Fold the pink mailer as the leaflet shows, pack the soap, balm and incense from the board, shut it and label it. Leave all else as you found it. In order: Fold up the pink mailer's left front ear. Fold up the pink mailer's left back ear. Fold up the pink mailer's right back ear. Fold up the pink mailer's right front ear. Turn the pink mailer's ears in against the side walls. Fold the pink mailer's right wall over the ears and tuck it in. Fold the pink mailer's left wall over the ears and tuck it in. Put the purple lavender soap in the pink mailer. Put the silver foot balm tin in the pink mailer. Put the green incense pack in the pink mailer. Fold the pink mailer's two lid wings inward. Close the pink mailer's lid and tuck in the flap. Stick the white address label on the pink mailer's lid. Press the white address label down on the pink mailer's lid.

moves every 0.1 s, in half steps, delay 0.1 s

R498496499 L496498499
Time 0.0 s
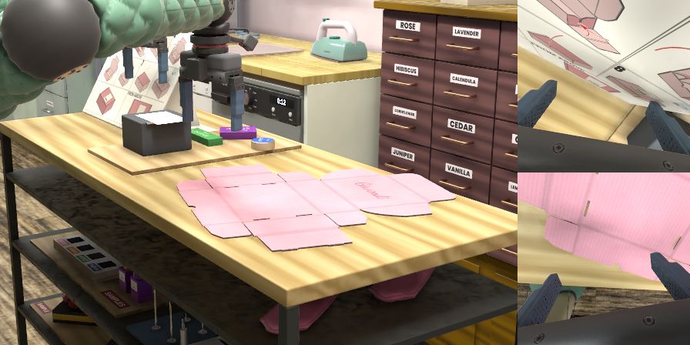C515 R479578635500600500575500434110e434522516 L433580776500600500575500434110e311542807

L485498504
L464498511
L438498522
L413500531
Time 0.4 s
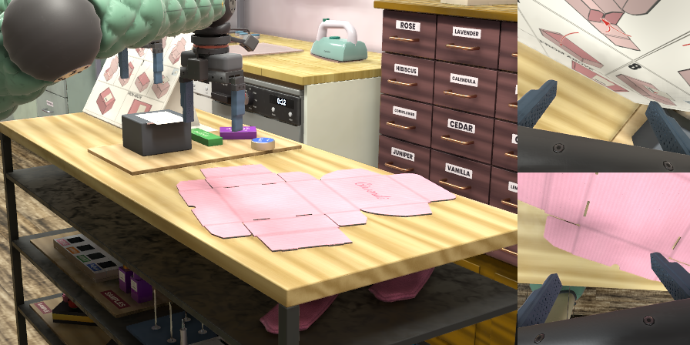C515 R479578635500600500575500434110e435522516 L428580777500600500575500434110e308542808

L398502537
L394502538e408510528
L397502535
R498498499 L399500534
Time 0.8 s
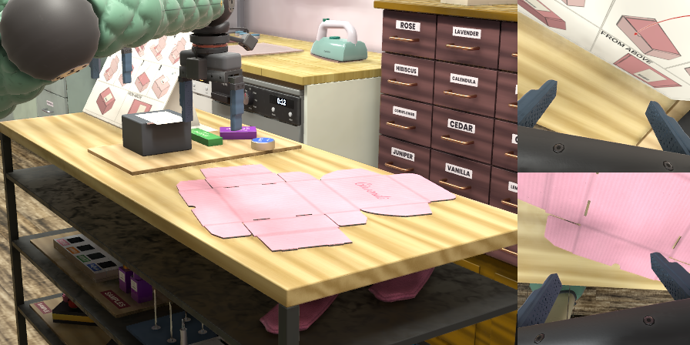C515 R479578635500600500575500434110e434523516 L407581785500600500575500434110e289545814

L407502532
L420502527
L441502519
L458500515500500500500e470506504
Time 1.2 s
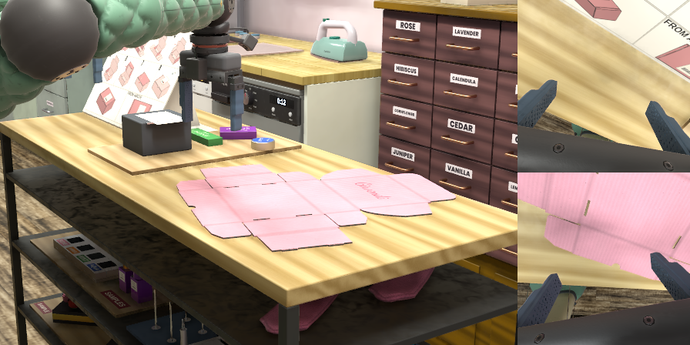C515 R479578635500600500575500434110e435523516 L390582791500600500575500434110e270547818

L475498508e486502502
Le498500500
hold
hold
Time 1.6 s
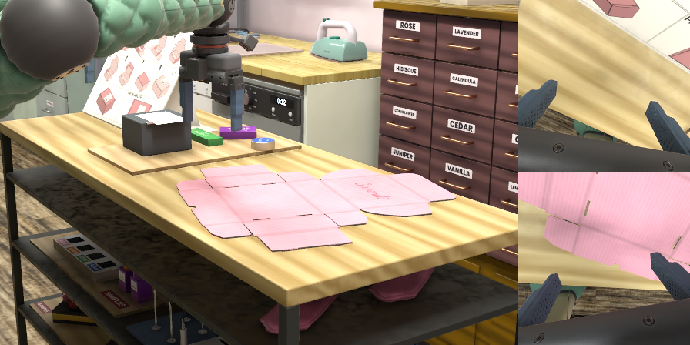C515 R479578635500600500575500434110e435523516 L386582792500600500575500434110e264548818

hold
hold
L496496499
L494494500
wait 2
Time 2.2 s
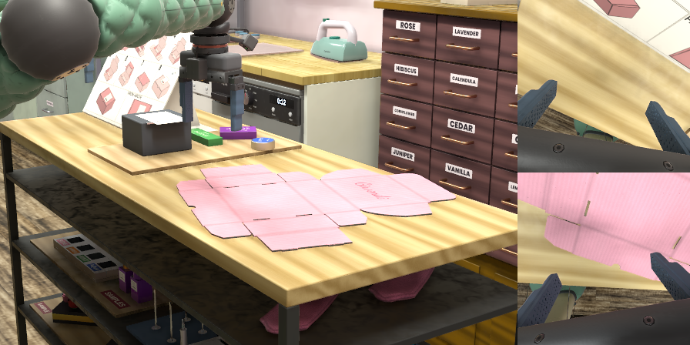C515 R479578635500600500575500434110e435523516 L385582792500600500575500434110e263548818

hold
B499497496
B497491486
R499498496 B494482472
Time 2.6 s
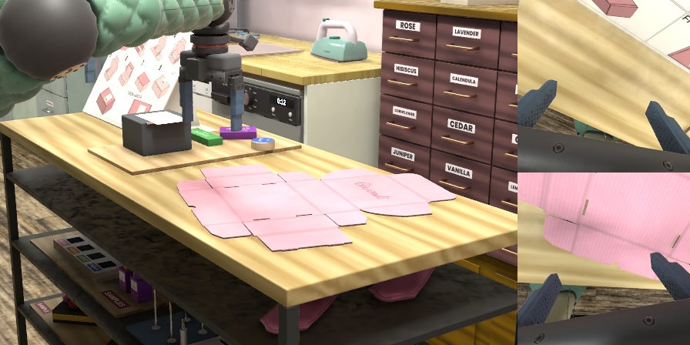C515 R479578633500600500575500434110e434523515 L387582791500600500575500434110e264548818

B491473459
B488465447
B485459437
B483454428
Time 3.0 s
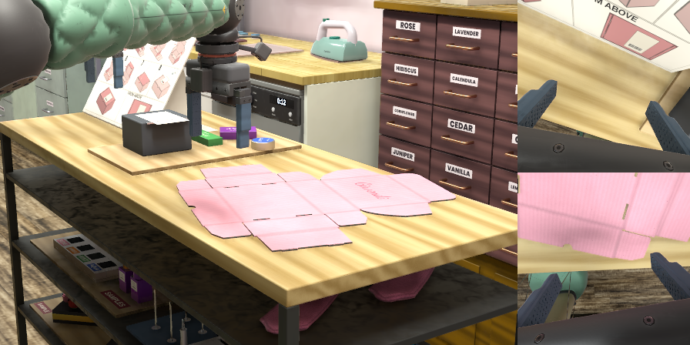C515 R484578597500600500566500425110e425523490 L413582766500600500566500424110e290547811

B482451424
B481451423
B481451423
B483453428
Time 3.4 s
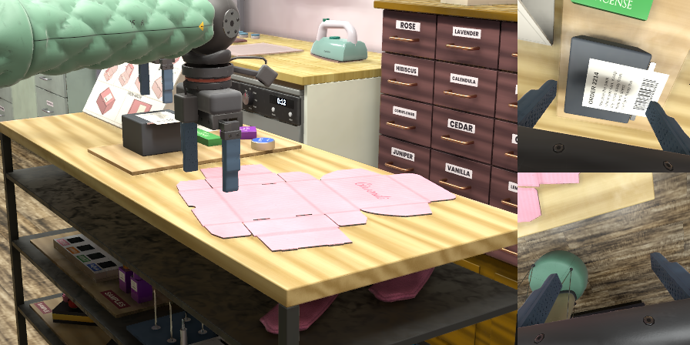C515 R481578538500600500548500412110e401523447 L448582718500600500548500412110e337547789

B485458435
B487464445
B490473458
B494482471
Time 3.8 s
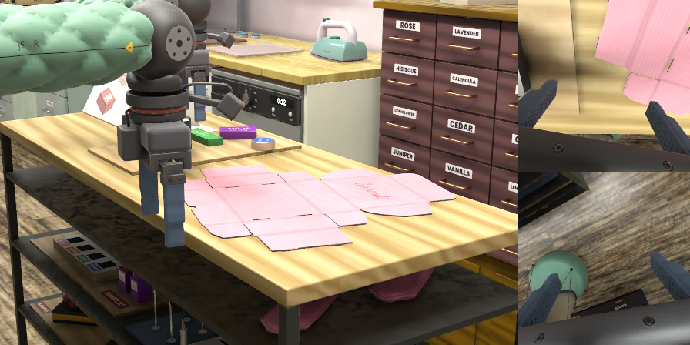C515 R469578490500600500532500405110e373522414 L468582674500600500532500405110e373548761

B497491485
hold
hold
hold
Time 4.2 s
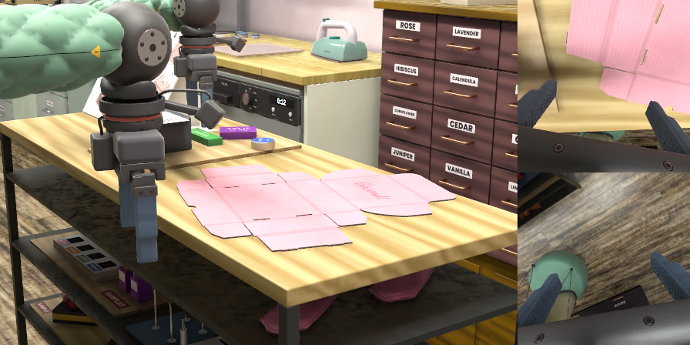C515 R465578482500600500528500404110e364522405 L472582665500600500528500404110e383548753

hold
hold
hold
hold
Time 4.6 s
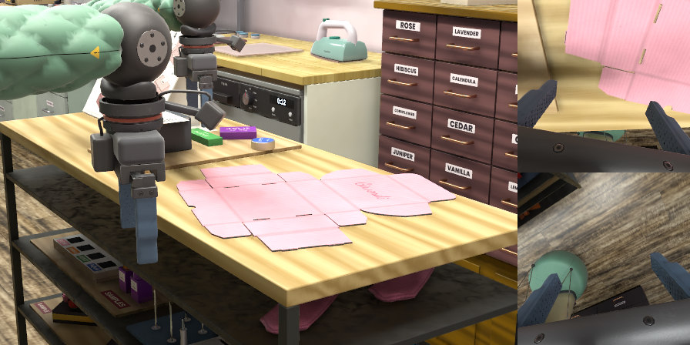C515 R465578481500600500528500404110e364523405 L472582664500600500528500404110e383547752

hold
hold
R498498499
R498498499502500500500
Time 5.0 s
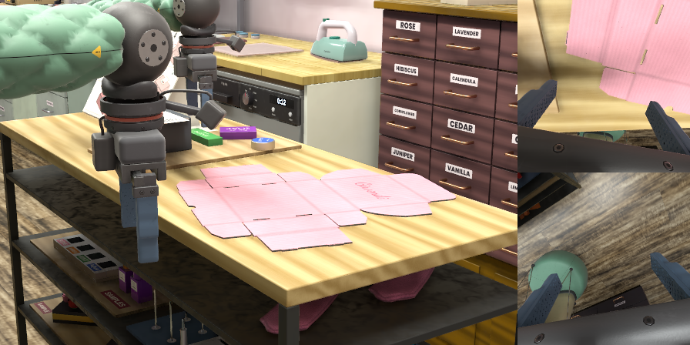C515 R465578481500600500528500404110e364523405 L472582665500600500528500404110e383548752

R500498500
R500500500503502497500e513518495
R502502500503502497500e514524492
R501502498503502497500e514526492
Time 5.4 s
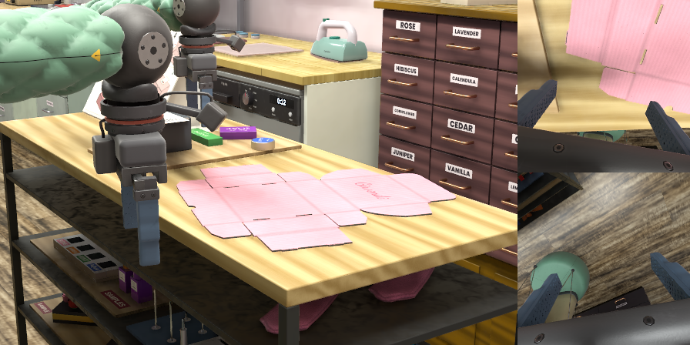C515 R466579481501600502527502404110e364524404 L472582665500600500528500404110e383547752

R503500497503502497500e514526492
R504502499505502497500e514532490
R506506500507502496500e516536490
R507506502507502496500e515538488
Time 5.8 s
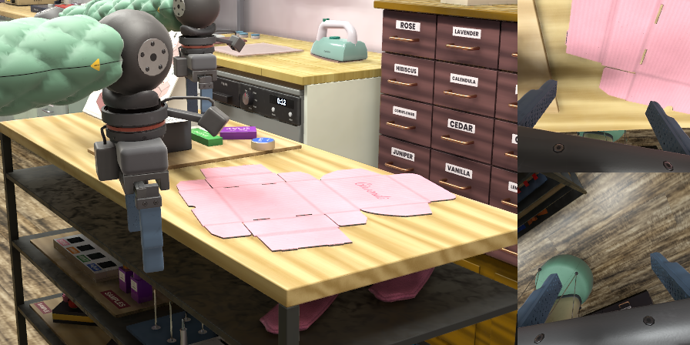C515 R467580481503600506526505404110e364530402 L472582665500600500528500404110e383548752

R507504502507504496500e517542487
R509506504507504494500e519548487
R512506505509502494500e522552488
R514508507509502496500e528556489
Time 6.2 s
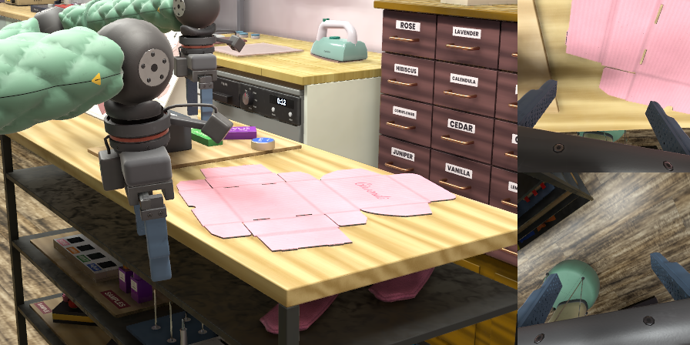C515 R470582481506599511524509403110e365537400 L472582665500600500528500404110e383548752

R515506511509502496500e530560488
R516508512509502494500e530562490
R517508516511502493500e533564493
R520508520511500493500e538568494
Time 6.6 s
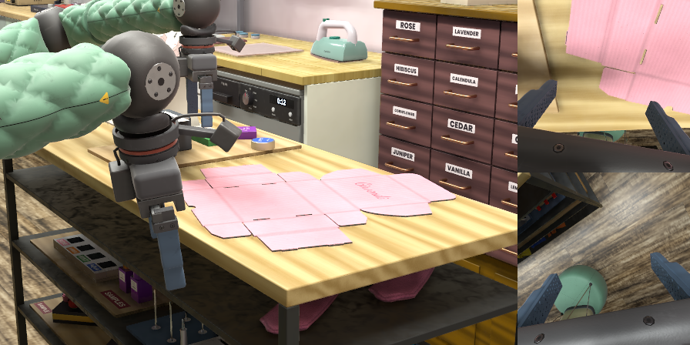C515 R474584483510598518523515404110e368547397 L472582665500600500528500404110e383548752

R521506524511500493500e543568497
R524504529511500493500e548566500
R525504533511500495500e552566503
R524504537511500495500e555568506
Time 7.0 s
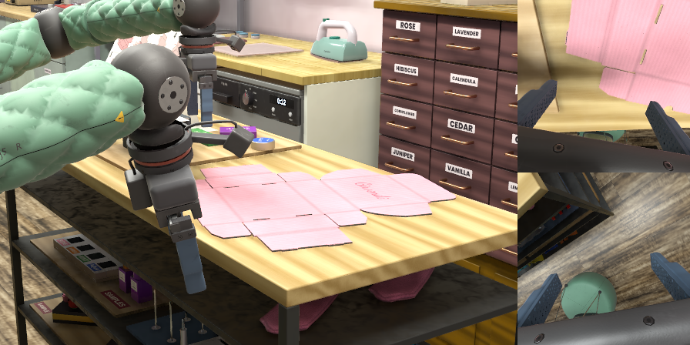C515 R479586488514596526524522405110e374558397 L472582665500600500528500404110e383548752

R525504541511498495500e558570508
R527502547511498495500e561566513
R528502551512498497500
R526506553512498499500
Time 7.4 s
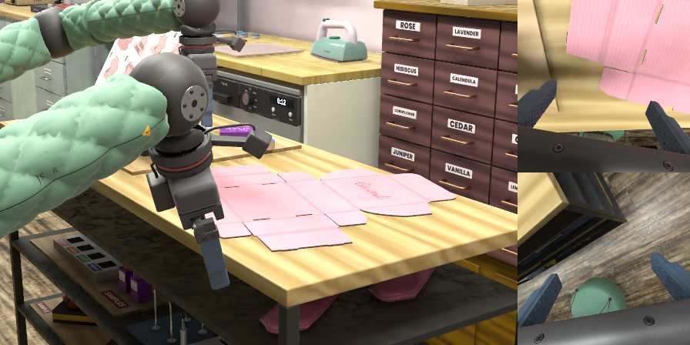C515 R485587497517593533526529408110e383570398 L472582665500600500528500404110e383548752

R525506558511498501500e568552524 Le507504496
R524508560509496502500e571544527
R522508571509496504500e579538533
R522512577508494506500e579536535
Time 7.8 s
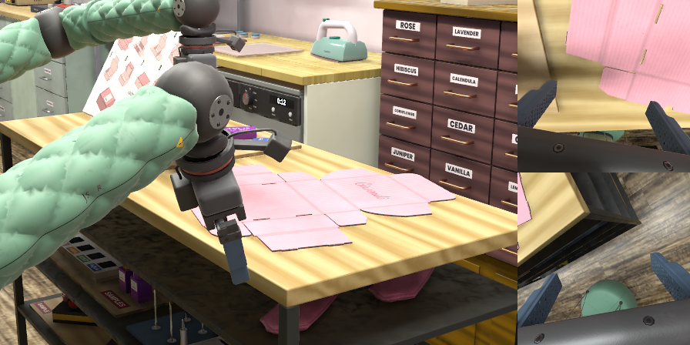C515 R490589509515590541527536411110e394579402 L471582665500600500528500404110e383548752

R518510570506496509500e574526537 L498498500
R517510572506494509500e575520541
R515508575504494509500e573514541
R512506578502494510500e576508546
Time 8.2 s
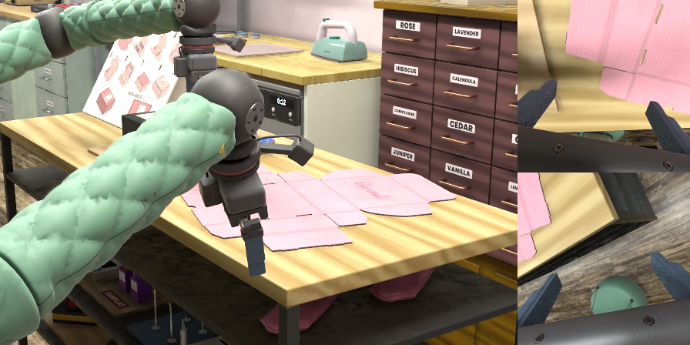C515 R495592524507589545528542414110e409584409 L472582664500600500528500404110e383548752

R510504578500494508500e575500549
R508502580500494508500e573494551
R506498581498494507500e574488555
R505496577498494507500e570484554
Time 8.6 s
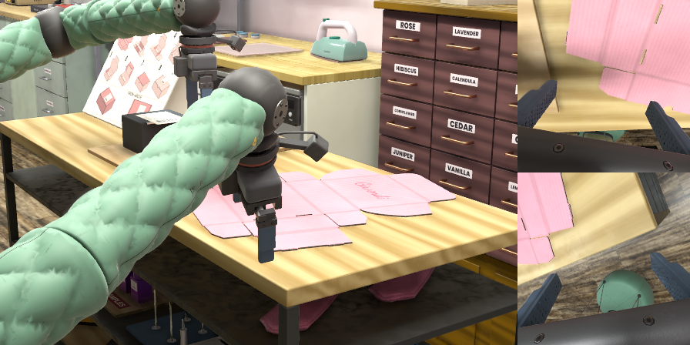C515 R497594540499589546529544415110e423583418 L472582664500600500528500404110e383547752

R503496576495494505500e569480559
R503492574493494504500e564474556
R501492574493494504500e561466559 Le507498496
R500492570493496504500e556464558
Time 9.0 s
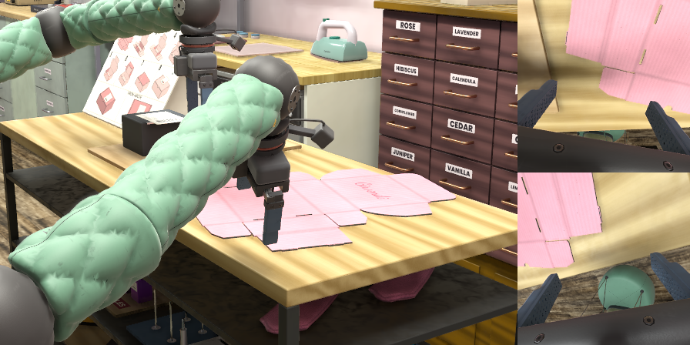C515 R498593556494591541531541414110e436578429 L472582664500600500528500404110e383547752

R499490566490496502500e552458557
R498488563488496503500e550456559
R498490556488498501500e544452557
R497488552490498501500e539452556
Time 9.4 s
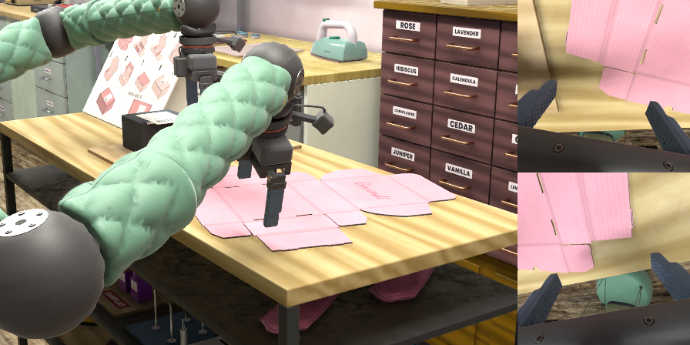C515 R499592569490593535533536413110e446569439 L472582665500600500528500404110e383547752

R497488550489498499500e535450555
R497488546487500499500e533450556
R498488540487500499500e528450553
R497486536487500497500e524446552
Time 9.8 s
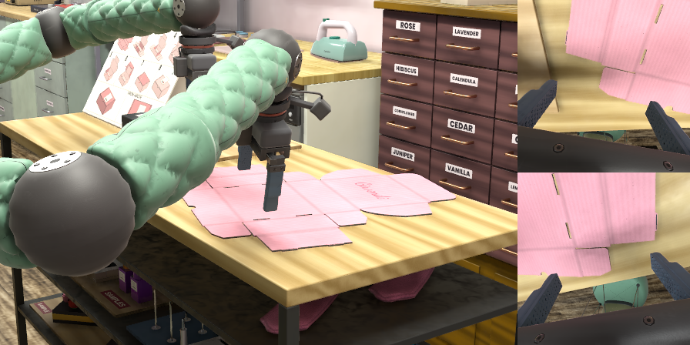C515 R499591579490596526533528410110e452558449 L472582664500600500528500404110e383547752

R498486533487502497500e522448552
R499486529489502497500e519454549
R500486525489502497500e513452544
R499488521489502497500e511454545
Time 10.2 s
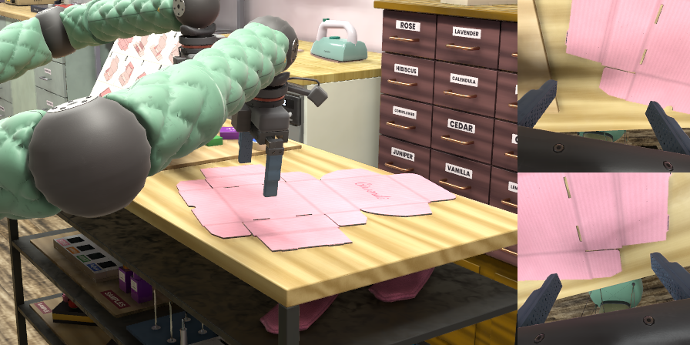C515 R499588586492598518533520408110e455546458 L472582665500600500528500404110e383547752

R501486518488502495500e511458545
R500486516489502497500e509460541
R502486514491504496500e506458540
R501486512491504496500e505464536
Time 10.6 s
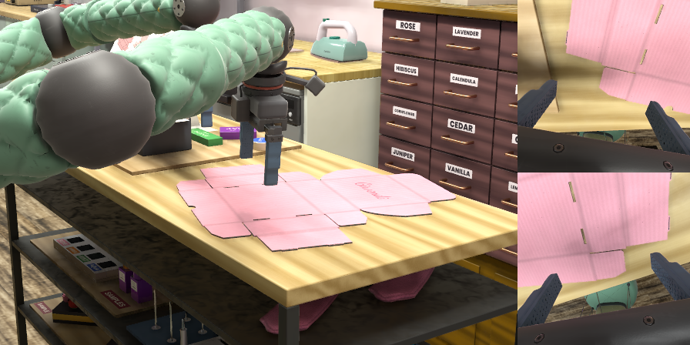C515 R499586589495599510532511406110e456536465 L472582665500600500528500404110e383547752

R500486508491504496500e507472533
R501488506493502496500e504472532
R503490505493502496500e503476528
R501490504495502497500e505480528
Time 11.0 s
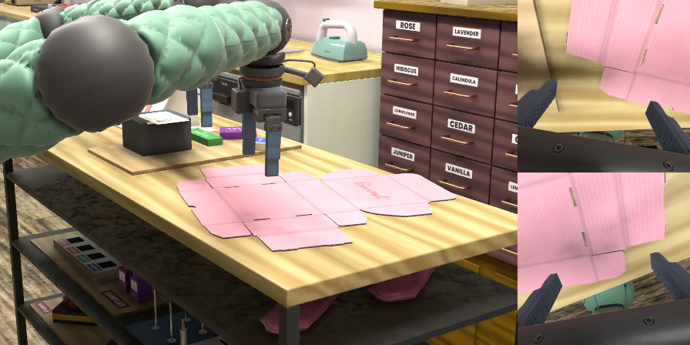C515 R500584591498600504530505405110e455528470 L472582665500600500528500404110e383547752

R501490504495502497500e504484524
R500490502495502497500e503486520
Re505492521
R498494500
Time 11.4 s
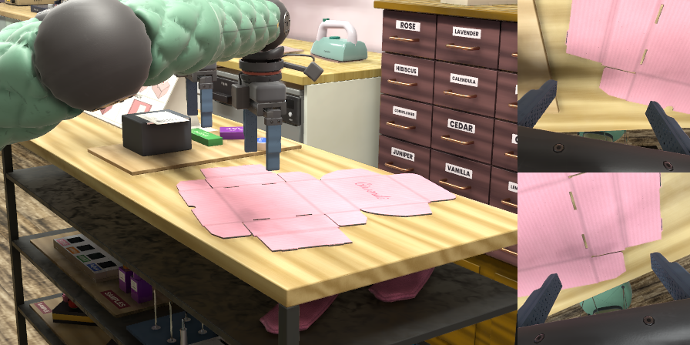C515 R501583592500600501528501404110e454523473 L471582665500600500528500404110e383547752

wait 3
R498496500
hold
R498494499
hold
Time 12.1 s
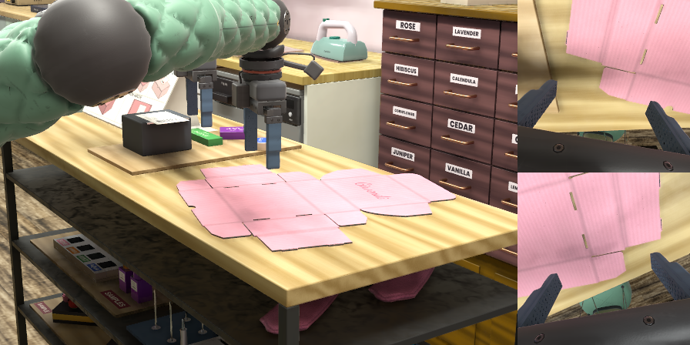C515 R501582592500600500528501404110e454522474 L471582665500600500528500404110e383547752

R496494499
hold
hold
R500502502 L498498500500500500487
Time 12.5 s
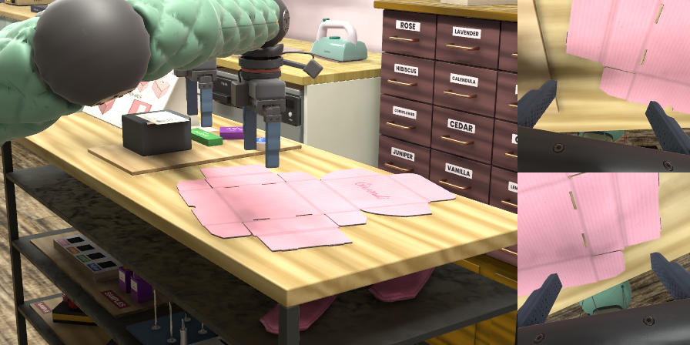C515 R500582592500600500528501404110e454522474 L471582665500600500528500404110e383547752

R510526516500502498500 L494508501
R521554532 L493522504500500500462
R527570542e537528556 L489538507
R528570544e536528559 L487548507500500500472
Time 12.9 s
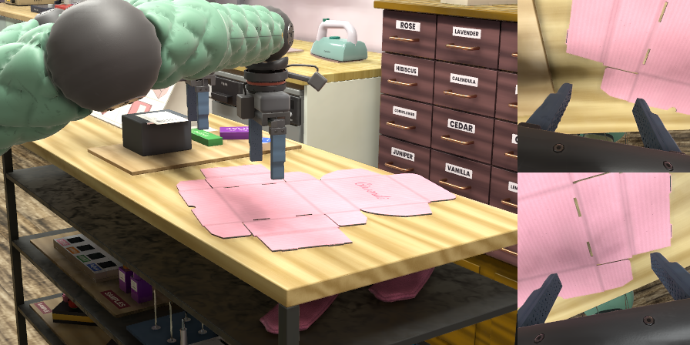C515 R504590596500600500527500404110e457524477 L471585665500600500528500404072e382548753

R525568541e535532557 L484550508
R522568536e535536555 L483550506500500500472
R516558523 L483550506
R507546511500500498500 L485552506500502500482
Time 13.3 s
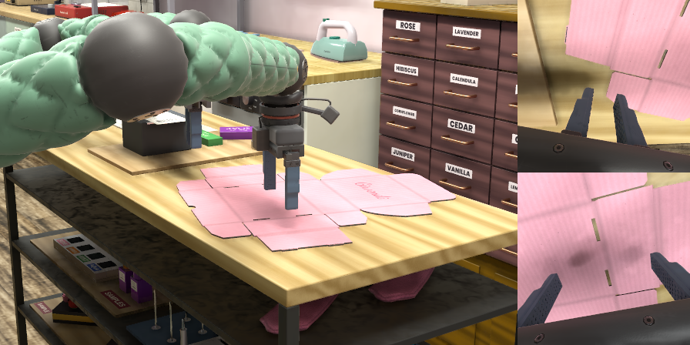C515 R509604605500600500527500404110e462529487 L468596667500600500528500404022e380553756

R500530500 L487544505
R498522499 L488536503500500500494
R499520496 L492522502
R500522498 L495516503
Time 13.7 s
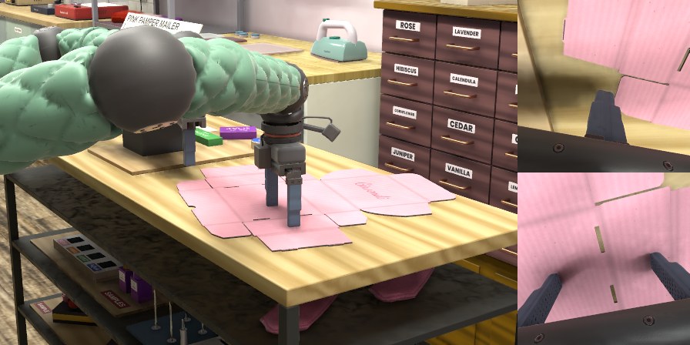C515 R510611605501600500527499404110e464532489 L466606668500600500528500404000e378558758

R500522498
L500502500
hold
hold
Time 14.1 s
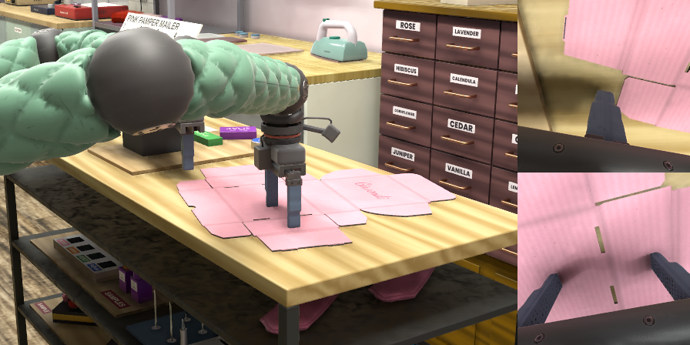C515 R510611605501600500527500404110e465533489 L465607669500600500528500404000e377560759

L500496498
hold
L499496496
L500496494
hold
L501496498
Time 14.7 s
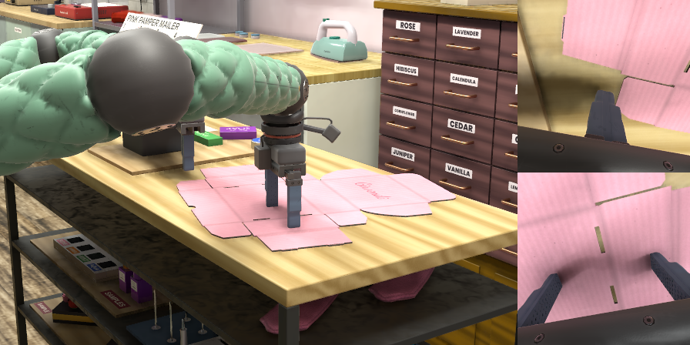C515 R510611605501600500527500404110e465533489 L465607668500600500528500404000e378560758

hold
L500496498
hold
L498506499
R500520498 L498518500
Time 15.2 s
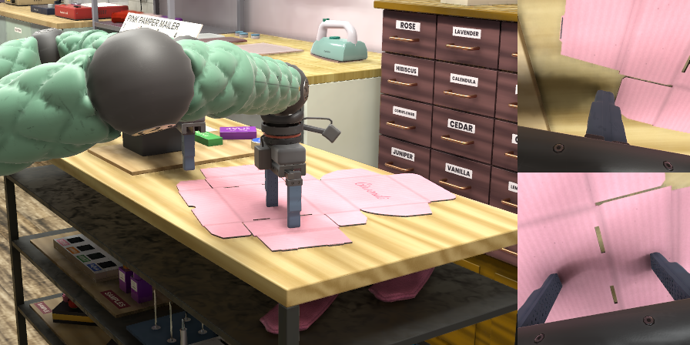C515 R510611605501600500527500404110e465533489 L465607668500600500528500404000e378560758

L499522496
L502518491
L504510483
L505502478e521498486
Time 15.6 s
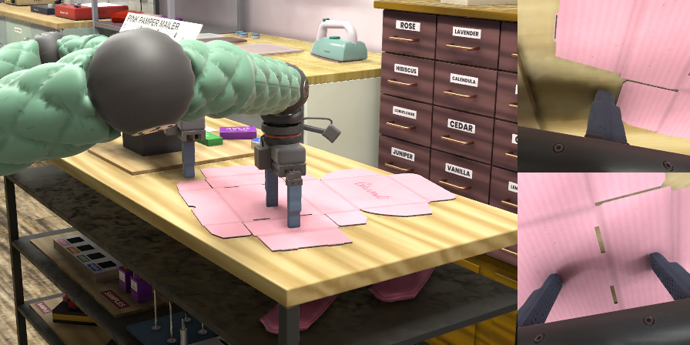C515 R510611605501600500527500404110e465533489 L466611667500600500528500404000e379562758

L503490481
L501482489
L501472487
L502460485
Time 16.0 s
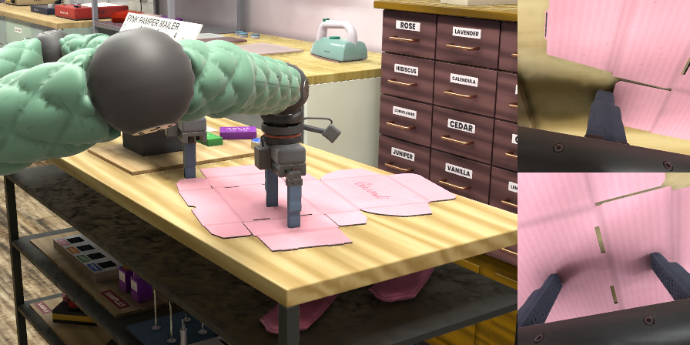C515 R510611605501600500527500404110e465533489 L466611665500600501528501404000e381560757

L505452478
L507452471
L509456463
L511464456
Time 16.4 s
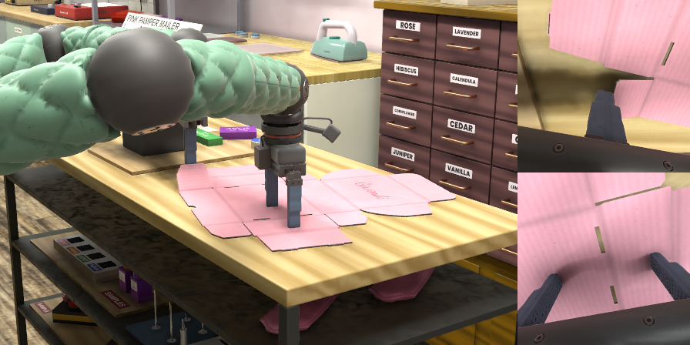C515 R510611605501600500527500404110e465533489 L467602662499600501528501404000e383556755

L514476443e544486464
L517490431e551488458
L518512427e556502454
L518524433e550508460
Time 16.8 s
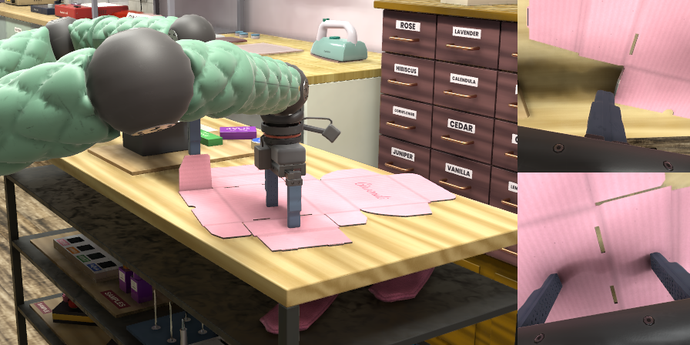C515 R510611605501600500527500404110e465533489 L470596652500600500528500404000e391552748

L516532442e546514463
L512536451
L508540467
L505540478
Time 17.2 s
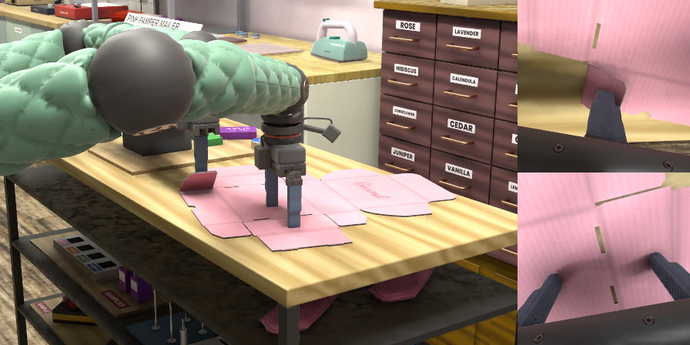C515 R510611605501600500527500404110e465533489 L474603639500600500528500404000e400554741

L501530489
hold
L497482503
L494458510
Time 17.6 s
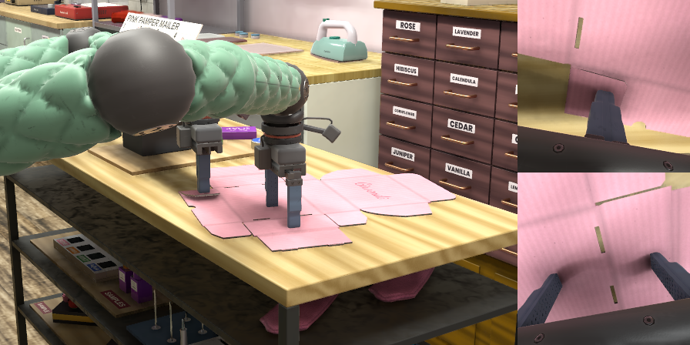C515 R510611605501600500527500404110e465533489 L474609636500600500528500404000e402557739

L491444523
L491440535
L496436542e475476517
L506432546
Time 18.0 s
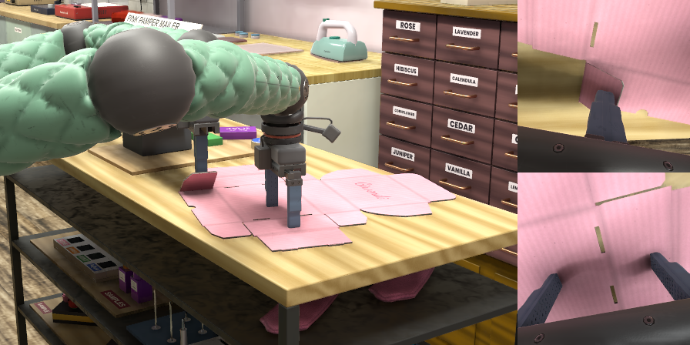C515 R510611605501600500527500404110e465533489 L473600641500600500528500404000e399553742

L521466557
L537508573
L548532583
L551534584
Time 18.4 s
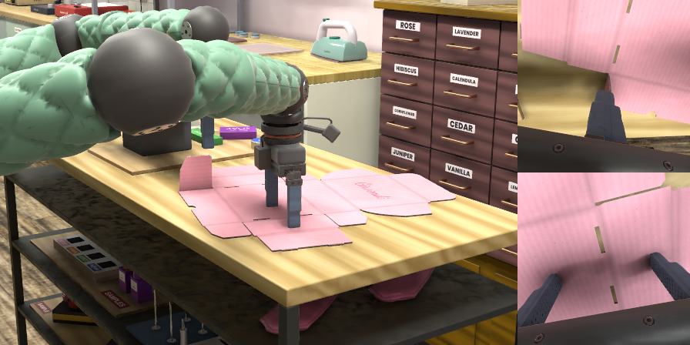C515 R510611605501600500527500404110e465533489 L477593653500600500528500404000e393551746

L551532578e494524510
L557532576e499518504
L567532567
L576532555
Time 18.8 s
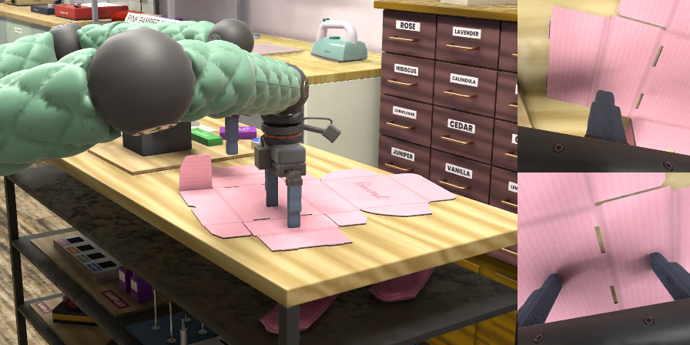C515 R510611605501600500527500404110e465533489 L489600670499600500528500404000e391556749

L585532540
L589530531
L575524520
L557518512
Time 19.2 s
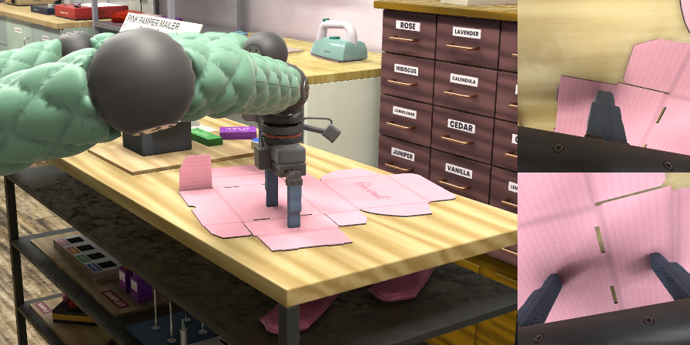C515 R510611605501600500527500404110e465533489 L506607680499600500528500404000e397560744

L532514502
L512514491
L504510483
L505502478
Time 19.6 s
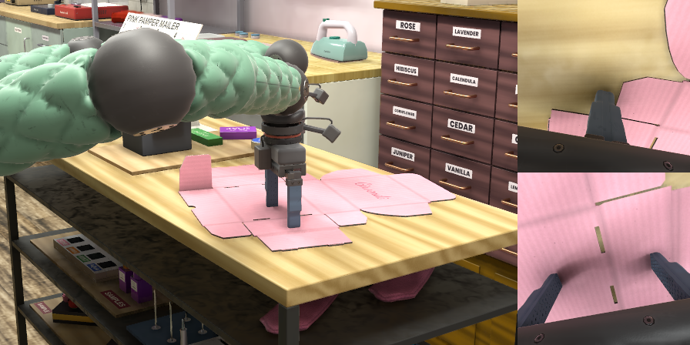C515 R510611605501600500527500404110e465533489 L514611681500600500528500404000e402562740

L504492483
L501482489
L501470487
L502460485
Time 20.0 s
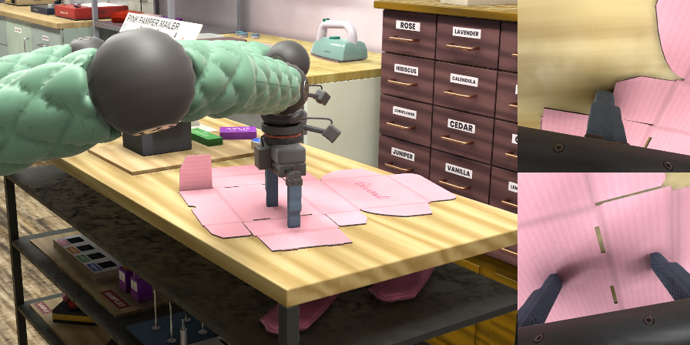C515 R510611605501600500527500404110e465533489 L514611679500600501528501404000e403562739

L505452478e515480480
L507450471
L509454463
L509462456
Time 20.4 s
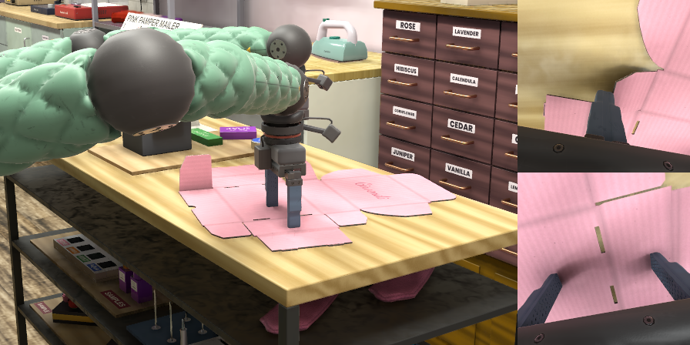C515 R510611605501600500527500404110e465533489 L515602676499600500528501404000e405557736

L514476443
L517490431
L520510427
L517530431
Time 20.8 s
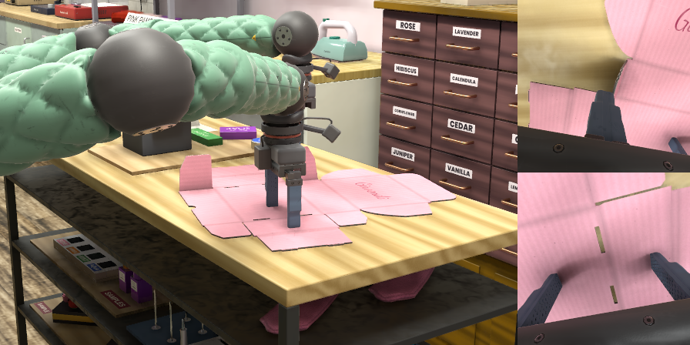C515 R510611605501600500527500404110e465533489 L518595666500600500528500404000e410554729

L514550443
L512548451
L507540465
L504538476
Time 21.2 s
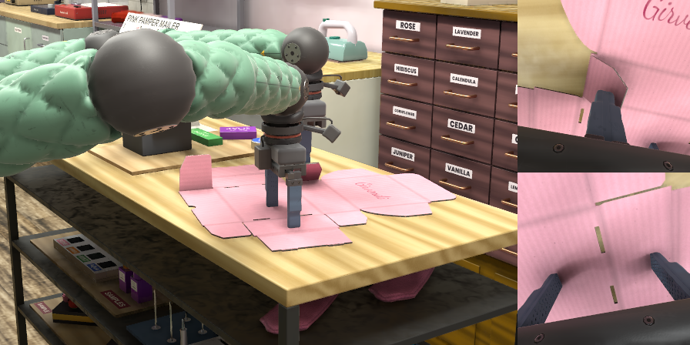C515 R510611605500600500527500404110e465533489 L522603654500600500528500404000e416557723

L501526487
L499512496
L497484505e501494496
L495460512
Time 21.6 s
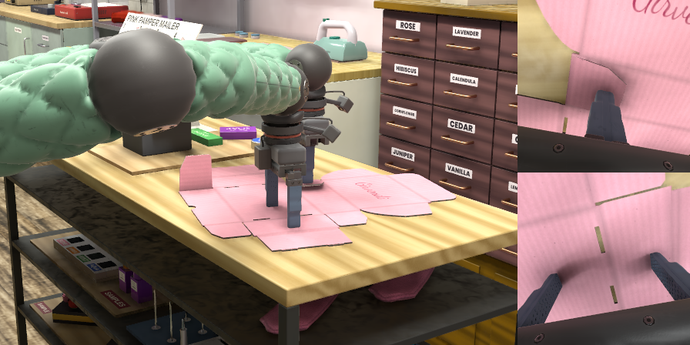C515 R510611605501600500527500404110e465533489 L523609650500600500528500404000e418560721

L491442523
L486440535
L479436538
L469434533500500500540
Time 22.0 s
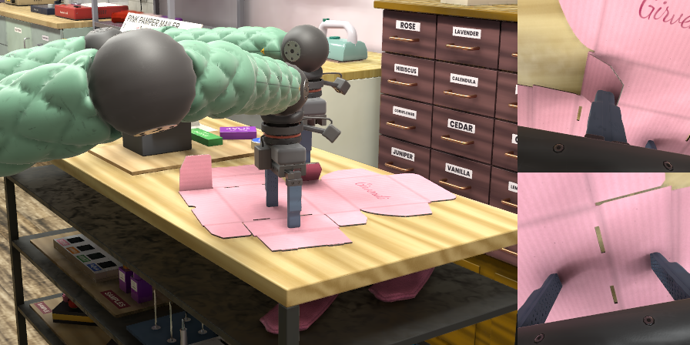C515 R510611605501600500527500404110e465533489 L521600655500600500528500404000e415555723

L444464506
L418510478500500500540
L407546468500500500540
L412562473500500500540e473528538
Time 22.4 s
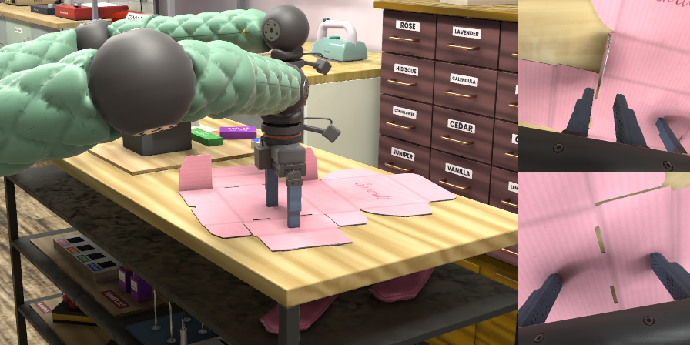C515 R510611605501600500527500404110e465533489 L510593656500600500528500404036e409552730

L435568480500500502540
L462564489500500502534
L482552494
L493532498
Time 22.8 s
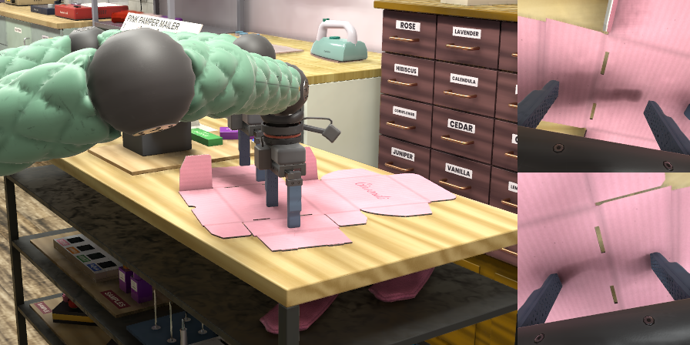C515 R510611605501600500527500404110e465533489 L497606652500600501528501404110e404557737

L498524499
L500522500
L500516500
L500516500500500500500
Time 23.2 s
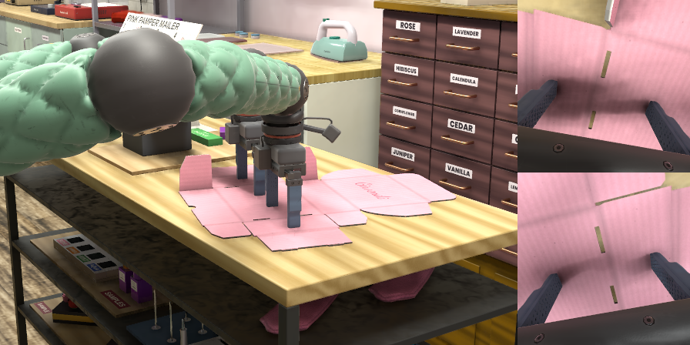C515 R510611605501600500527500404110e465533489 L496611652500600500528500404110e404560738

hold
hold
R498494499498500500475
R500472494498500500460e497490505
R508462469500500500460e490488484
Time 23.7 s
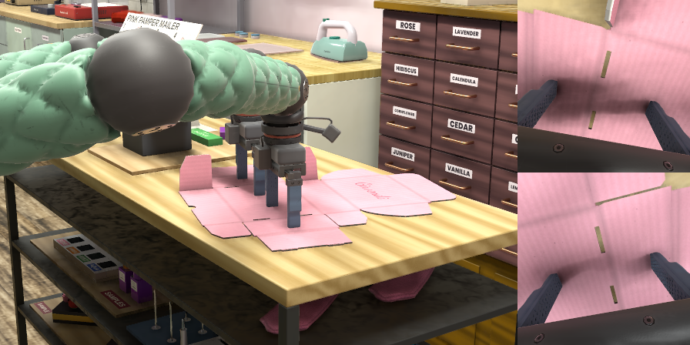C515 R510611605500600500527500404108e465533489 L496611652500600500528500404110e404560738

R516468442500500500460e486498460
R522480426500500500460e488510452
R531484428500500500460e489512457 L500516500
R551490435500500500478e495516472
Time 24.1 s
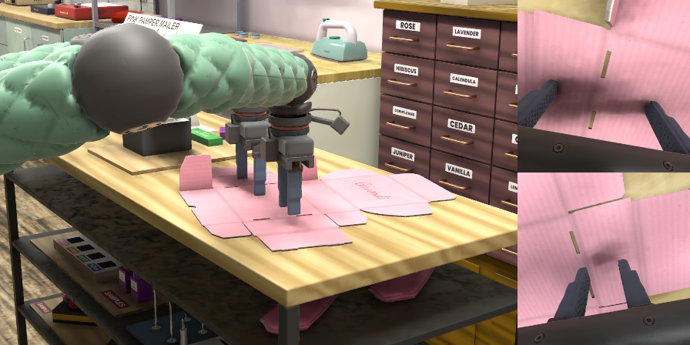C515 R513605595500600500527500404028e461532481 L496611652500600500528500404110e404560738

R570500451500500500493e508522498
R588514481e523526531
R593524509e534530559
R580524521e533528566
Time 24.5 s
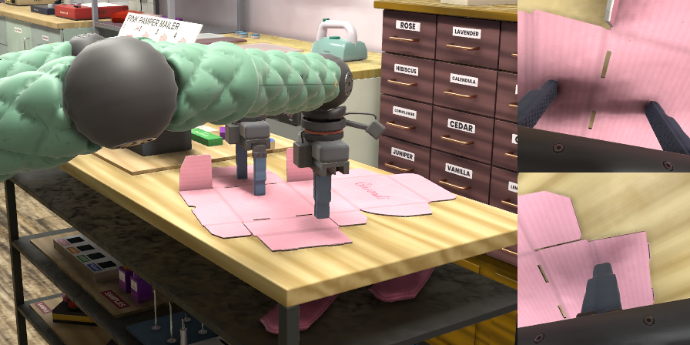C515 R527606585500600500527500404000e461534478 L496611652500600500528500404110e404560738

R558518518
R527514516
R506516515
R495508520
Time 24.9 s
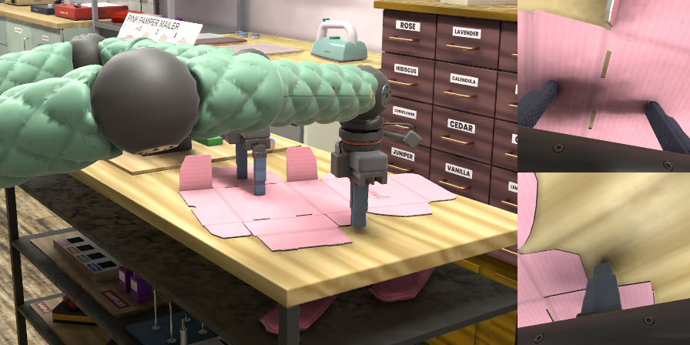C515 R540611588500600500527500404000e466538487 L496611652500600500528500404110e404560738

R491500523
R492492517
R496482507
R496470507
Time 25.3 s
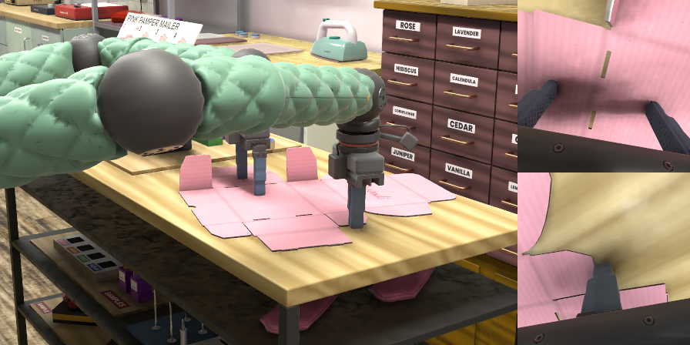C515 R540611592500600500527500404000e467539489 L496611652500600500528500404110e404560738

R495460512
R492454518e503484526
R490450525
R489454536
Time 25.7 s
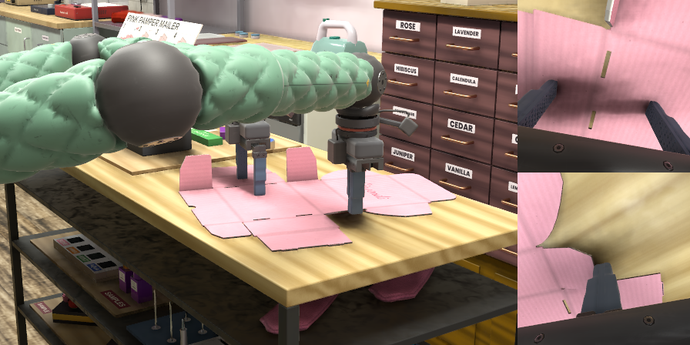C515 R539604593500600499527499404000e466535491 L496611652500600500528500404110e404560738

R486462543
R483476556
R479492570e516502562
R478514574e517506566
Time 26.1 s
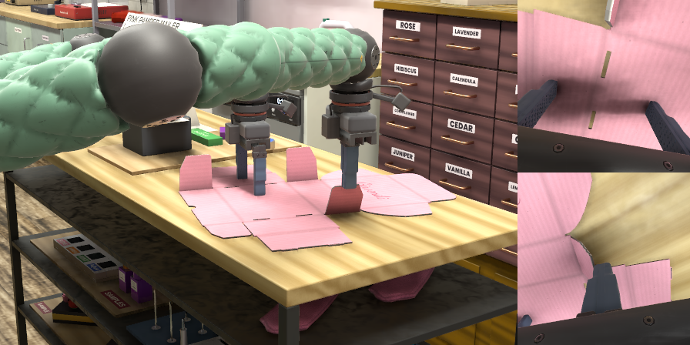C515 R537596601500600500527500404000e466532497 L496611652500600500528500404110e404560738

R482524565
R483532554
R485540547
R490542532
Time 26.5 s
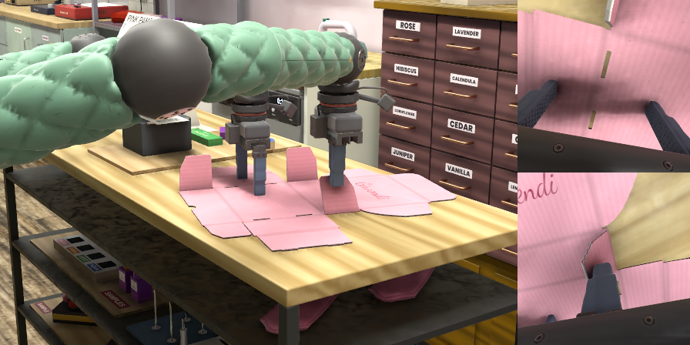C515 R533601615500600500527500404000e469533507 L496611652500600500528500404110e404560738

R493538520e512524530
R494526510
hold
R499482494
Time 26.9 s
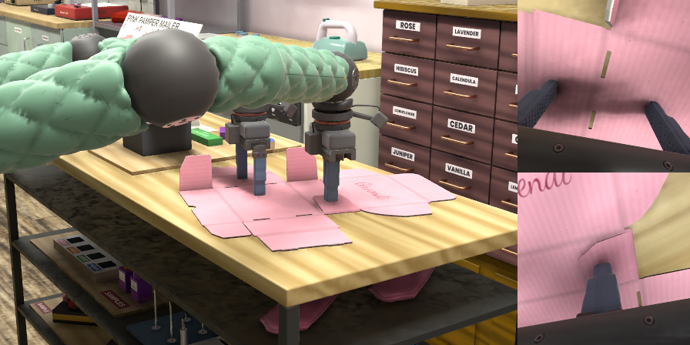C515 R532609620500600500527500404000e470536511 L496611652500600500528500404110e404560738

R501458487
R506442474
R507438463e493482487
R502434458
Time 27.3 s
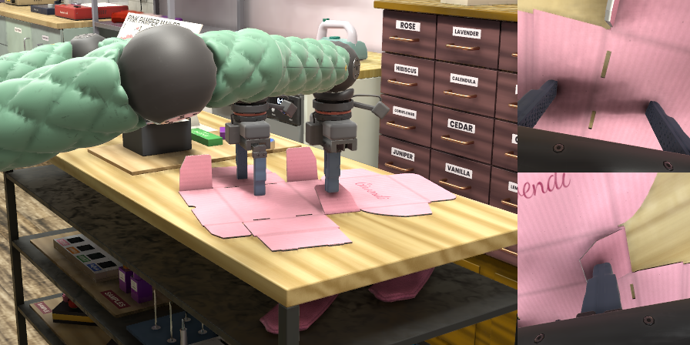C515 R532603618500600500527500404000e469533508 L496611652500600500528500404110e404560738

R490434455
R472470439
R458510424e486506429
R451532415
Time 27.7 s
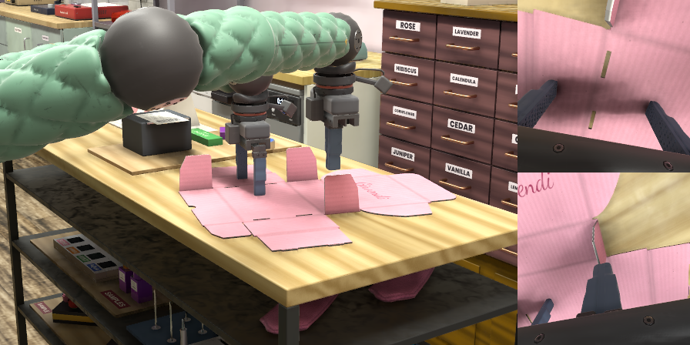C515 R530592608500600500527500404000e465528499 L496611652500600500528500404110e404560738

R447532416
R442532420
R439532425e477518425
R430534436e474514432
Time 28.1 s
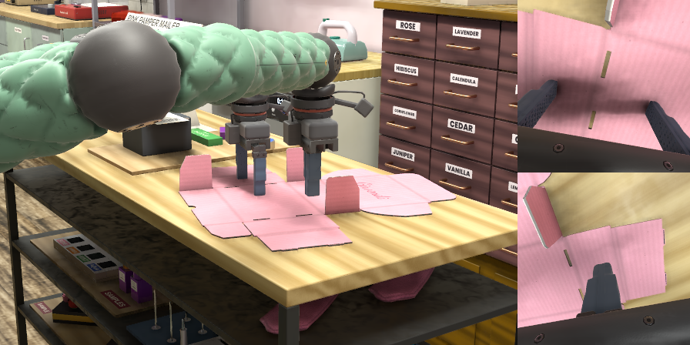C515 R520599590501600500527500404000e460531479 L496611652500600500528500404110e404560738

R420532446e477516442
R411530459e478516448
R412528471e481512457
R422524479
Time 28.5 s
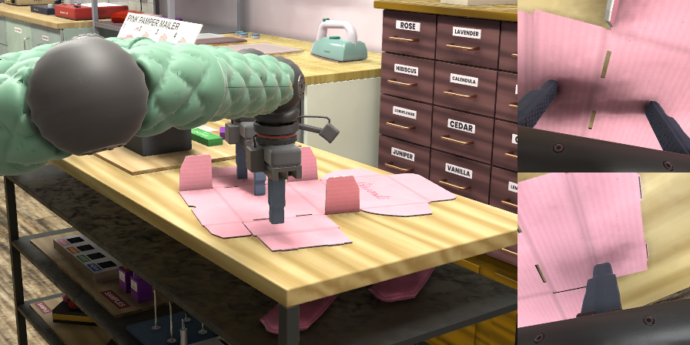C515 R504606578501600500527500404000e454533464 L496611652500600500528500404110e404560738

R445516487
R467514498
R486516510
R492510518
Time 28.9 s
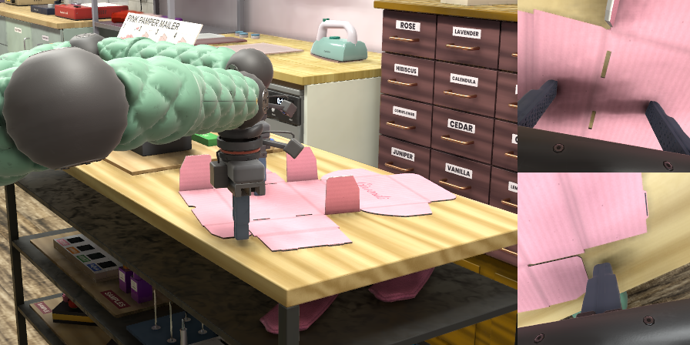C515 R492611575501600500527500404000e451535458 L496611652500600500528500404110e404560738

R493500522
R495492520
R498484509
R498470507
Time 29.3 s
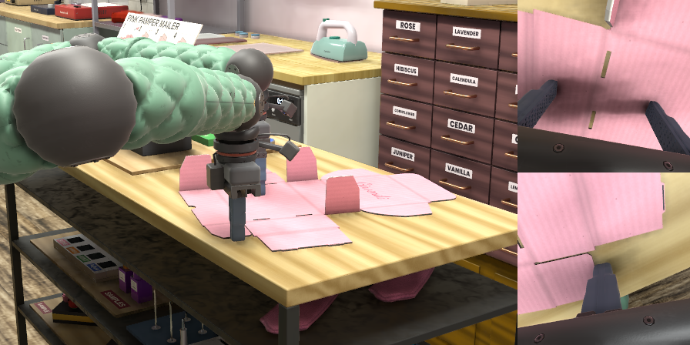C515 R491612578500600499527499404000e452534460 L496611652500600500528500404110e404560738

R497460511e502484514
R495452520
R492450527
R489456536
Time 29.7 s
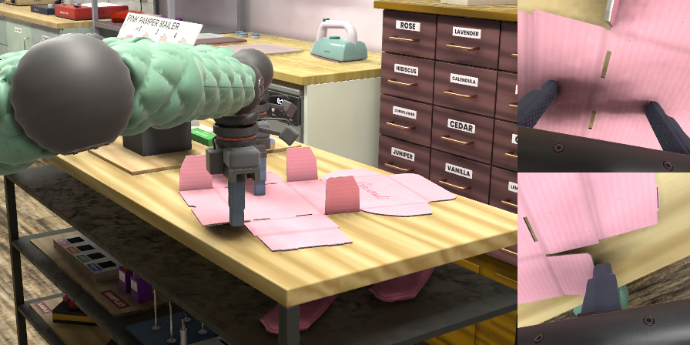C515 R491604580500600499527499404000e452531462 L496611652500600500528500404110e404561738

R487462545
R484476558e520480553
R481492569
R479512571
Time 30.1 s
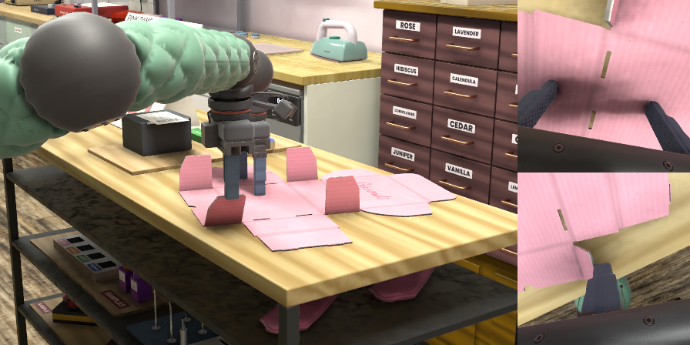C515 R488597588500600500527500404000e453526468 L496611652500600500528500404110e404561738

R482522565
R483532556e528506559
R485538545
R488542534
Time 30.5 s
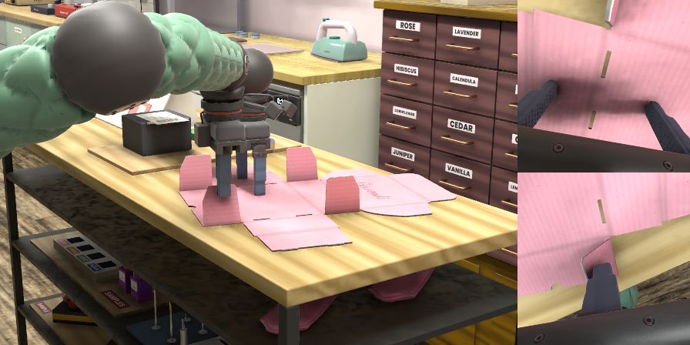C515 R485601601500600499527499404000e458525480 L496611652500600500528500404110e404560738

R493538520
R496528509
R497510503
R499482496
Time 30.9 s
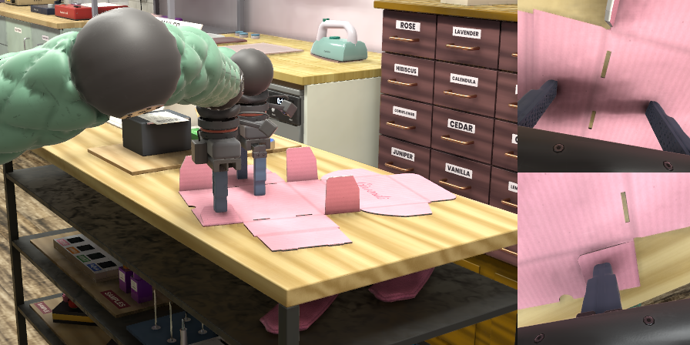C515 R483609607500600500527500404000e461528485 L496611652500600500528500404110e404560738

R501460489e493488496
R504442476
R509438465
R519432462
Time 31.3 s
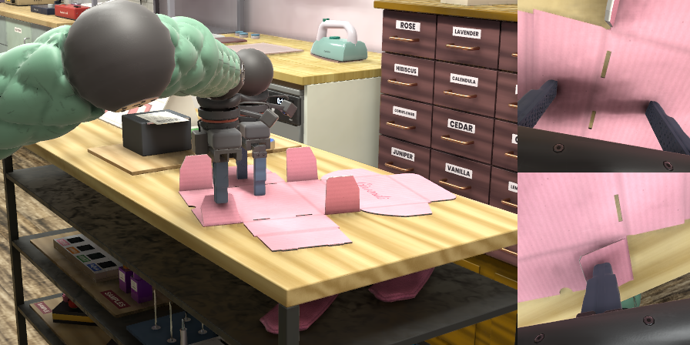C515 R484603604500600500527500404000e459525483 L496611652500600500528500404110e404560738

R523434467e487488483
R516458481
R505482495
hold
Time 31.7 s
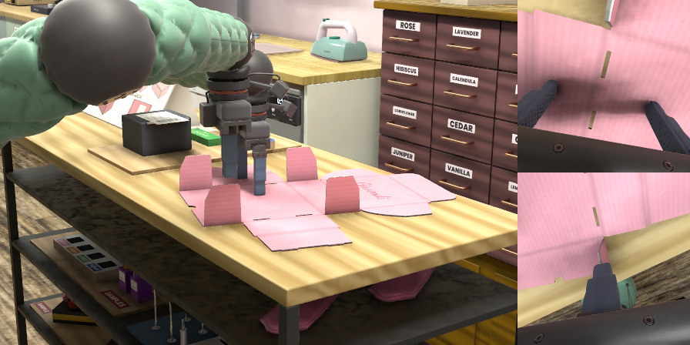C515 R488591598500600500527500404000e455522476 L496611652500600500528500404110e404560738

hold
hold
hold
R498500500
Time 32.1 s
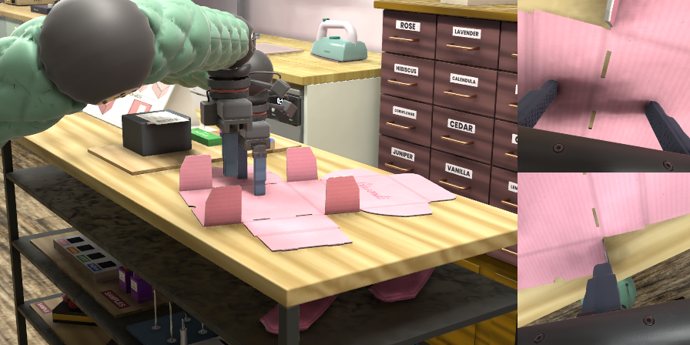C515 R488591598500600500527500404000e455522476 L496611652500600500528500404110e404560738

hold
hold
hold
R496498499502500491510 L500494500
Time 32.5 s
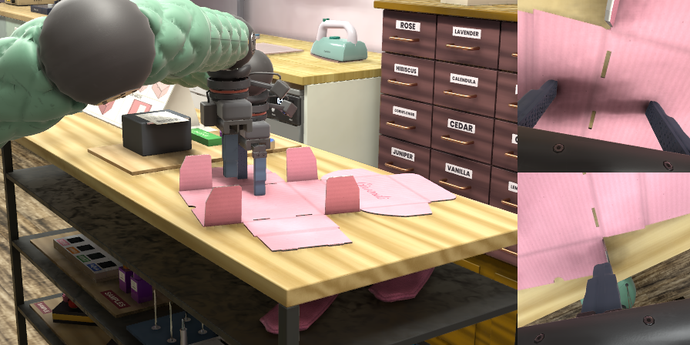C515 R488591598500600500527500404000e455522476 L496611652500600500528500404110e404560738

R489498499504500484516 L502474501500500502489
R482498494506500476500 L510464506498500509500
R477494491508500467510 L517466508494500518477
R475494492509500465500e481488476 L523476510493500522500
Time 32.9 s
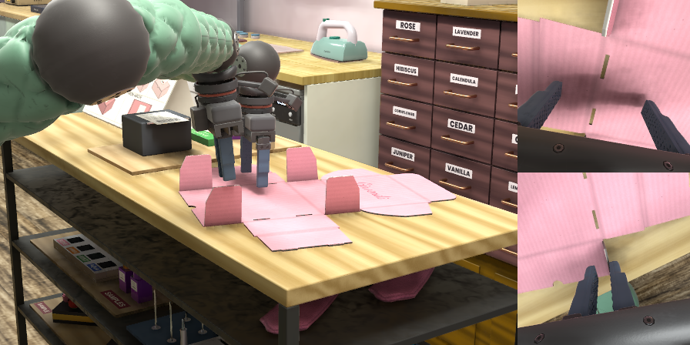C515 R486592597514599503527499404025e453521473 L498607652495600499528500404088e405559737

R476498494509500465507e484490479 L526482512494500524489
R480502495509500465500e487496483 L526484514494500524500
R483504496511500464503e492502486 L528484513492500525488e539504453
R489506499509500465500e498506490 L526484514492500525500e537490451
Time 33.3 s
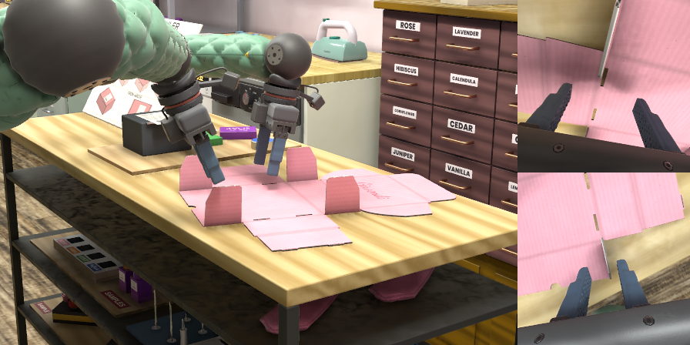C515 R482592595539592510527499404036e448518467 L504604655478597494528500404066e411559730

R491508498509500465500e503508495 L526484512494500524490e535478445
R496514499509500465500e508514500 L523490510493500522500e537480443
R500516502509500465496e513520503 L523494510493500522490e542484440
R503520503509500465500e518526508 L523500510494500524500e543490433
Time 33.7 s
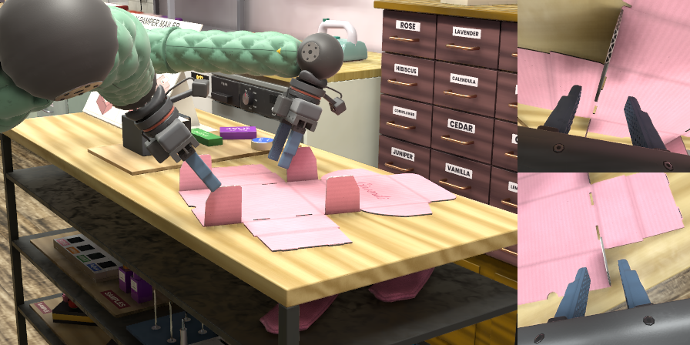C515 R481594595561578516527499404036e447518464 L510601657461591488528500404044e417554722

R505520505509500465493e523530510 L523504510494500524491e544496429
R507518504509498463500e526534514 L523506509494500524500e545502424
R505518505509498465500e529536515 L520508507493502522493e545502418
R503516503510500468500e527536516 L516510504495502522500e544484406
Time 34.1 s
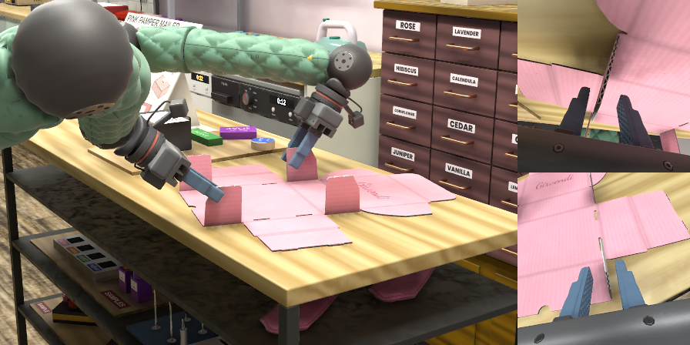C515 R483599595578558522527499404029e450523466 L515603659445582484528500404028e423551710

R503512503508500473497 L514504505496500517500e538468399
R500508502505500480500 L509496504498500509500e531468411
R499504502503500489500 L505494505499500504500e525484428
Le520502449
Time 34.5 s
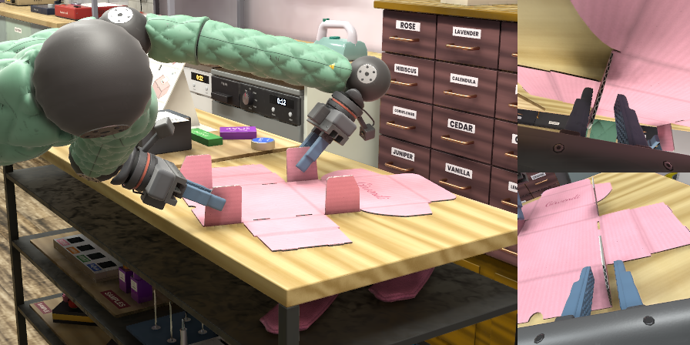C515 R484602596587543524527500404026e454528468 L518604659436575482527500404028e429542694

R499498502500500498500 L499498502500500500497
L497498503500500500497
R498498500500500500474 L497498503500500500474
R498498500500500500500
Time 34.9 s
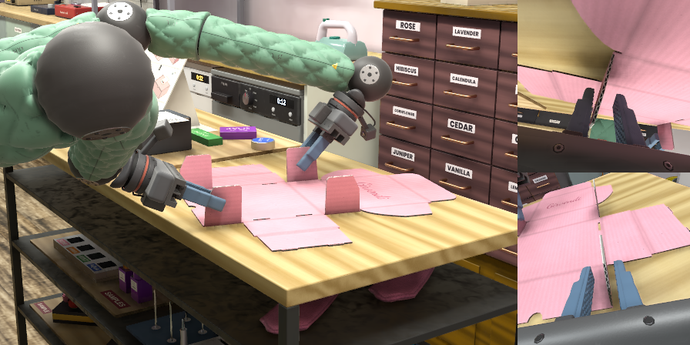C515 R484602596587542524527500404026e455529469 L519604660436574482527500404014e430539690

hold
hold
L496498499500500498500
R501494504498500509500 L494498500502500491500e505516503
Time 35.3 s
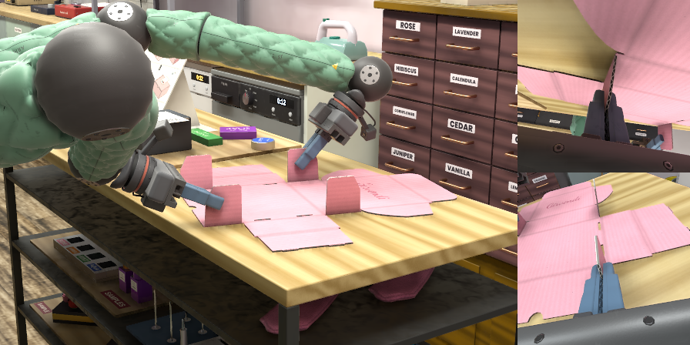C515 R484602596587542524527499404002e455529469 L519604660436574482527500404002e430539690

R503492505496500517500 L491496498504500483500e493506522
R508488506492500527500 L487494499506500474500
R512488505490500534500 L487494497508500467500
R516488506491500537500e489478499 L487494497509500465500
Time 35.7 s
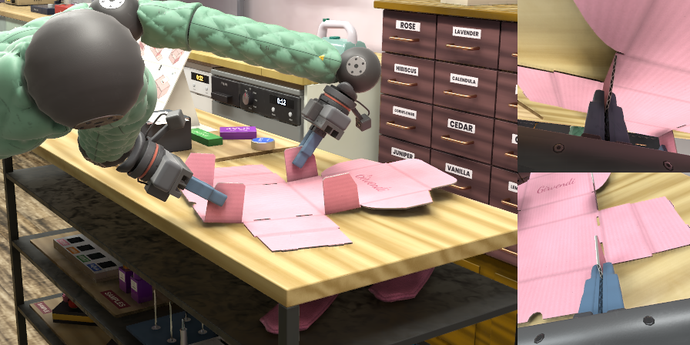C515 R485601596580556522527499404001e453526468 L517603660447584485527501404002e425535697

R516488506492500539500e493478506 L487494497509500463500e465480550
R518490508490500540500e497482513 L485494498509500463500e465486555
R517492508490502540500 L485494498509500463500e460478545
R517492508489502538500 L485496498509500463500e463468532
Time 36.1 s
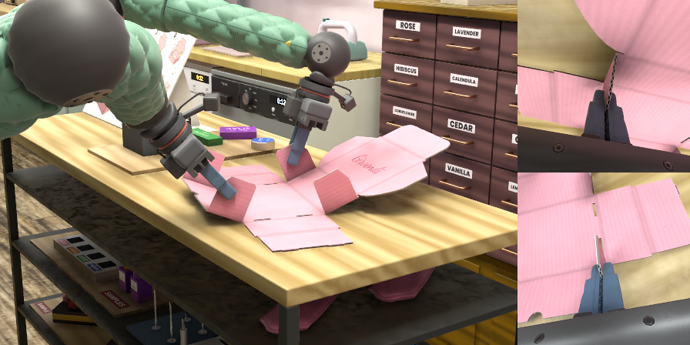C515 R489599597561578517528499404001e450520467 L515602659472596493528501404002e416526708

R516494506491502537500 L484496496509502463500e464468528
R518496508489500538500 L484498496509502463500e463468526
R518498508489502538500 L484498496509502463500e466470521
R518500508489502538500 L485498498509500463500e468472519
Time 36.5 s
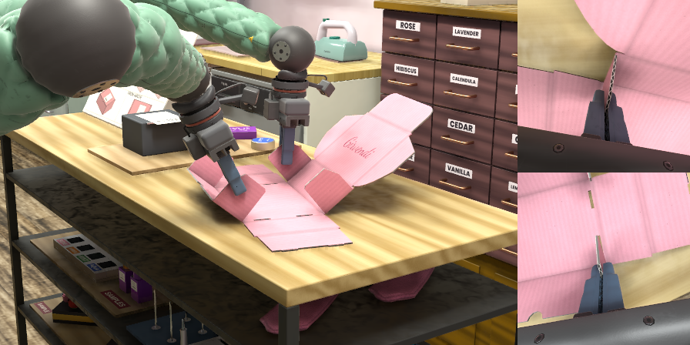C515 R493598598537593510528499404002e451519471 L513602658499600501528501404002e405516715

R518500508491502537500 L485500498507502465500e472492526
R518502508491502537500 L485500498507502465500e476506533
R517504508491502535500 L485500498509502465500e478504528
R517506508491500535500 L485502498509500465500e483512531
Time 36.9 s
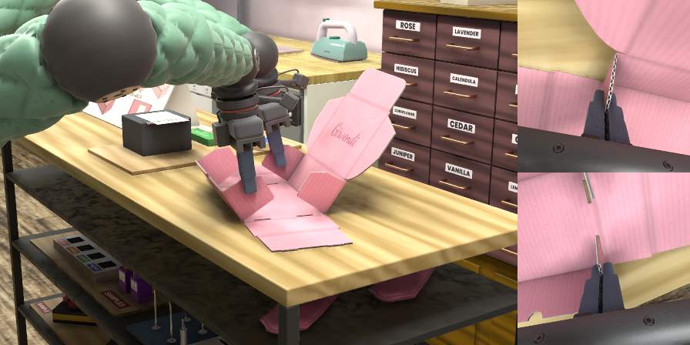C515 R496598599509600502527500404002e455521477 L510603658525596508528500404002e397510720

R516508506491500535500 L484502496509500465500e489516528
R516508506489502536500 L485504498509502463500e490518525
R516510506489502536500 L485504498509502465500e495532530
R514512507491502535500 L487506499509502465500e501534527
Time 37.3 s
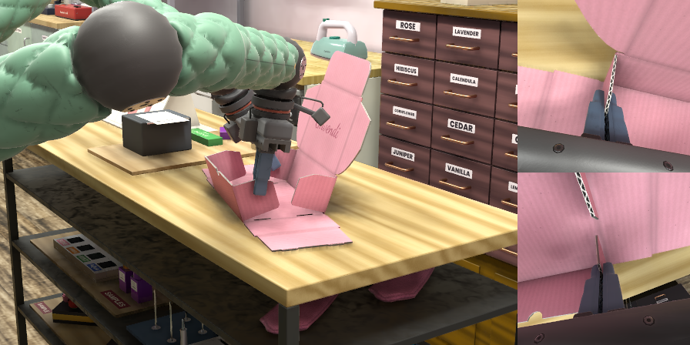C515 R500600600481598494528500404002e461526487 L508604657550585515528500404002e391510726

R514512507490502534500 L489508499509502465500e504526517
R507508504493502522500 L489512497509502465500
R500504502498502507523 L491518496508500469500
L493514496506500482500
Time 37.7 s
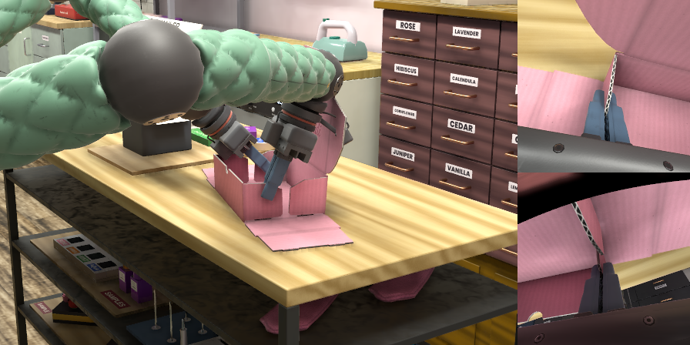C515 R502602601461591489527500404001e466531495 L506606657570569520528500404002e390513730

hold
L496514501502500491500
R500490498 L496512501
R494458493501500489500
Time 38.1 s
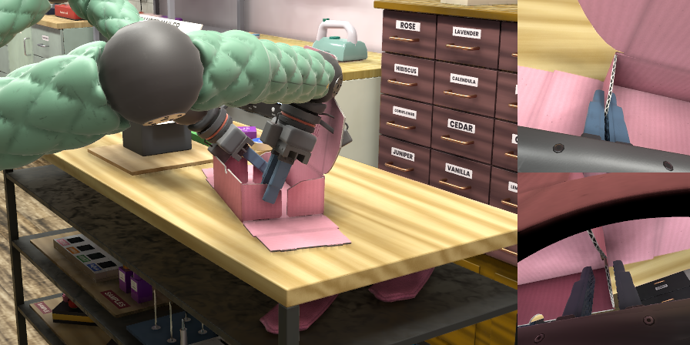C515 R502602601462592489527500404025e466531496 L506606656571568520527500404002e390514731

R492428484506500482495
R507432457507500478500
R530462432507500478487e477492442
R547490420505500480500e479504441
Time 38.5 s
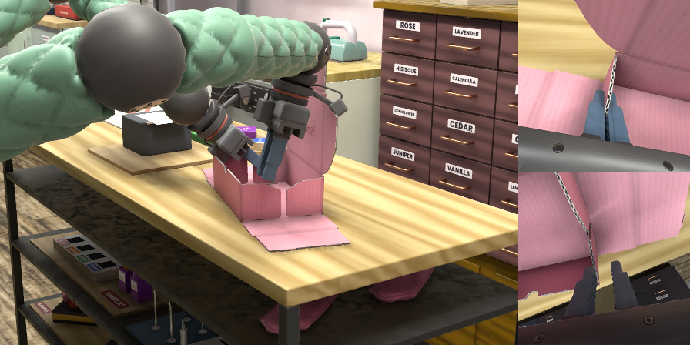C515 R503591595473596492527500404012e462527488 L506606656571568520527500404002e390514731

R553504416505500480495e483514442
R553514418505500480500e486522444
R551520419503500481495e484522444
R541538427504500483500e489534451
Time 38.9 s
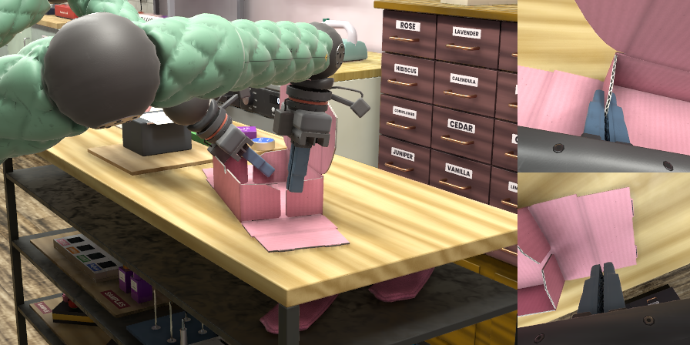C515 R515593578488599496527500404000e456528473 L506606656571568520527500404002e390514731

R532554438504500484500e492540454
R520562451503500487500e495536466
R510554468501500489500
R502540483500500494500
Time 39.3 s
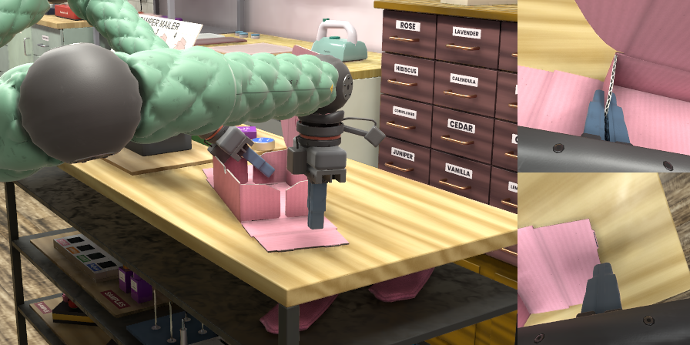C515 R521604565498600499527500404000e453534462 L506606656571568519526500404002e390514731

R501526487501500496500
R499510494
hold
hold
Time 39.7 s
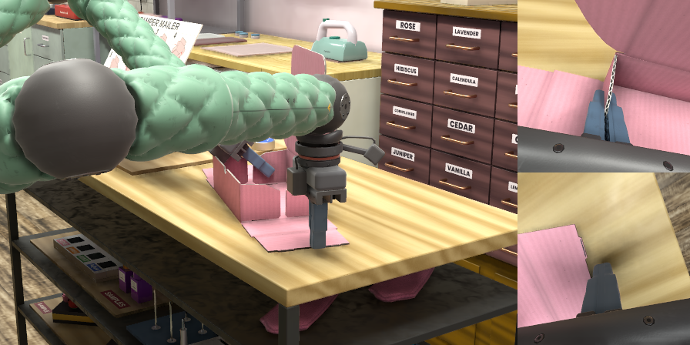C515 R522610563500600499527499404000e452537458 L506606656571568520527500404002e390514731

R499496502
hold
hold
R499496502
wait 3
R488506501500502500500
R482514503500504500500
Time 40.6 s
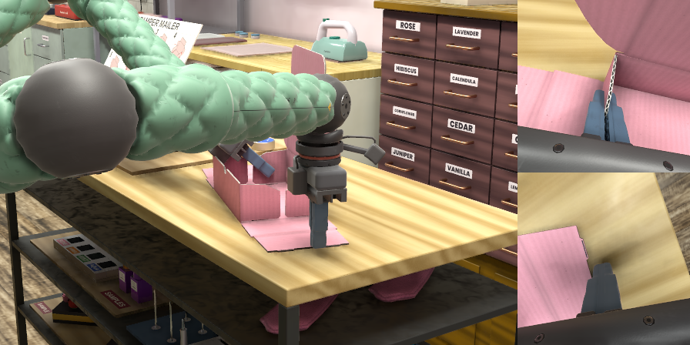C515 R522610563500600499527499404000e452537459 L506606656571568519527500404002e390514731

R482512509
R488500518
R492490517
R496480509502500500500e505494511
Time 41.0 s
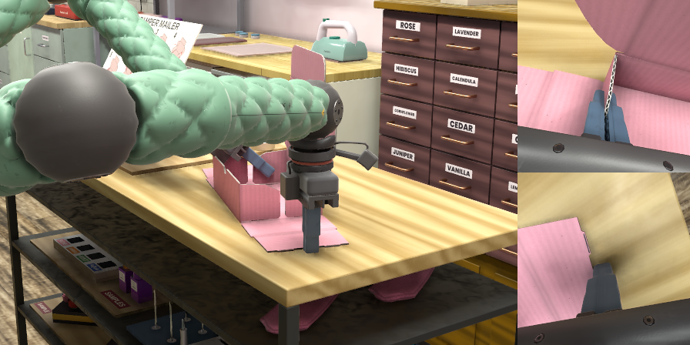C515 R519612565500600500525500403000e453538459 L506606656571568520527500404002e390515731

R497468511518500497500e495506489
R494458516532500498500e485522465
R491454523541502498500e483532457
R490452534543502497500e484530461
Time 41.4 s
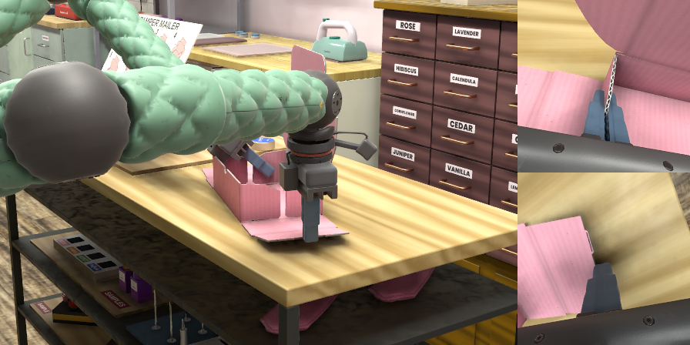C515 R519607566501600510525509404000e450538455 L506606656571568520527500404002e390514731

R488456549543504497500
R486468559543504497528
R488486557543504497500
R491500544543506499540
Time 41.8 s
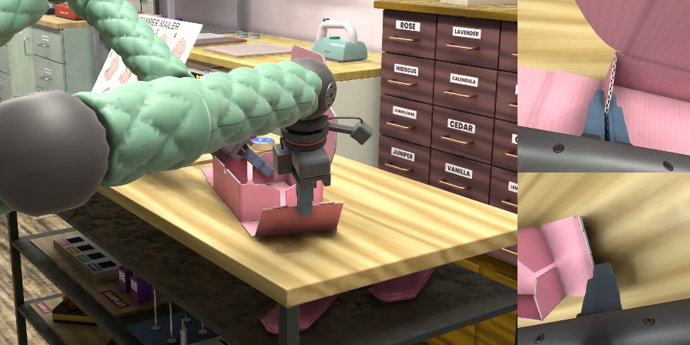C515 R517598575503593538523536410000e447543447 L506606656571568520527500404002e390514731

R493510531541506500540e493552473
R496516526541508500532e491552473
R495516530541508500500
R493514537541508500500
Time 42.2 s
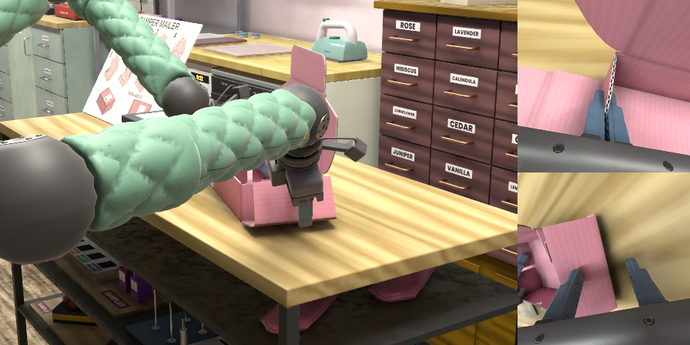C515 R516600582506577563520561423057e444553441 L506606656571568520527500404002e390514731

R493504545541510500500
R494492547535510499500 L499512502
R492476548509510494500e519486524
R491464546482510486496e527430547
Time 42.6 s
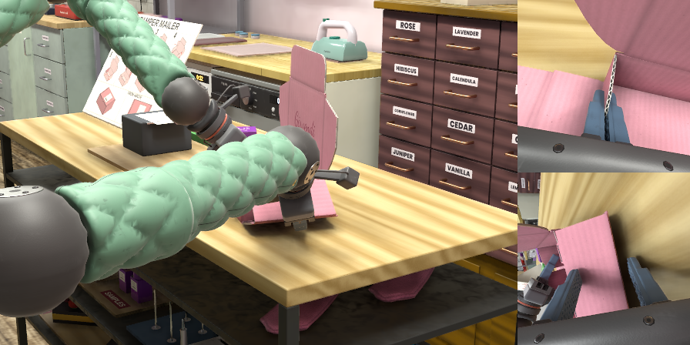C515 R515602590511557581515580442057e443563437 L506606656571568520527500404002e390515731

R493458545466508482500e528402559
R495470543464508482491e528406567
R497480538464510480500
R501486535464510480495
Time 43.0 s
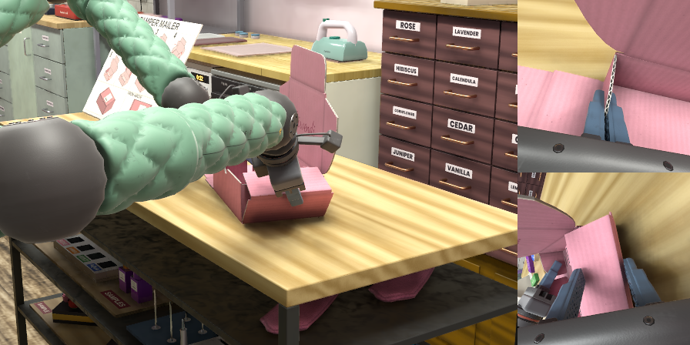C515 R514595598522568570519567428049e447546447 L505606656571568520528500404002e390515731

R502492532463508478500
R503500528463506478495
R505512519463506478500e522442577
R507522513463506478500e520446579
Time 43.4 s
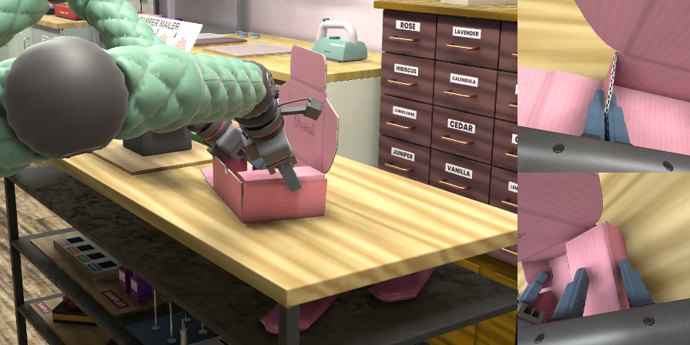C515 R514594605536579550523544413039e451531461 L505606656571568521528500404002e390514730

R510536508465506478500e522460579
R510546506465504476495e525470582
R511546503465502476500e525476580
R511538501466502480493e522480577
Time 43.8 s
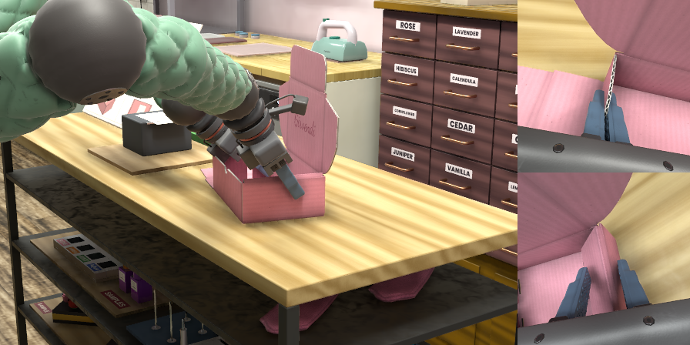C515 R516601607550582528525517405035e454521475 L505606656571568521528500404002e391514730

R507526496478502487500e515492552
R503516495490500494494e512506522
R503506487e509522496
R505504480e510534481
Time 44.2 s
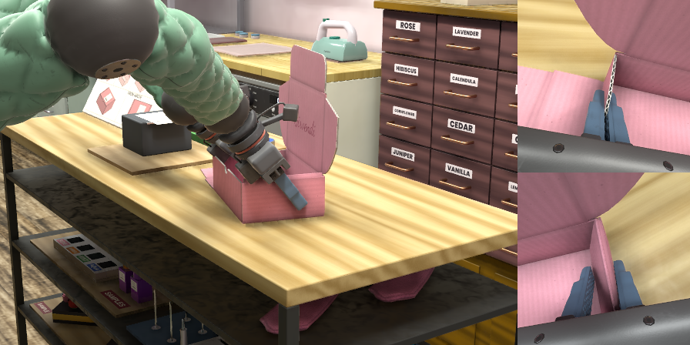C515 R517606607558580515525499403025e456517484 L505606656571568521528500404002e391514730

R509500471e508542469
R513496462e503536464
R515494461501502498500e499522471
R512494466
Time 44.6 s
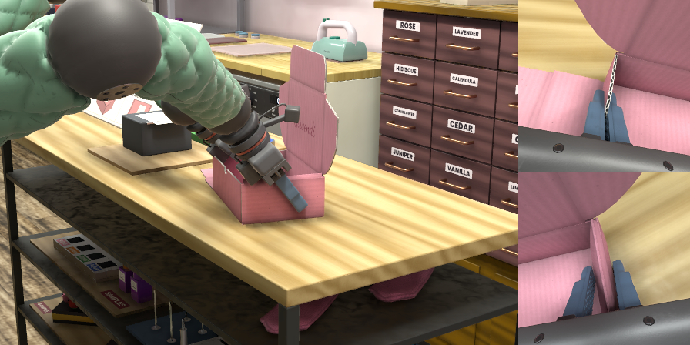C515 R517606605557581515526500403024e457522480 L505606655571568519526500404002e391514730

R510504475
R507516480
R506522484
R504528484
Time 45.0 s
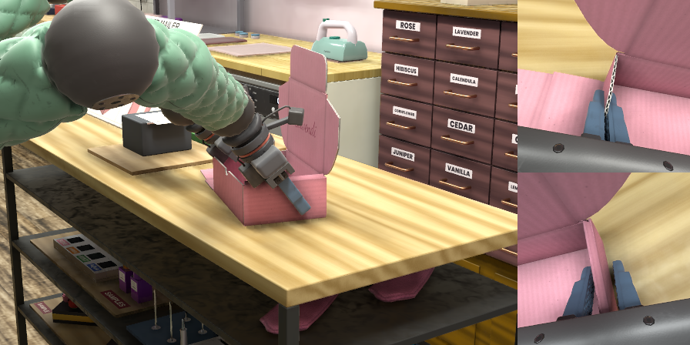C515 R518607602557581516526501403024e456524477 L505606654572567517524499403002e391515731

hold
R505526486
hold
hold
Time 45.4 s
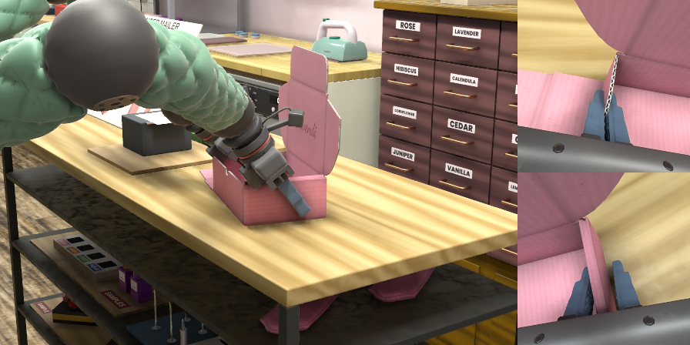C515 R518607602557581515525501403023e457524478 L505606654572568517524499403002e391515731

hold
R500498500500500500500 L500498500500500500500
hold
hold
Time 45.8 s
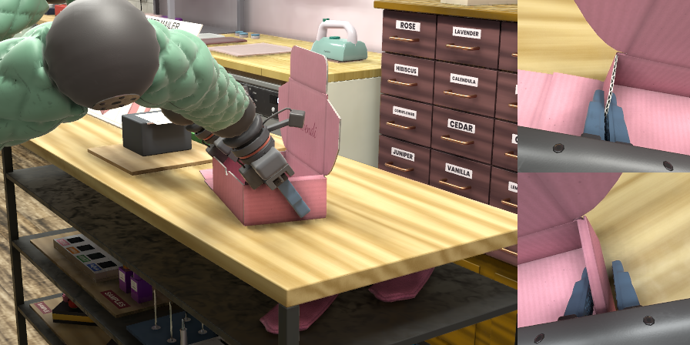C515 R518608602555583513524500403022e457524478 L505606654571568517523499403002e390515731

hold
hold
R501514489502498491500 L499506513502494491500
R504524484503496487500 L500514523503490489500
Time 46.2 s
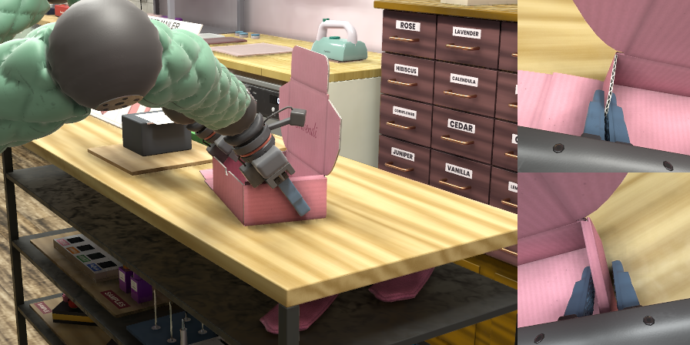C515 R518607602555582514524500403022e457524478 L505606654571568517523500403002e390514731

R506528482 L502516524503488489500
hold
R505528488
hold
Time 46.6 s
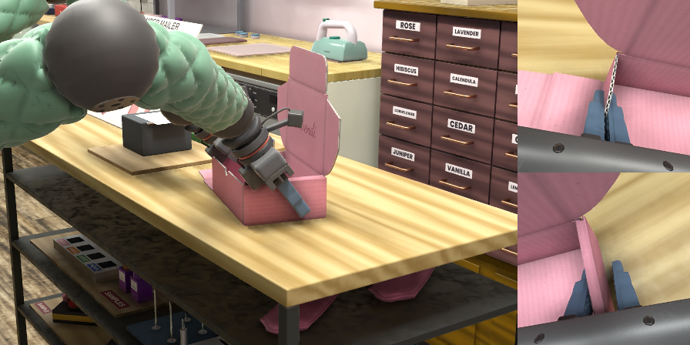C515 R518608601557581514524499403022e457525478 L505606654572568517524499403002e390515731

hold
R506504490e499510488
R507488488e494502485
R508484483
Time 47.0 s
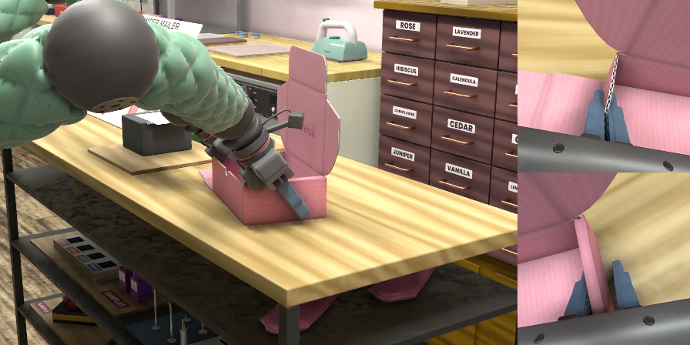C515 R518608601556582514524499403022e457524478 L505606654572567517524499403002e390515731

R509490477
R507502478
R507516480
R506526482
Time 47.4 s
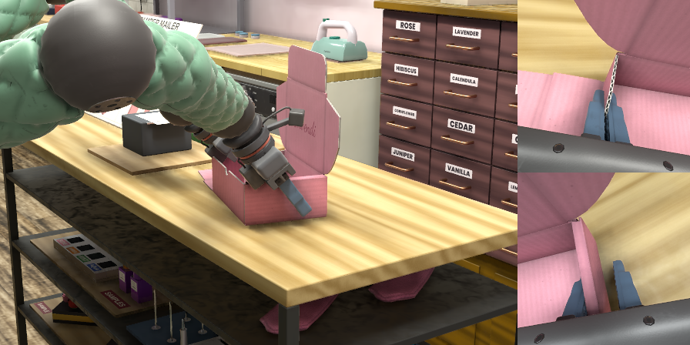C515 R519607601557581516527500404024e456524476 L505606654572567517524499403002e390515731

R506534484
R506536484
hold
hold
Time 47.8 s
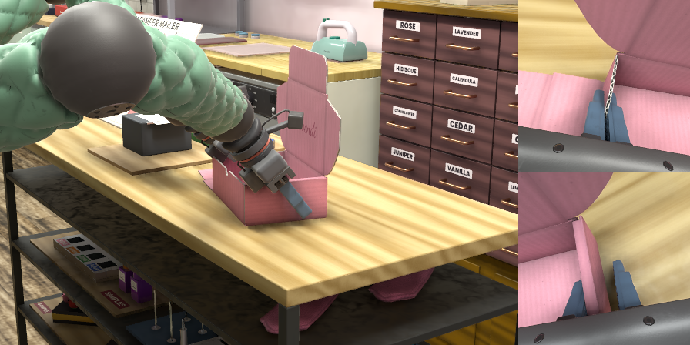C515 R519608601558580517527501404024e456526475 L505606654572567517524499403002e391515731

R500520502499502496494e510508516 L505508521
R495508520499502494485e512498532 L505502521504490491523
R496506524 L505500521
L503496520502490493523
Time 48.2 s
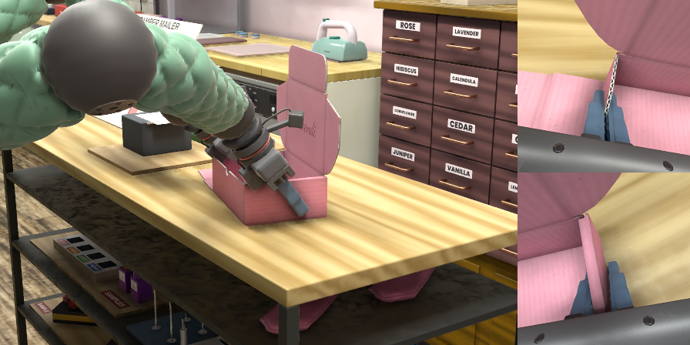C515 R518608603555581517529501404010e457525477 L505606655572567517524499403003e390515732

R501506510 L488466509499494504500
R500506508502504493497 L474430505496496517500
L465416509493498529500e462450497
R500506500502504493500 L463430518492500531492
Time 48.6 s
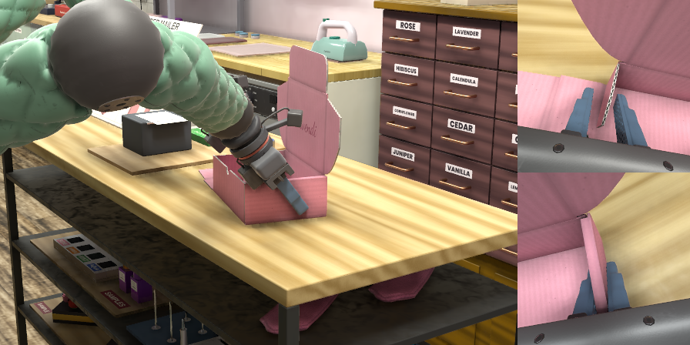C515 R518608604557581516528500404009e457524479 L503599657567571519527500404026e386511732

R502506491 L465460534490500534500
R504508483 L468488552490500534484
R506508476 L470508559491500535500
R507508471 L472512561491502535496
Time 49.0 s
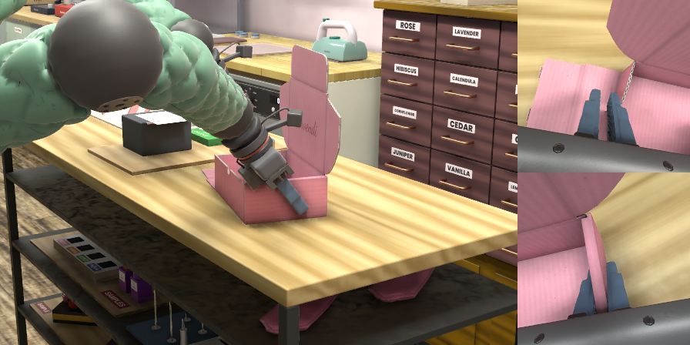C515 R518608604557580516526501404009e457525478 L496590664548586514527500404010e377507736

R508506473 L471516557491502535500e496534526
R507508478 L472522559491500535495e502534522
R506510484500498492500 L476538558490500534500e511542520
R504512491501498489500 L481554554492500533500
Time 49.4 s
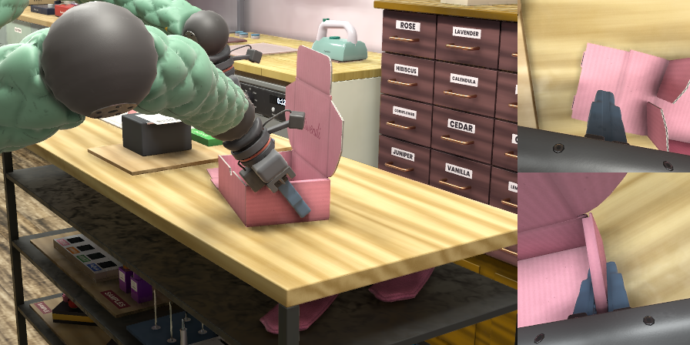C515 R519608600557580515525501403009e456525474 L490594677525597507527500404000e374513743

L485564545493500529500
L489558530495500522500
L492544518497500513500
L496526509498500509500
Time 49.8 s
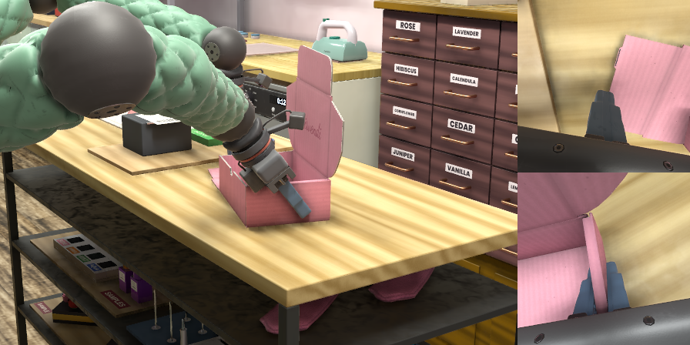C515 R519608599558580515525501403009e456525474 L487606686505600501526499404000e376522746

L497510503
R504512493
hold
L500498498
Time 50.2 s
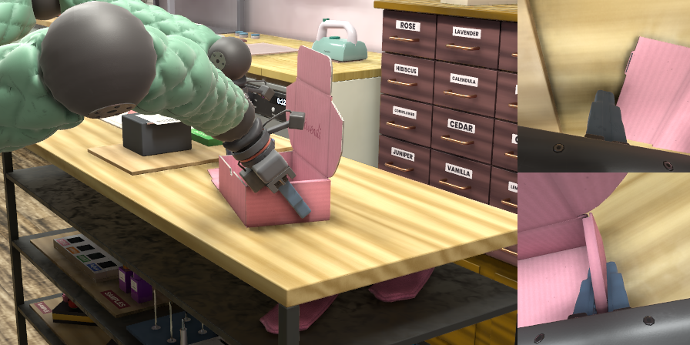C515 R519608599558580515525501403009e456525474 L486610688501600499526499404000e378525747

hold
hold
L500498498
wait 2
L503506497500502500500e516504492
L507514496500504500500
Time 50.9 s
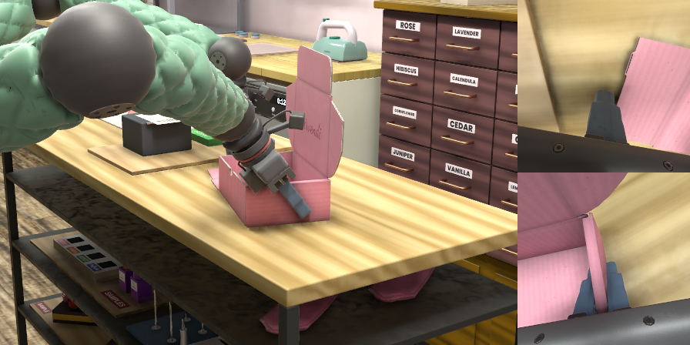C515 R519608599558580515525501403009e456525474 L487610688501600500526499404000e378525747

L508510490
L506502482
L504492483
L501482489498500499500
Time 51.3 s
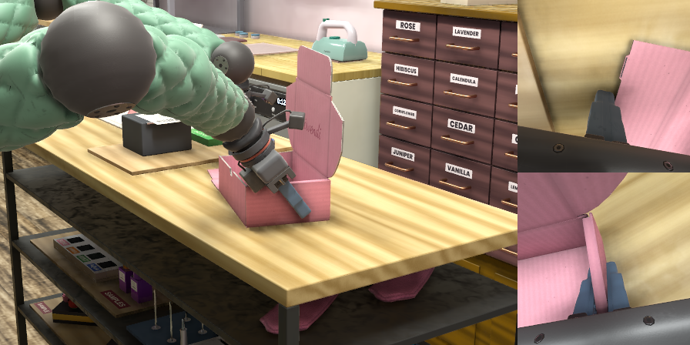C515 R519608599558580515525500403009e456525474 L488612686501600500525499403000e380525745

L501468489487500491500
L502460485473500482500
L503452479465498478500e461530539
L507452469465498478500
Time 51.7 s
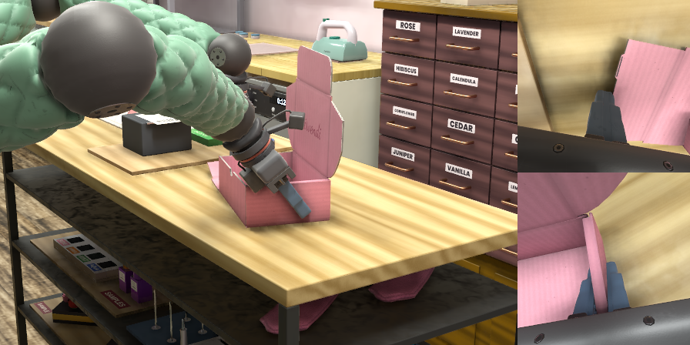C515 R519608599558580515525500403009e456525474 L489607685507599491525490404000e376526749

L512456451465496478500
L516468440463496478528
L514484443463496477500
L512498458463494478540e487556528
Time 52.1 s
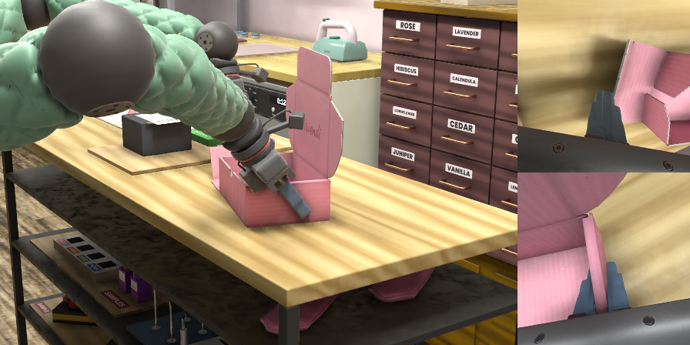C515 R519608599558580515525500403009e456525474 L491599677522592467523463410000e369532756

L508510469463492478537e485562529
L510516475463492478519e485568529
L511516472464494480500
L513512464464492480500
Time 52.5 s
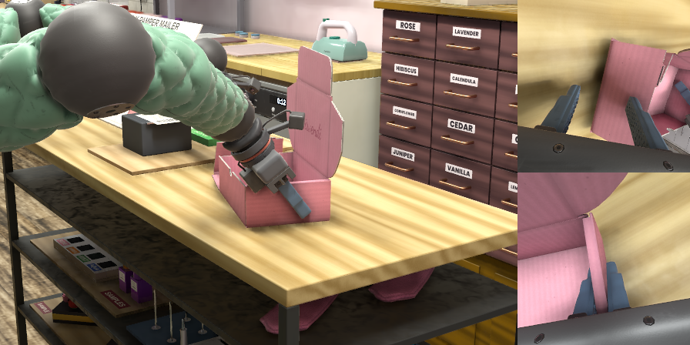C515 R519608599558580515525500403009e456525474 L493601670537577448519439423057e364543762

L516504457464490482500
L515494453469490483500
L515476455493492489500e526506489
L514462457522490496496e541438467
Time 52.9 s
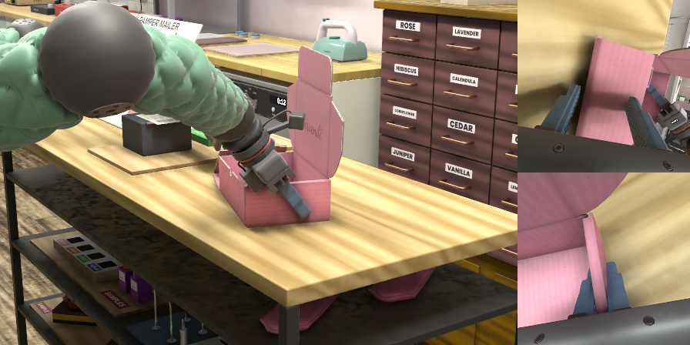C515 R519608599558580515525500403009e456525474 L496602662549556434514420442057e363556765

L517458452537490501500e551392448
L518466456539490500492e553384435
Re509508512 L518478458539492500500
L517488469541492500495
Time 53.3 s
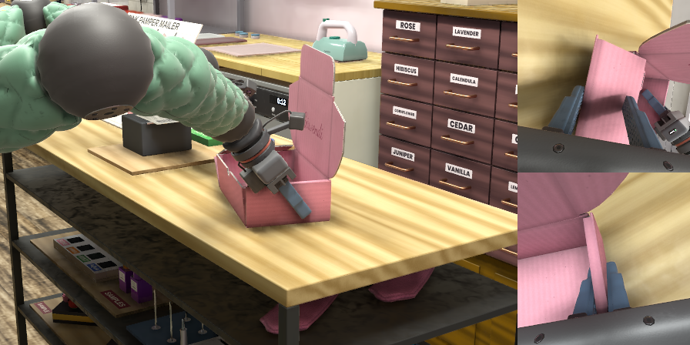C515 R519608599558580515525501403009e456526473 L500595654554567450518432428049e370537757

L516494473543492499500
L515500480543492497495
L515510486541492498500
L514522492543494497500
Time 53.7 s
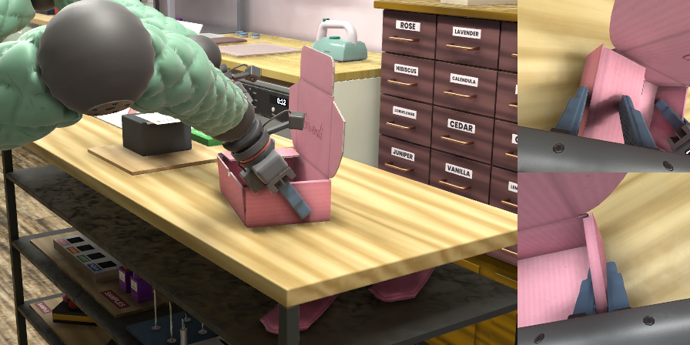C515 R519608599558580515524500403009e456525474 L503594649556578473521455413039e379518742

L514536498543494497500
L513546501543496497496e560500445
L511548503543496497500e563510447
L510542508540496496493e556502444
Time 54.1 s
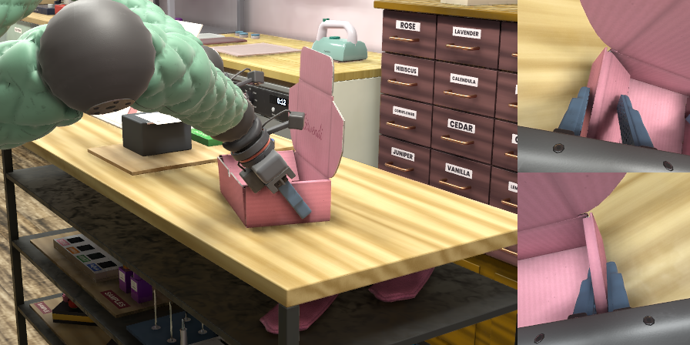C515 R519608599558580514524500403009e456524475 L505601647558581499524482405035e388510729

L506524509526498497500e539506465
L501516510512500499494e522524496
L496504517e505524513
L494502526
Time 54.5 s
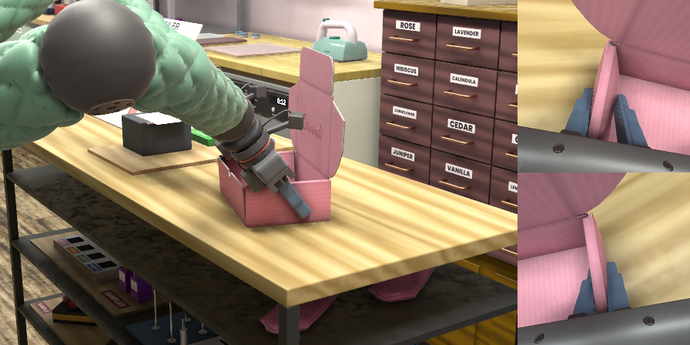C515 R519608599558580514524500403009e456524475 L507606648560579514524499403026e394511724

L493500535
L491496544505496503497
L492494550
L496498549
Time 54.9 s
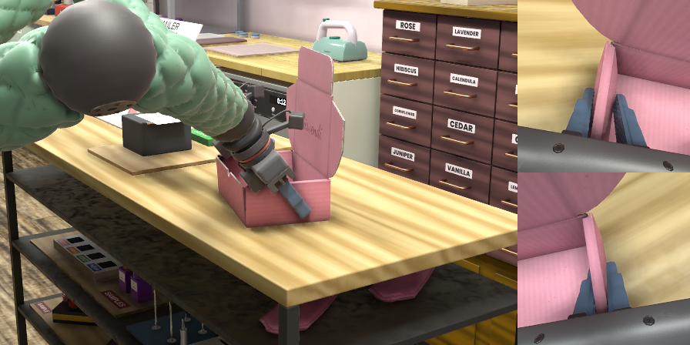C515 R519608599558580516526500403009e456524475 L506606649560579511522496403025e392512727

L499508535
L500518525
L501526520
L501532518
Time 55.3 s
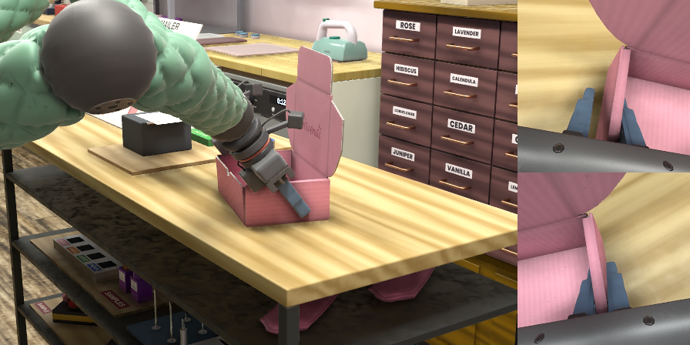C515 R519608600558580515525500403009e456524476 L505606653559579512524497403024e391513729

L501532520504498501500
hold
hold
L501506520
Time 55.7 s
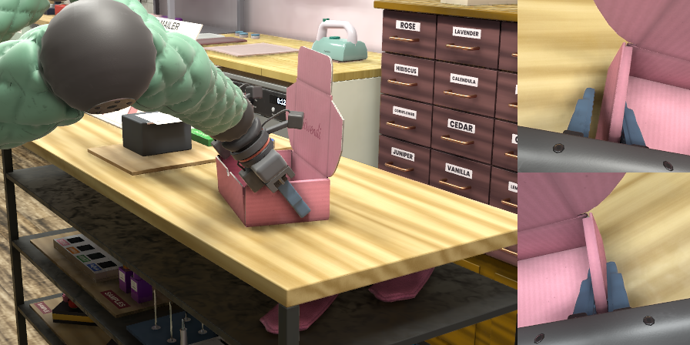C515 R519608600558580515525500403009e456525476 L505607653559579512524497403024e392514729

L499490521e499494496
L499486527
L496488532
L496500534
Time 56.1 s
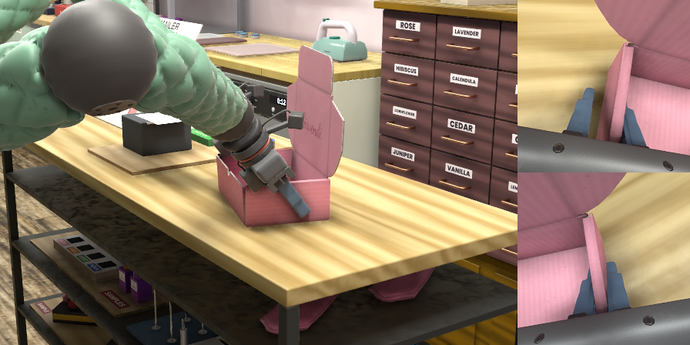C515 R519608600558580515525501403009e456525475 L505607653559580513524499403025e391512728

L496514532
L499524527e508532516
L498530525501500498507e511542520
L498532525e511540518
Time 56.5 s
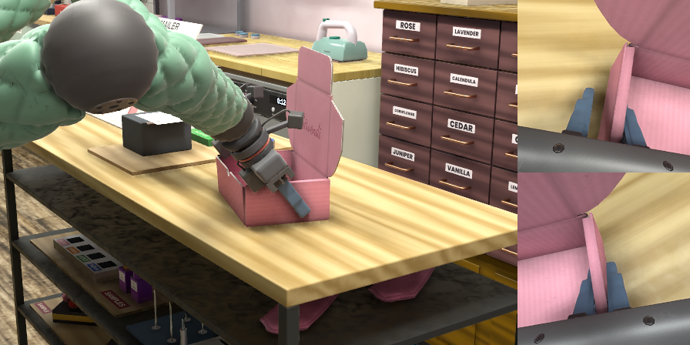C515 R519608600558580515525500403009e456524476 L505607653558580514524499403025e391513729

hold
hold
hold
hold
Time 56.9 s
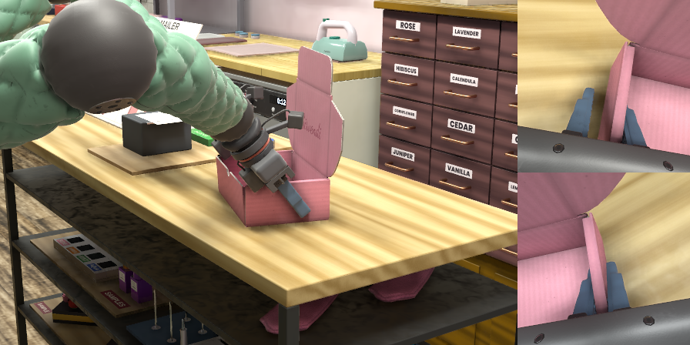C515 R519608600558580515525500403009e456524476 L505608653558580514524499403025e392515730

hold
hold
hold
L508514508501498498510
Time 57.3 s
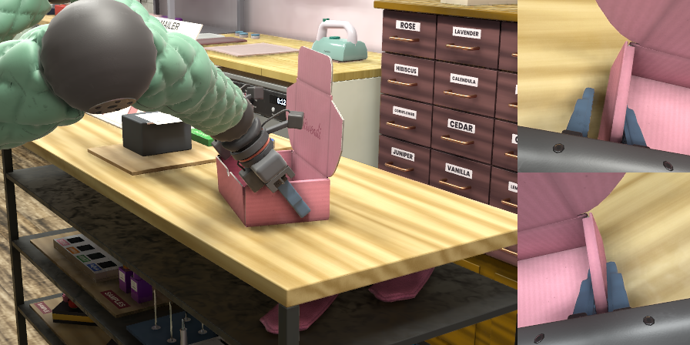C515 R519608600558580515525500403009e456524476 L505608653558580514524499403025e392515730

R505512488504498491517 L515500494501498498505
R509508494502500493500 L518492489
R509504504503498495521 L508482492503500495500
R510498506 L486446493
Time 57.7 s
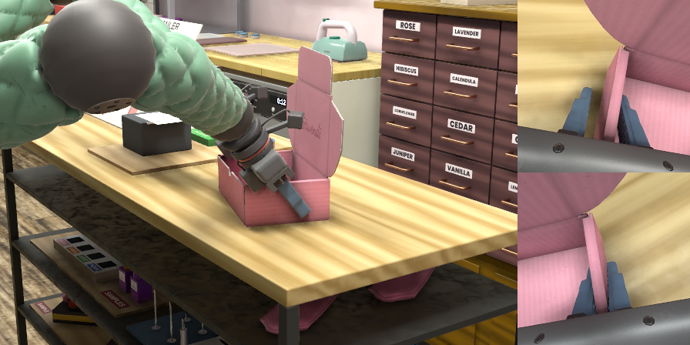C515 R519608600558580515525500403022e456525476 L507607652558580514525499403030e393515728

R504486501501500496500 L463410493e466458503
R484452494 L450392498500496498500e454450506
R462412489e475468482 L449402511498492500508e455460510
R456398480500492500500e467466469 L460434545495480503500e464484520
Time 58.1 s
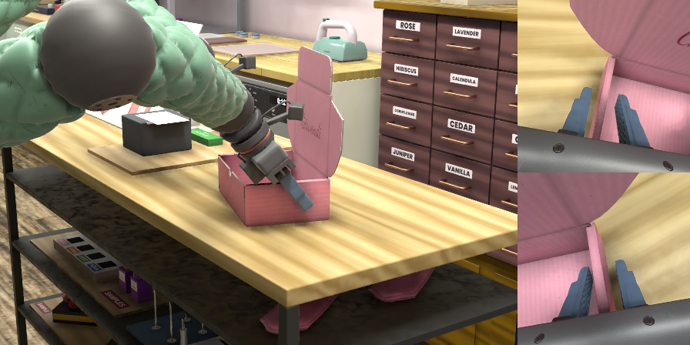C515 R518602599559579515525500403030e455523475 L501590651559580515527499404030e386507729

R464410472495484505506e467478461 L477468578493470506515e472504526
R485442465492476510500e475498459 L490494598491464506500e478514528
R500470459489470515509 L493502599489462507507e482518527
R505478455488466518500 L491500600489462507500e482518527
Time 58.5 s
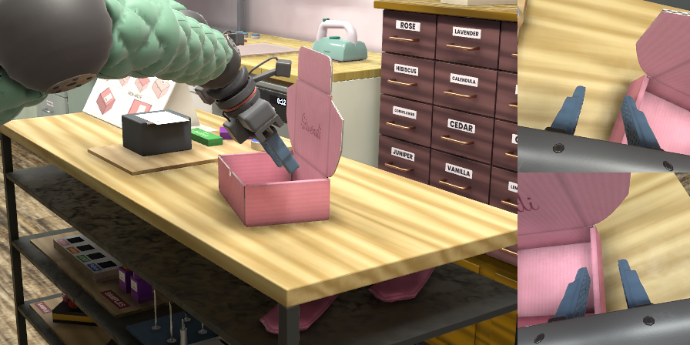C515 R512586593553583519537498407039e447517465 L496584667552583523547495412052e377504734

R503478454488466516504 L489496600492462508507e484518525
R503480456489466515500 L486496597492464508500e487518522
R504480458489466515500 L488496598491462506507e490524525
R507482463489466513500 L490498598491462506500e495548538
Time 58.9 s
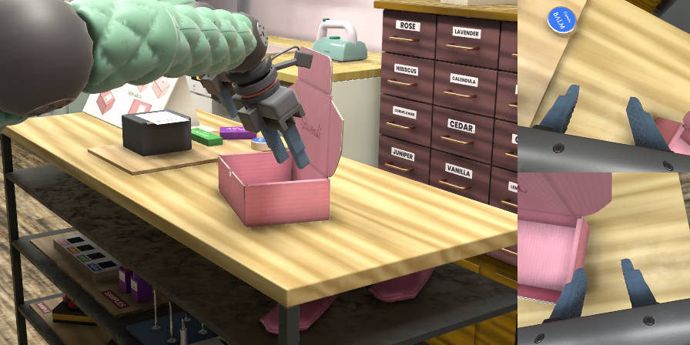C515 R514582583537590524559496420043e443521456 L494584687540587529569493428066e370507740

R510480466489464513505 L489500602491462506507e495552538
R512482476490462511500 L489500600491464506500e494536526
R515480480492462510500 L488496596491464506506e494522516
R516478483492462508500 L487496594491464506500e497520513
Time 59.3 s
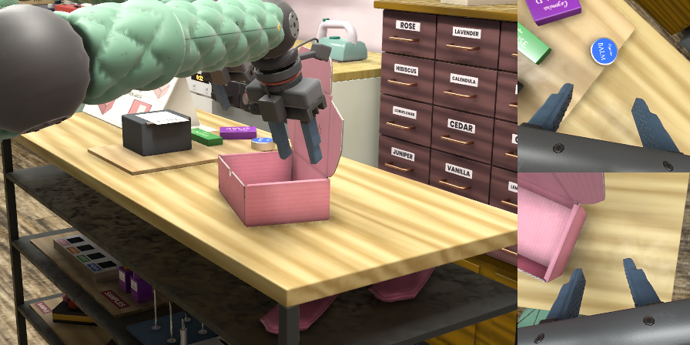C515 R516578577523594525579497439048e442524452 L492584708527591532586492450079e366514748

R520480489493462506500 L488496598491462506507e499520511
R522480496495462505500 L490496598491462506500e505524511
R525480500497462503503 L490496596491464506507e509546520
R526480506497460503500 L488496598489464507500e509548520
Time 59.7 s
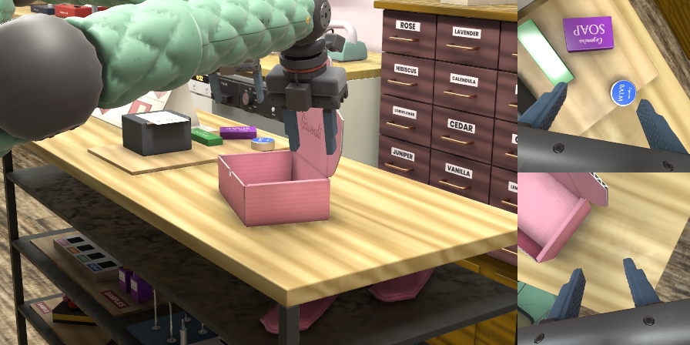C515 R521574575511596526593500463048e445526454 L490584728514594531597494475093e363518752

R527480509499460502500 L488500598489464507505
R528480511499462502500 L490498583493468506500
R530480511500460500500 L490502567495474505500
R530480511500460500500 L494506539497484503500
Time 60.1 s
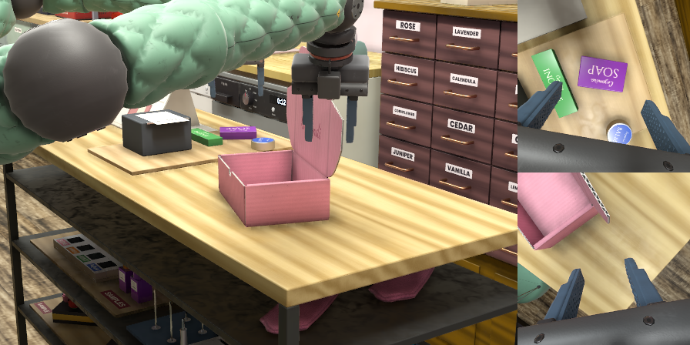C515 R527570577501597526600501491051e450528460 L488584747502596526600498500098e362525756

R528480511500462500500e534508553 L496510516
R523482510500468500500e530502552 L499506502
R519484510500472500500e527504547
R514488505500480500500
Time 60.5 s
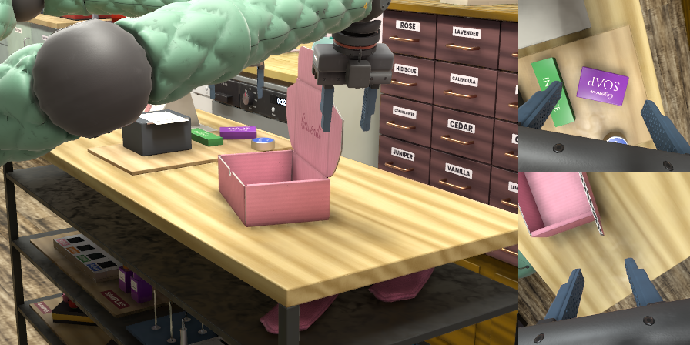C515 R533567580494597525599502517051e454529468 L488586751500597525600499504098e362526757

R509492502500488500500
R502496500500494500500
R500498498
hold
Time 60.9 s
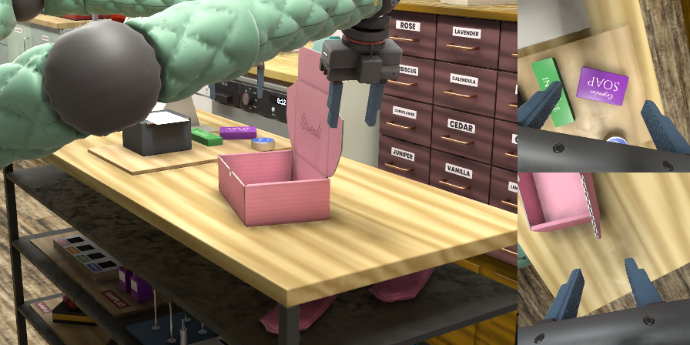C515 R535566581492597525597502525051e456529472 L488586751500597525600499504098e362526757

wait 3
R497498497
hold
R497498497
hold
hold
L500516498
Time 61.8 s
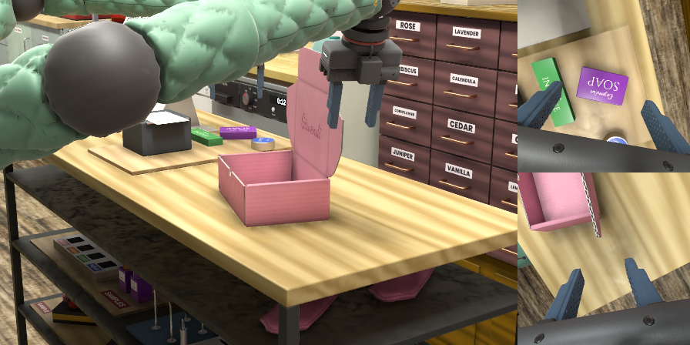C515 R535566580492597525597502525051e456529472 L488586751500597525600499504098e362526757

L502540500
L502568500
L502582500e527532499
L500578498
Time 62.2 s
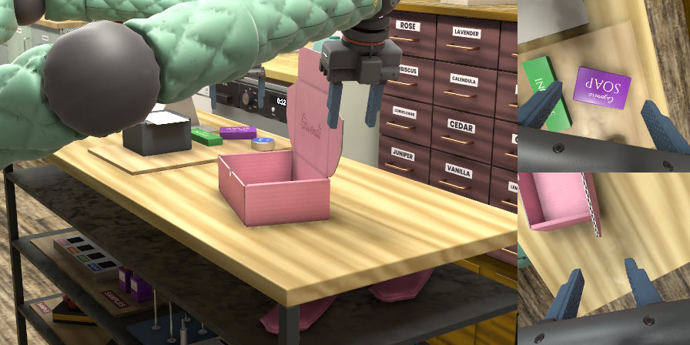C515 R535566580492597525597502525051e456529472 L488594751500597525600499504098e363530758

L498556499500500500497
L498530499500500500496
L498516499
L498506499
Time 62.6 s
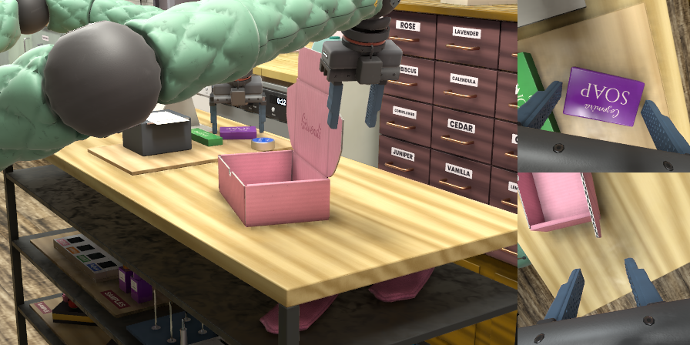C515 R535566580492597525597502525051e456530472 L489607751500597525600499504094e364534759

hold
hold
L500496498500500500497
L498496499500500500496
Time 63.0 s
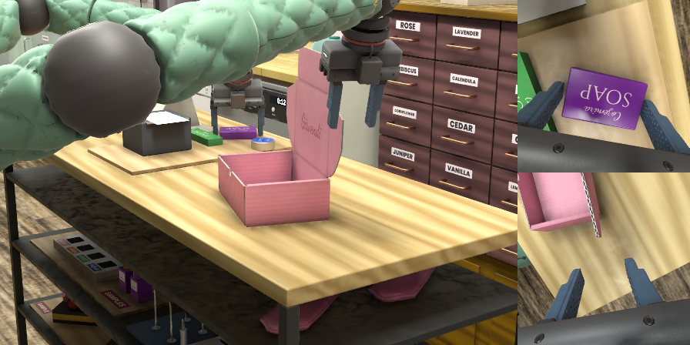C515 R535566580492597525597502525051e456530472 L489609751500597525600499504094e364534759

hold
L498496499501500498497
hold
L498496499500500500497
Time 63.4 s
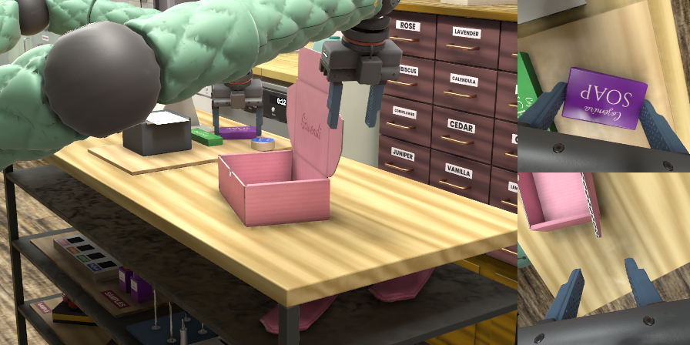C515 R535566580492597525597502525051e456530472 L489609751500597526600499504087e364534759

hold
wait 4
L500496498
L500492498
L498486499
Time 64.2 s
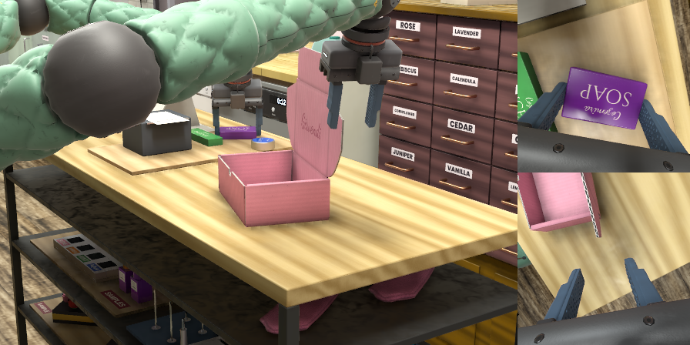C515 R535566580492597525597502525051e456530472 L489608751500597526600499504085e364534759

L498476499
L498460499
L498450499
L498456499e515486488
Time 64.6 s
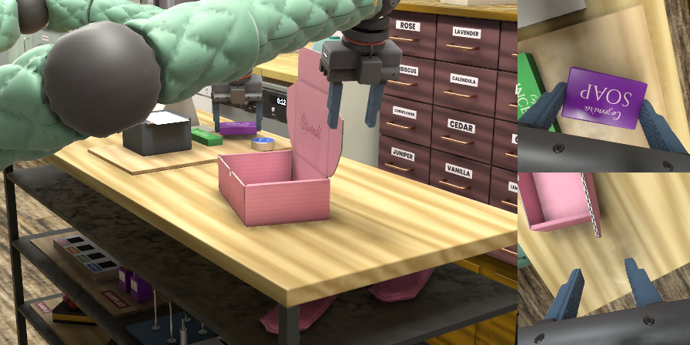C515 R535566580492597525597502525051e456530472 L489604751500597525600499504085e364533759

L498472499
L498484499
hold
hold
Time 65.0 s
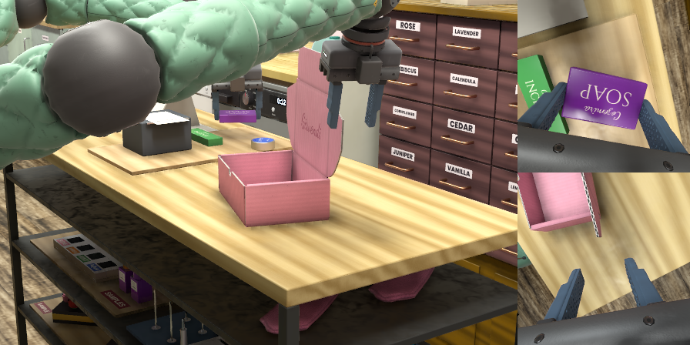C515 R535566580492597525597502525051e456529471 L488598751500597526600499504085e363530758

hold
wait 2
L498494499
hold
L498494499
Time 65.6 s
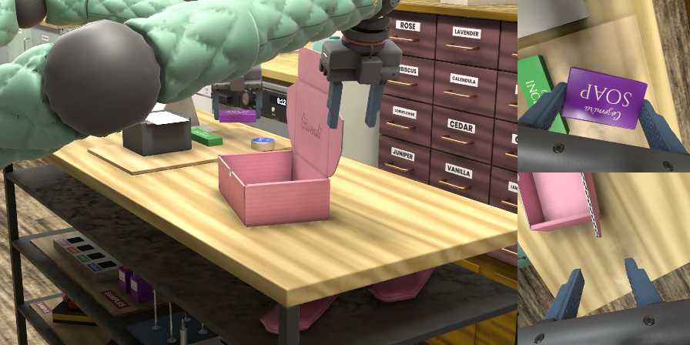C515 R535566580492597525597502525051e456529471 L488598751500597526600499504085e363530758

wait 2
L498474499
L497450497500502500500
L497426480500506500500
L498420459500510500500
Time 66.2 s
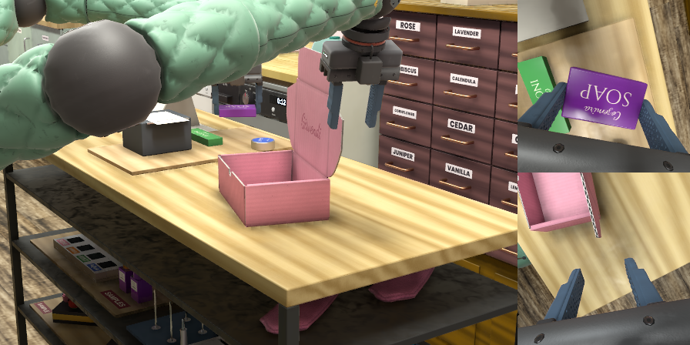C515 R535566580492597525597502525051e456529471 L488594751500597525600499504085e362529758

L502442427502520500500e523474476
L504478402502526500500e531482476
L504496389500530500500e535490476
L504498389500532500500e538494478
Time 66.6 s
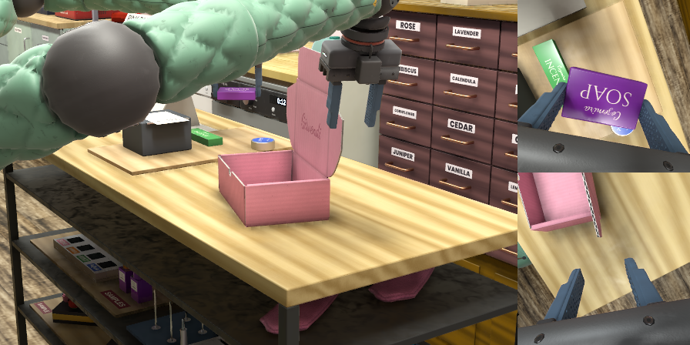C515 R535566580492597525597502525051e456530471 L489583737504597526600499491085e363523754

L504500387500532500500e541494475
L502498388500532500500e542492473
L503498390500530500500e544494472
L504498387500532500500e548496469
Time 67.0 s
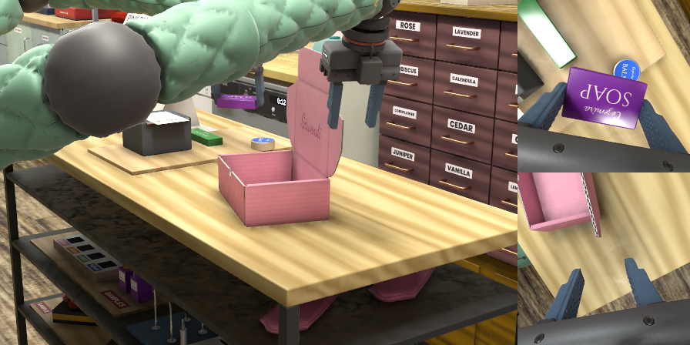C515 R535566580492597525597502525051e456529472 L490584715509596525595499469085e368520751

L504500389500532500500e549498467
L504498387500532500500e553496464
L507496391500530500500e554496461
L511498390498532500500e559500458
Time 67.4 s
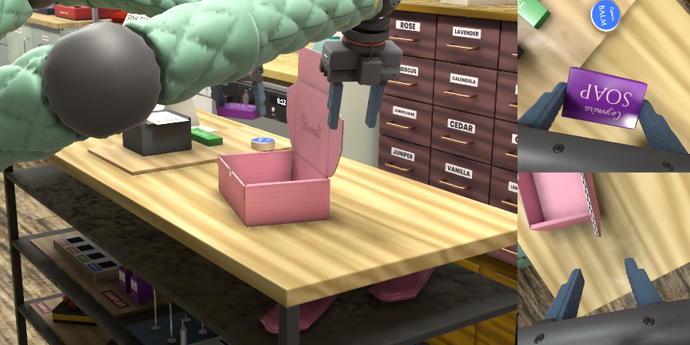C515 R535566580492597525597502525051e456530472 L492584691515596523585499448085e375518745

L518500392498532500500e562502453
L522498395500532500500e565502448
L527498396500532498500e567506446
L531498395500532498500e568508443
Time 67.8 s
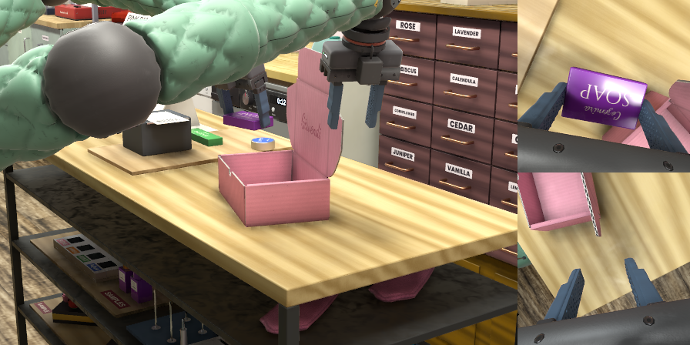C515 R535566580492597525597502525051e456529472 L496584668519596519571500429085e386516736

L533498394500532500500e571510438
L534498392500532500500e572514434
L533498396500530500500e568516435
L533498394500532498500e567518433
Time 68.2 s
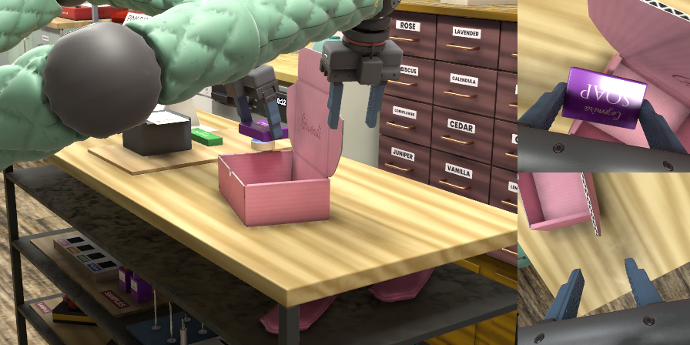C515 R535566580492597525597502525051e456529472 L503585646523596514553500415085e398516724

L533498394500532498500e566520429
L532502399500532498500e563524430
L529524420500524500500e557534442
L527550445500518500500e553544455
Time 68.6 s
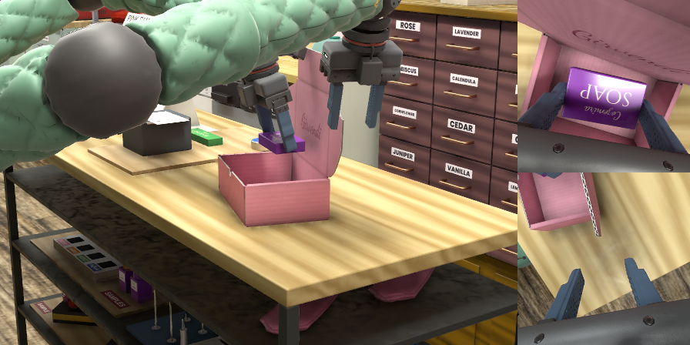C515 R535567580492597525597502525051e456529472 L511585624526596509532500405085e409517711

L520572474e541552475
L514578497e534554487
L509566504e525546494
L505548505e523538492
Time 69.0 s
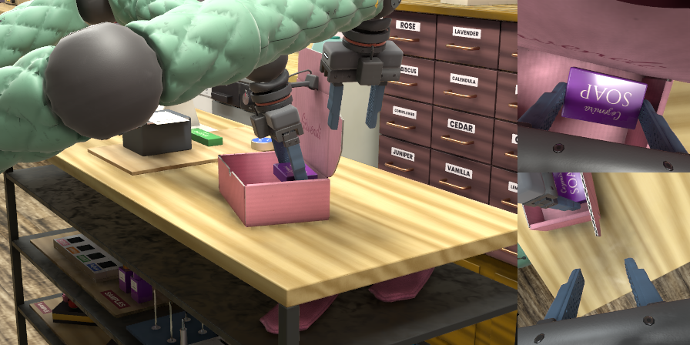C515 R535567580492597525597502525051e456529472 L516599617526596507525500403085e416525706

L502532501e519532493
L500526502498500500505e517530494
L500516502
L499506502500500498500
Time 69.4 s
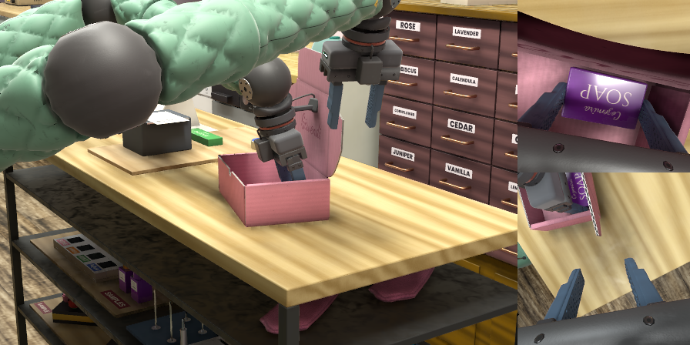C515 R535566580492596525597502525051e456529471 L517608617526596506525500403085e419529706

hold
hold
hold
hold
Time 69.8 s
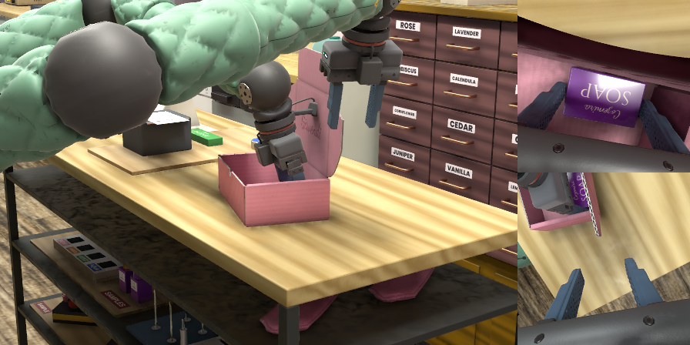C515 R535566580492597525597502525051e456529472 L517609617526596506525499403090e419530706

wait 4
L497496505
hold
hold
hold
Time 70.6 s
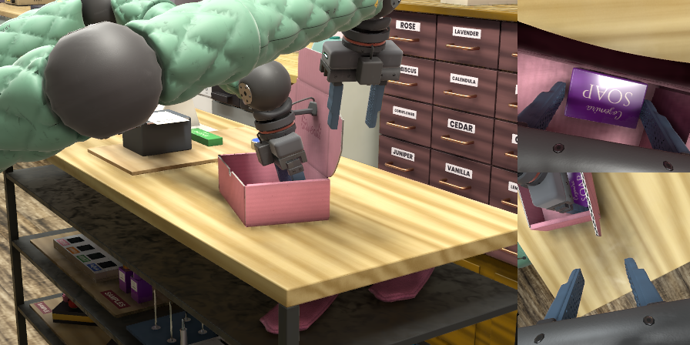C515 R535566580492597525597502525051e456529472 L517609618526596506525499403090e418530706

L494474500
L491448498
L485414498
L480400501e488466493
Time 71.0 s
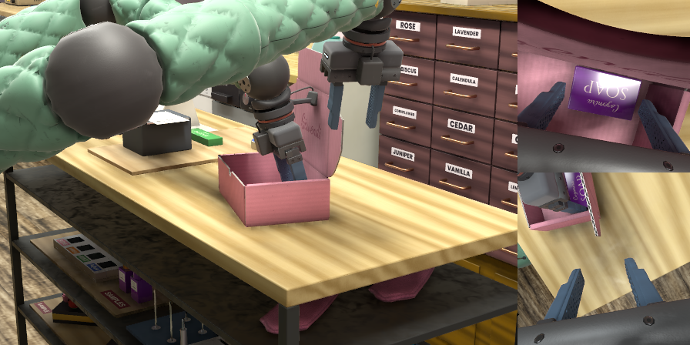C515 R535567580492597525597502525051e456529472 L516603617526596506525500403090e417527706

L476398519e479464505
L472414542500500500496
L468446574
L465482598500500502494
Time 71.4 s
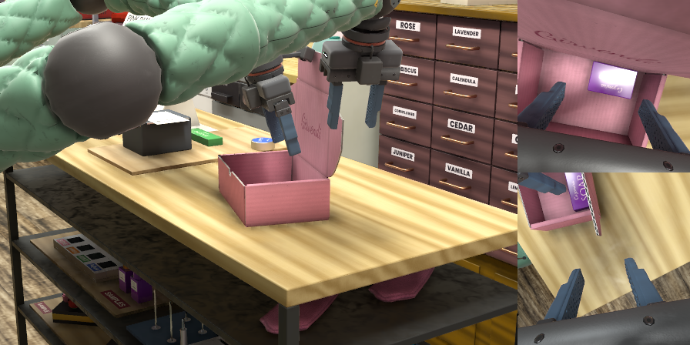C515 R535566580492596525597502525051e456529472 L511583622527596506524500403086e410518710

L464498610e455518574
L464500608500500500497e450516571
L463498607e448518569
L464496608e448524569
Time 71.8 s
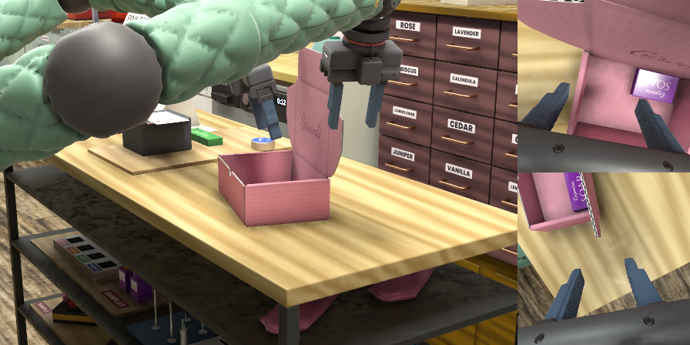C515 R535567580492597525597502525051e456529472 L504583645527596506524499403081e399519726

L467496612e449526565
L473498610500500502495e451528558
L482500616e454530553
L490498614500500500497e460528545
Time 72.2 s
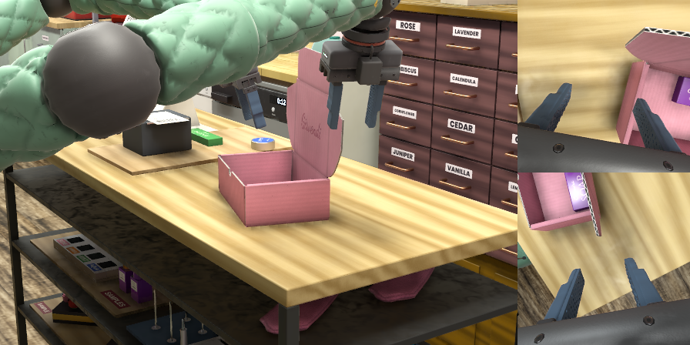C515 R535566580492597525597502525051e456530471 L498583668526596506524500403076e385523741

L498496612e467530540
L504496611e473528532
L511498613
L512498612500500500495
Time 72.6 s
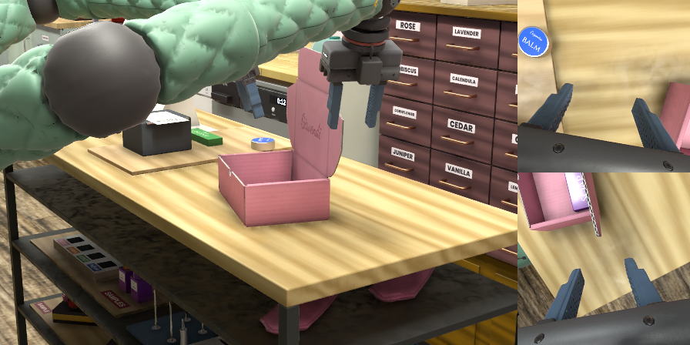C515 R535566580492597525597502525051e456529471 L499583691526596506524499403073e375527750

L512498611
L512498611e491522515
L510500595
L509500574
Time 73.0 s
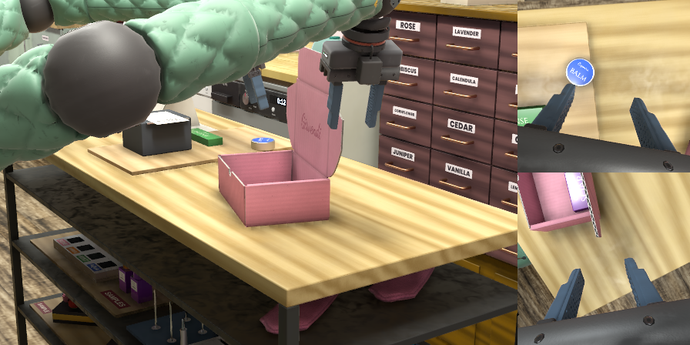C515 R535566580492597525597502525051e456530472 L501584715526596505524499403068e368532756

L505506544
L503510518
L499506504
L498500499
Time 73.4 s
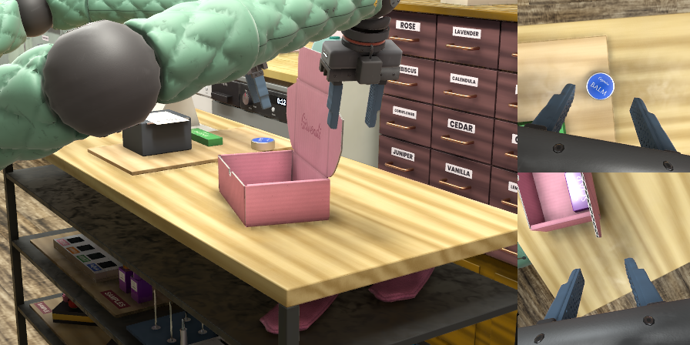C515 R535566580492597525597502525051e456529471 L503586723526596506524499403068e367535758

hold
hold
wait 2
L500498498
hold
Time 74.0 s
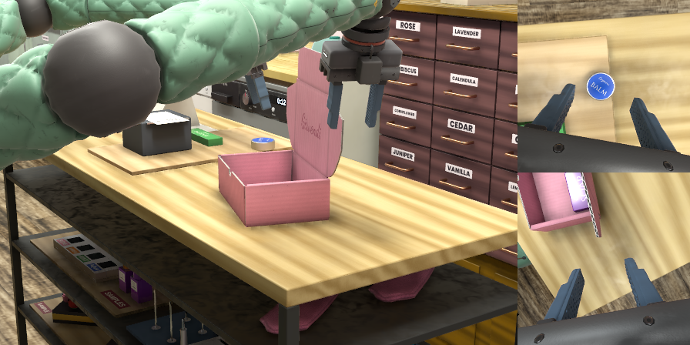C515 R535566580492597525597502525051e456529472 L503586723526596506524499403068e366535758

hold
hold
L498516499
L498540499
L498570500e520528499
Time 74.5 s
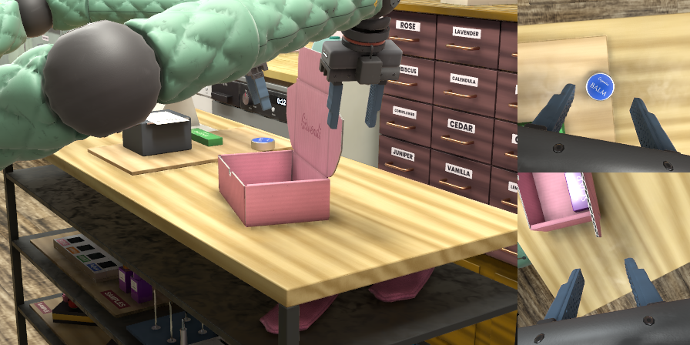C515 R535566580492597525597502525051e456529472 L503587723526596506524499403068e367536758

L500582500500500500497
L500572500500500500496
L498556499
L498532499500500500497
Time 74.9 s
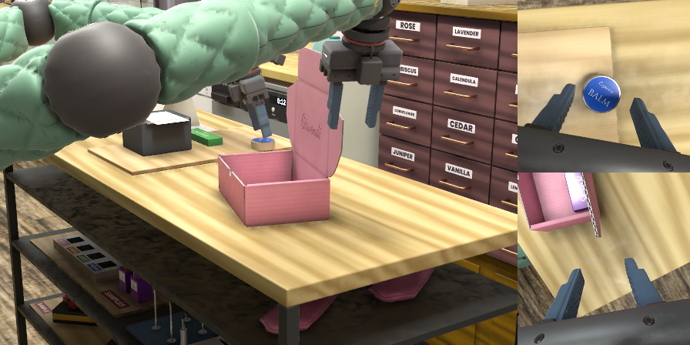C515 R535566580492597525597502525051e456530472 L503603723526596506524499403064e368541759

L498516499
L498504499
hold
L498498499502500500497
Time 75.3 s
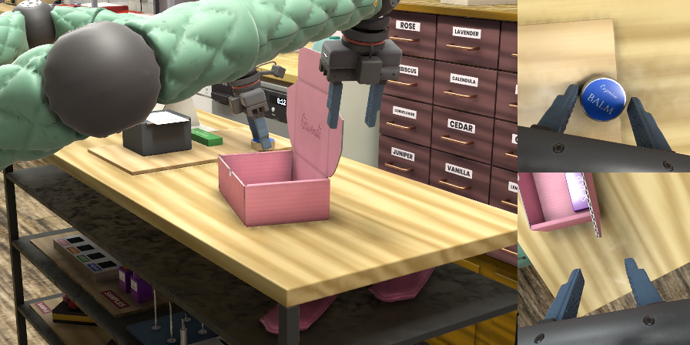C515 R535566580492597525597502525051e456530471 L503608723526596506524499403061e368544760

L498498499502500500496
hold
L500496500500500498497
hold
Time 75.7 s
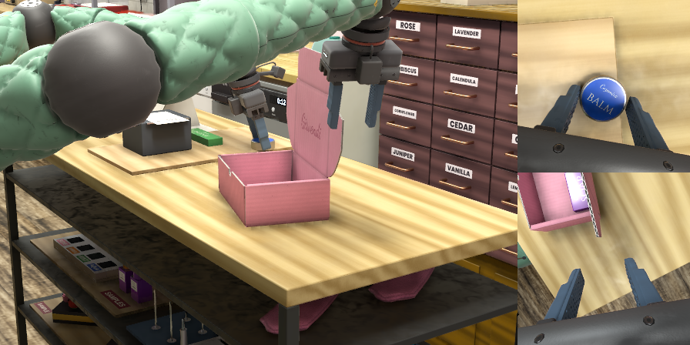C515 R535566580492597525597502525051e456530472 L503608723526596507524500403057e368543760

L498498499500500500497
hold
L498496499500500500497
hold
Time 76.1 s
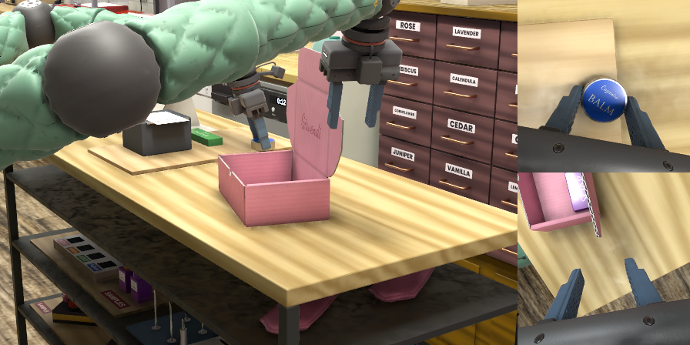C515 R535566580492597525597502525051e456530472 L503608723526596506524500403052e368544760

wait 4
L498494499
L498492499
L498486499
L498476499
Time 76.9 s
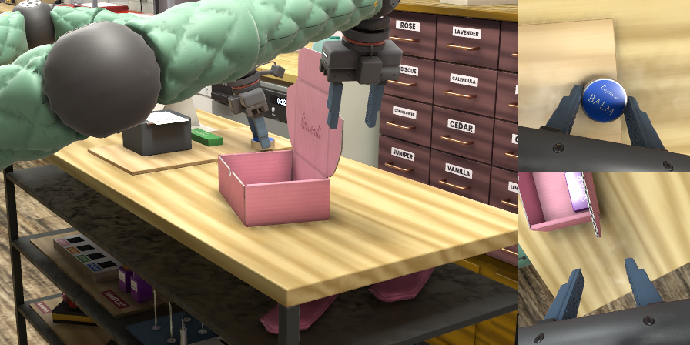C515 R535566580492597525597502525051e456530472 L503608723526596506524500403051e368544760

L498462499
L498452499e513484488
L498458499
L498470499
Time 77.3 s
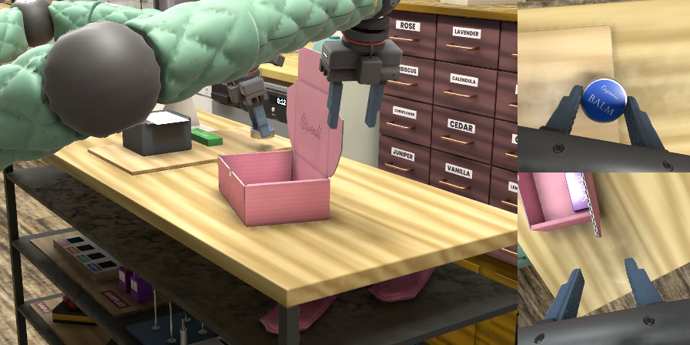C515 R535566580492597525597502525051e456530471 L503600723526596506524500403051e367541760

L498486500
hold
hold
hold
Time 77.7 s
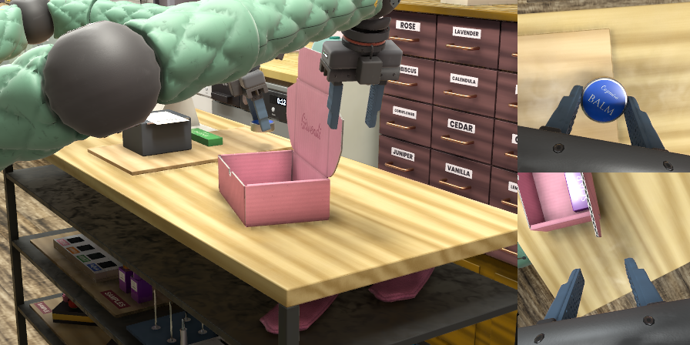C515 R535566580492597525597502525051e456530472 L503598723526596506524500403051e367539759

L498476499
L497452497
L495426481
L492422461e519470479
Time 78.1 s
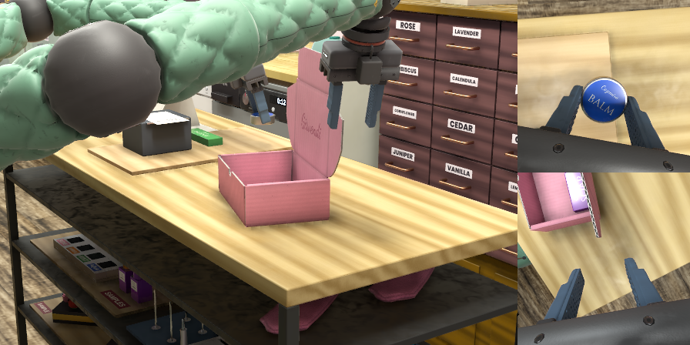C515 R535566580492597525597502525051e456529472 L503592723526596506524500403051e367538759

L490444430e526470475
L486478406e534478473
L486498396
L485502392
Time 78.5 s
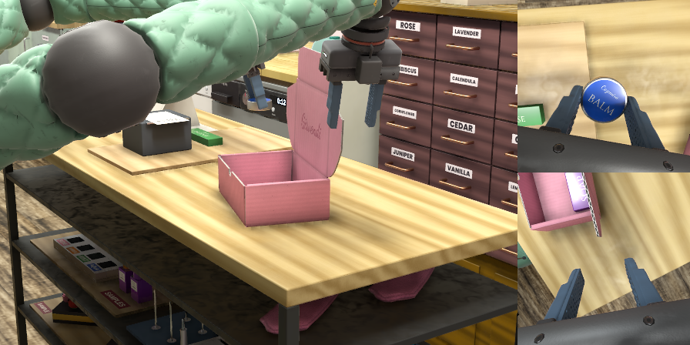C515 R535566580492597525597502525051e456529471 L501583707526596506524500403051e369531755

L485500392
L485500392e548484463
L489500391e553482457
L496498396e554486455
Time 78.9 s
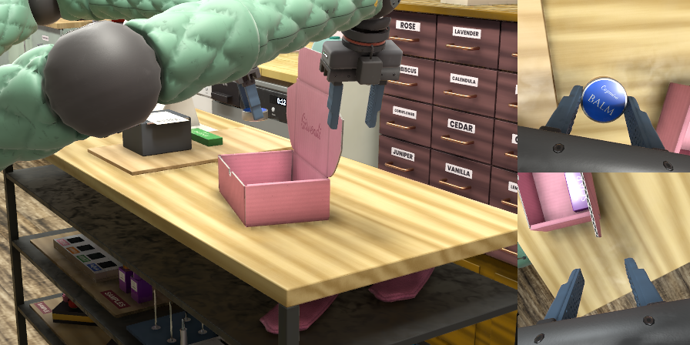C515 R535566580492597525597502525051e456529472 L498584685526596507524500403051e375528750

L502500394e563490449
L510500396e568492443
L518500394e572492436
L523498397e573494432
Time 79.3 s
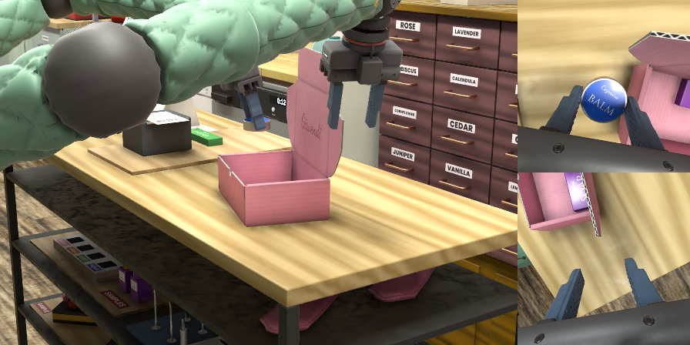C515 R535566580492597525597502525051e456529472 L500585662526596507524500403051e385523741

L528498400e573498430
L529504404e572502428
L528528425
L525554452
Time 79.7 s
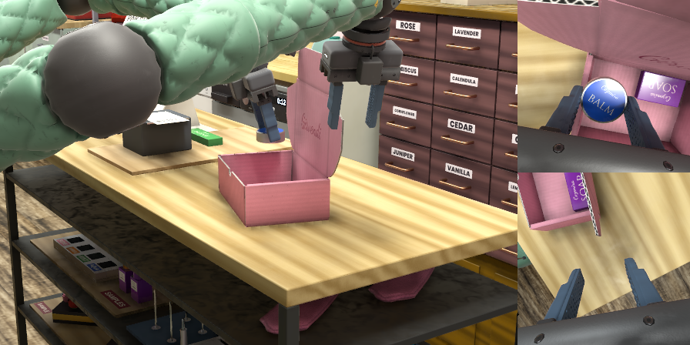C515 R535566580492596525597502525051e456529472 L506586642526596507524500403051e399520727

L520574480
L512576499
L507564504e525538494
L505546503
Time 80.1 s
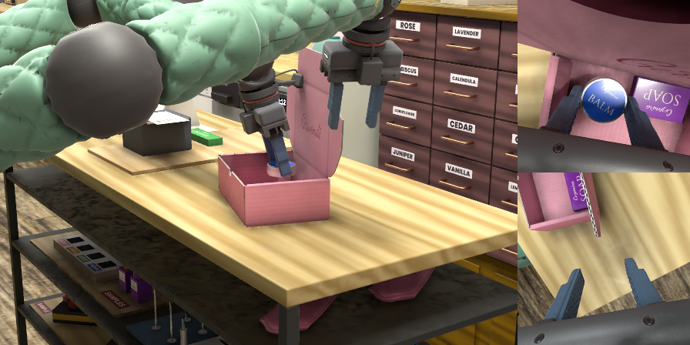C515 R535567580492597525597502525051e456529472 L511602638526596506525500403051e406527722

L502530501
L500526502500500500507
L500516502
L500506502
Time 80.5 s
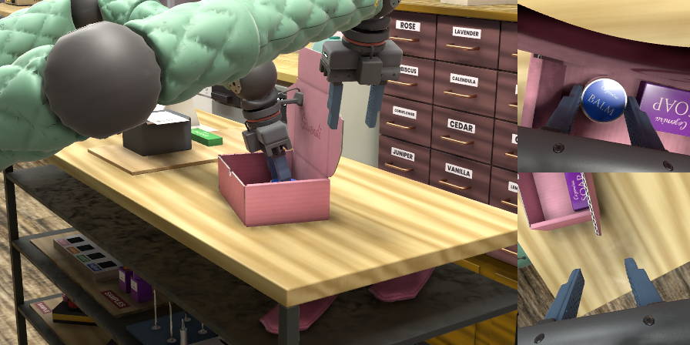C515 R535566580492596525597502525051e456529471 L512609638526596506524500403058e408530722

hold
hold
hold
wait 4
L495496503
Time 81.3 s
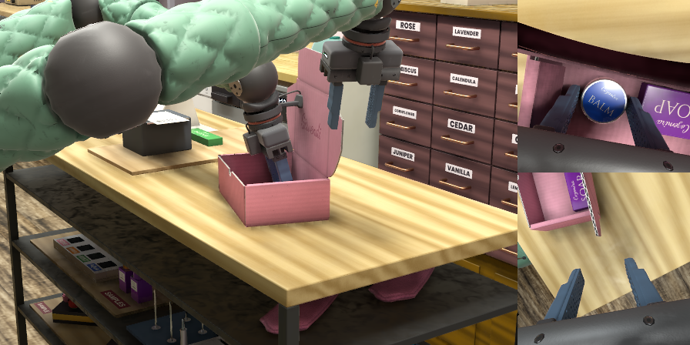C515 R535566580492597525597502525051e456529472 L512609638526596506524500403058e409531722

hold
hold
L499498502
hold
L498494500
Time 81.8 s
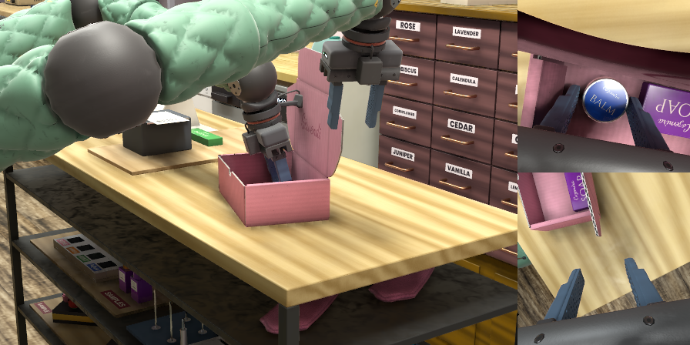C515 R535566580492597525597502525051e456529472 L512609638526596506524500403058e408531722

L494474500
L489448499
L485418500e492474494
L482400503e486464493
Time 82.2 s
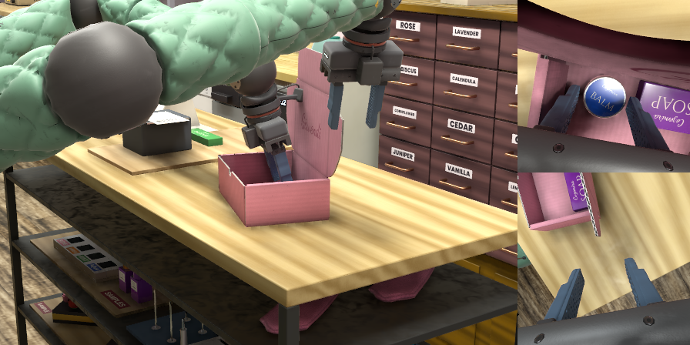C515 R535567580492597525597502525051e456529472 L511605638526596506524500403058e407529722

L477398514498492500500e480466501
L471416532496482501500e476476510
L469448556494472501500e473488523
L470480570495466503500e473502532
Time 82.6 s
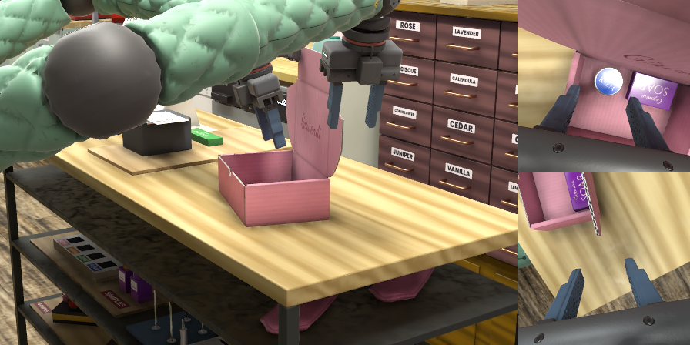C515 R535566580492596525597502525051e456529472 L507585641526596507530499405058e400520724

L471496578495462503500e472508536
L470500576495462503500e472510534
L468498576494462501500e468508535
L468498576494462501500e470512535
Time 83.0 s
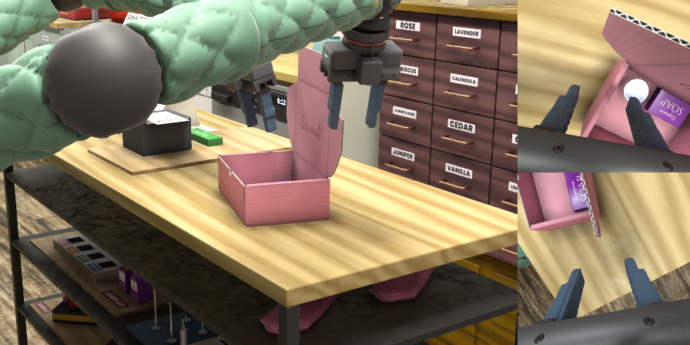C515 R535567580492597525597502525051e456529472 L501583656522597509554496416058e392519732

L469498578495462503500e470512535
L469498578493460504500e469514533
L468498576492462502500e469512531
L468500576494462501500
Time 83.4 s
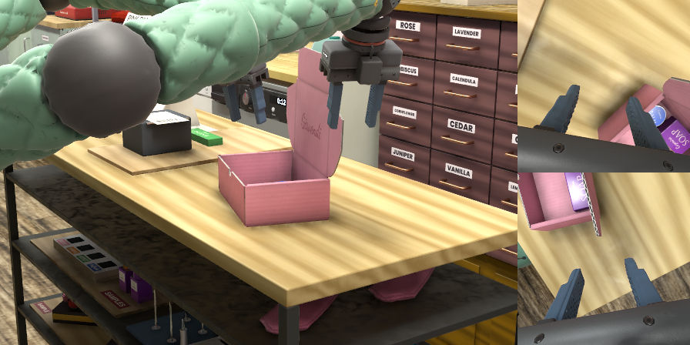C515 R535566580492597525597502525051e456529471 L495583672517598510575493434058e382519741

L469498578495462503500
L470498576495462503497
L470498576495462503500e470514526
L468498576494462501500e469512524
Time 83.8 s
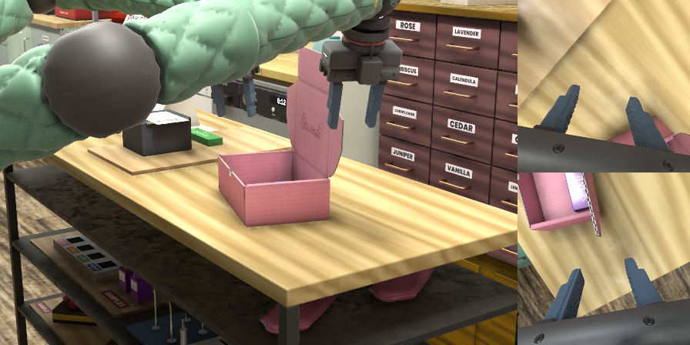C515 R535566580492597525597502525051e456529471 L489584688513599509590492458057e373522748

L468496576494462501500e469514524
L469498578495462503500e471518524
L470498574495462503500e474516521
L470498574494462501500e473516522
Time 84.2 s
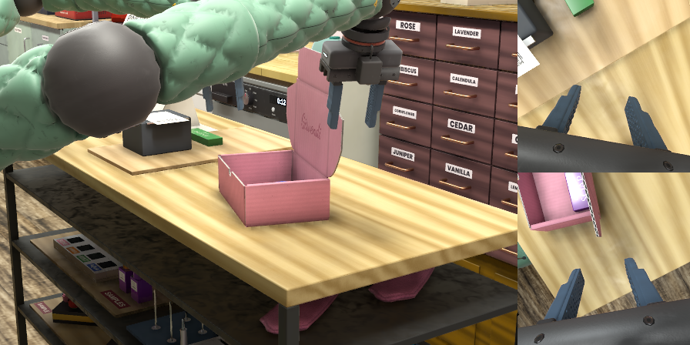C515 R535566580492597525597502525051e456530471 L482584704509599508599493485055e363523755

L470498576494462501500e473518522
L470498576495462503500e474518519
L470498574495462503500e475518517
L470498574494462501500e475518517
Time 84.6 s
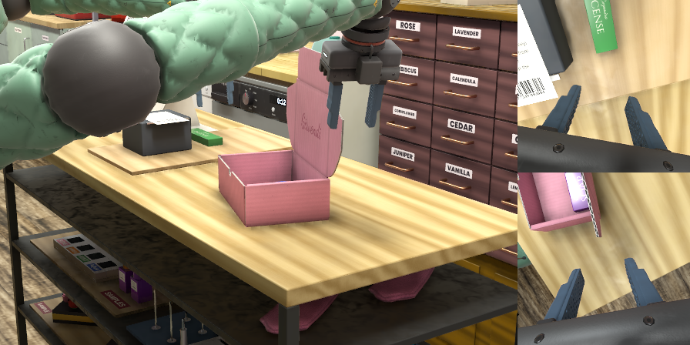C515 R535566580492597525597502525051e456529472 L476584720505600505599494513055e354526760

L470498574494462501500e475518517
L471496572495464503500e479516514
L473500565495466503500e484516510
L478504551496472501500e492516508
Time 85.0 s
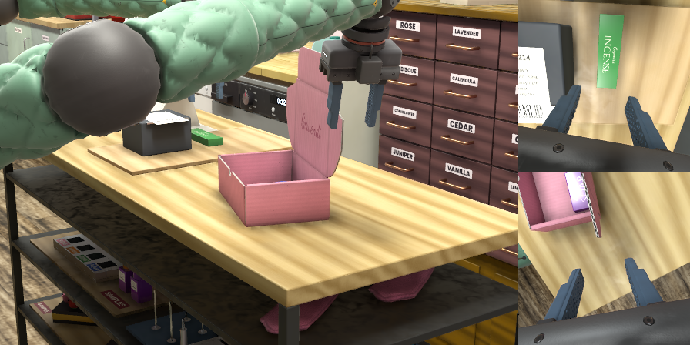C515 R535566580492597525597502525051e456529472 L470584736502600502592497539055e345530765

L487508530498484500500e501512504
L493510512500492500500
L496506501
hold
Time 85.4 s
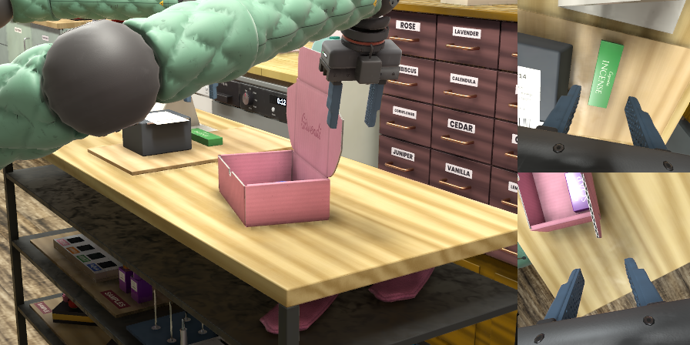C515 R535566580492597525597502525051e456530472 L467587743501600500586499552055e341532766

hold
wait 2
L499496496
L501496496
hold
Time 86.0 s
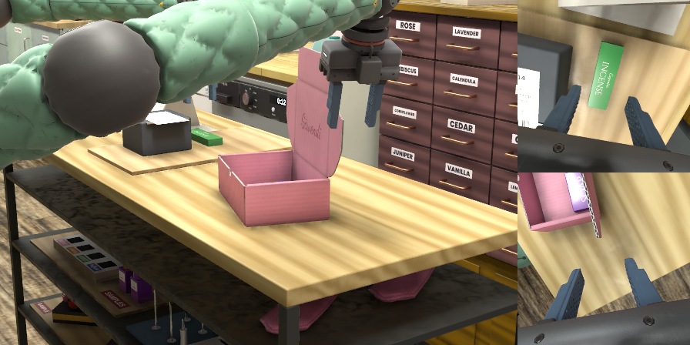C515 R535566580492597525597502525051e456530472 L467587743501600500585499552055e341532767

L499496496
hold
hold
L500516498
L499540496
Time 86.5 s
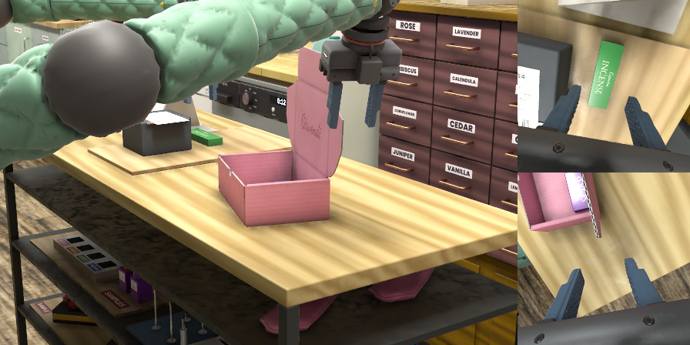C515 R535566580492597525597502525051e456530472 L467587743501600500585499552055e341532767

L500568498
L501580498500500500497e525524502
L501572496500500500496e525520500
L501550496500500500497e522516498
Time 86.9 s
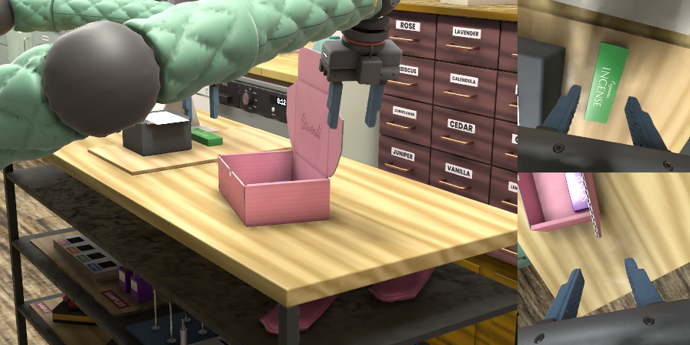C515 R535566580492597525597502525051e456530472 L468600743501600500585499552052e342537768

L497530497
L498516499500500500497
L500504498
L500498498
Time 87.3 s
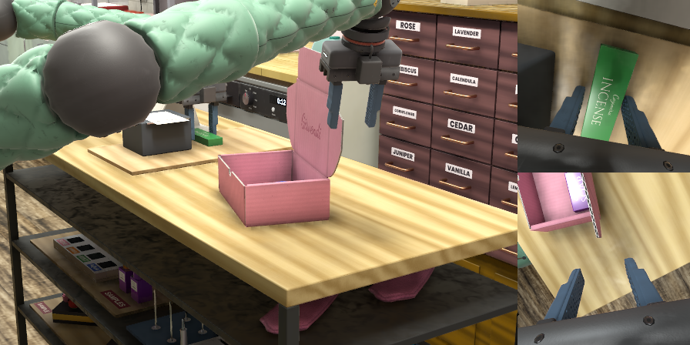C515 R535566580492597525597502525051e456530472 L468609743501600500585499552046e343539768

hold
L497496497500500500497
L498498499500500500496
L500498498
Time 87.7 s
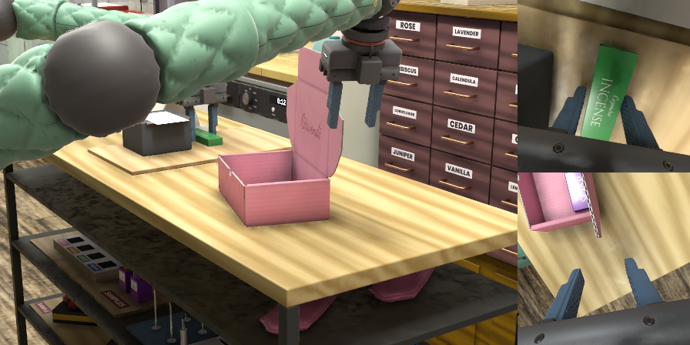C515 R535566580492597525597502525051e456530472 L468609743501600500585499552043e343539768

L500496498500500500497
hold
L498496499500500500497
hold
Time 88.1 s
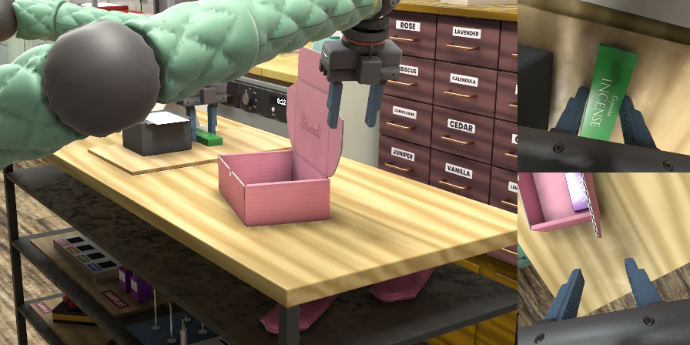C515 R535566580492597525597502525051e456530472 L468609743501600500585500552039e343539768

L498496499500500500497
hold
hold
L499496496
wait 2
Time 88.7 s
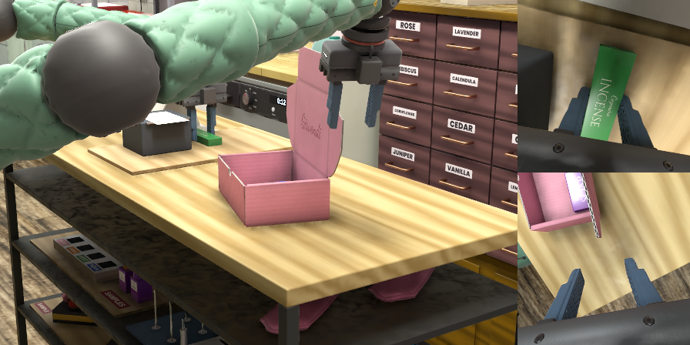C515 R535566580492597525597502525051e456530472 L468609743501600499585500552035e343539768

L498494499
L498488499
L498480499
L500470498
L499456496
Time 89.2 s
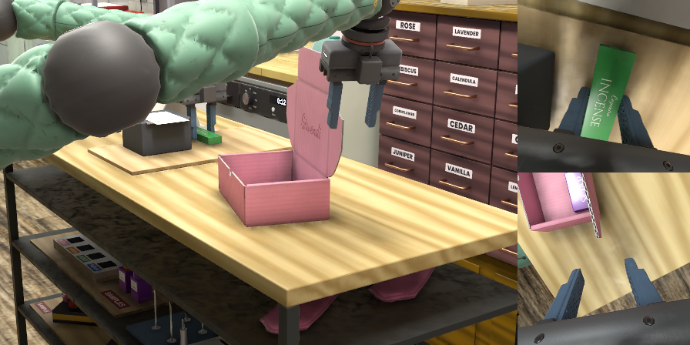C515 R535566580492597525597502525051e456530472 L468607743501600499585500552035e343539768

L497452497
L497462497e514486492
L498478499
hold
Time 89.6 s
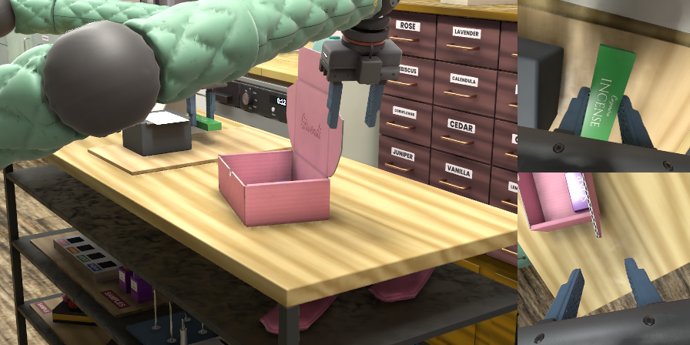C515 R535566580492597525597502525051e456530472 L468600743501600499585500552035e342537768

hold
hold
hold
L497472497
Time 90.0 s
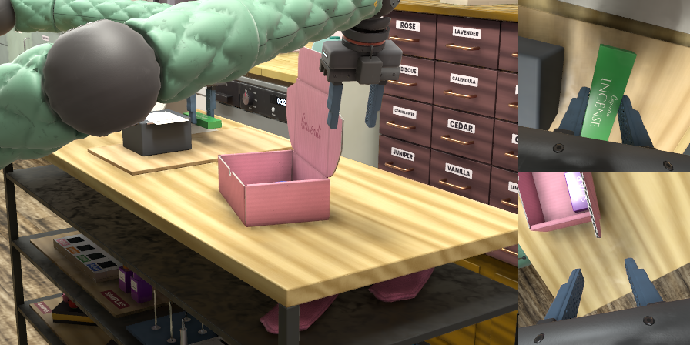C515 R535566580492597525597502525051e456529472 L468599743501600499585500552035e342536768

L499446494
L503424481502502500500
L506418461502504500500e529464478
L516442428500506500500e544464472
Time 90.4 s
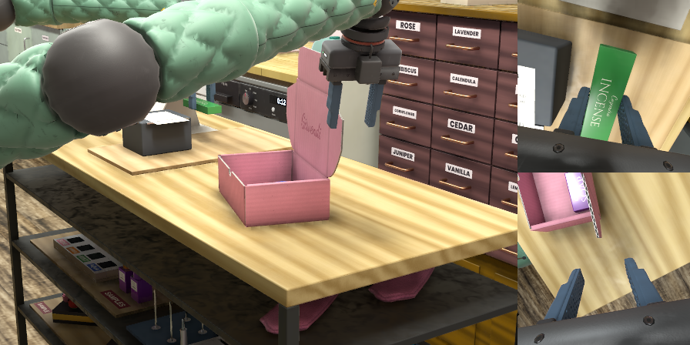C515 R535566580492597525597502525051e456529472 L468588741501600500586499551035e343533767

L522474401500506500500e558470469
L526498386500508500500e570478466
L527500388500508500500e570480466
L526500386500508500500e573482463
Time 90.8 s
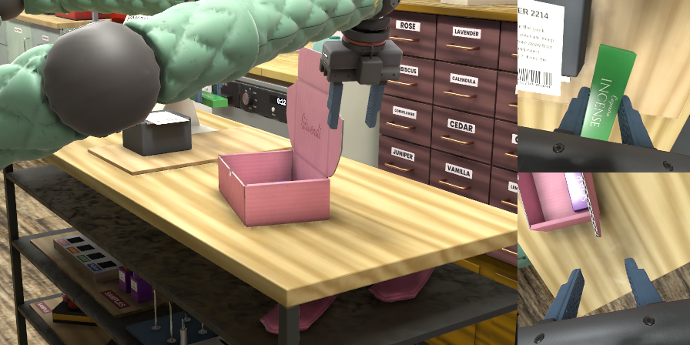C515 R535566580492597525597502525051e456530472 L473583721501600500588499547035e350526761

L525498388500508500500e574482458
L523498389500508500500e573484456
L526498386500508500500e576484451
L525498390498508500500e576484449
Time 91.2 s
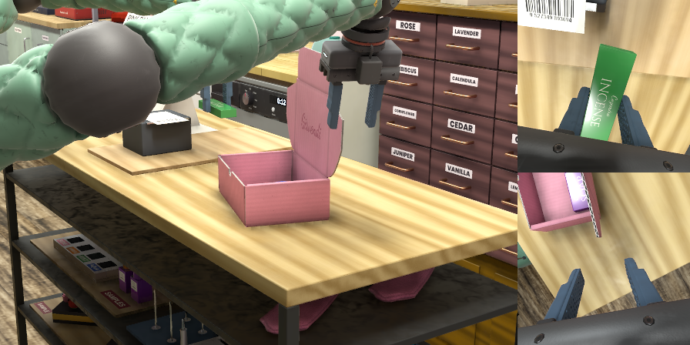C515 R535566580492597525597502525051e456530472 L479584697501600500591499542035e363521754

L527498388498510499500e577488447
L525498390500508498500e577490445
L525500388500508500500e579492438
L525498390500508500500e579494436
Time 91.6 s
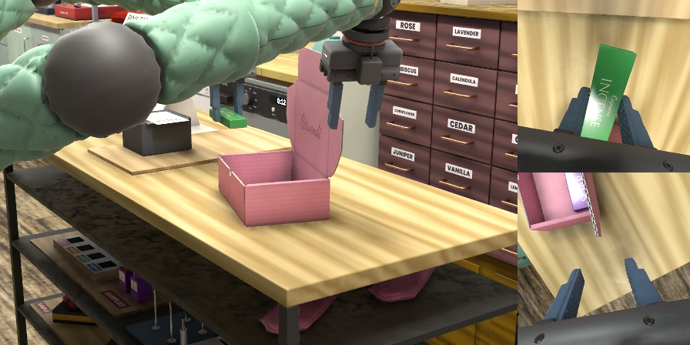C515 R535566580492597525597502525051e456529472 L485584674501600500593499536035e376517744

L525498390500508498500e576496435
L524498393500508498500e575498431
L525500388498510500500e576500427
L525498390498508500500e574502425
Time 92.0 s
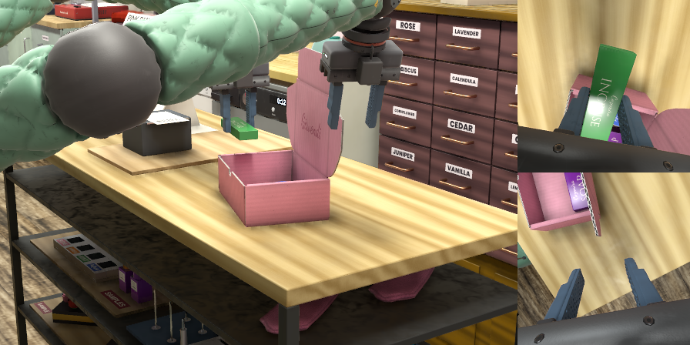C515 R535567580492597525597502525051e456529472 L491585651501600500595499530035e390514731

L524502393500508500500e571506424
L518526411500506498500e564518436
L515550436500506498500
L507572469
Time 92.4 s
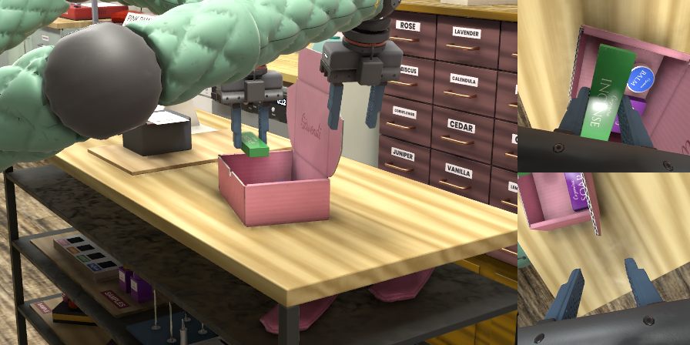C515 R535567580492596525597502525051e456529472 L497589630501600500597499525035e402513716

L502582491
L499572502
L497552503e523532494
L496534501e518522491
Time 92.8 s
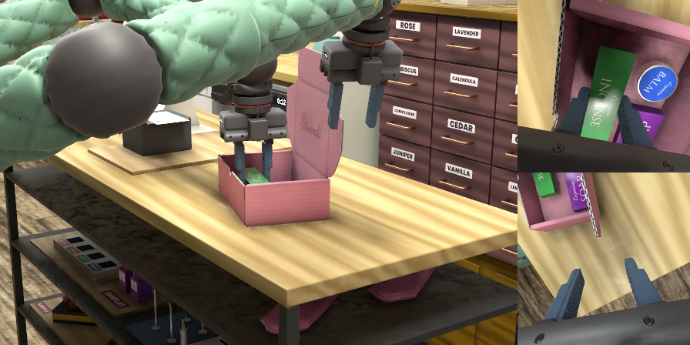C515 R535567580492597525597502525051e456529472 L498604627501600500597499524035e408520715

L498526499500500500510
L498514500
L499504502
hold
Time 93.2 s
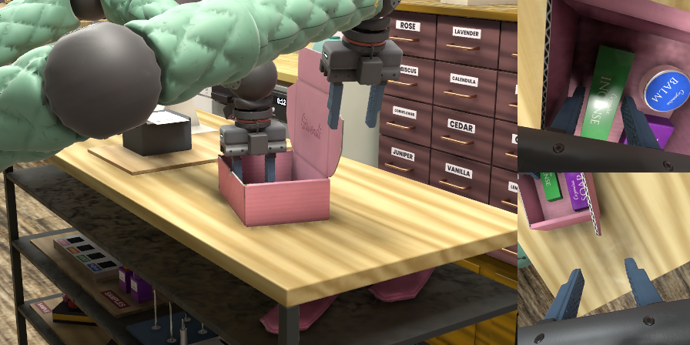C515 R535566580492596525597502525051e456529471 L498609627501600500597499524045e410522714

hold
hold
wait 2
L497498503
L495498505
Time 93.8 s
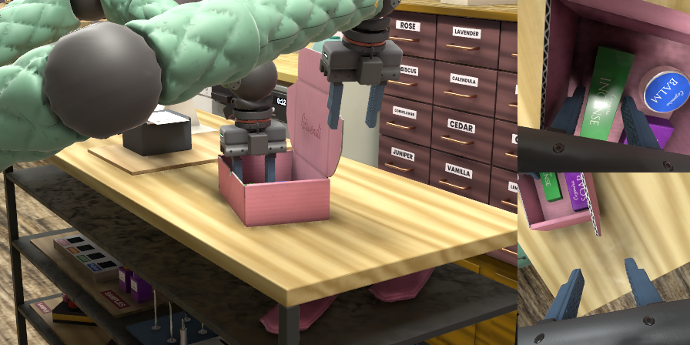C515 R535566580492597525597502525051e456529472 L498610627501600500597499524045e410522714

hold
hold
hold
L498474500
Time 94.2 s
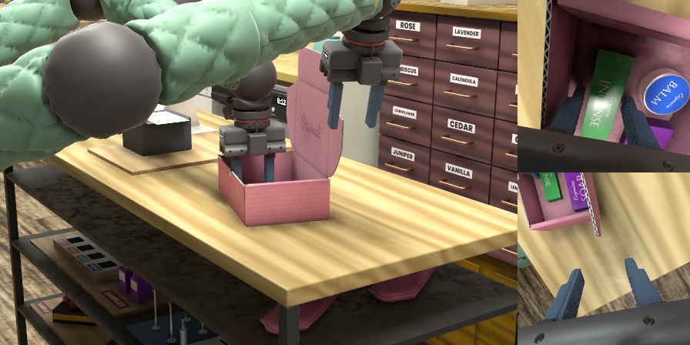C515 R535566580492597525597502525051e456529472 L497610628501600500597499524045e409522715

L496448501
L496416501
L496398507498500499500e485472498
L492404533489500497500e470486528
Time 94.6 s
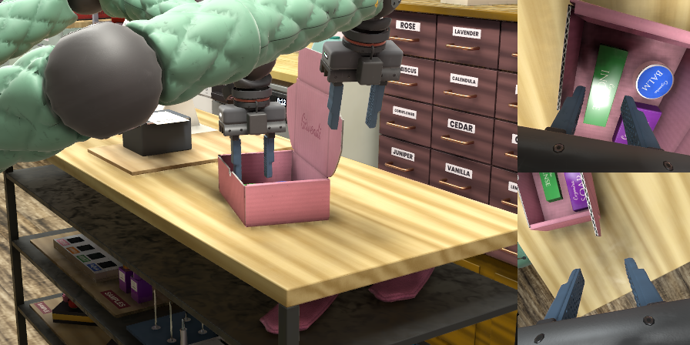C515 R535566580492597525597502525051e456529472 L497597628501600500597499524045e407519715

L487426561480500495500e457514565
L482452589470500495500e444542595
L480474600466500494503e440558602
L481482602466500494500e437568601
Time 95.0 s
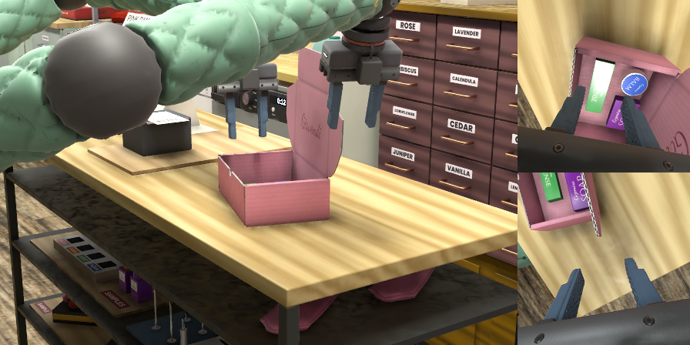C515 R535566580492597525597502525051e456529472 L495584642504599484597500524045e396518728

L482480600465500493500e437572593
L491476600463498493500e439576584
L505474592463498493500e456574563
L538472575463500493500e492568533
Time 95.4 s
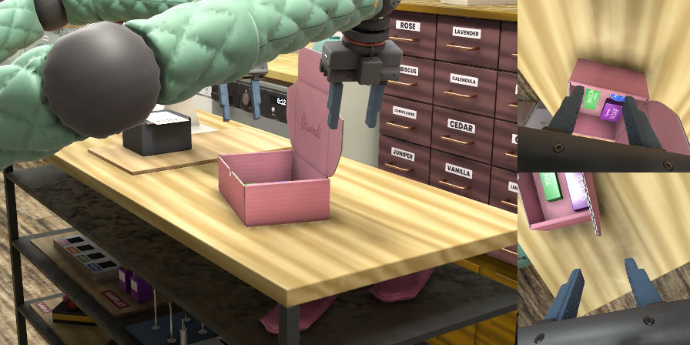C515 R535566580492597525597502525051e456530471 L492580662510591459597501525048e380531749

L567470553465500493500e526560506
L577474528470500495500e548550486
L571476513476500496500e552542478
L552480503484500496500e549526475
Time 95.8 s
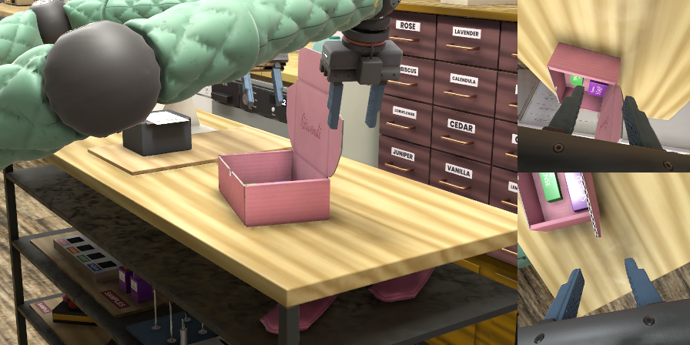C515 R535567580492597525597502525051e456530472 L506575673513578439597503524048e379542753

L532484502491500496500
L513490501
hold
hold
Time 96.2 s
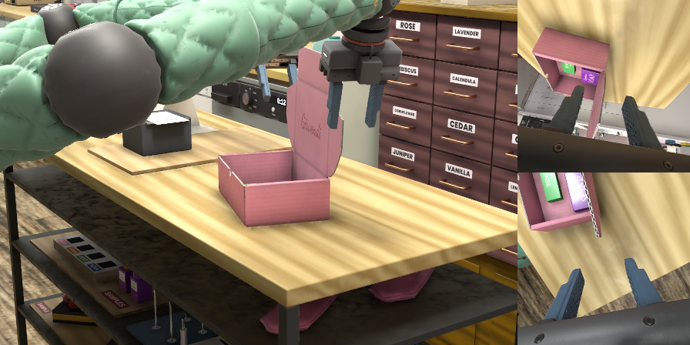C515 R535566580492597525597502525051e456529471 L512573674514574434597503524048e384545751

hold
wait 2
L497498497
hold
hold
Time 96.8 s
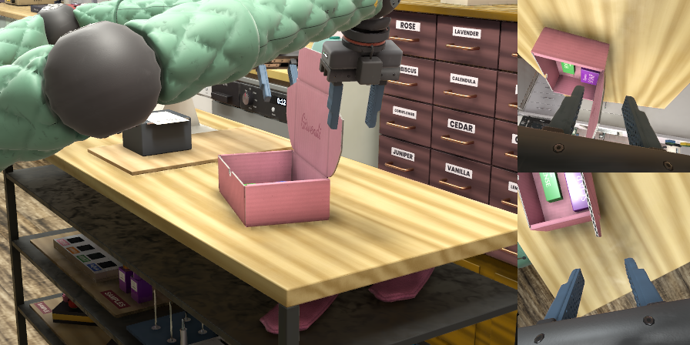C515 R535566580492597525597502525051e456530471 L512573673514574435597503524048e384545751

L498496500
hold
R497498503500500500494 L500496498500500500497
R493502514 L501500489
R491506529500502500484 L503502479
R487512547500502498500e518502539 L507506463500500498490
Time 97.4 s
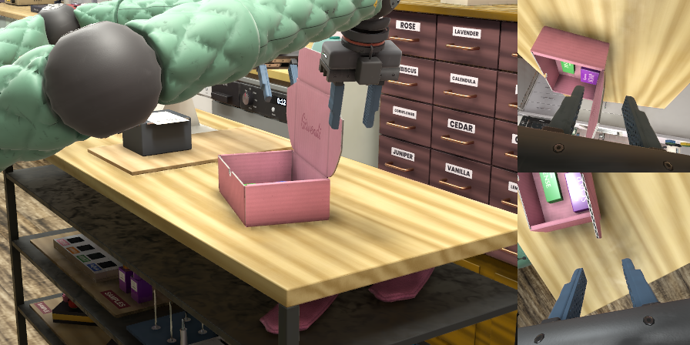C515 R535567581492597525597502525045e457530472 L512573672514574435597503524045e385545750

R482516558500502498495e520500544 L511508454500500498485
R482514556e519502543 L510506458
R487510538501502498500 L505502472
R493502520 L500500485500500498500
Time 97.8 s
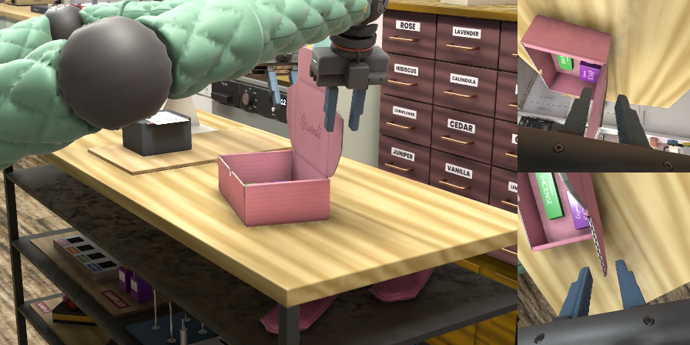C515 R532570592492597524597502524030e459529478 L515575664515574434597502524030e389545747

L498498492
hold
R498498499500500500470 L498496500500500500470
hold
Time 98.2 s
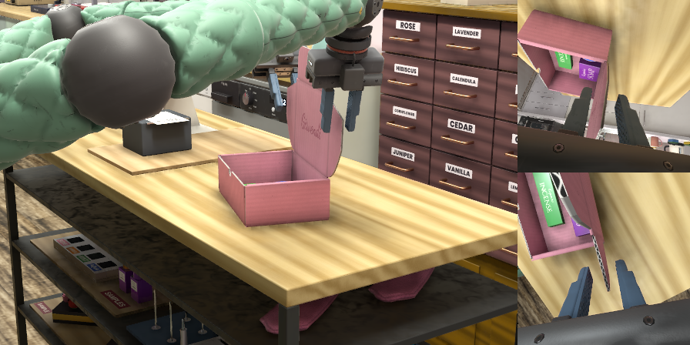C515 R531571595494597525597500523030e459529479 L515576662515574434597501524030e390545747

hold
hold
hold
R498496500
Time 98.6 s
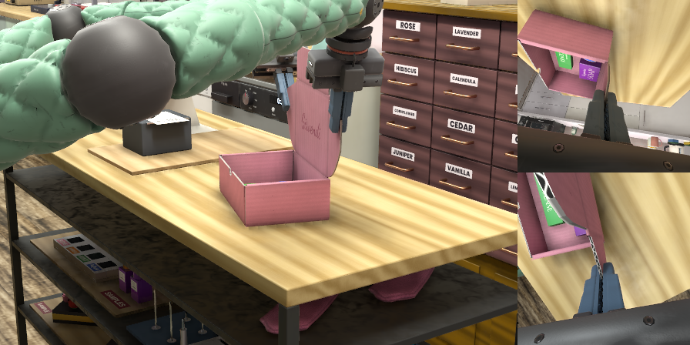C515 R531571594493597525597501523002e459529479 L515576662515574434597502524002e390545747

hold
R496496499500502500500 L496496499500498500500
R494496500500508498500 L493496498500492500500
R487496499501520496500 L489496497501480498500
R483496498501532496500 L484496494501468498500
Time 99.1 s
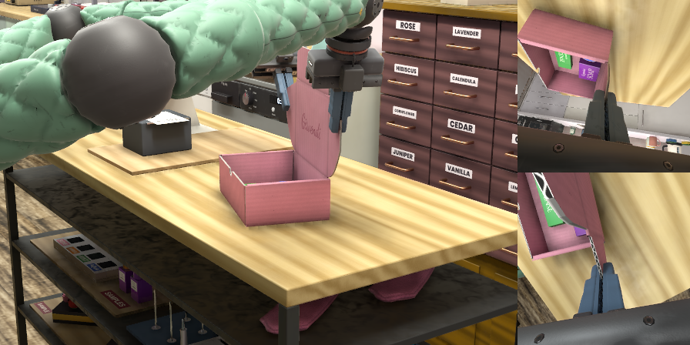C515 R531571594494597525598501521002e459529478 L515576662517574435597501526002e389545747

R479496497501538496500e490486492 L480498493501462496500
R479496499503540495500 L479498491501460496500
R480496501503540495500 L481498490501460496500e474460503
R482498501503540495500 L483498490501460498500e476450496
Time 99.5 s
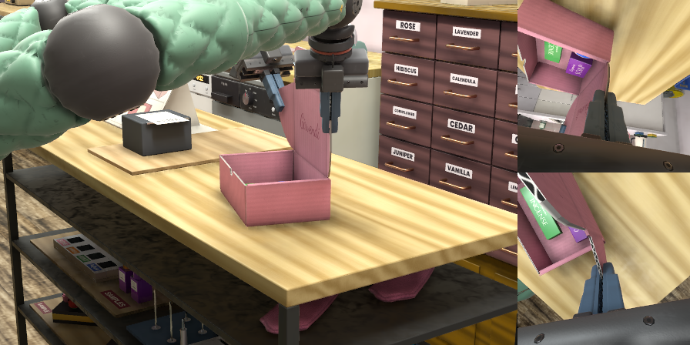C515 R528571594504596526600497496002e455525473 L512576661535573442587498549002e380539752

R482498503503540497500 L484498488500460498500e481446490
R482500503503540497500 L484500488500460498500
R481498505503540495500 L486500487499460496500
R481500505503540495500 L486500487499462496500
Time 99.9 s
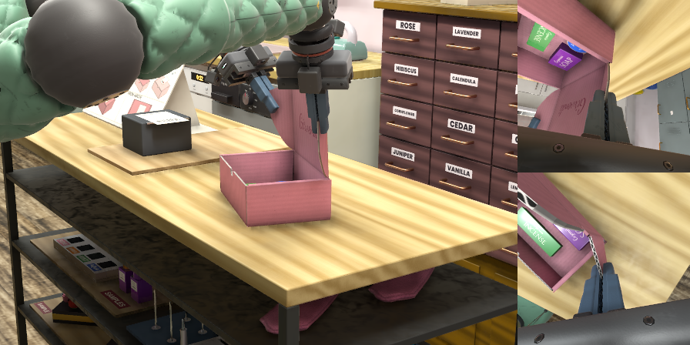C515 R524572594514596526594495467002e452521471 L509576659553572454568496573002e372526751

R483498504505538495500e495480512 L486498485499462496500
R483500506505538497500e494478516 L488500485500462498500e507438457
R483498506505540497500 L488500485499460496500e516464465
R484500510505540495500 L490502486497460497500
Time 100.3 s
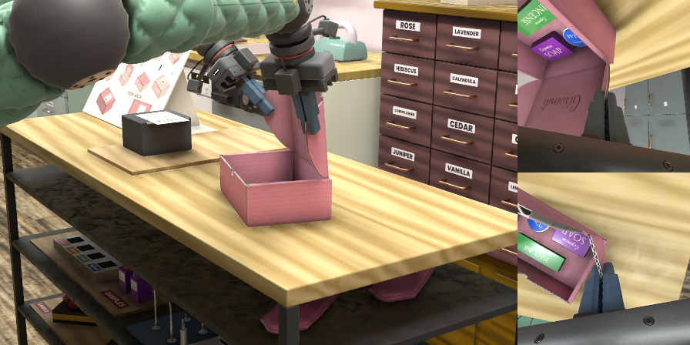C515 R521572595524594523581494442002e449516470 L506576656566569471545494589002e369510744

R485500512505540495500 L492502486497460497500
R485500512505540497500 L492500486497460497500
R486500510507538496500e500480525 L492500484497462497500
R486500510507538496500e501478529 L494500483497462497500
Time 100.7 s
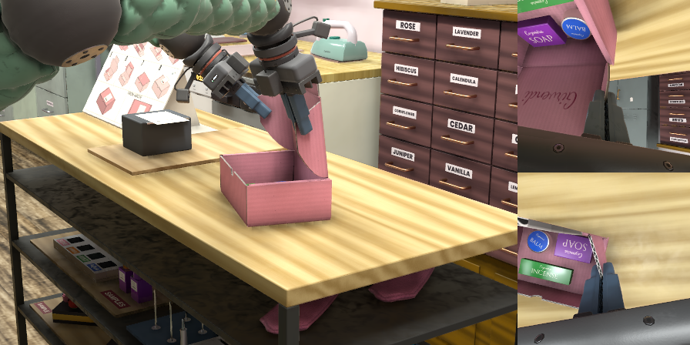C515 R518573597532593518560495420002e447511473 L505577653575566490517495598002e371504738

R488500511507538496500e502480531 L496500483495460495500
R489500513507538494500e504482532 L496500485495460495500
R489500513507538496500e505482534 L498500484495460495500
R488500511509536494500e504484532 L497502486495464495500
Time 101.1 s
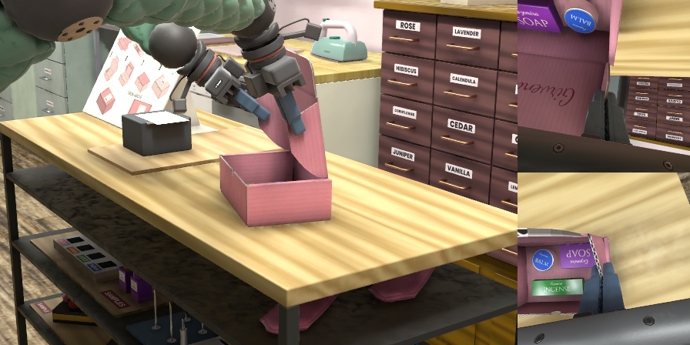C515 R516573600539591513536498407002e445505477 L504577650578562510489498599002e378501730

R483508504510522481500e497488511 L489508490500478484500
R475516498508506469500e493500487 L480516495507494469500
R469520493509498463500e505528470 L476520496509500465500
R469524493508500461500e515542469 L479522497509500465500
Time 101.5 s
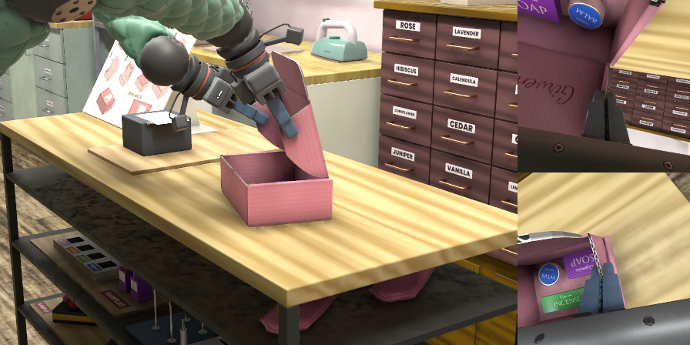C515 R513575601552585511520501402002e443501478 L502579647583551523473501596002e383500725

R476526496509500463500e516534481 L483524496509500463500
R479526497509500465500e514526490 L485524498507500465500
R485516500507500478500e512518497 L489514499505498478500
R492506500e509510504
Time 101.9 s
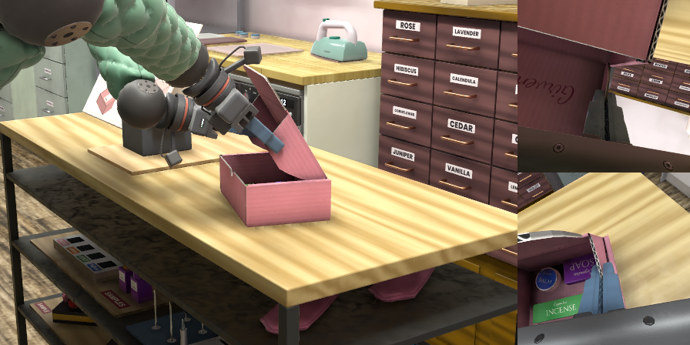C515 R508580599573567516520502402002e444507472 L499584647593526525474502596002e389507726

R496498501500498500500 L496498501500500500500
R496498501
hold
hold
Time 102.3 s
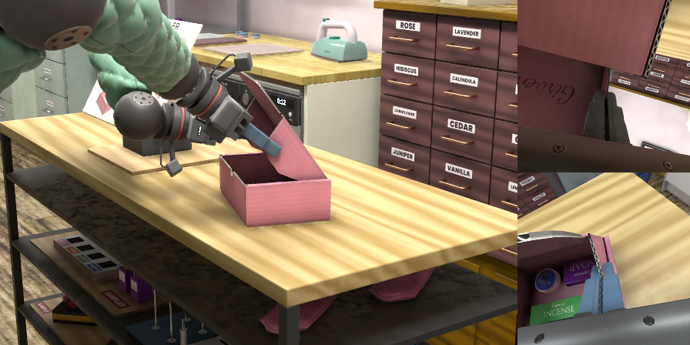C515 R507581599575564517521502402002e444507472 L498585646594522525473502596002e390508726

hold
L499498502
hold
L499496502
hold
hold
R496498501502500500524
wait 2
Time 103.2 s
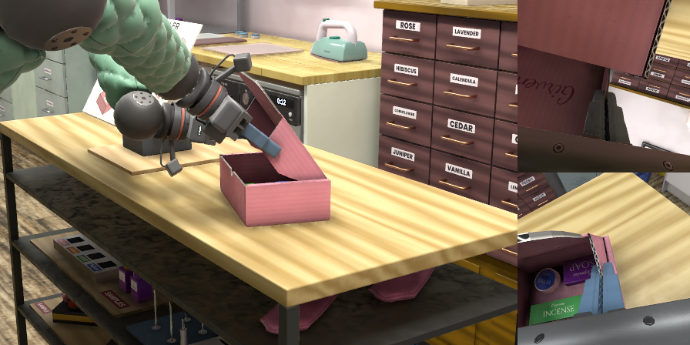C515 R507581599576563517521502402002e444507472 L498585646594522525474502596002e390508726

R498496500500500502500
hold
R499496502
R486484495498496500500
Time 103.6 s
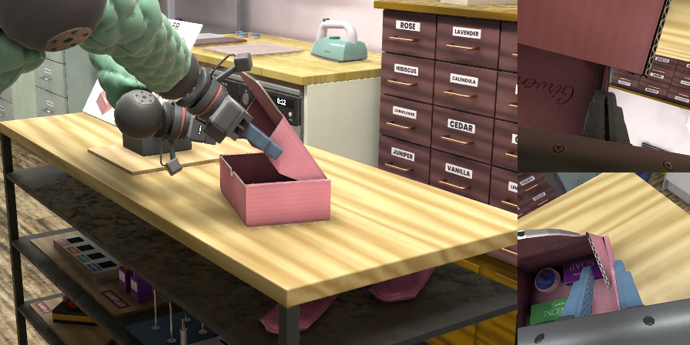C515 R507581599575564517521502402026e444507471 L498585647594523525474502596002e390508726

R466458482493488504500
R459442469489480507505e463488454
R473446466486472508500e462492450
R490458468482468511508
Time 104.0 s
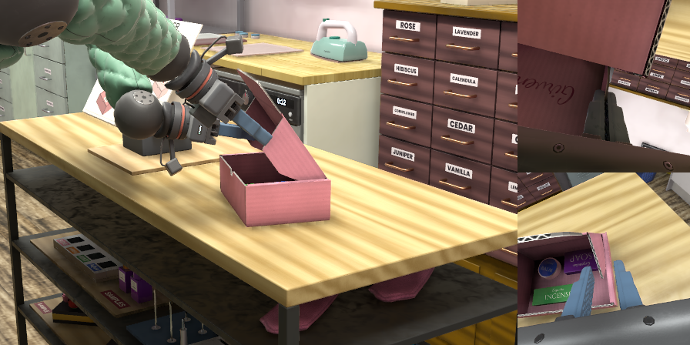C515 R502573595571567521531498405026e439506465 L498585647594523525473502596002e390508726

R498462469480468511500
R502462477480468511503
R504460484482468511500
R506460492482468511503
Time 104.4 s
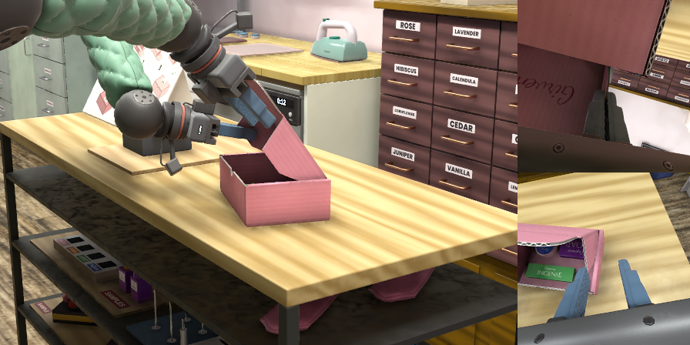C515 R502566589560576527552488416037e432506455 L498585647594523525473503596002e390508726

R510460498482468509500e506500509
R514460505482468509504e513496519
R515460511480468511500e520496528
R516460514480466511500e528500536
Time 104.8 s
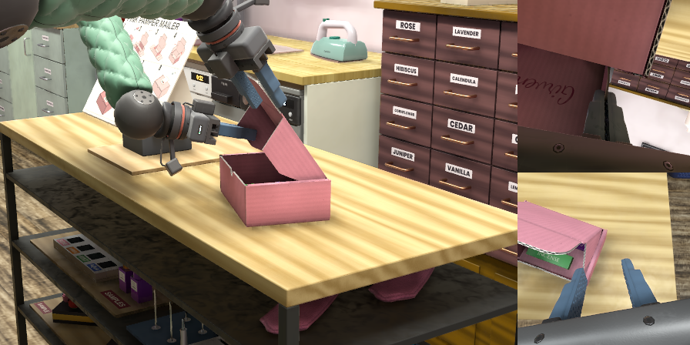C515 R505558588547583529571483432044e432506455 L498585647594523525474502596002e390508726

R517464518482466511500e531500541
R516470521482468509506
R513474526482468509500
R513480534482468511503
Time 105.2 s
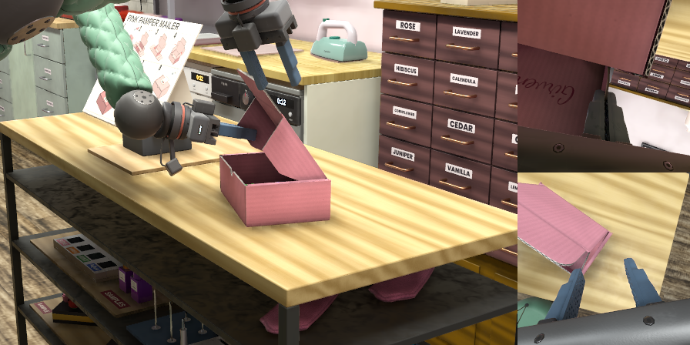C515 R508552592534590527587481453050e436505461 L498585647594523525473503596002e390508726

R512484540482468511500
R511492543482468509503e541496578
R510494545480468509500
R508496546482468509503
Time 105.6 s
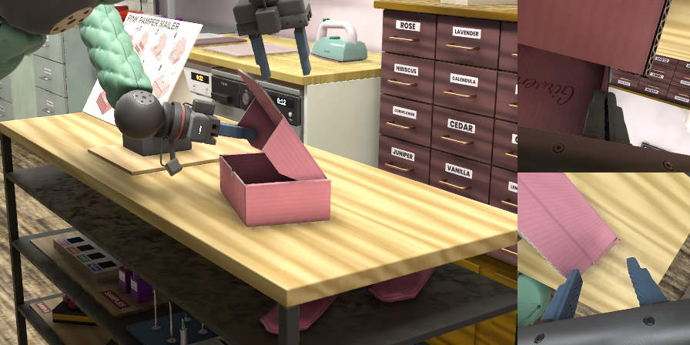C515 R512550600521596521596484478056e442503474 L498585647594523525473502596002e390508726

R506498548482468511500
R503504545482468511503
R497510544482468509500e534506584
R488516542482468509503e529506581
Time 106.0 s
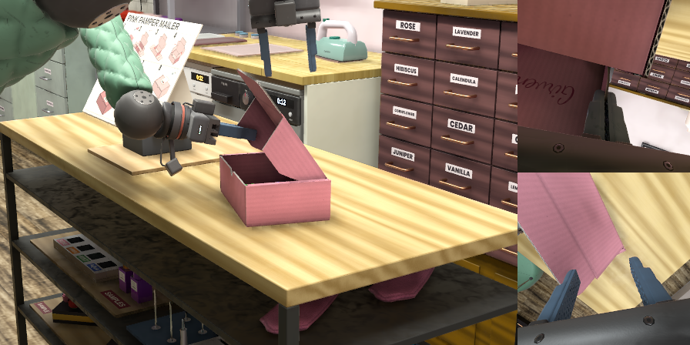C515 R513550609509599511600491503062e449503489 L498585647594523525474502596002e390508726

R482518542482468509500e529510581
R475524529486476508500e525516556
R461532510493488504500e514514521
R457538493e509514494
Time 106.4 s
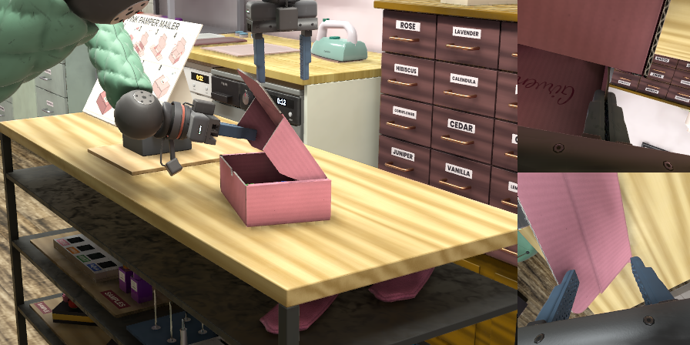C515 R509555617502600501597498523065e453504501 L498585647594523525474502596002e390508726

R466540488e510518489
R477546491500500500497e513522495
R485554498500500498500e516526500
R496550501502500493488e515524500
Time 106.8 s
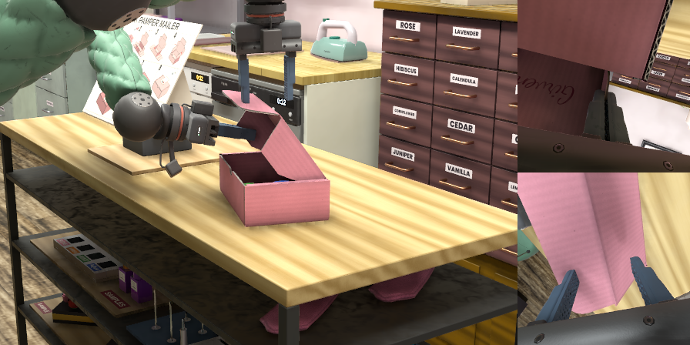C515 R503564615502600501597498523064e453505498 L498585646594521525474502596002e390508726

R511544501503500487500
R517532502505500480486
R519520503506500474500
R513512503505500478490 L496496499498500500514
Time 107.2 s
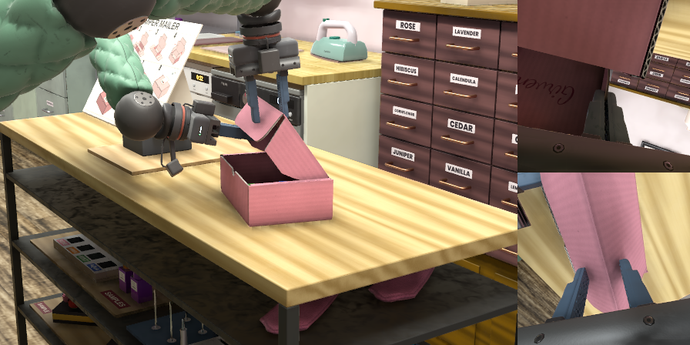C515 R505572616512599503596487523039e454507496 L498585647594522526473502596002e390508726

R506506500503500487487
R495508497502500493500 L481492499
R487514497503500489500e499500496 L455486493e488496509
R482520494505502480500 L436484492e482488509
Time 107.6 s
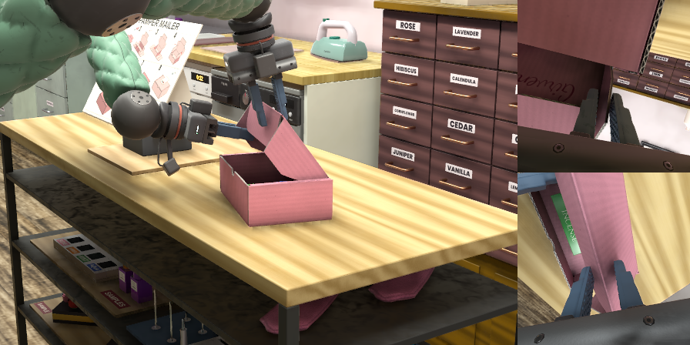C515 R506573616522597506594477523027e453506494 L496585647594523526473502596016e390508726

R480526495506502474500 L427478490e478486510
R480536495508502469500 L436478506505498505507e470480512
R482536492508502467500 L461486539517494516500e465472507
R482538492509502465500 L479490561523490525506e460466504
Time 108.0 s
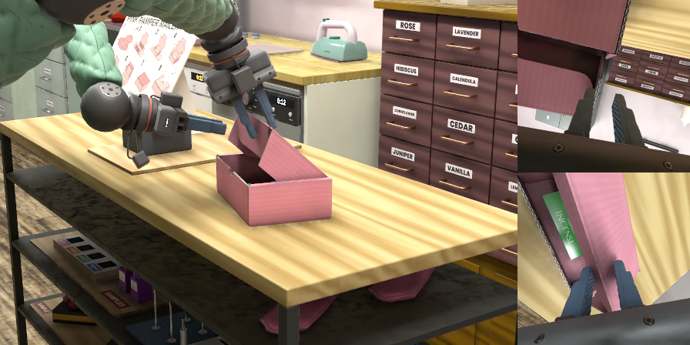C515 R502577615541591510588458522026e449503490 L483581647593524527472499596023e383503728

R484540494509502465500 L483490569526488528500e463488518
R486538493509500465500 L479494563526488528503e474508525
R486538495507500465500 L476496560526488528500e483520529
R484530496506500482514 L474496552526488528500e491514521
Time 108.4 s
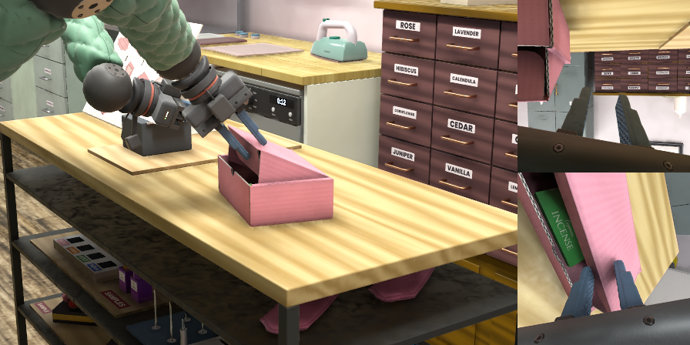C515 R498585614563576515574435518026e447501488 L479580661584536540467475591032e374499732

R483518496499502511500 L469500549526488528500e494508510
R482506494494502533526 L468502543526488528500e499504502
R480500495492500539500 L465504542528488528500e505518511
R481498497492500539512 L465504540526488528503e509522512
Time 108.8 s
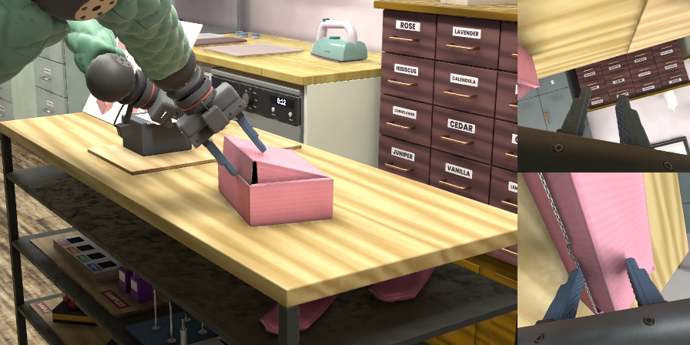C515 R495589613556582513580443519053e448502488 L473581671572544554468452581032e371500735

R483500496492500539500 L465506540526488528500
R483504496492500539500 L465506540526490528500
R484510494492500539500 L464506538526490528500
R488516495490500540500 L464506536524488531500
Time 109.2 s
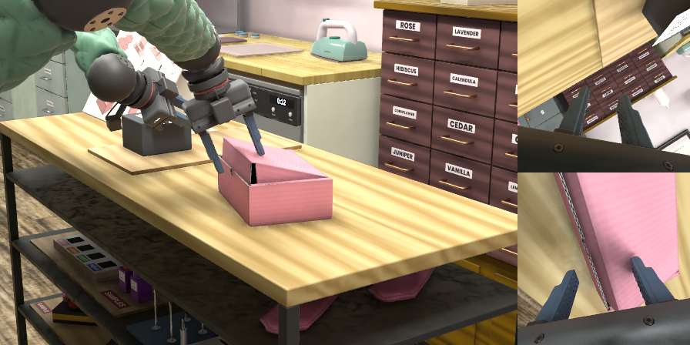C515 R492590613531595508592468522065e450505488 L466583680558546568475431568035e370501736

R491518496490500540500e534538528 L466506536524488531500e514482476
R495522497493500535500e532536529 L466506538524488531500e514482474
R498524499496500524500 L466506538524488529500e516486475
R498524499497500513500 L466506536524488529500
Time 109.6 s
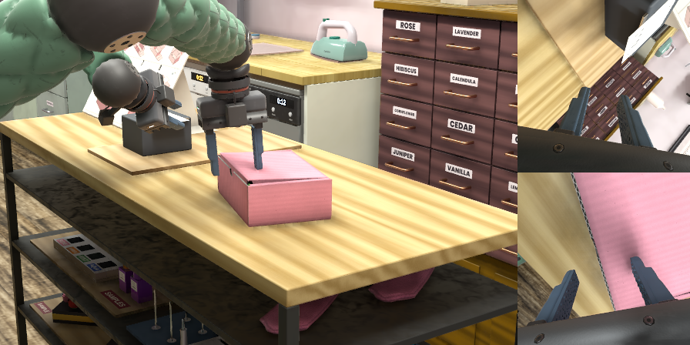C515 R491594612505600502597494523065e455511492 L459584688542544579487416553035e371496731

R500522498497500505500 L466506536524488531500
R500520498 L470506535522490527500
L474506534519490524500
R500520498 L483508529513492517500
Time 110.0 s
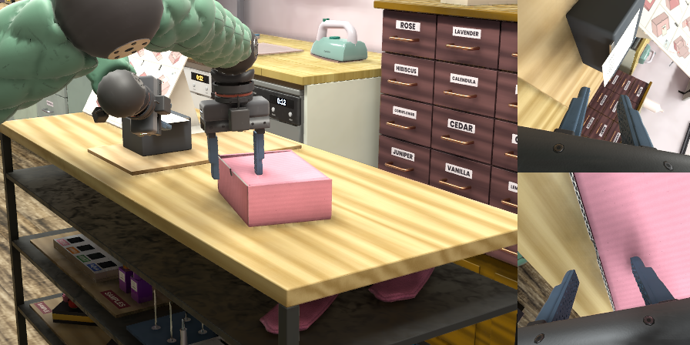C515 R490595612503600501597497524065e456513493 L452586695527537589502407538035e373493727

L493510522507496511500
L498508517
hold
hold
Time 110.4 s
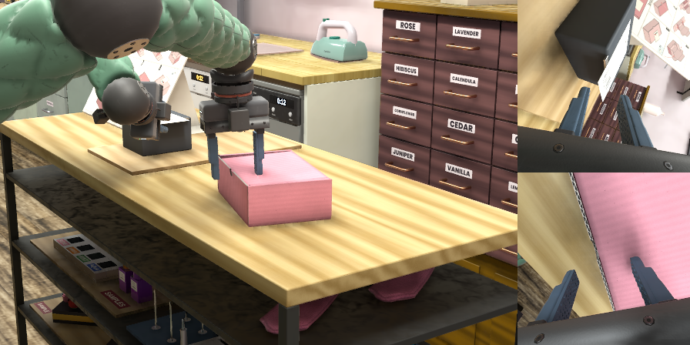C515 R491595612504600501597496524065e456513493 L451588700522535591507406534035e374494727

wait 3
L500498498
hold
L500498498
hold
hold
L502500508
L504502517502500500496
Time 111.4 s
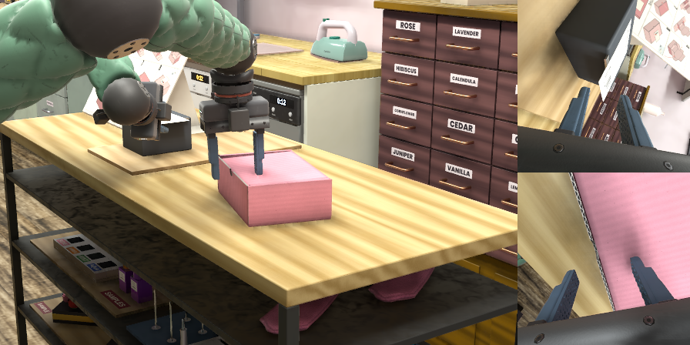C515 R491595612504600501597496524065e456513493 L451588700522535591507406534035e374494727

L507506529e502508508
L507510533500500500496e499510511
L506508530
L505506521500502500471
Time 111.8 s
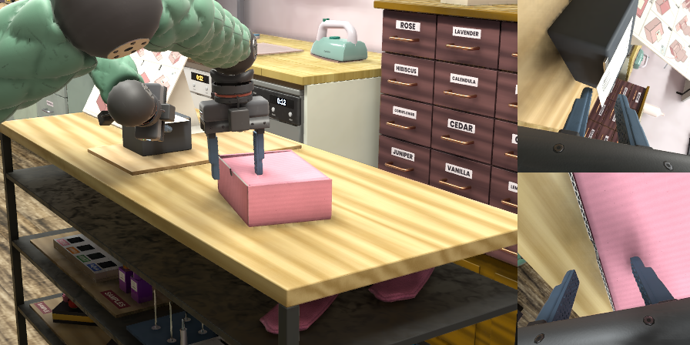C515 R491595612504600501597496524065e456513493 L453590705522534591507406533029e373495729

hold
R500518498 L500498500500500500500
R500506498 L498496499
R500488498499500504495 L497494497
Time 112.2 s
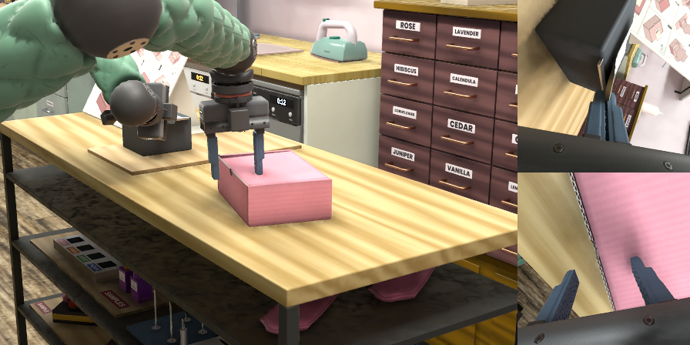C515 R491595612504600501597496524065e456513493 L454589708523532592506405531000e372495730

R502464500e500496508 L497478497
R509442502499500502485e497486511 L495460497
R522428507e499486521 L493448498496502501500
R538434511500500500495e506494530 L493448498495504503500
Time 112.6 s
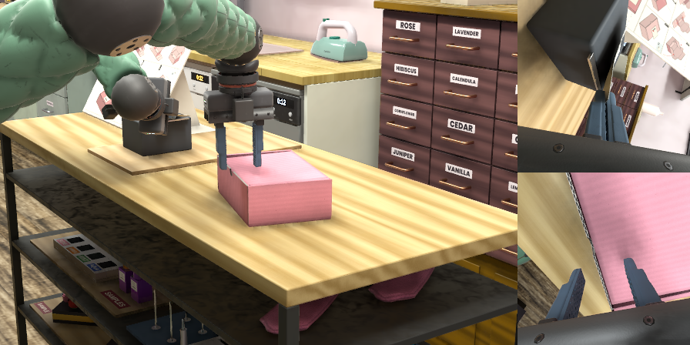C515 R492589613502600501597498524045e455511493 L454586708522533592507406533000e368493730

R544450511 L498446499491508506500
R537468509 L500444500488512509500
R520486505 L498450500487514512500
L498458499488514511500e465514532
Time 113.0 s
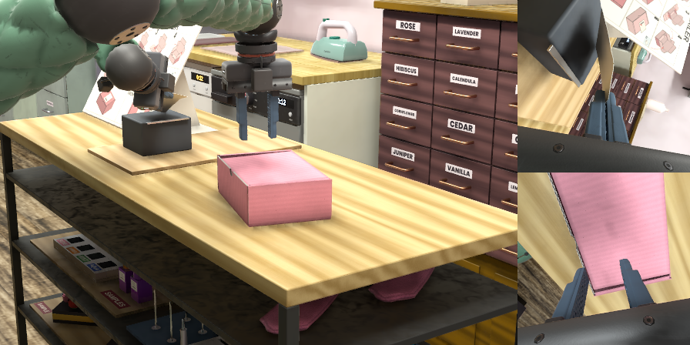C515 R500579615501600501597499524040e455509497 L453575708526540588513408538000e358489733

L498468499492512508500e480526534
L498480499495506505500e497530528
Le508520514
L500496498
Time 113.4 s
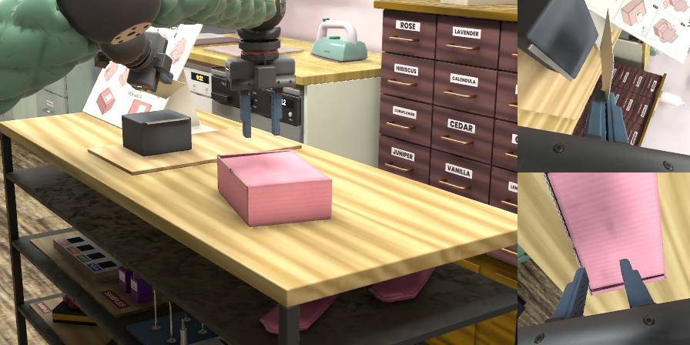C515 R501578616502600501597498524040e455509497 L453568708530547583522412542000e350492740

hold
hold
R497496497
hold
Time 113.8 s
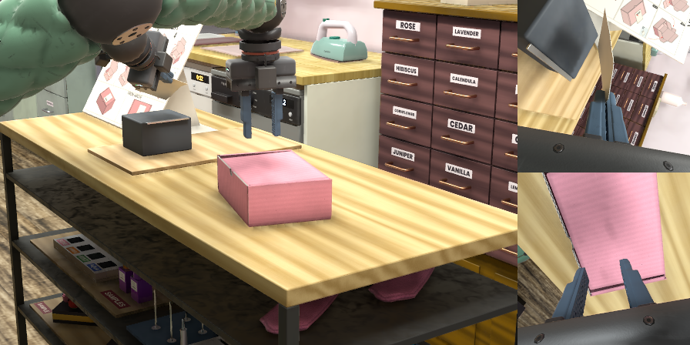C515 R501578616502600501597498524040e455509497 L453568708530547583522412542000e350493741

hold
hold
hold
R514494505500500500490 L504494484497508503500
R530490511500498500470 L510492468493516506500
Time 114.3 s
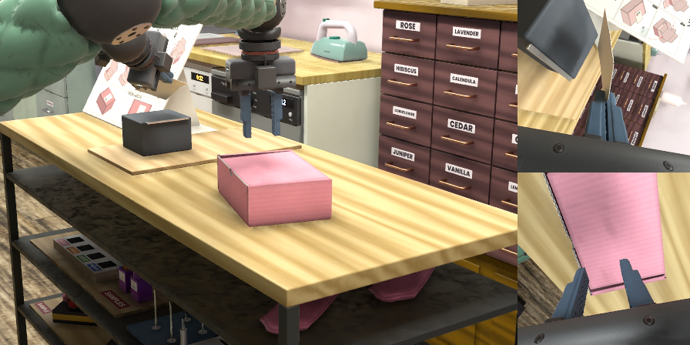C515 R501578616502600501597498524040e455509497 L453568708530548583523412542000e350493740

R549484520500496500500e518512547 L519490454490522509500
R562482525500494500473e519512557 L526488442487528512500e518518508
R556480525 L531486434485532512500e519522511
R541486516500496498500 L531488434485534512500e518520508
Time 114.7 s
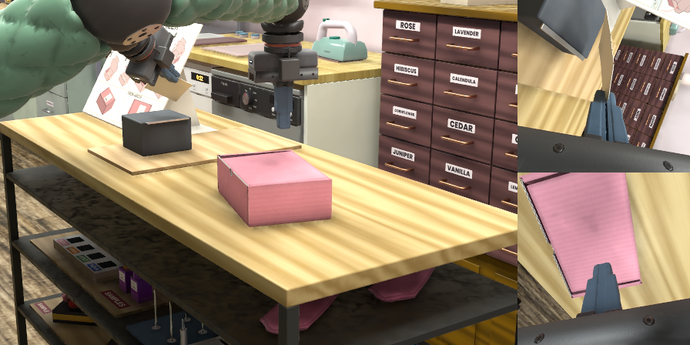C515 R512575620501600500596499526000e457510504 L458566698539556572536418544000e350494741

R520490507 L530486432485534512500e519512501
L530486430486534510500e521512501
L531490430486536508500e525514500
L532496432487536505500
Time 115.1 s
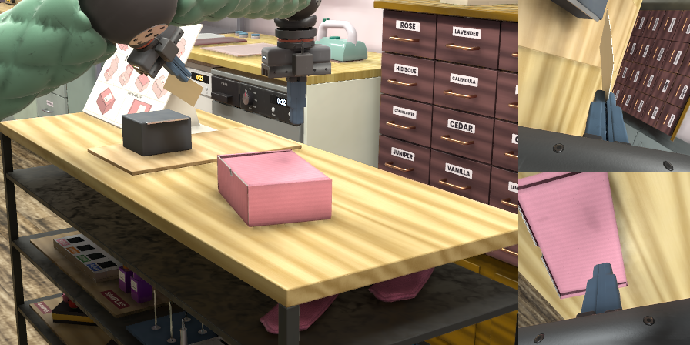C515 R516574622502600500596498528000e458510508 L465564684550567555553426541000e352496742

L532500432490536502500
L532502432492538500500
L530502432491538498500e528524505
L531502434493538496500e528522503
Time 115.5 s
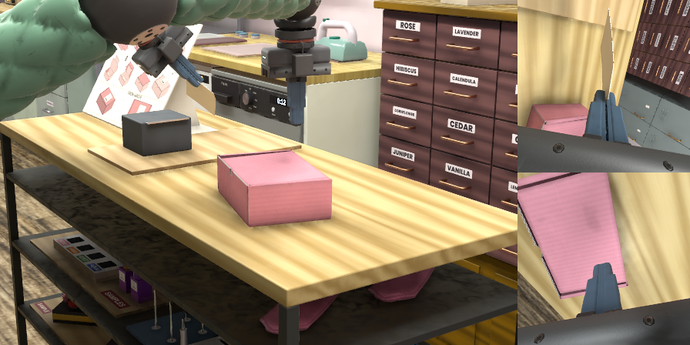C515 R516574622502600500596498528000e459510508 L472565670561571535564430531000e356499743

L530504432493538496500e532526504
L531506434493538496500e534530506
L532506432492538494500e536532505
L532508432494538491500e538532503
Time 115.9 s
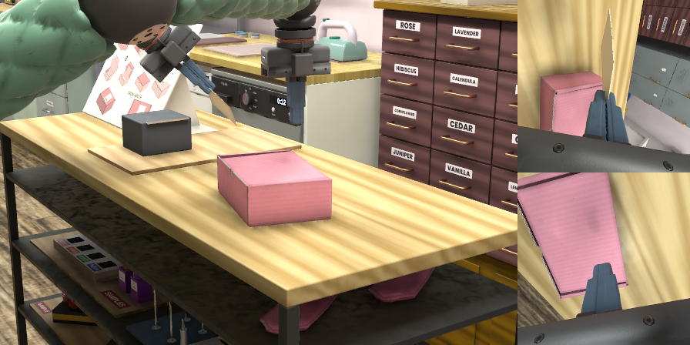C515 R516574622502600500596498528000e459510508 L479566656569571514569429516000e360503744

L530510432496536491500e540534502
L530510432495536489500e542536502
L532514432496536485500e545538499
L531516430497536482500e549540498
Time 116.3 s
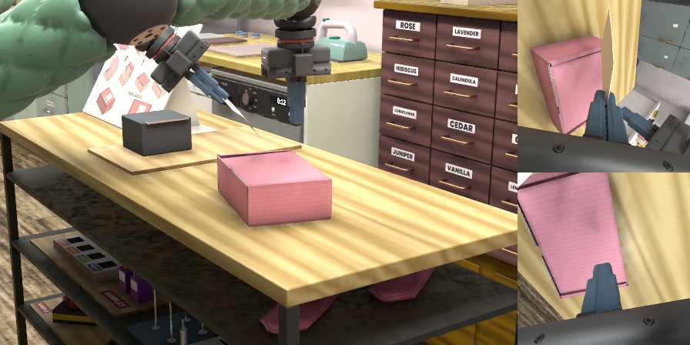C515 R516574622502600500596498528000e458510508 L486568643575566493566425501000e366508744

L530518430497534480500e551546497
L531518434496532478500e551550499
L529520437498530476500e555556498
L527522437498530478500e557562498
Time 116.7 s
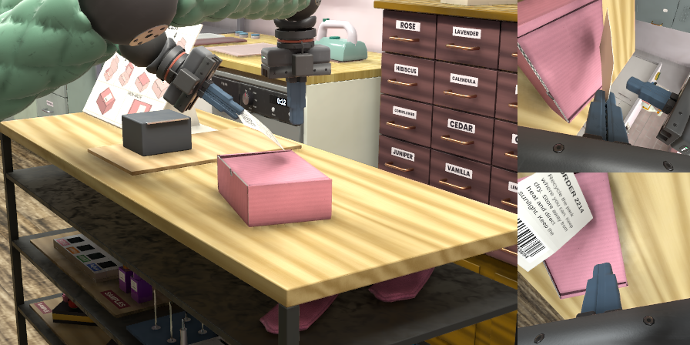C515 R516574622502600500596498528000e458510508 L493573629580554473553416488000e375515744

L523530438498528478500e557572498
R498502499 L519540447497524482500
R498516500 L507544465499516488500
R498536500 L496546483
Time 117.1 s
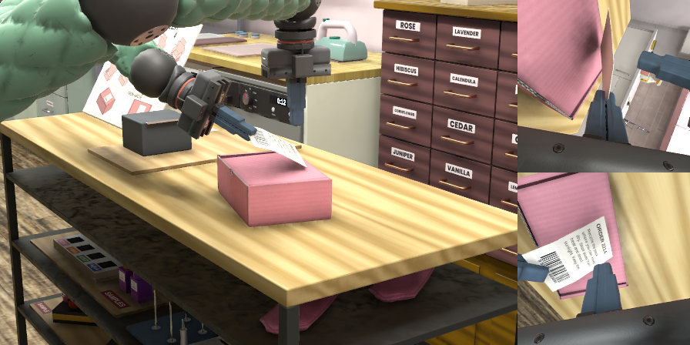C515 R516575622502600500596498528000e459511508 L498580618580543458538410480000e385528743

R500558498 L490540494
R500570498e523538510 L493528498
R500566498e520534513 L497512497
R500552498e518530512 L498502499
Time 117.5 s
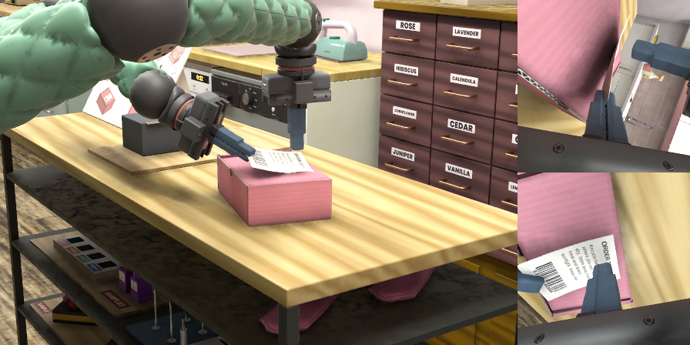C515 R517588622502600500596498528000e461515508 L497588616580542456536409480000e388537745

R498536499e516528512
R498524499e513524511
R498524499e514524513
Re512522513
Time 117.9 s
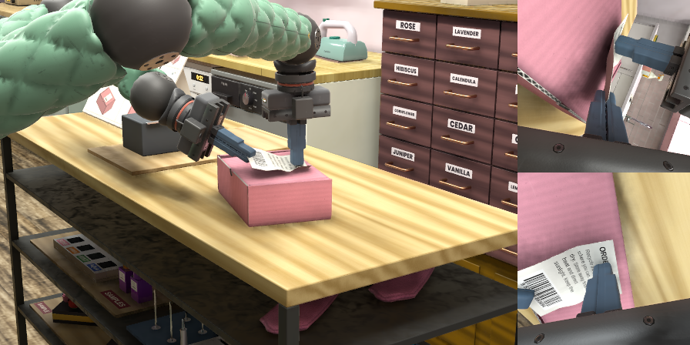C515 R517592622503600501596497528000e462518508 L497588616580541456536409480000e389538745

hold
hold
L500498500500500500500
hold
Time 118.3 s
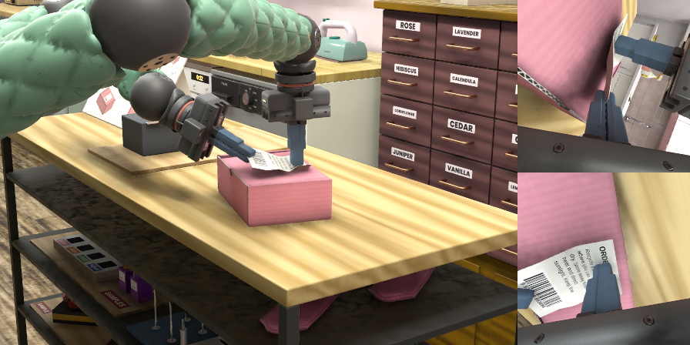C515 R517593622502600501596497528000e463518508 L497588617580541456536409481000e389539746

hold
L500498498
L500498498504500501510
L500498498504500501509
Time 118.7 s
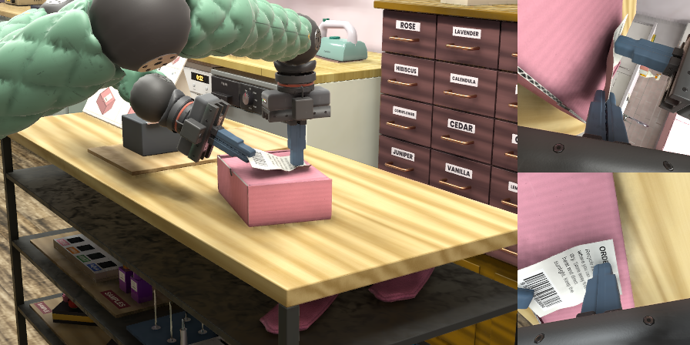C515 R517593622502600501596497528000e463518508 L497588617580540455536408482000e388541746

hold
hold
hold
L486492503502500501500
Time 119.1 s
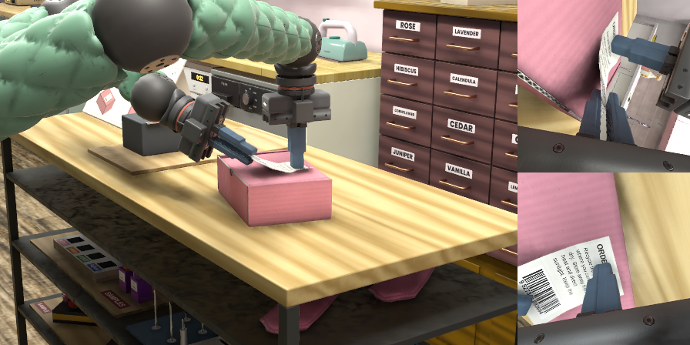C515 R517594622502600501596498528000e463519508 L497588617580540456536409481008e388540746

L474484511502500501505
L459470527
R498510499500500500515 L449462542502500500521e442476531
R493496498 L454458561e427472537
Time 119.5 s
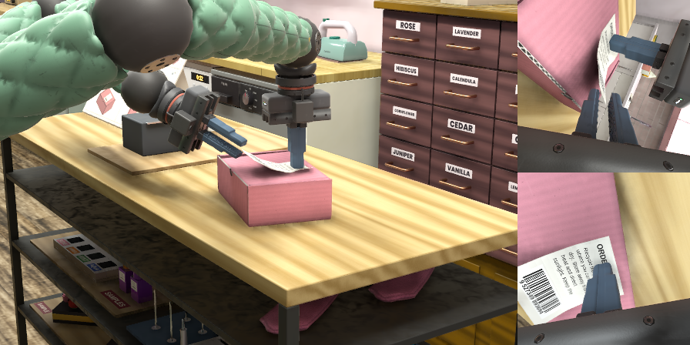C515 R517594622502600500596498528000e463518508 L491584620580541456536409480024e384537748

R488482495500500502532 L463460572500500500516e421474539
R466478488 L472462575e421478537
R444484482 L472460575500500500511e420478533
R447500485 L476466566e432482524
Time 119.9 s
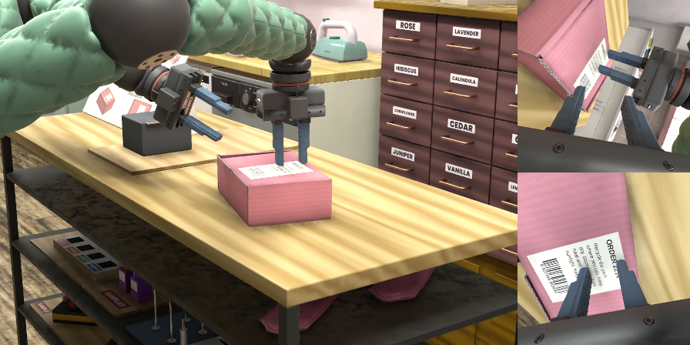C515 R512592621501600501596499528032e462517506 L484577636580541456536409480055e366531757

R473514491 L479472555500500500504e445484518
R493524496 L488482540
R501524498 L494486526
R499504496 L497494511
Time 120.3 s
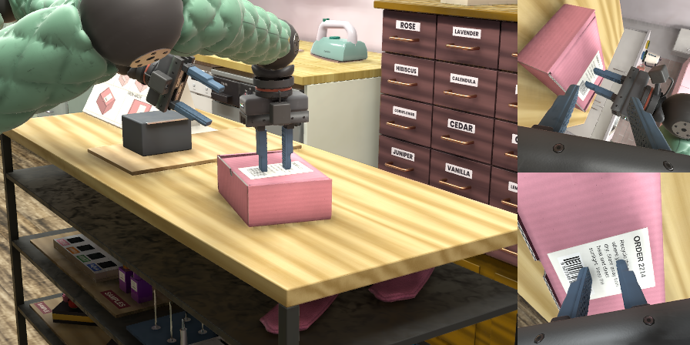C515 R507594619502600501596498528032e461516503 L480571647580541456536409480060e352527761

R495490495500500500500
R483484492
R468484488e495494495
R468496490
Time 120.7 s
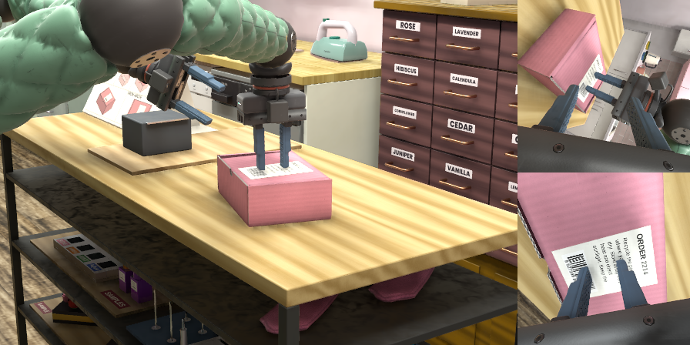C515 R505593619502600501596498528032e460516501 L480571648580541456536409480060e350527762

R482508494
R493518498
R500520498
hold
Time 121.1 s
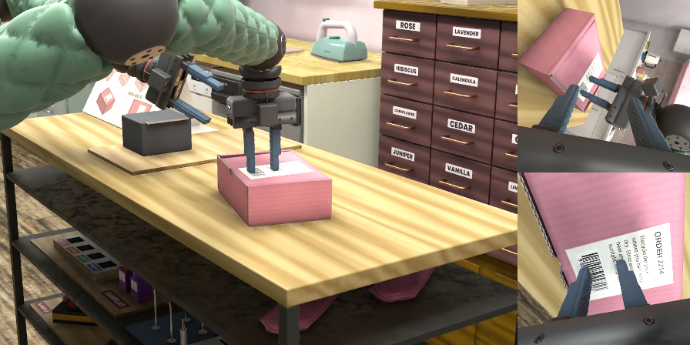C515 R502594618502600501596498528032e460515500 L480571648580541456536409480060e350527762

R500514498
L500498498
hold
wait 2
R499492496499500502509 L500498498500500500505
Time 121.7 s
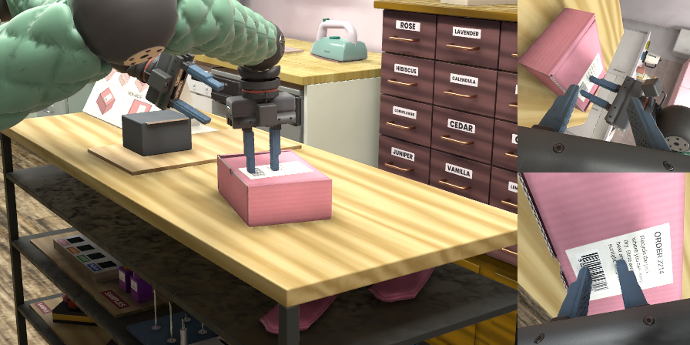C515 R502594618503600501596497528032e460515500 L480571648580541456536409480060e350527762

R501468496499500502527e500496508 L500498498500500500517
R501434489500500502500e490482501
R498410478502500500522e485476489 L495494495502500500511
R504414453e484484471
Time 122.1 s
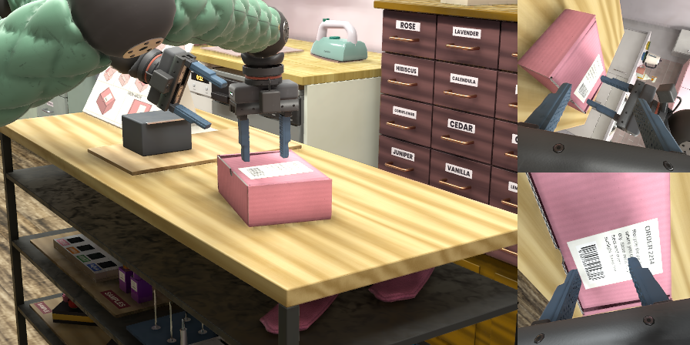C515 R503586617502600500596498528069e458513499 L480572648580541456536409480087e350527762

R514432428500500500517e484494455 L497496495500500500511
R523454412e486506446
R525464407500500502511e485510440 L501500498500500500508
R523472420
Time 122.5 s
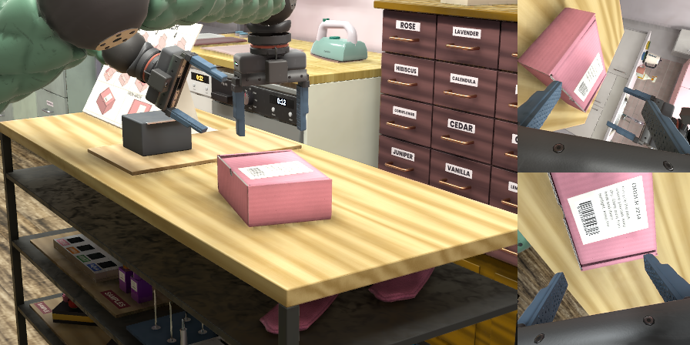C515 R506573602502600501596498528104e453510488 L480571648580541456536409480107e350527762

R516476434500500500504 L498496499500500500503
R509480454
R505486470
R502492485
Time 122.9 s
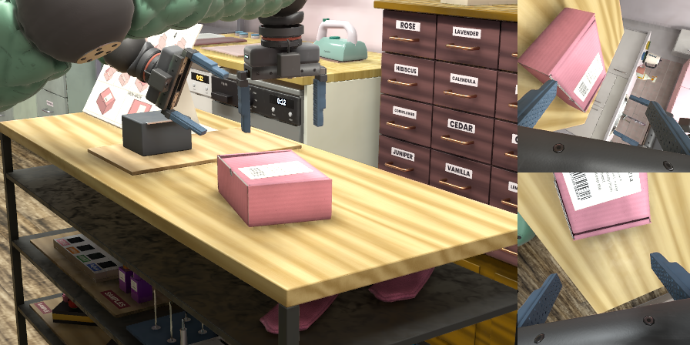C515 R509569590501600501596498528110e450511477 L480571648580541456536409480110e350527762

hold
hold
R498498499
hold
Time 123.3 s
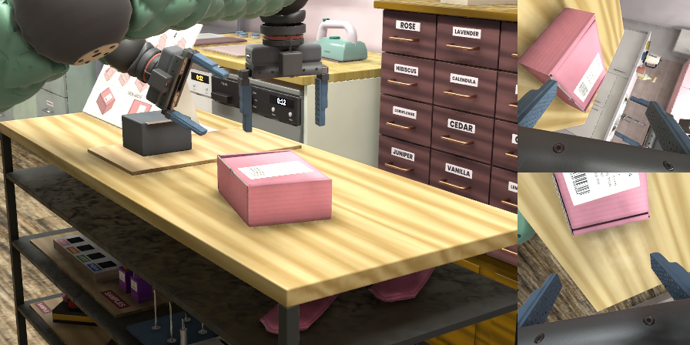C515 R510569589501600501596498528110e449512476 L480571648580541456536409480110e350527762

hold
hold
hold
hold
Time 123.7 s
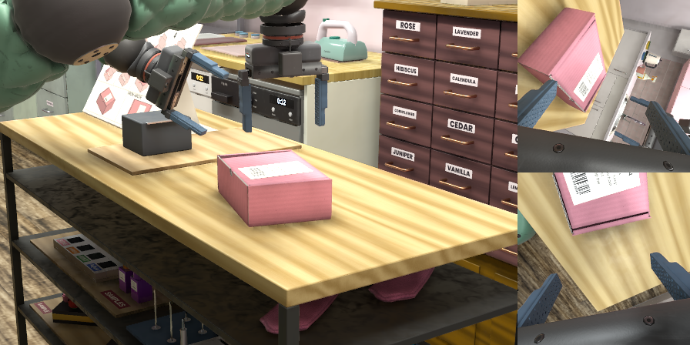C515 R510569589502600501596498528110e449512476 L480571648580541456536409480110e350527762

hold
hold
hold
hold
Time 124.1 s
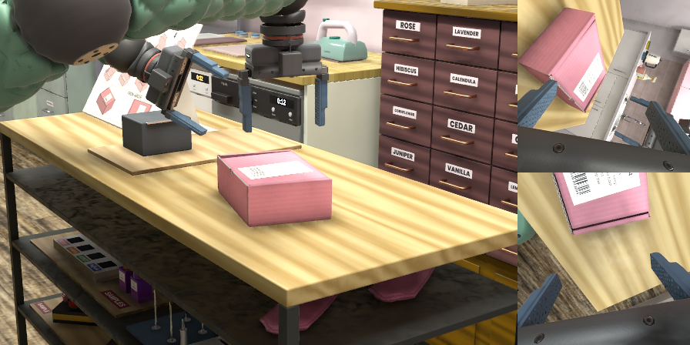C515 R510569589502600501596498528110e449512476 L480571648580541456536409480110e350527762

done
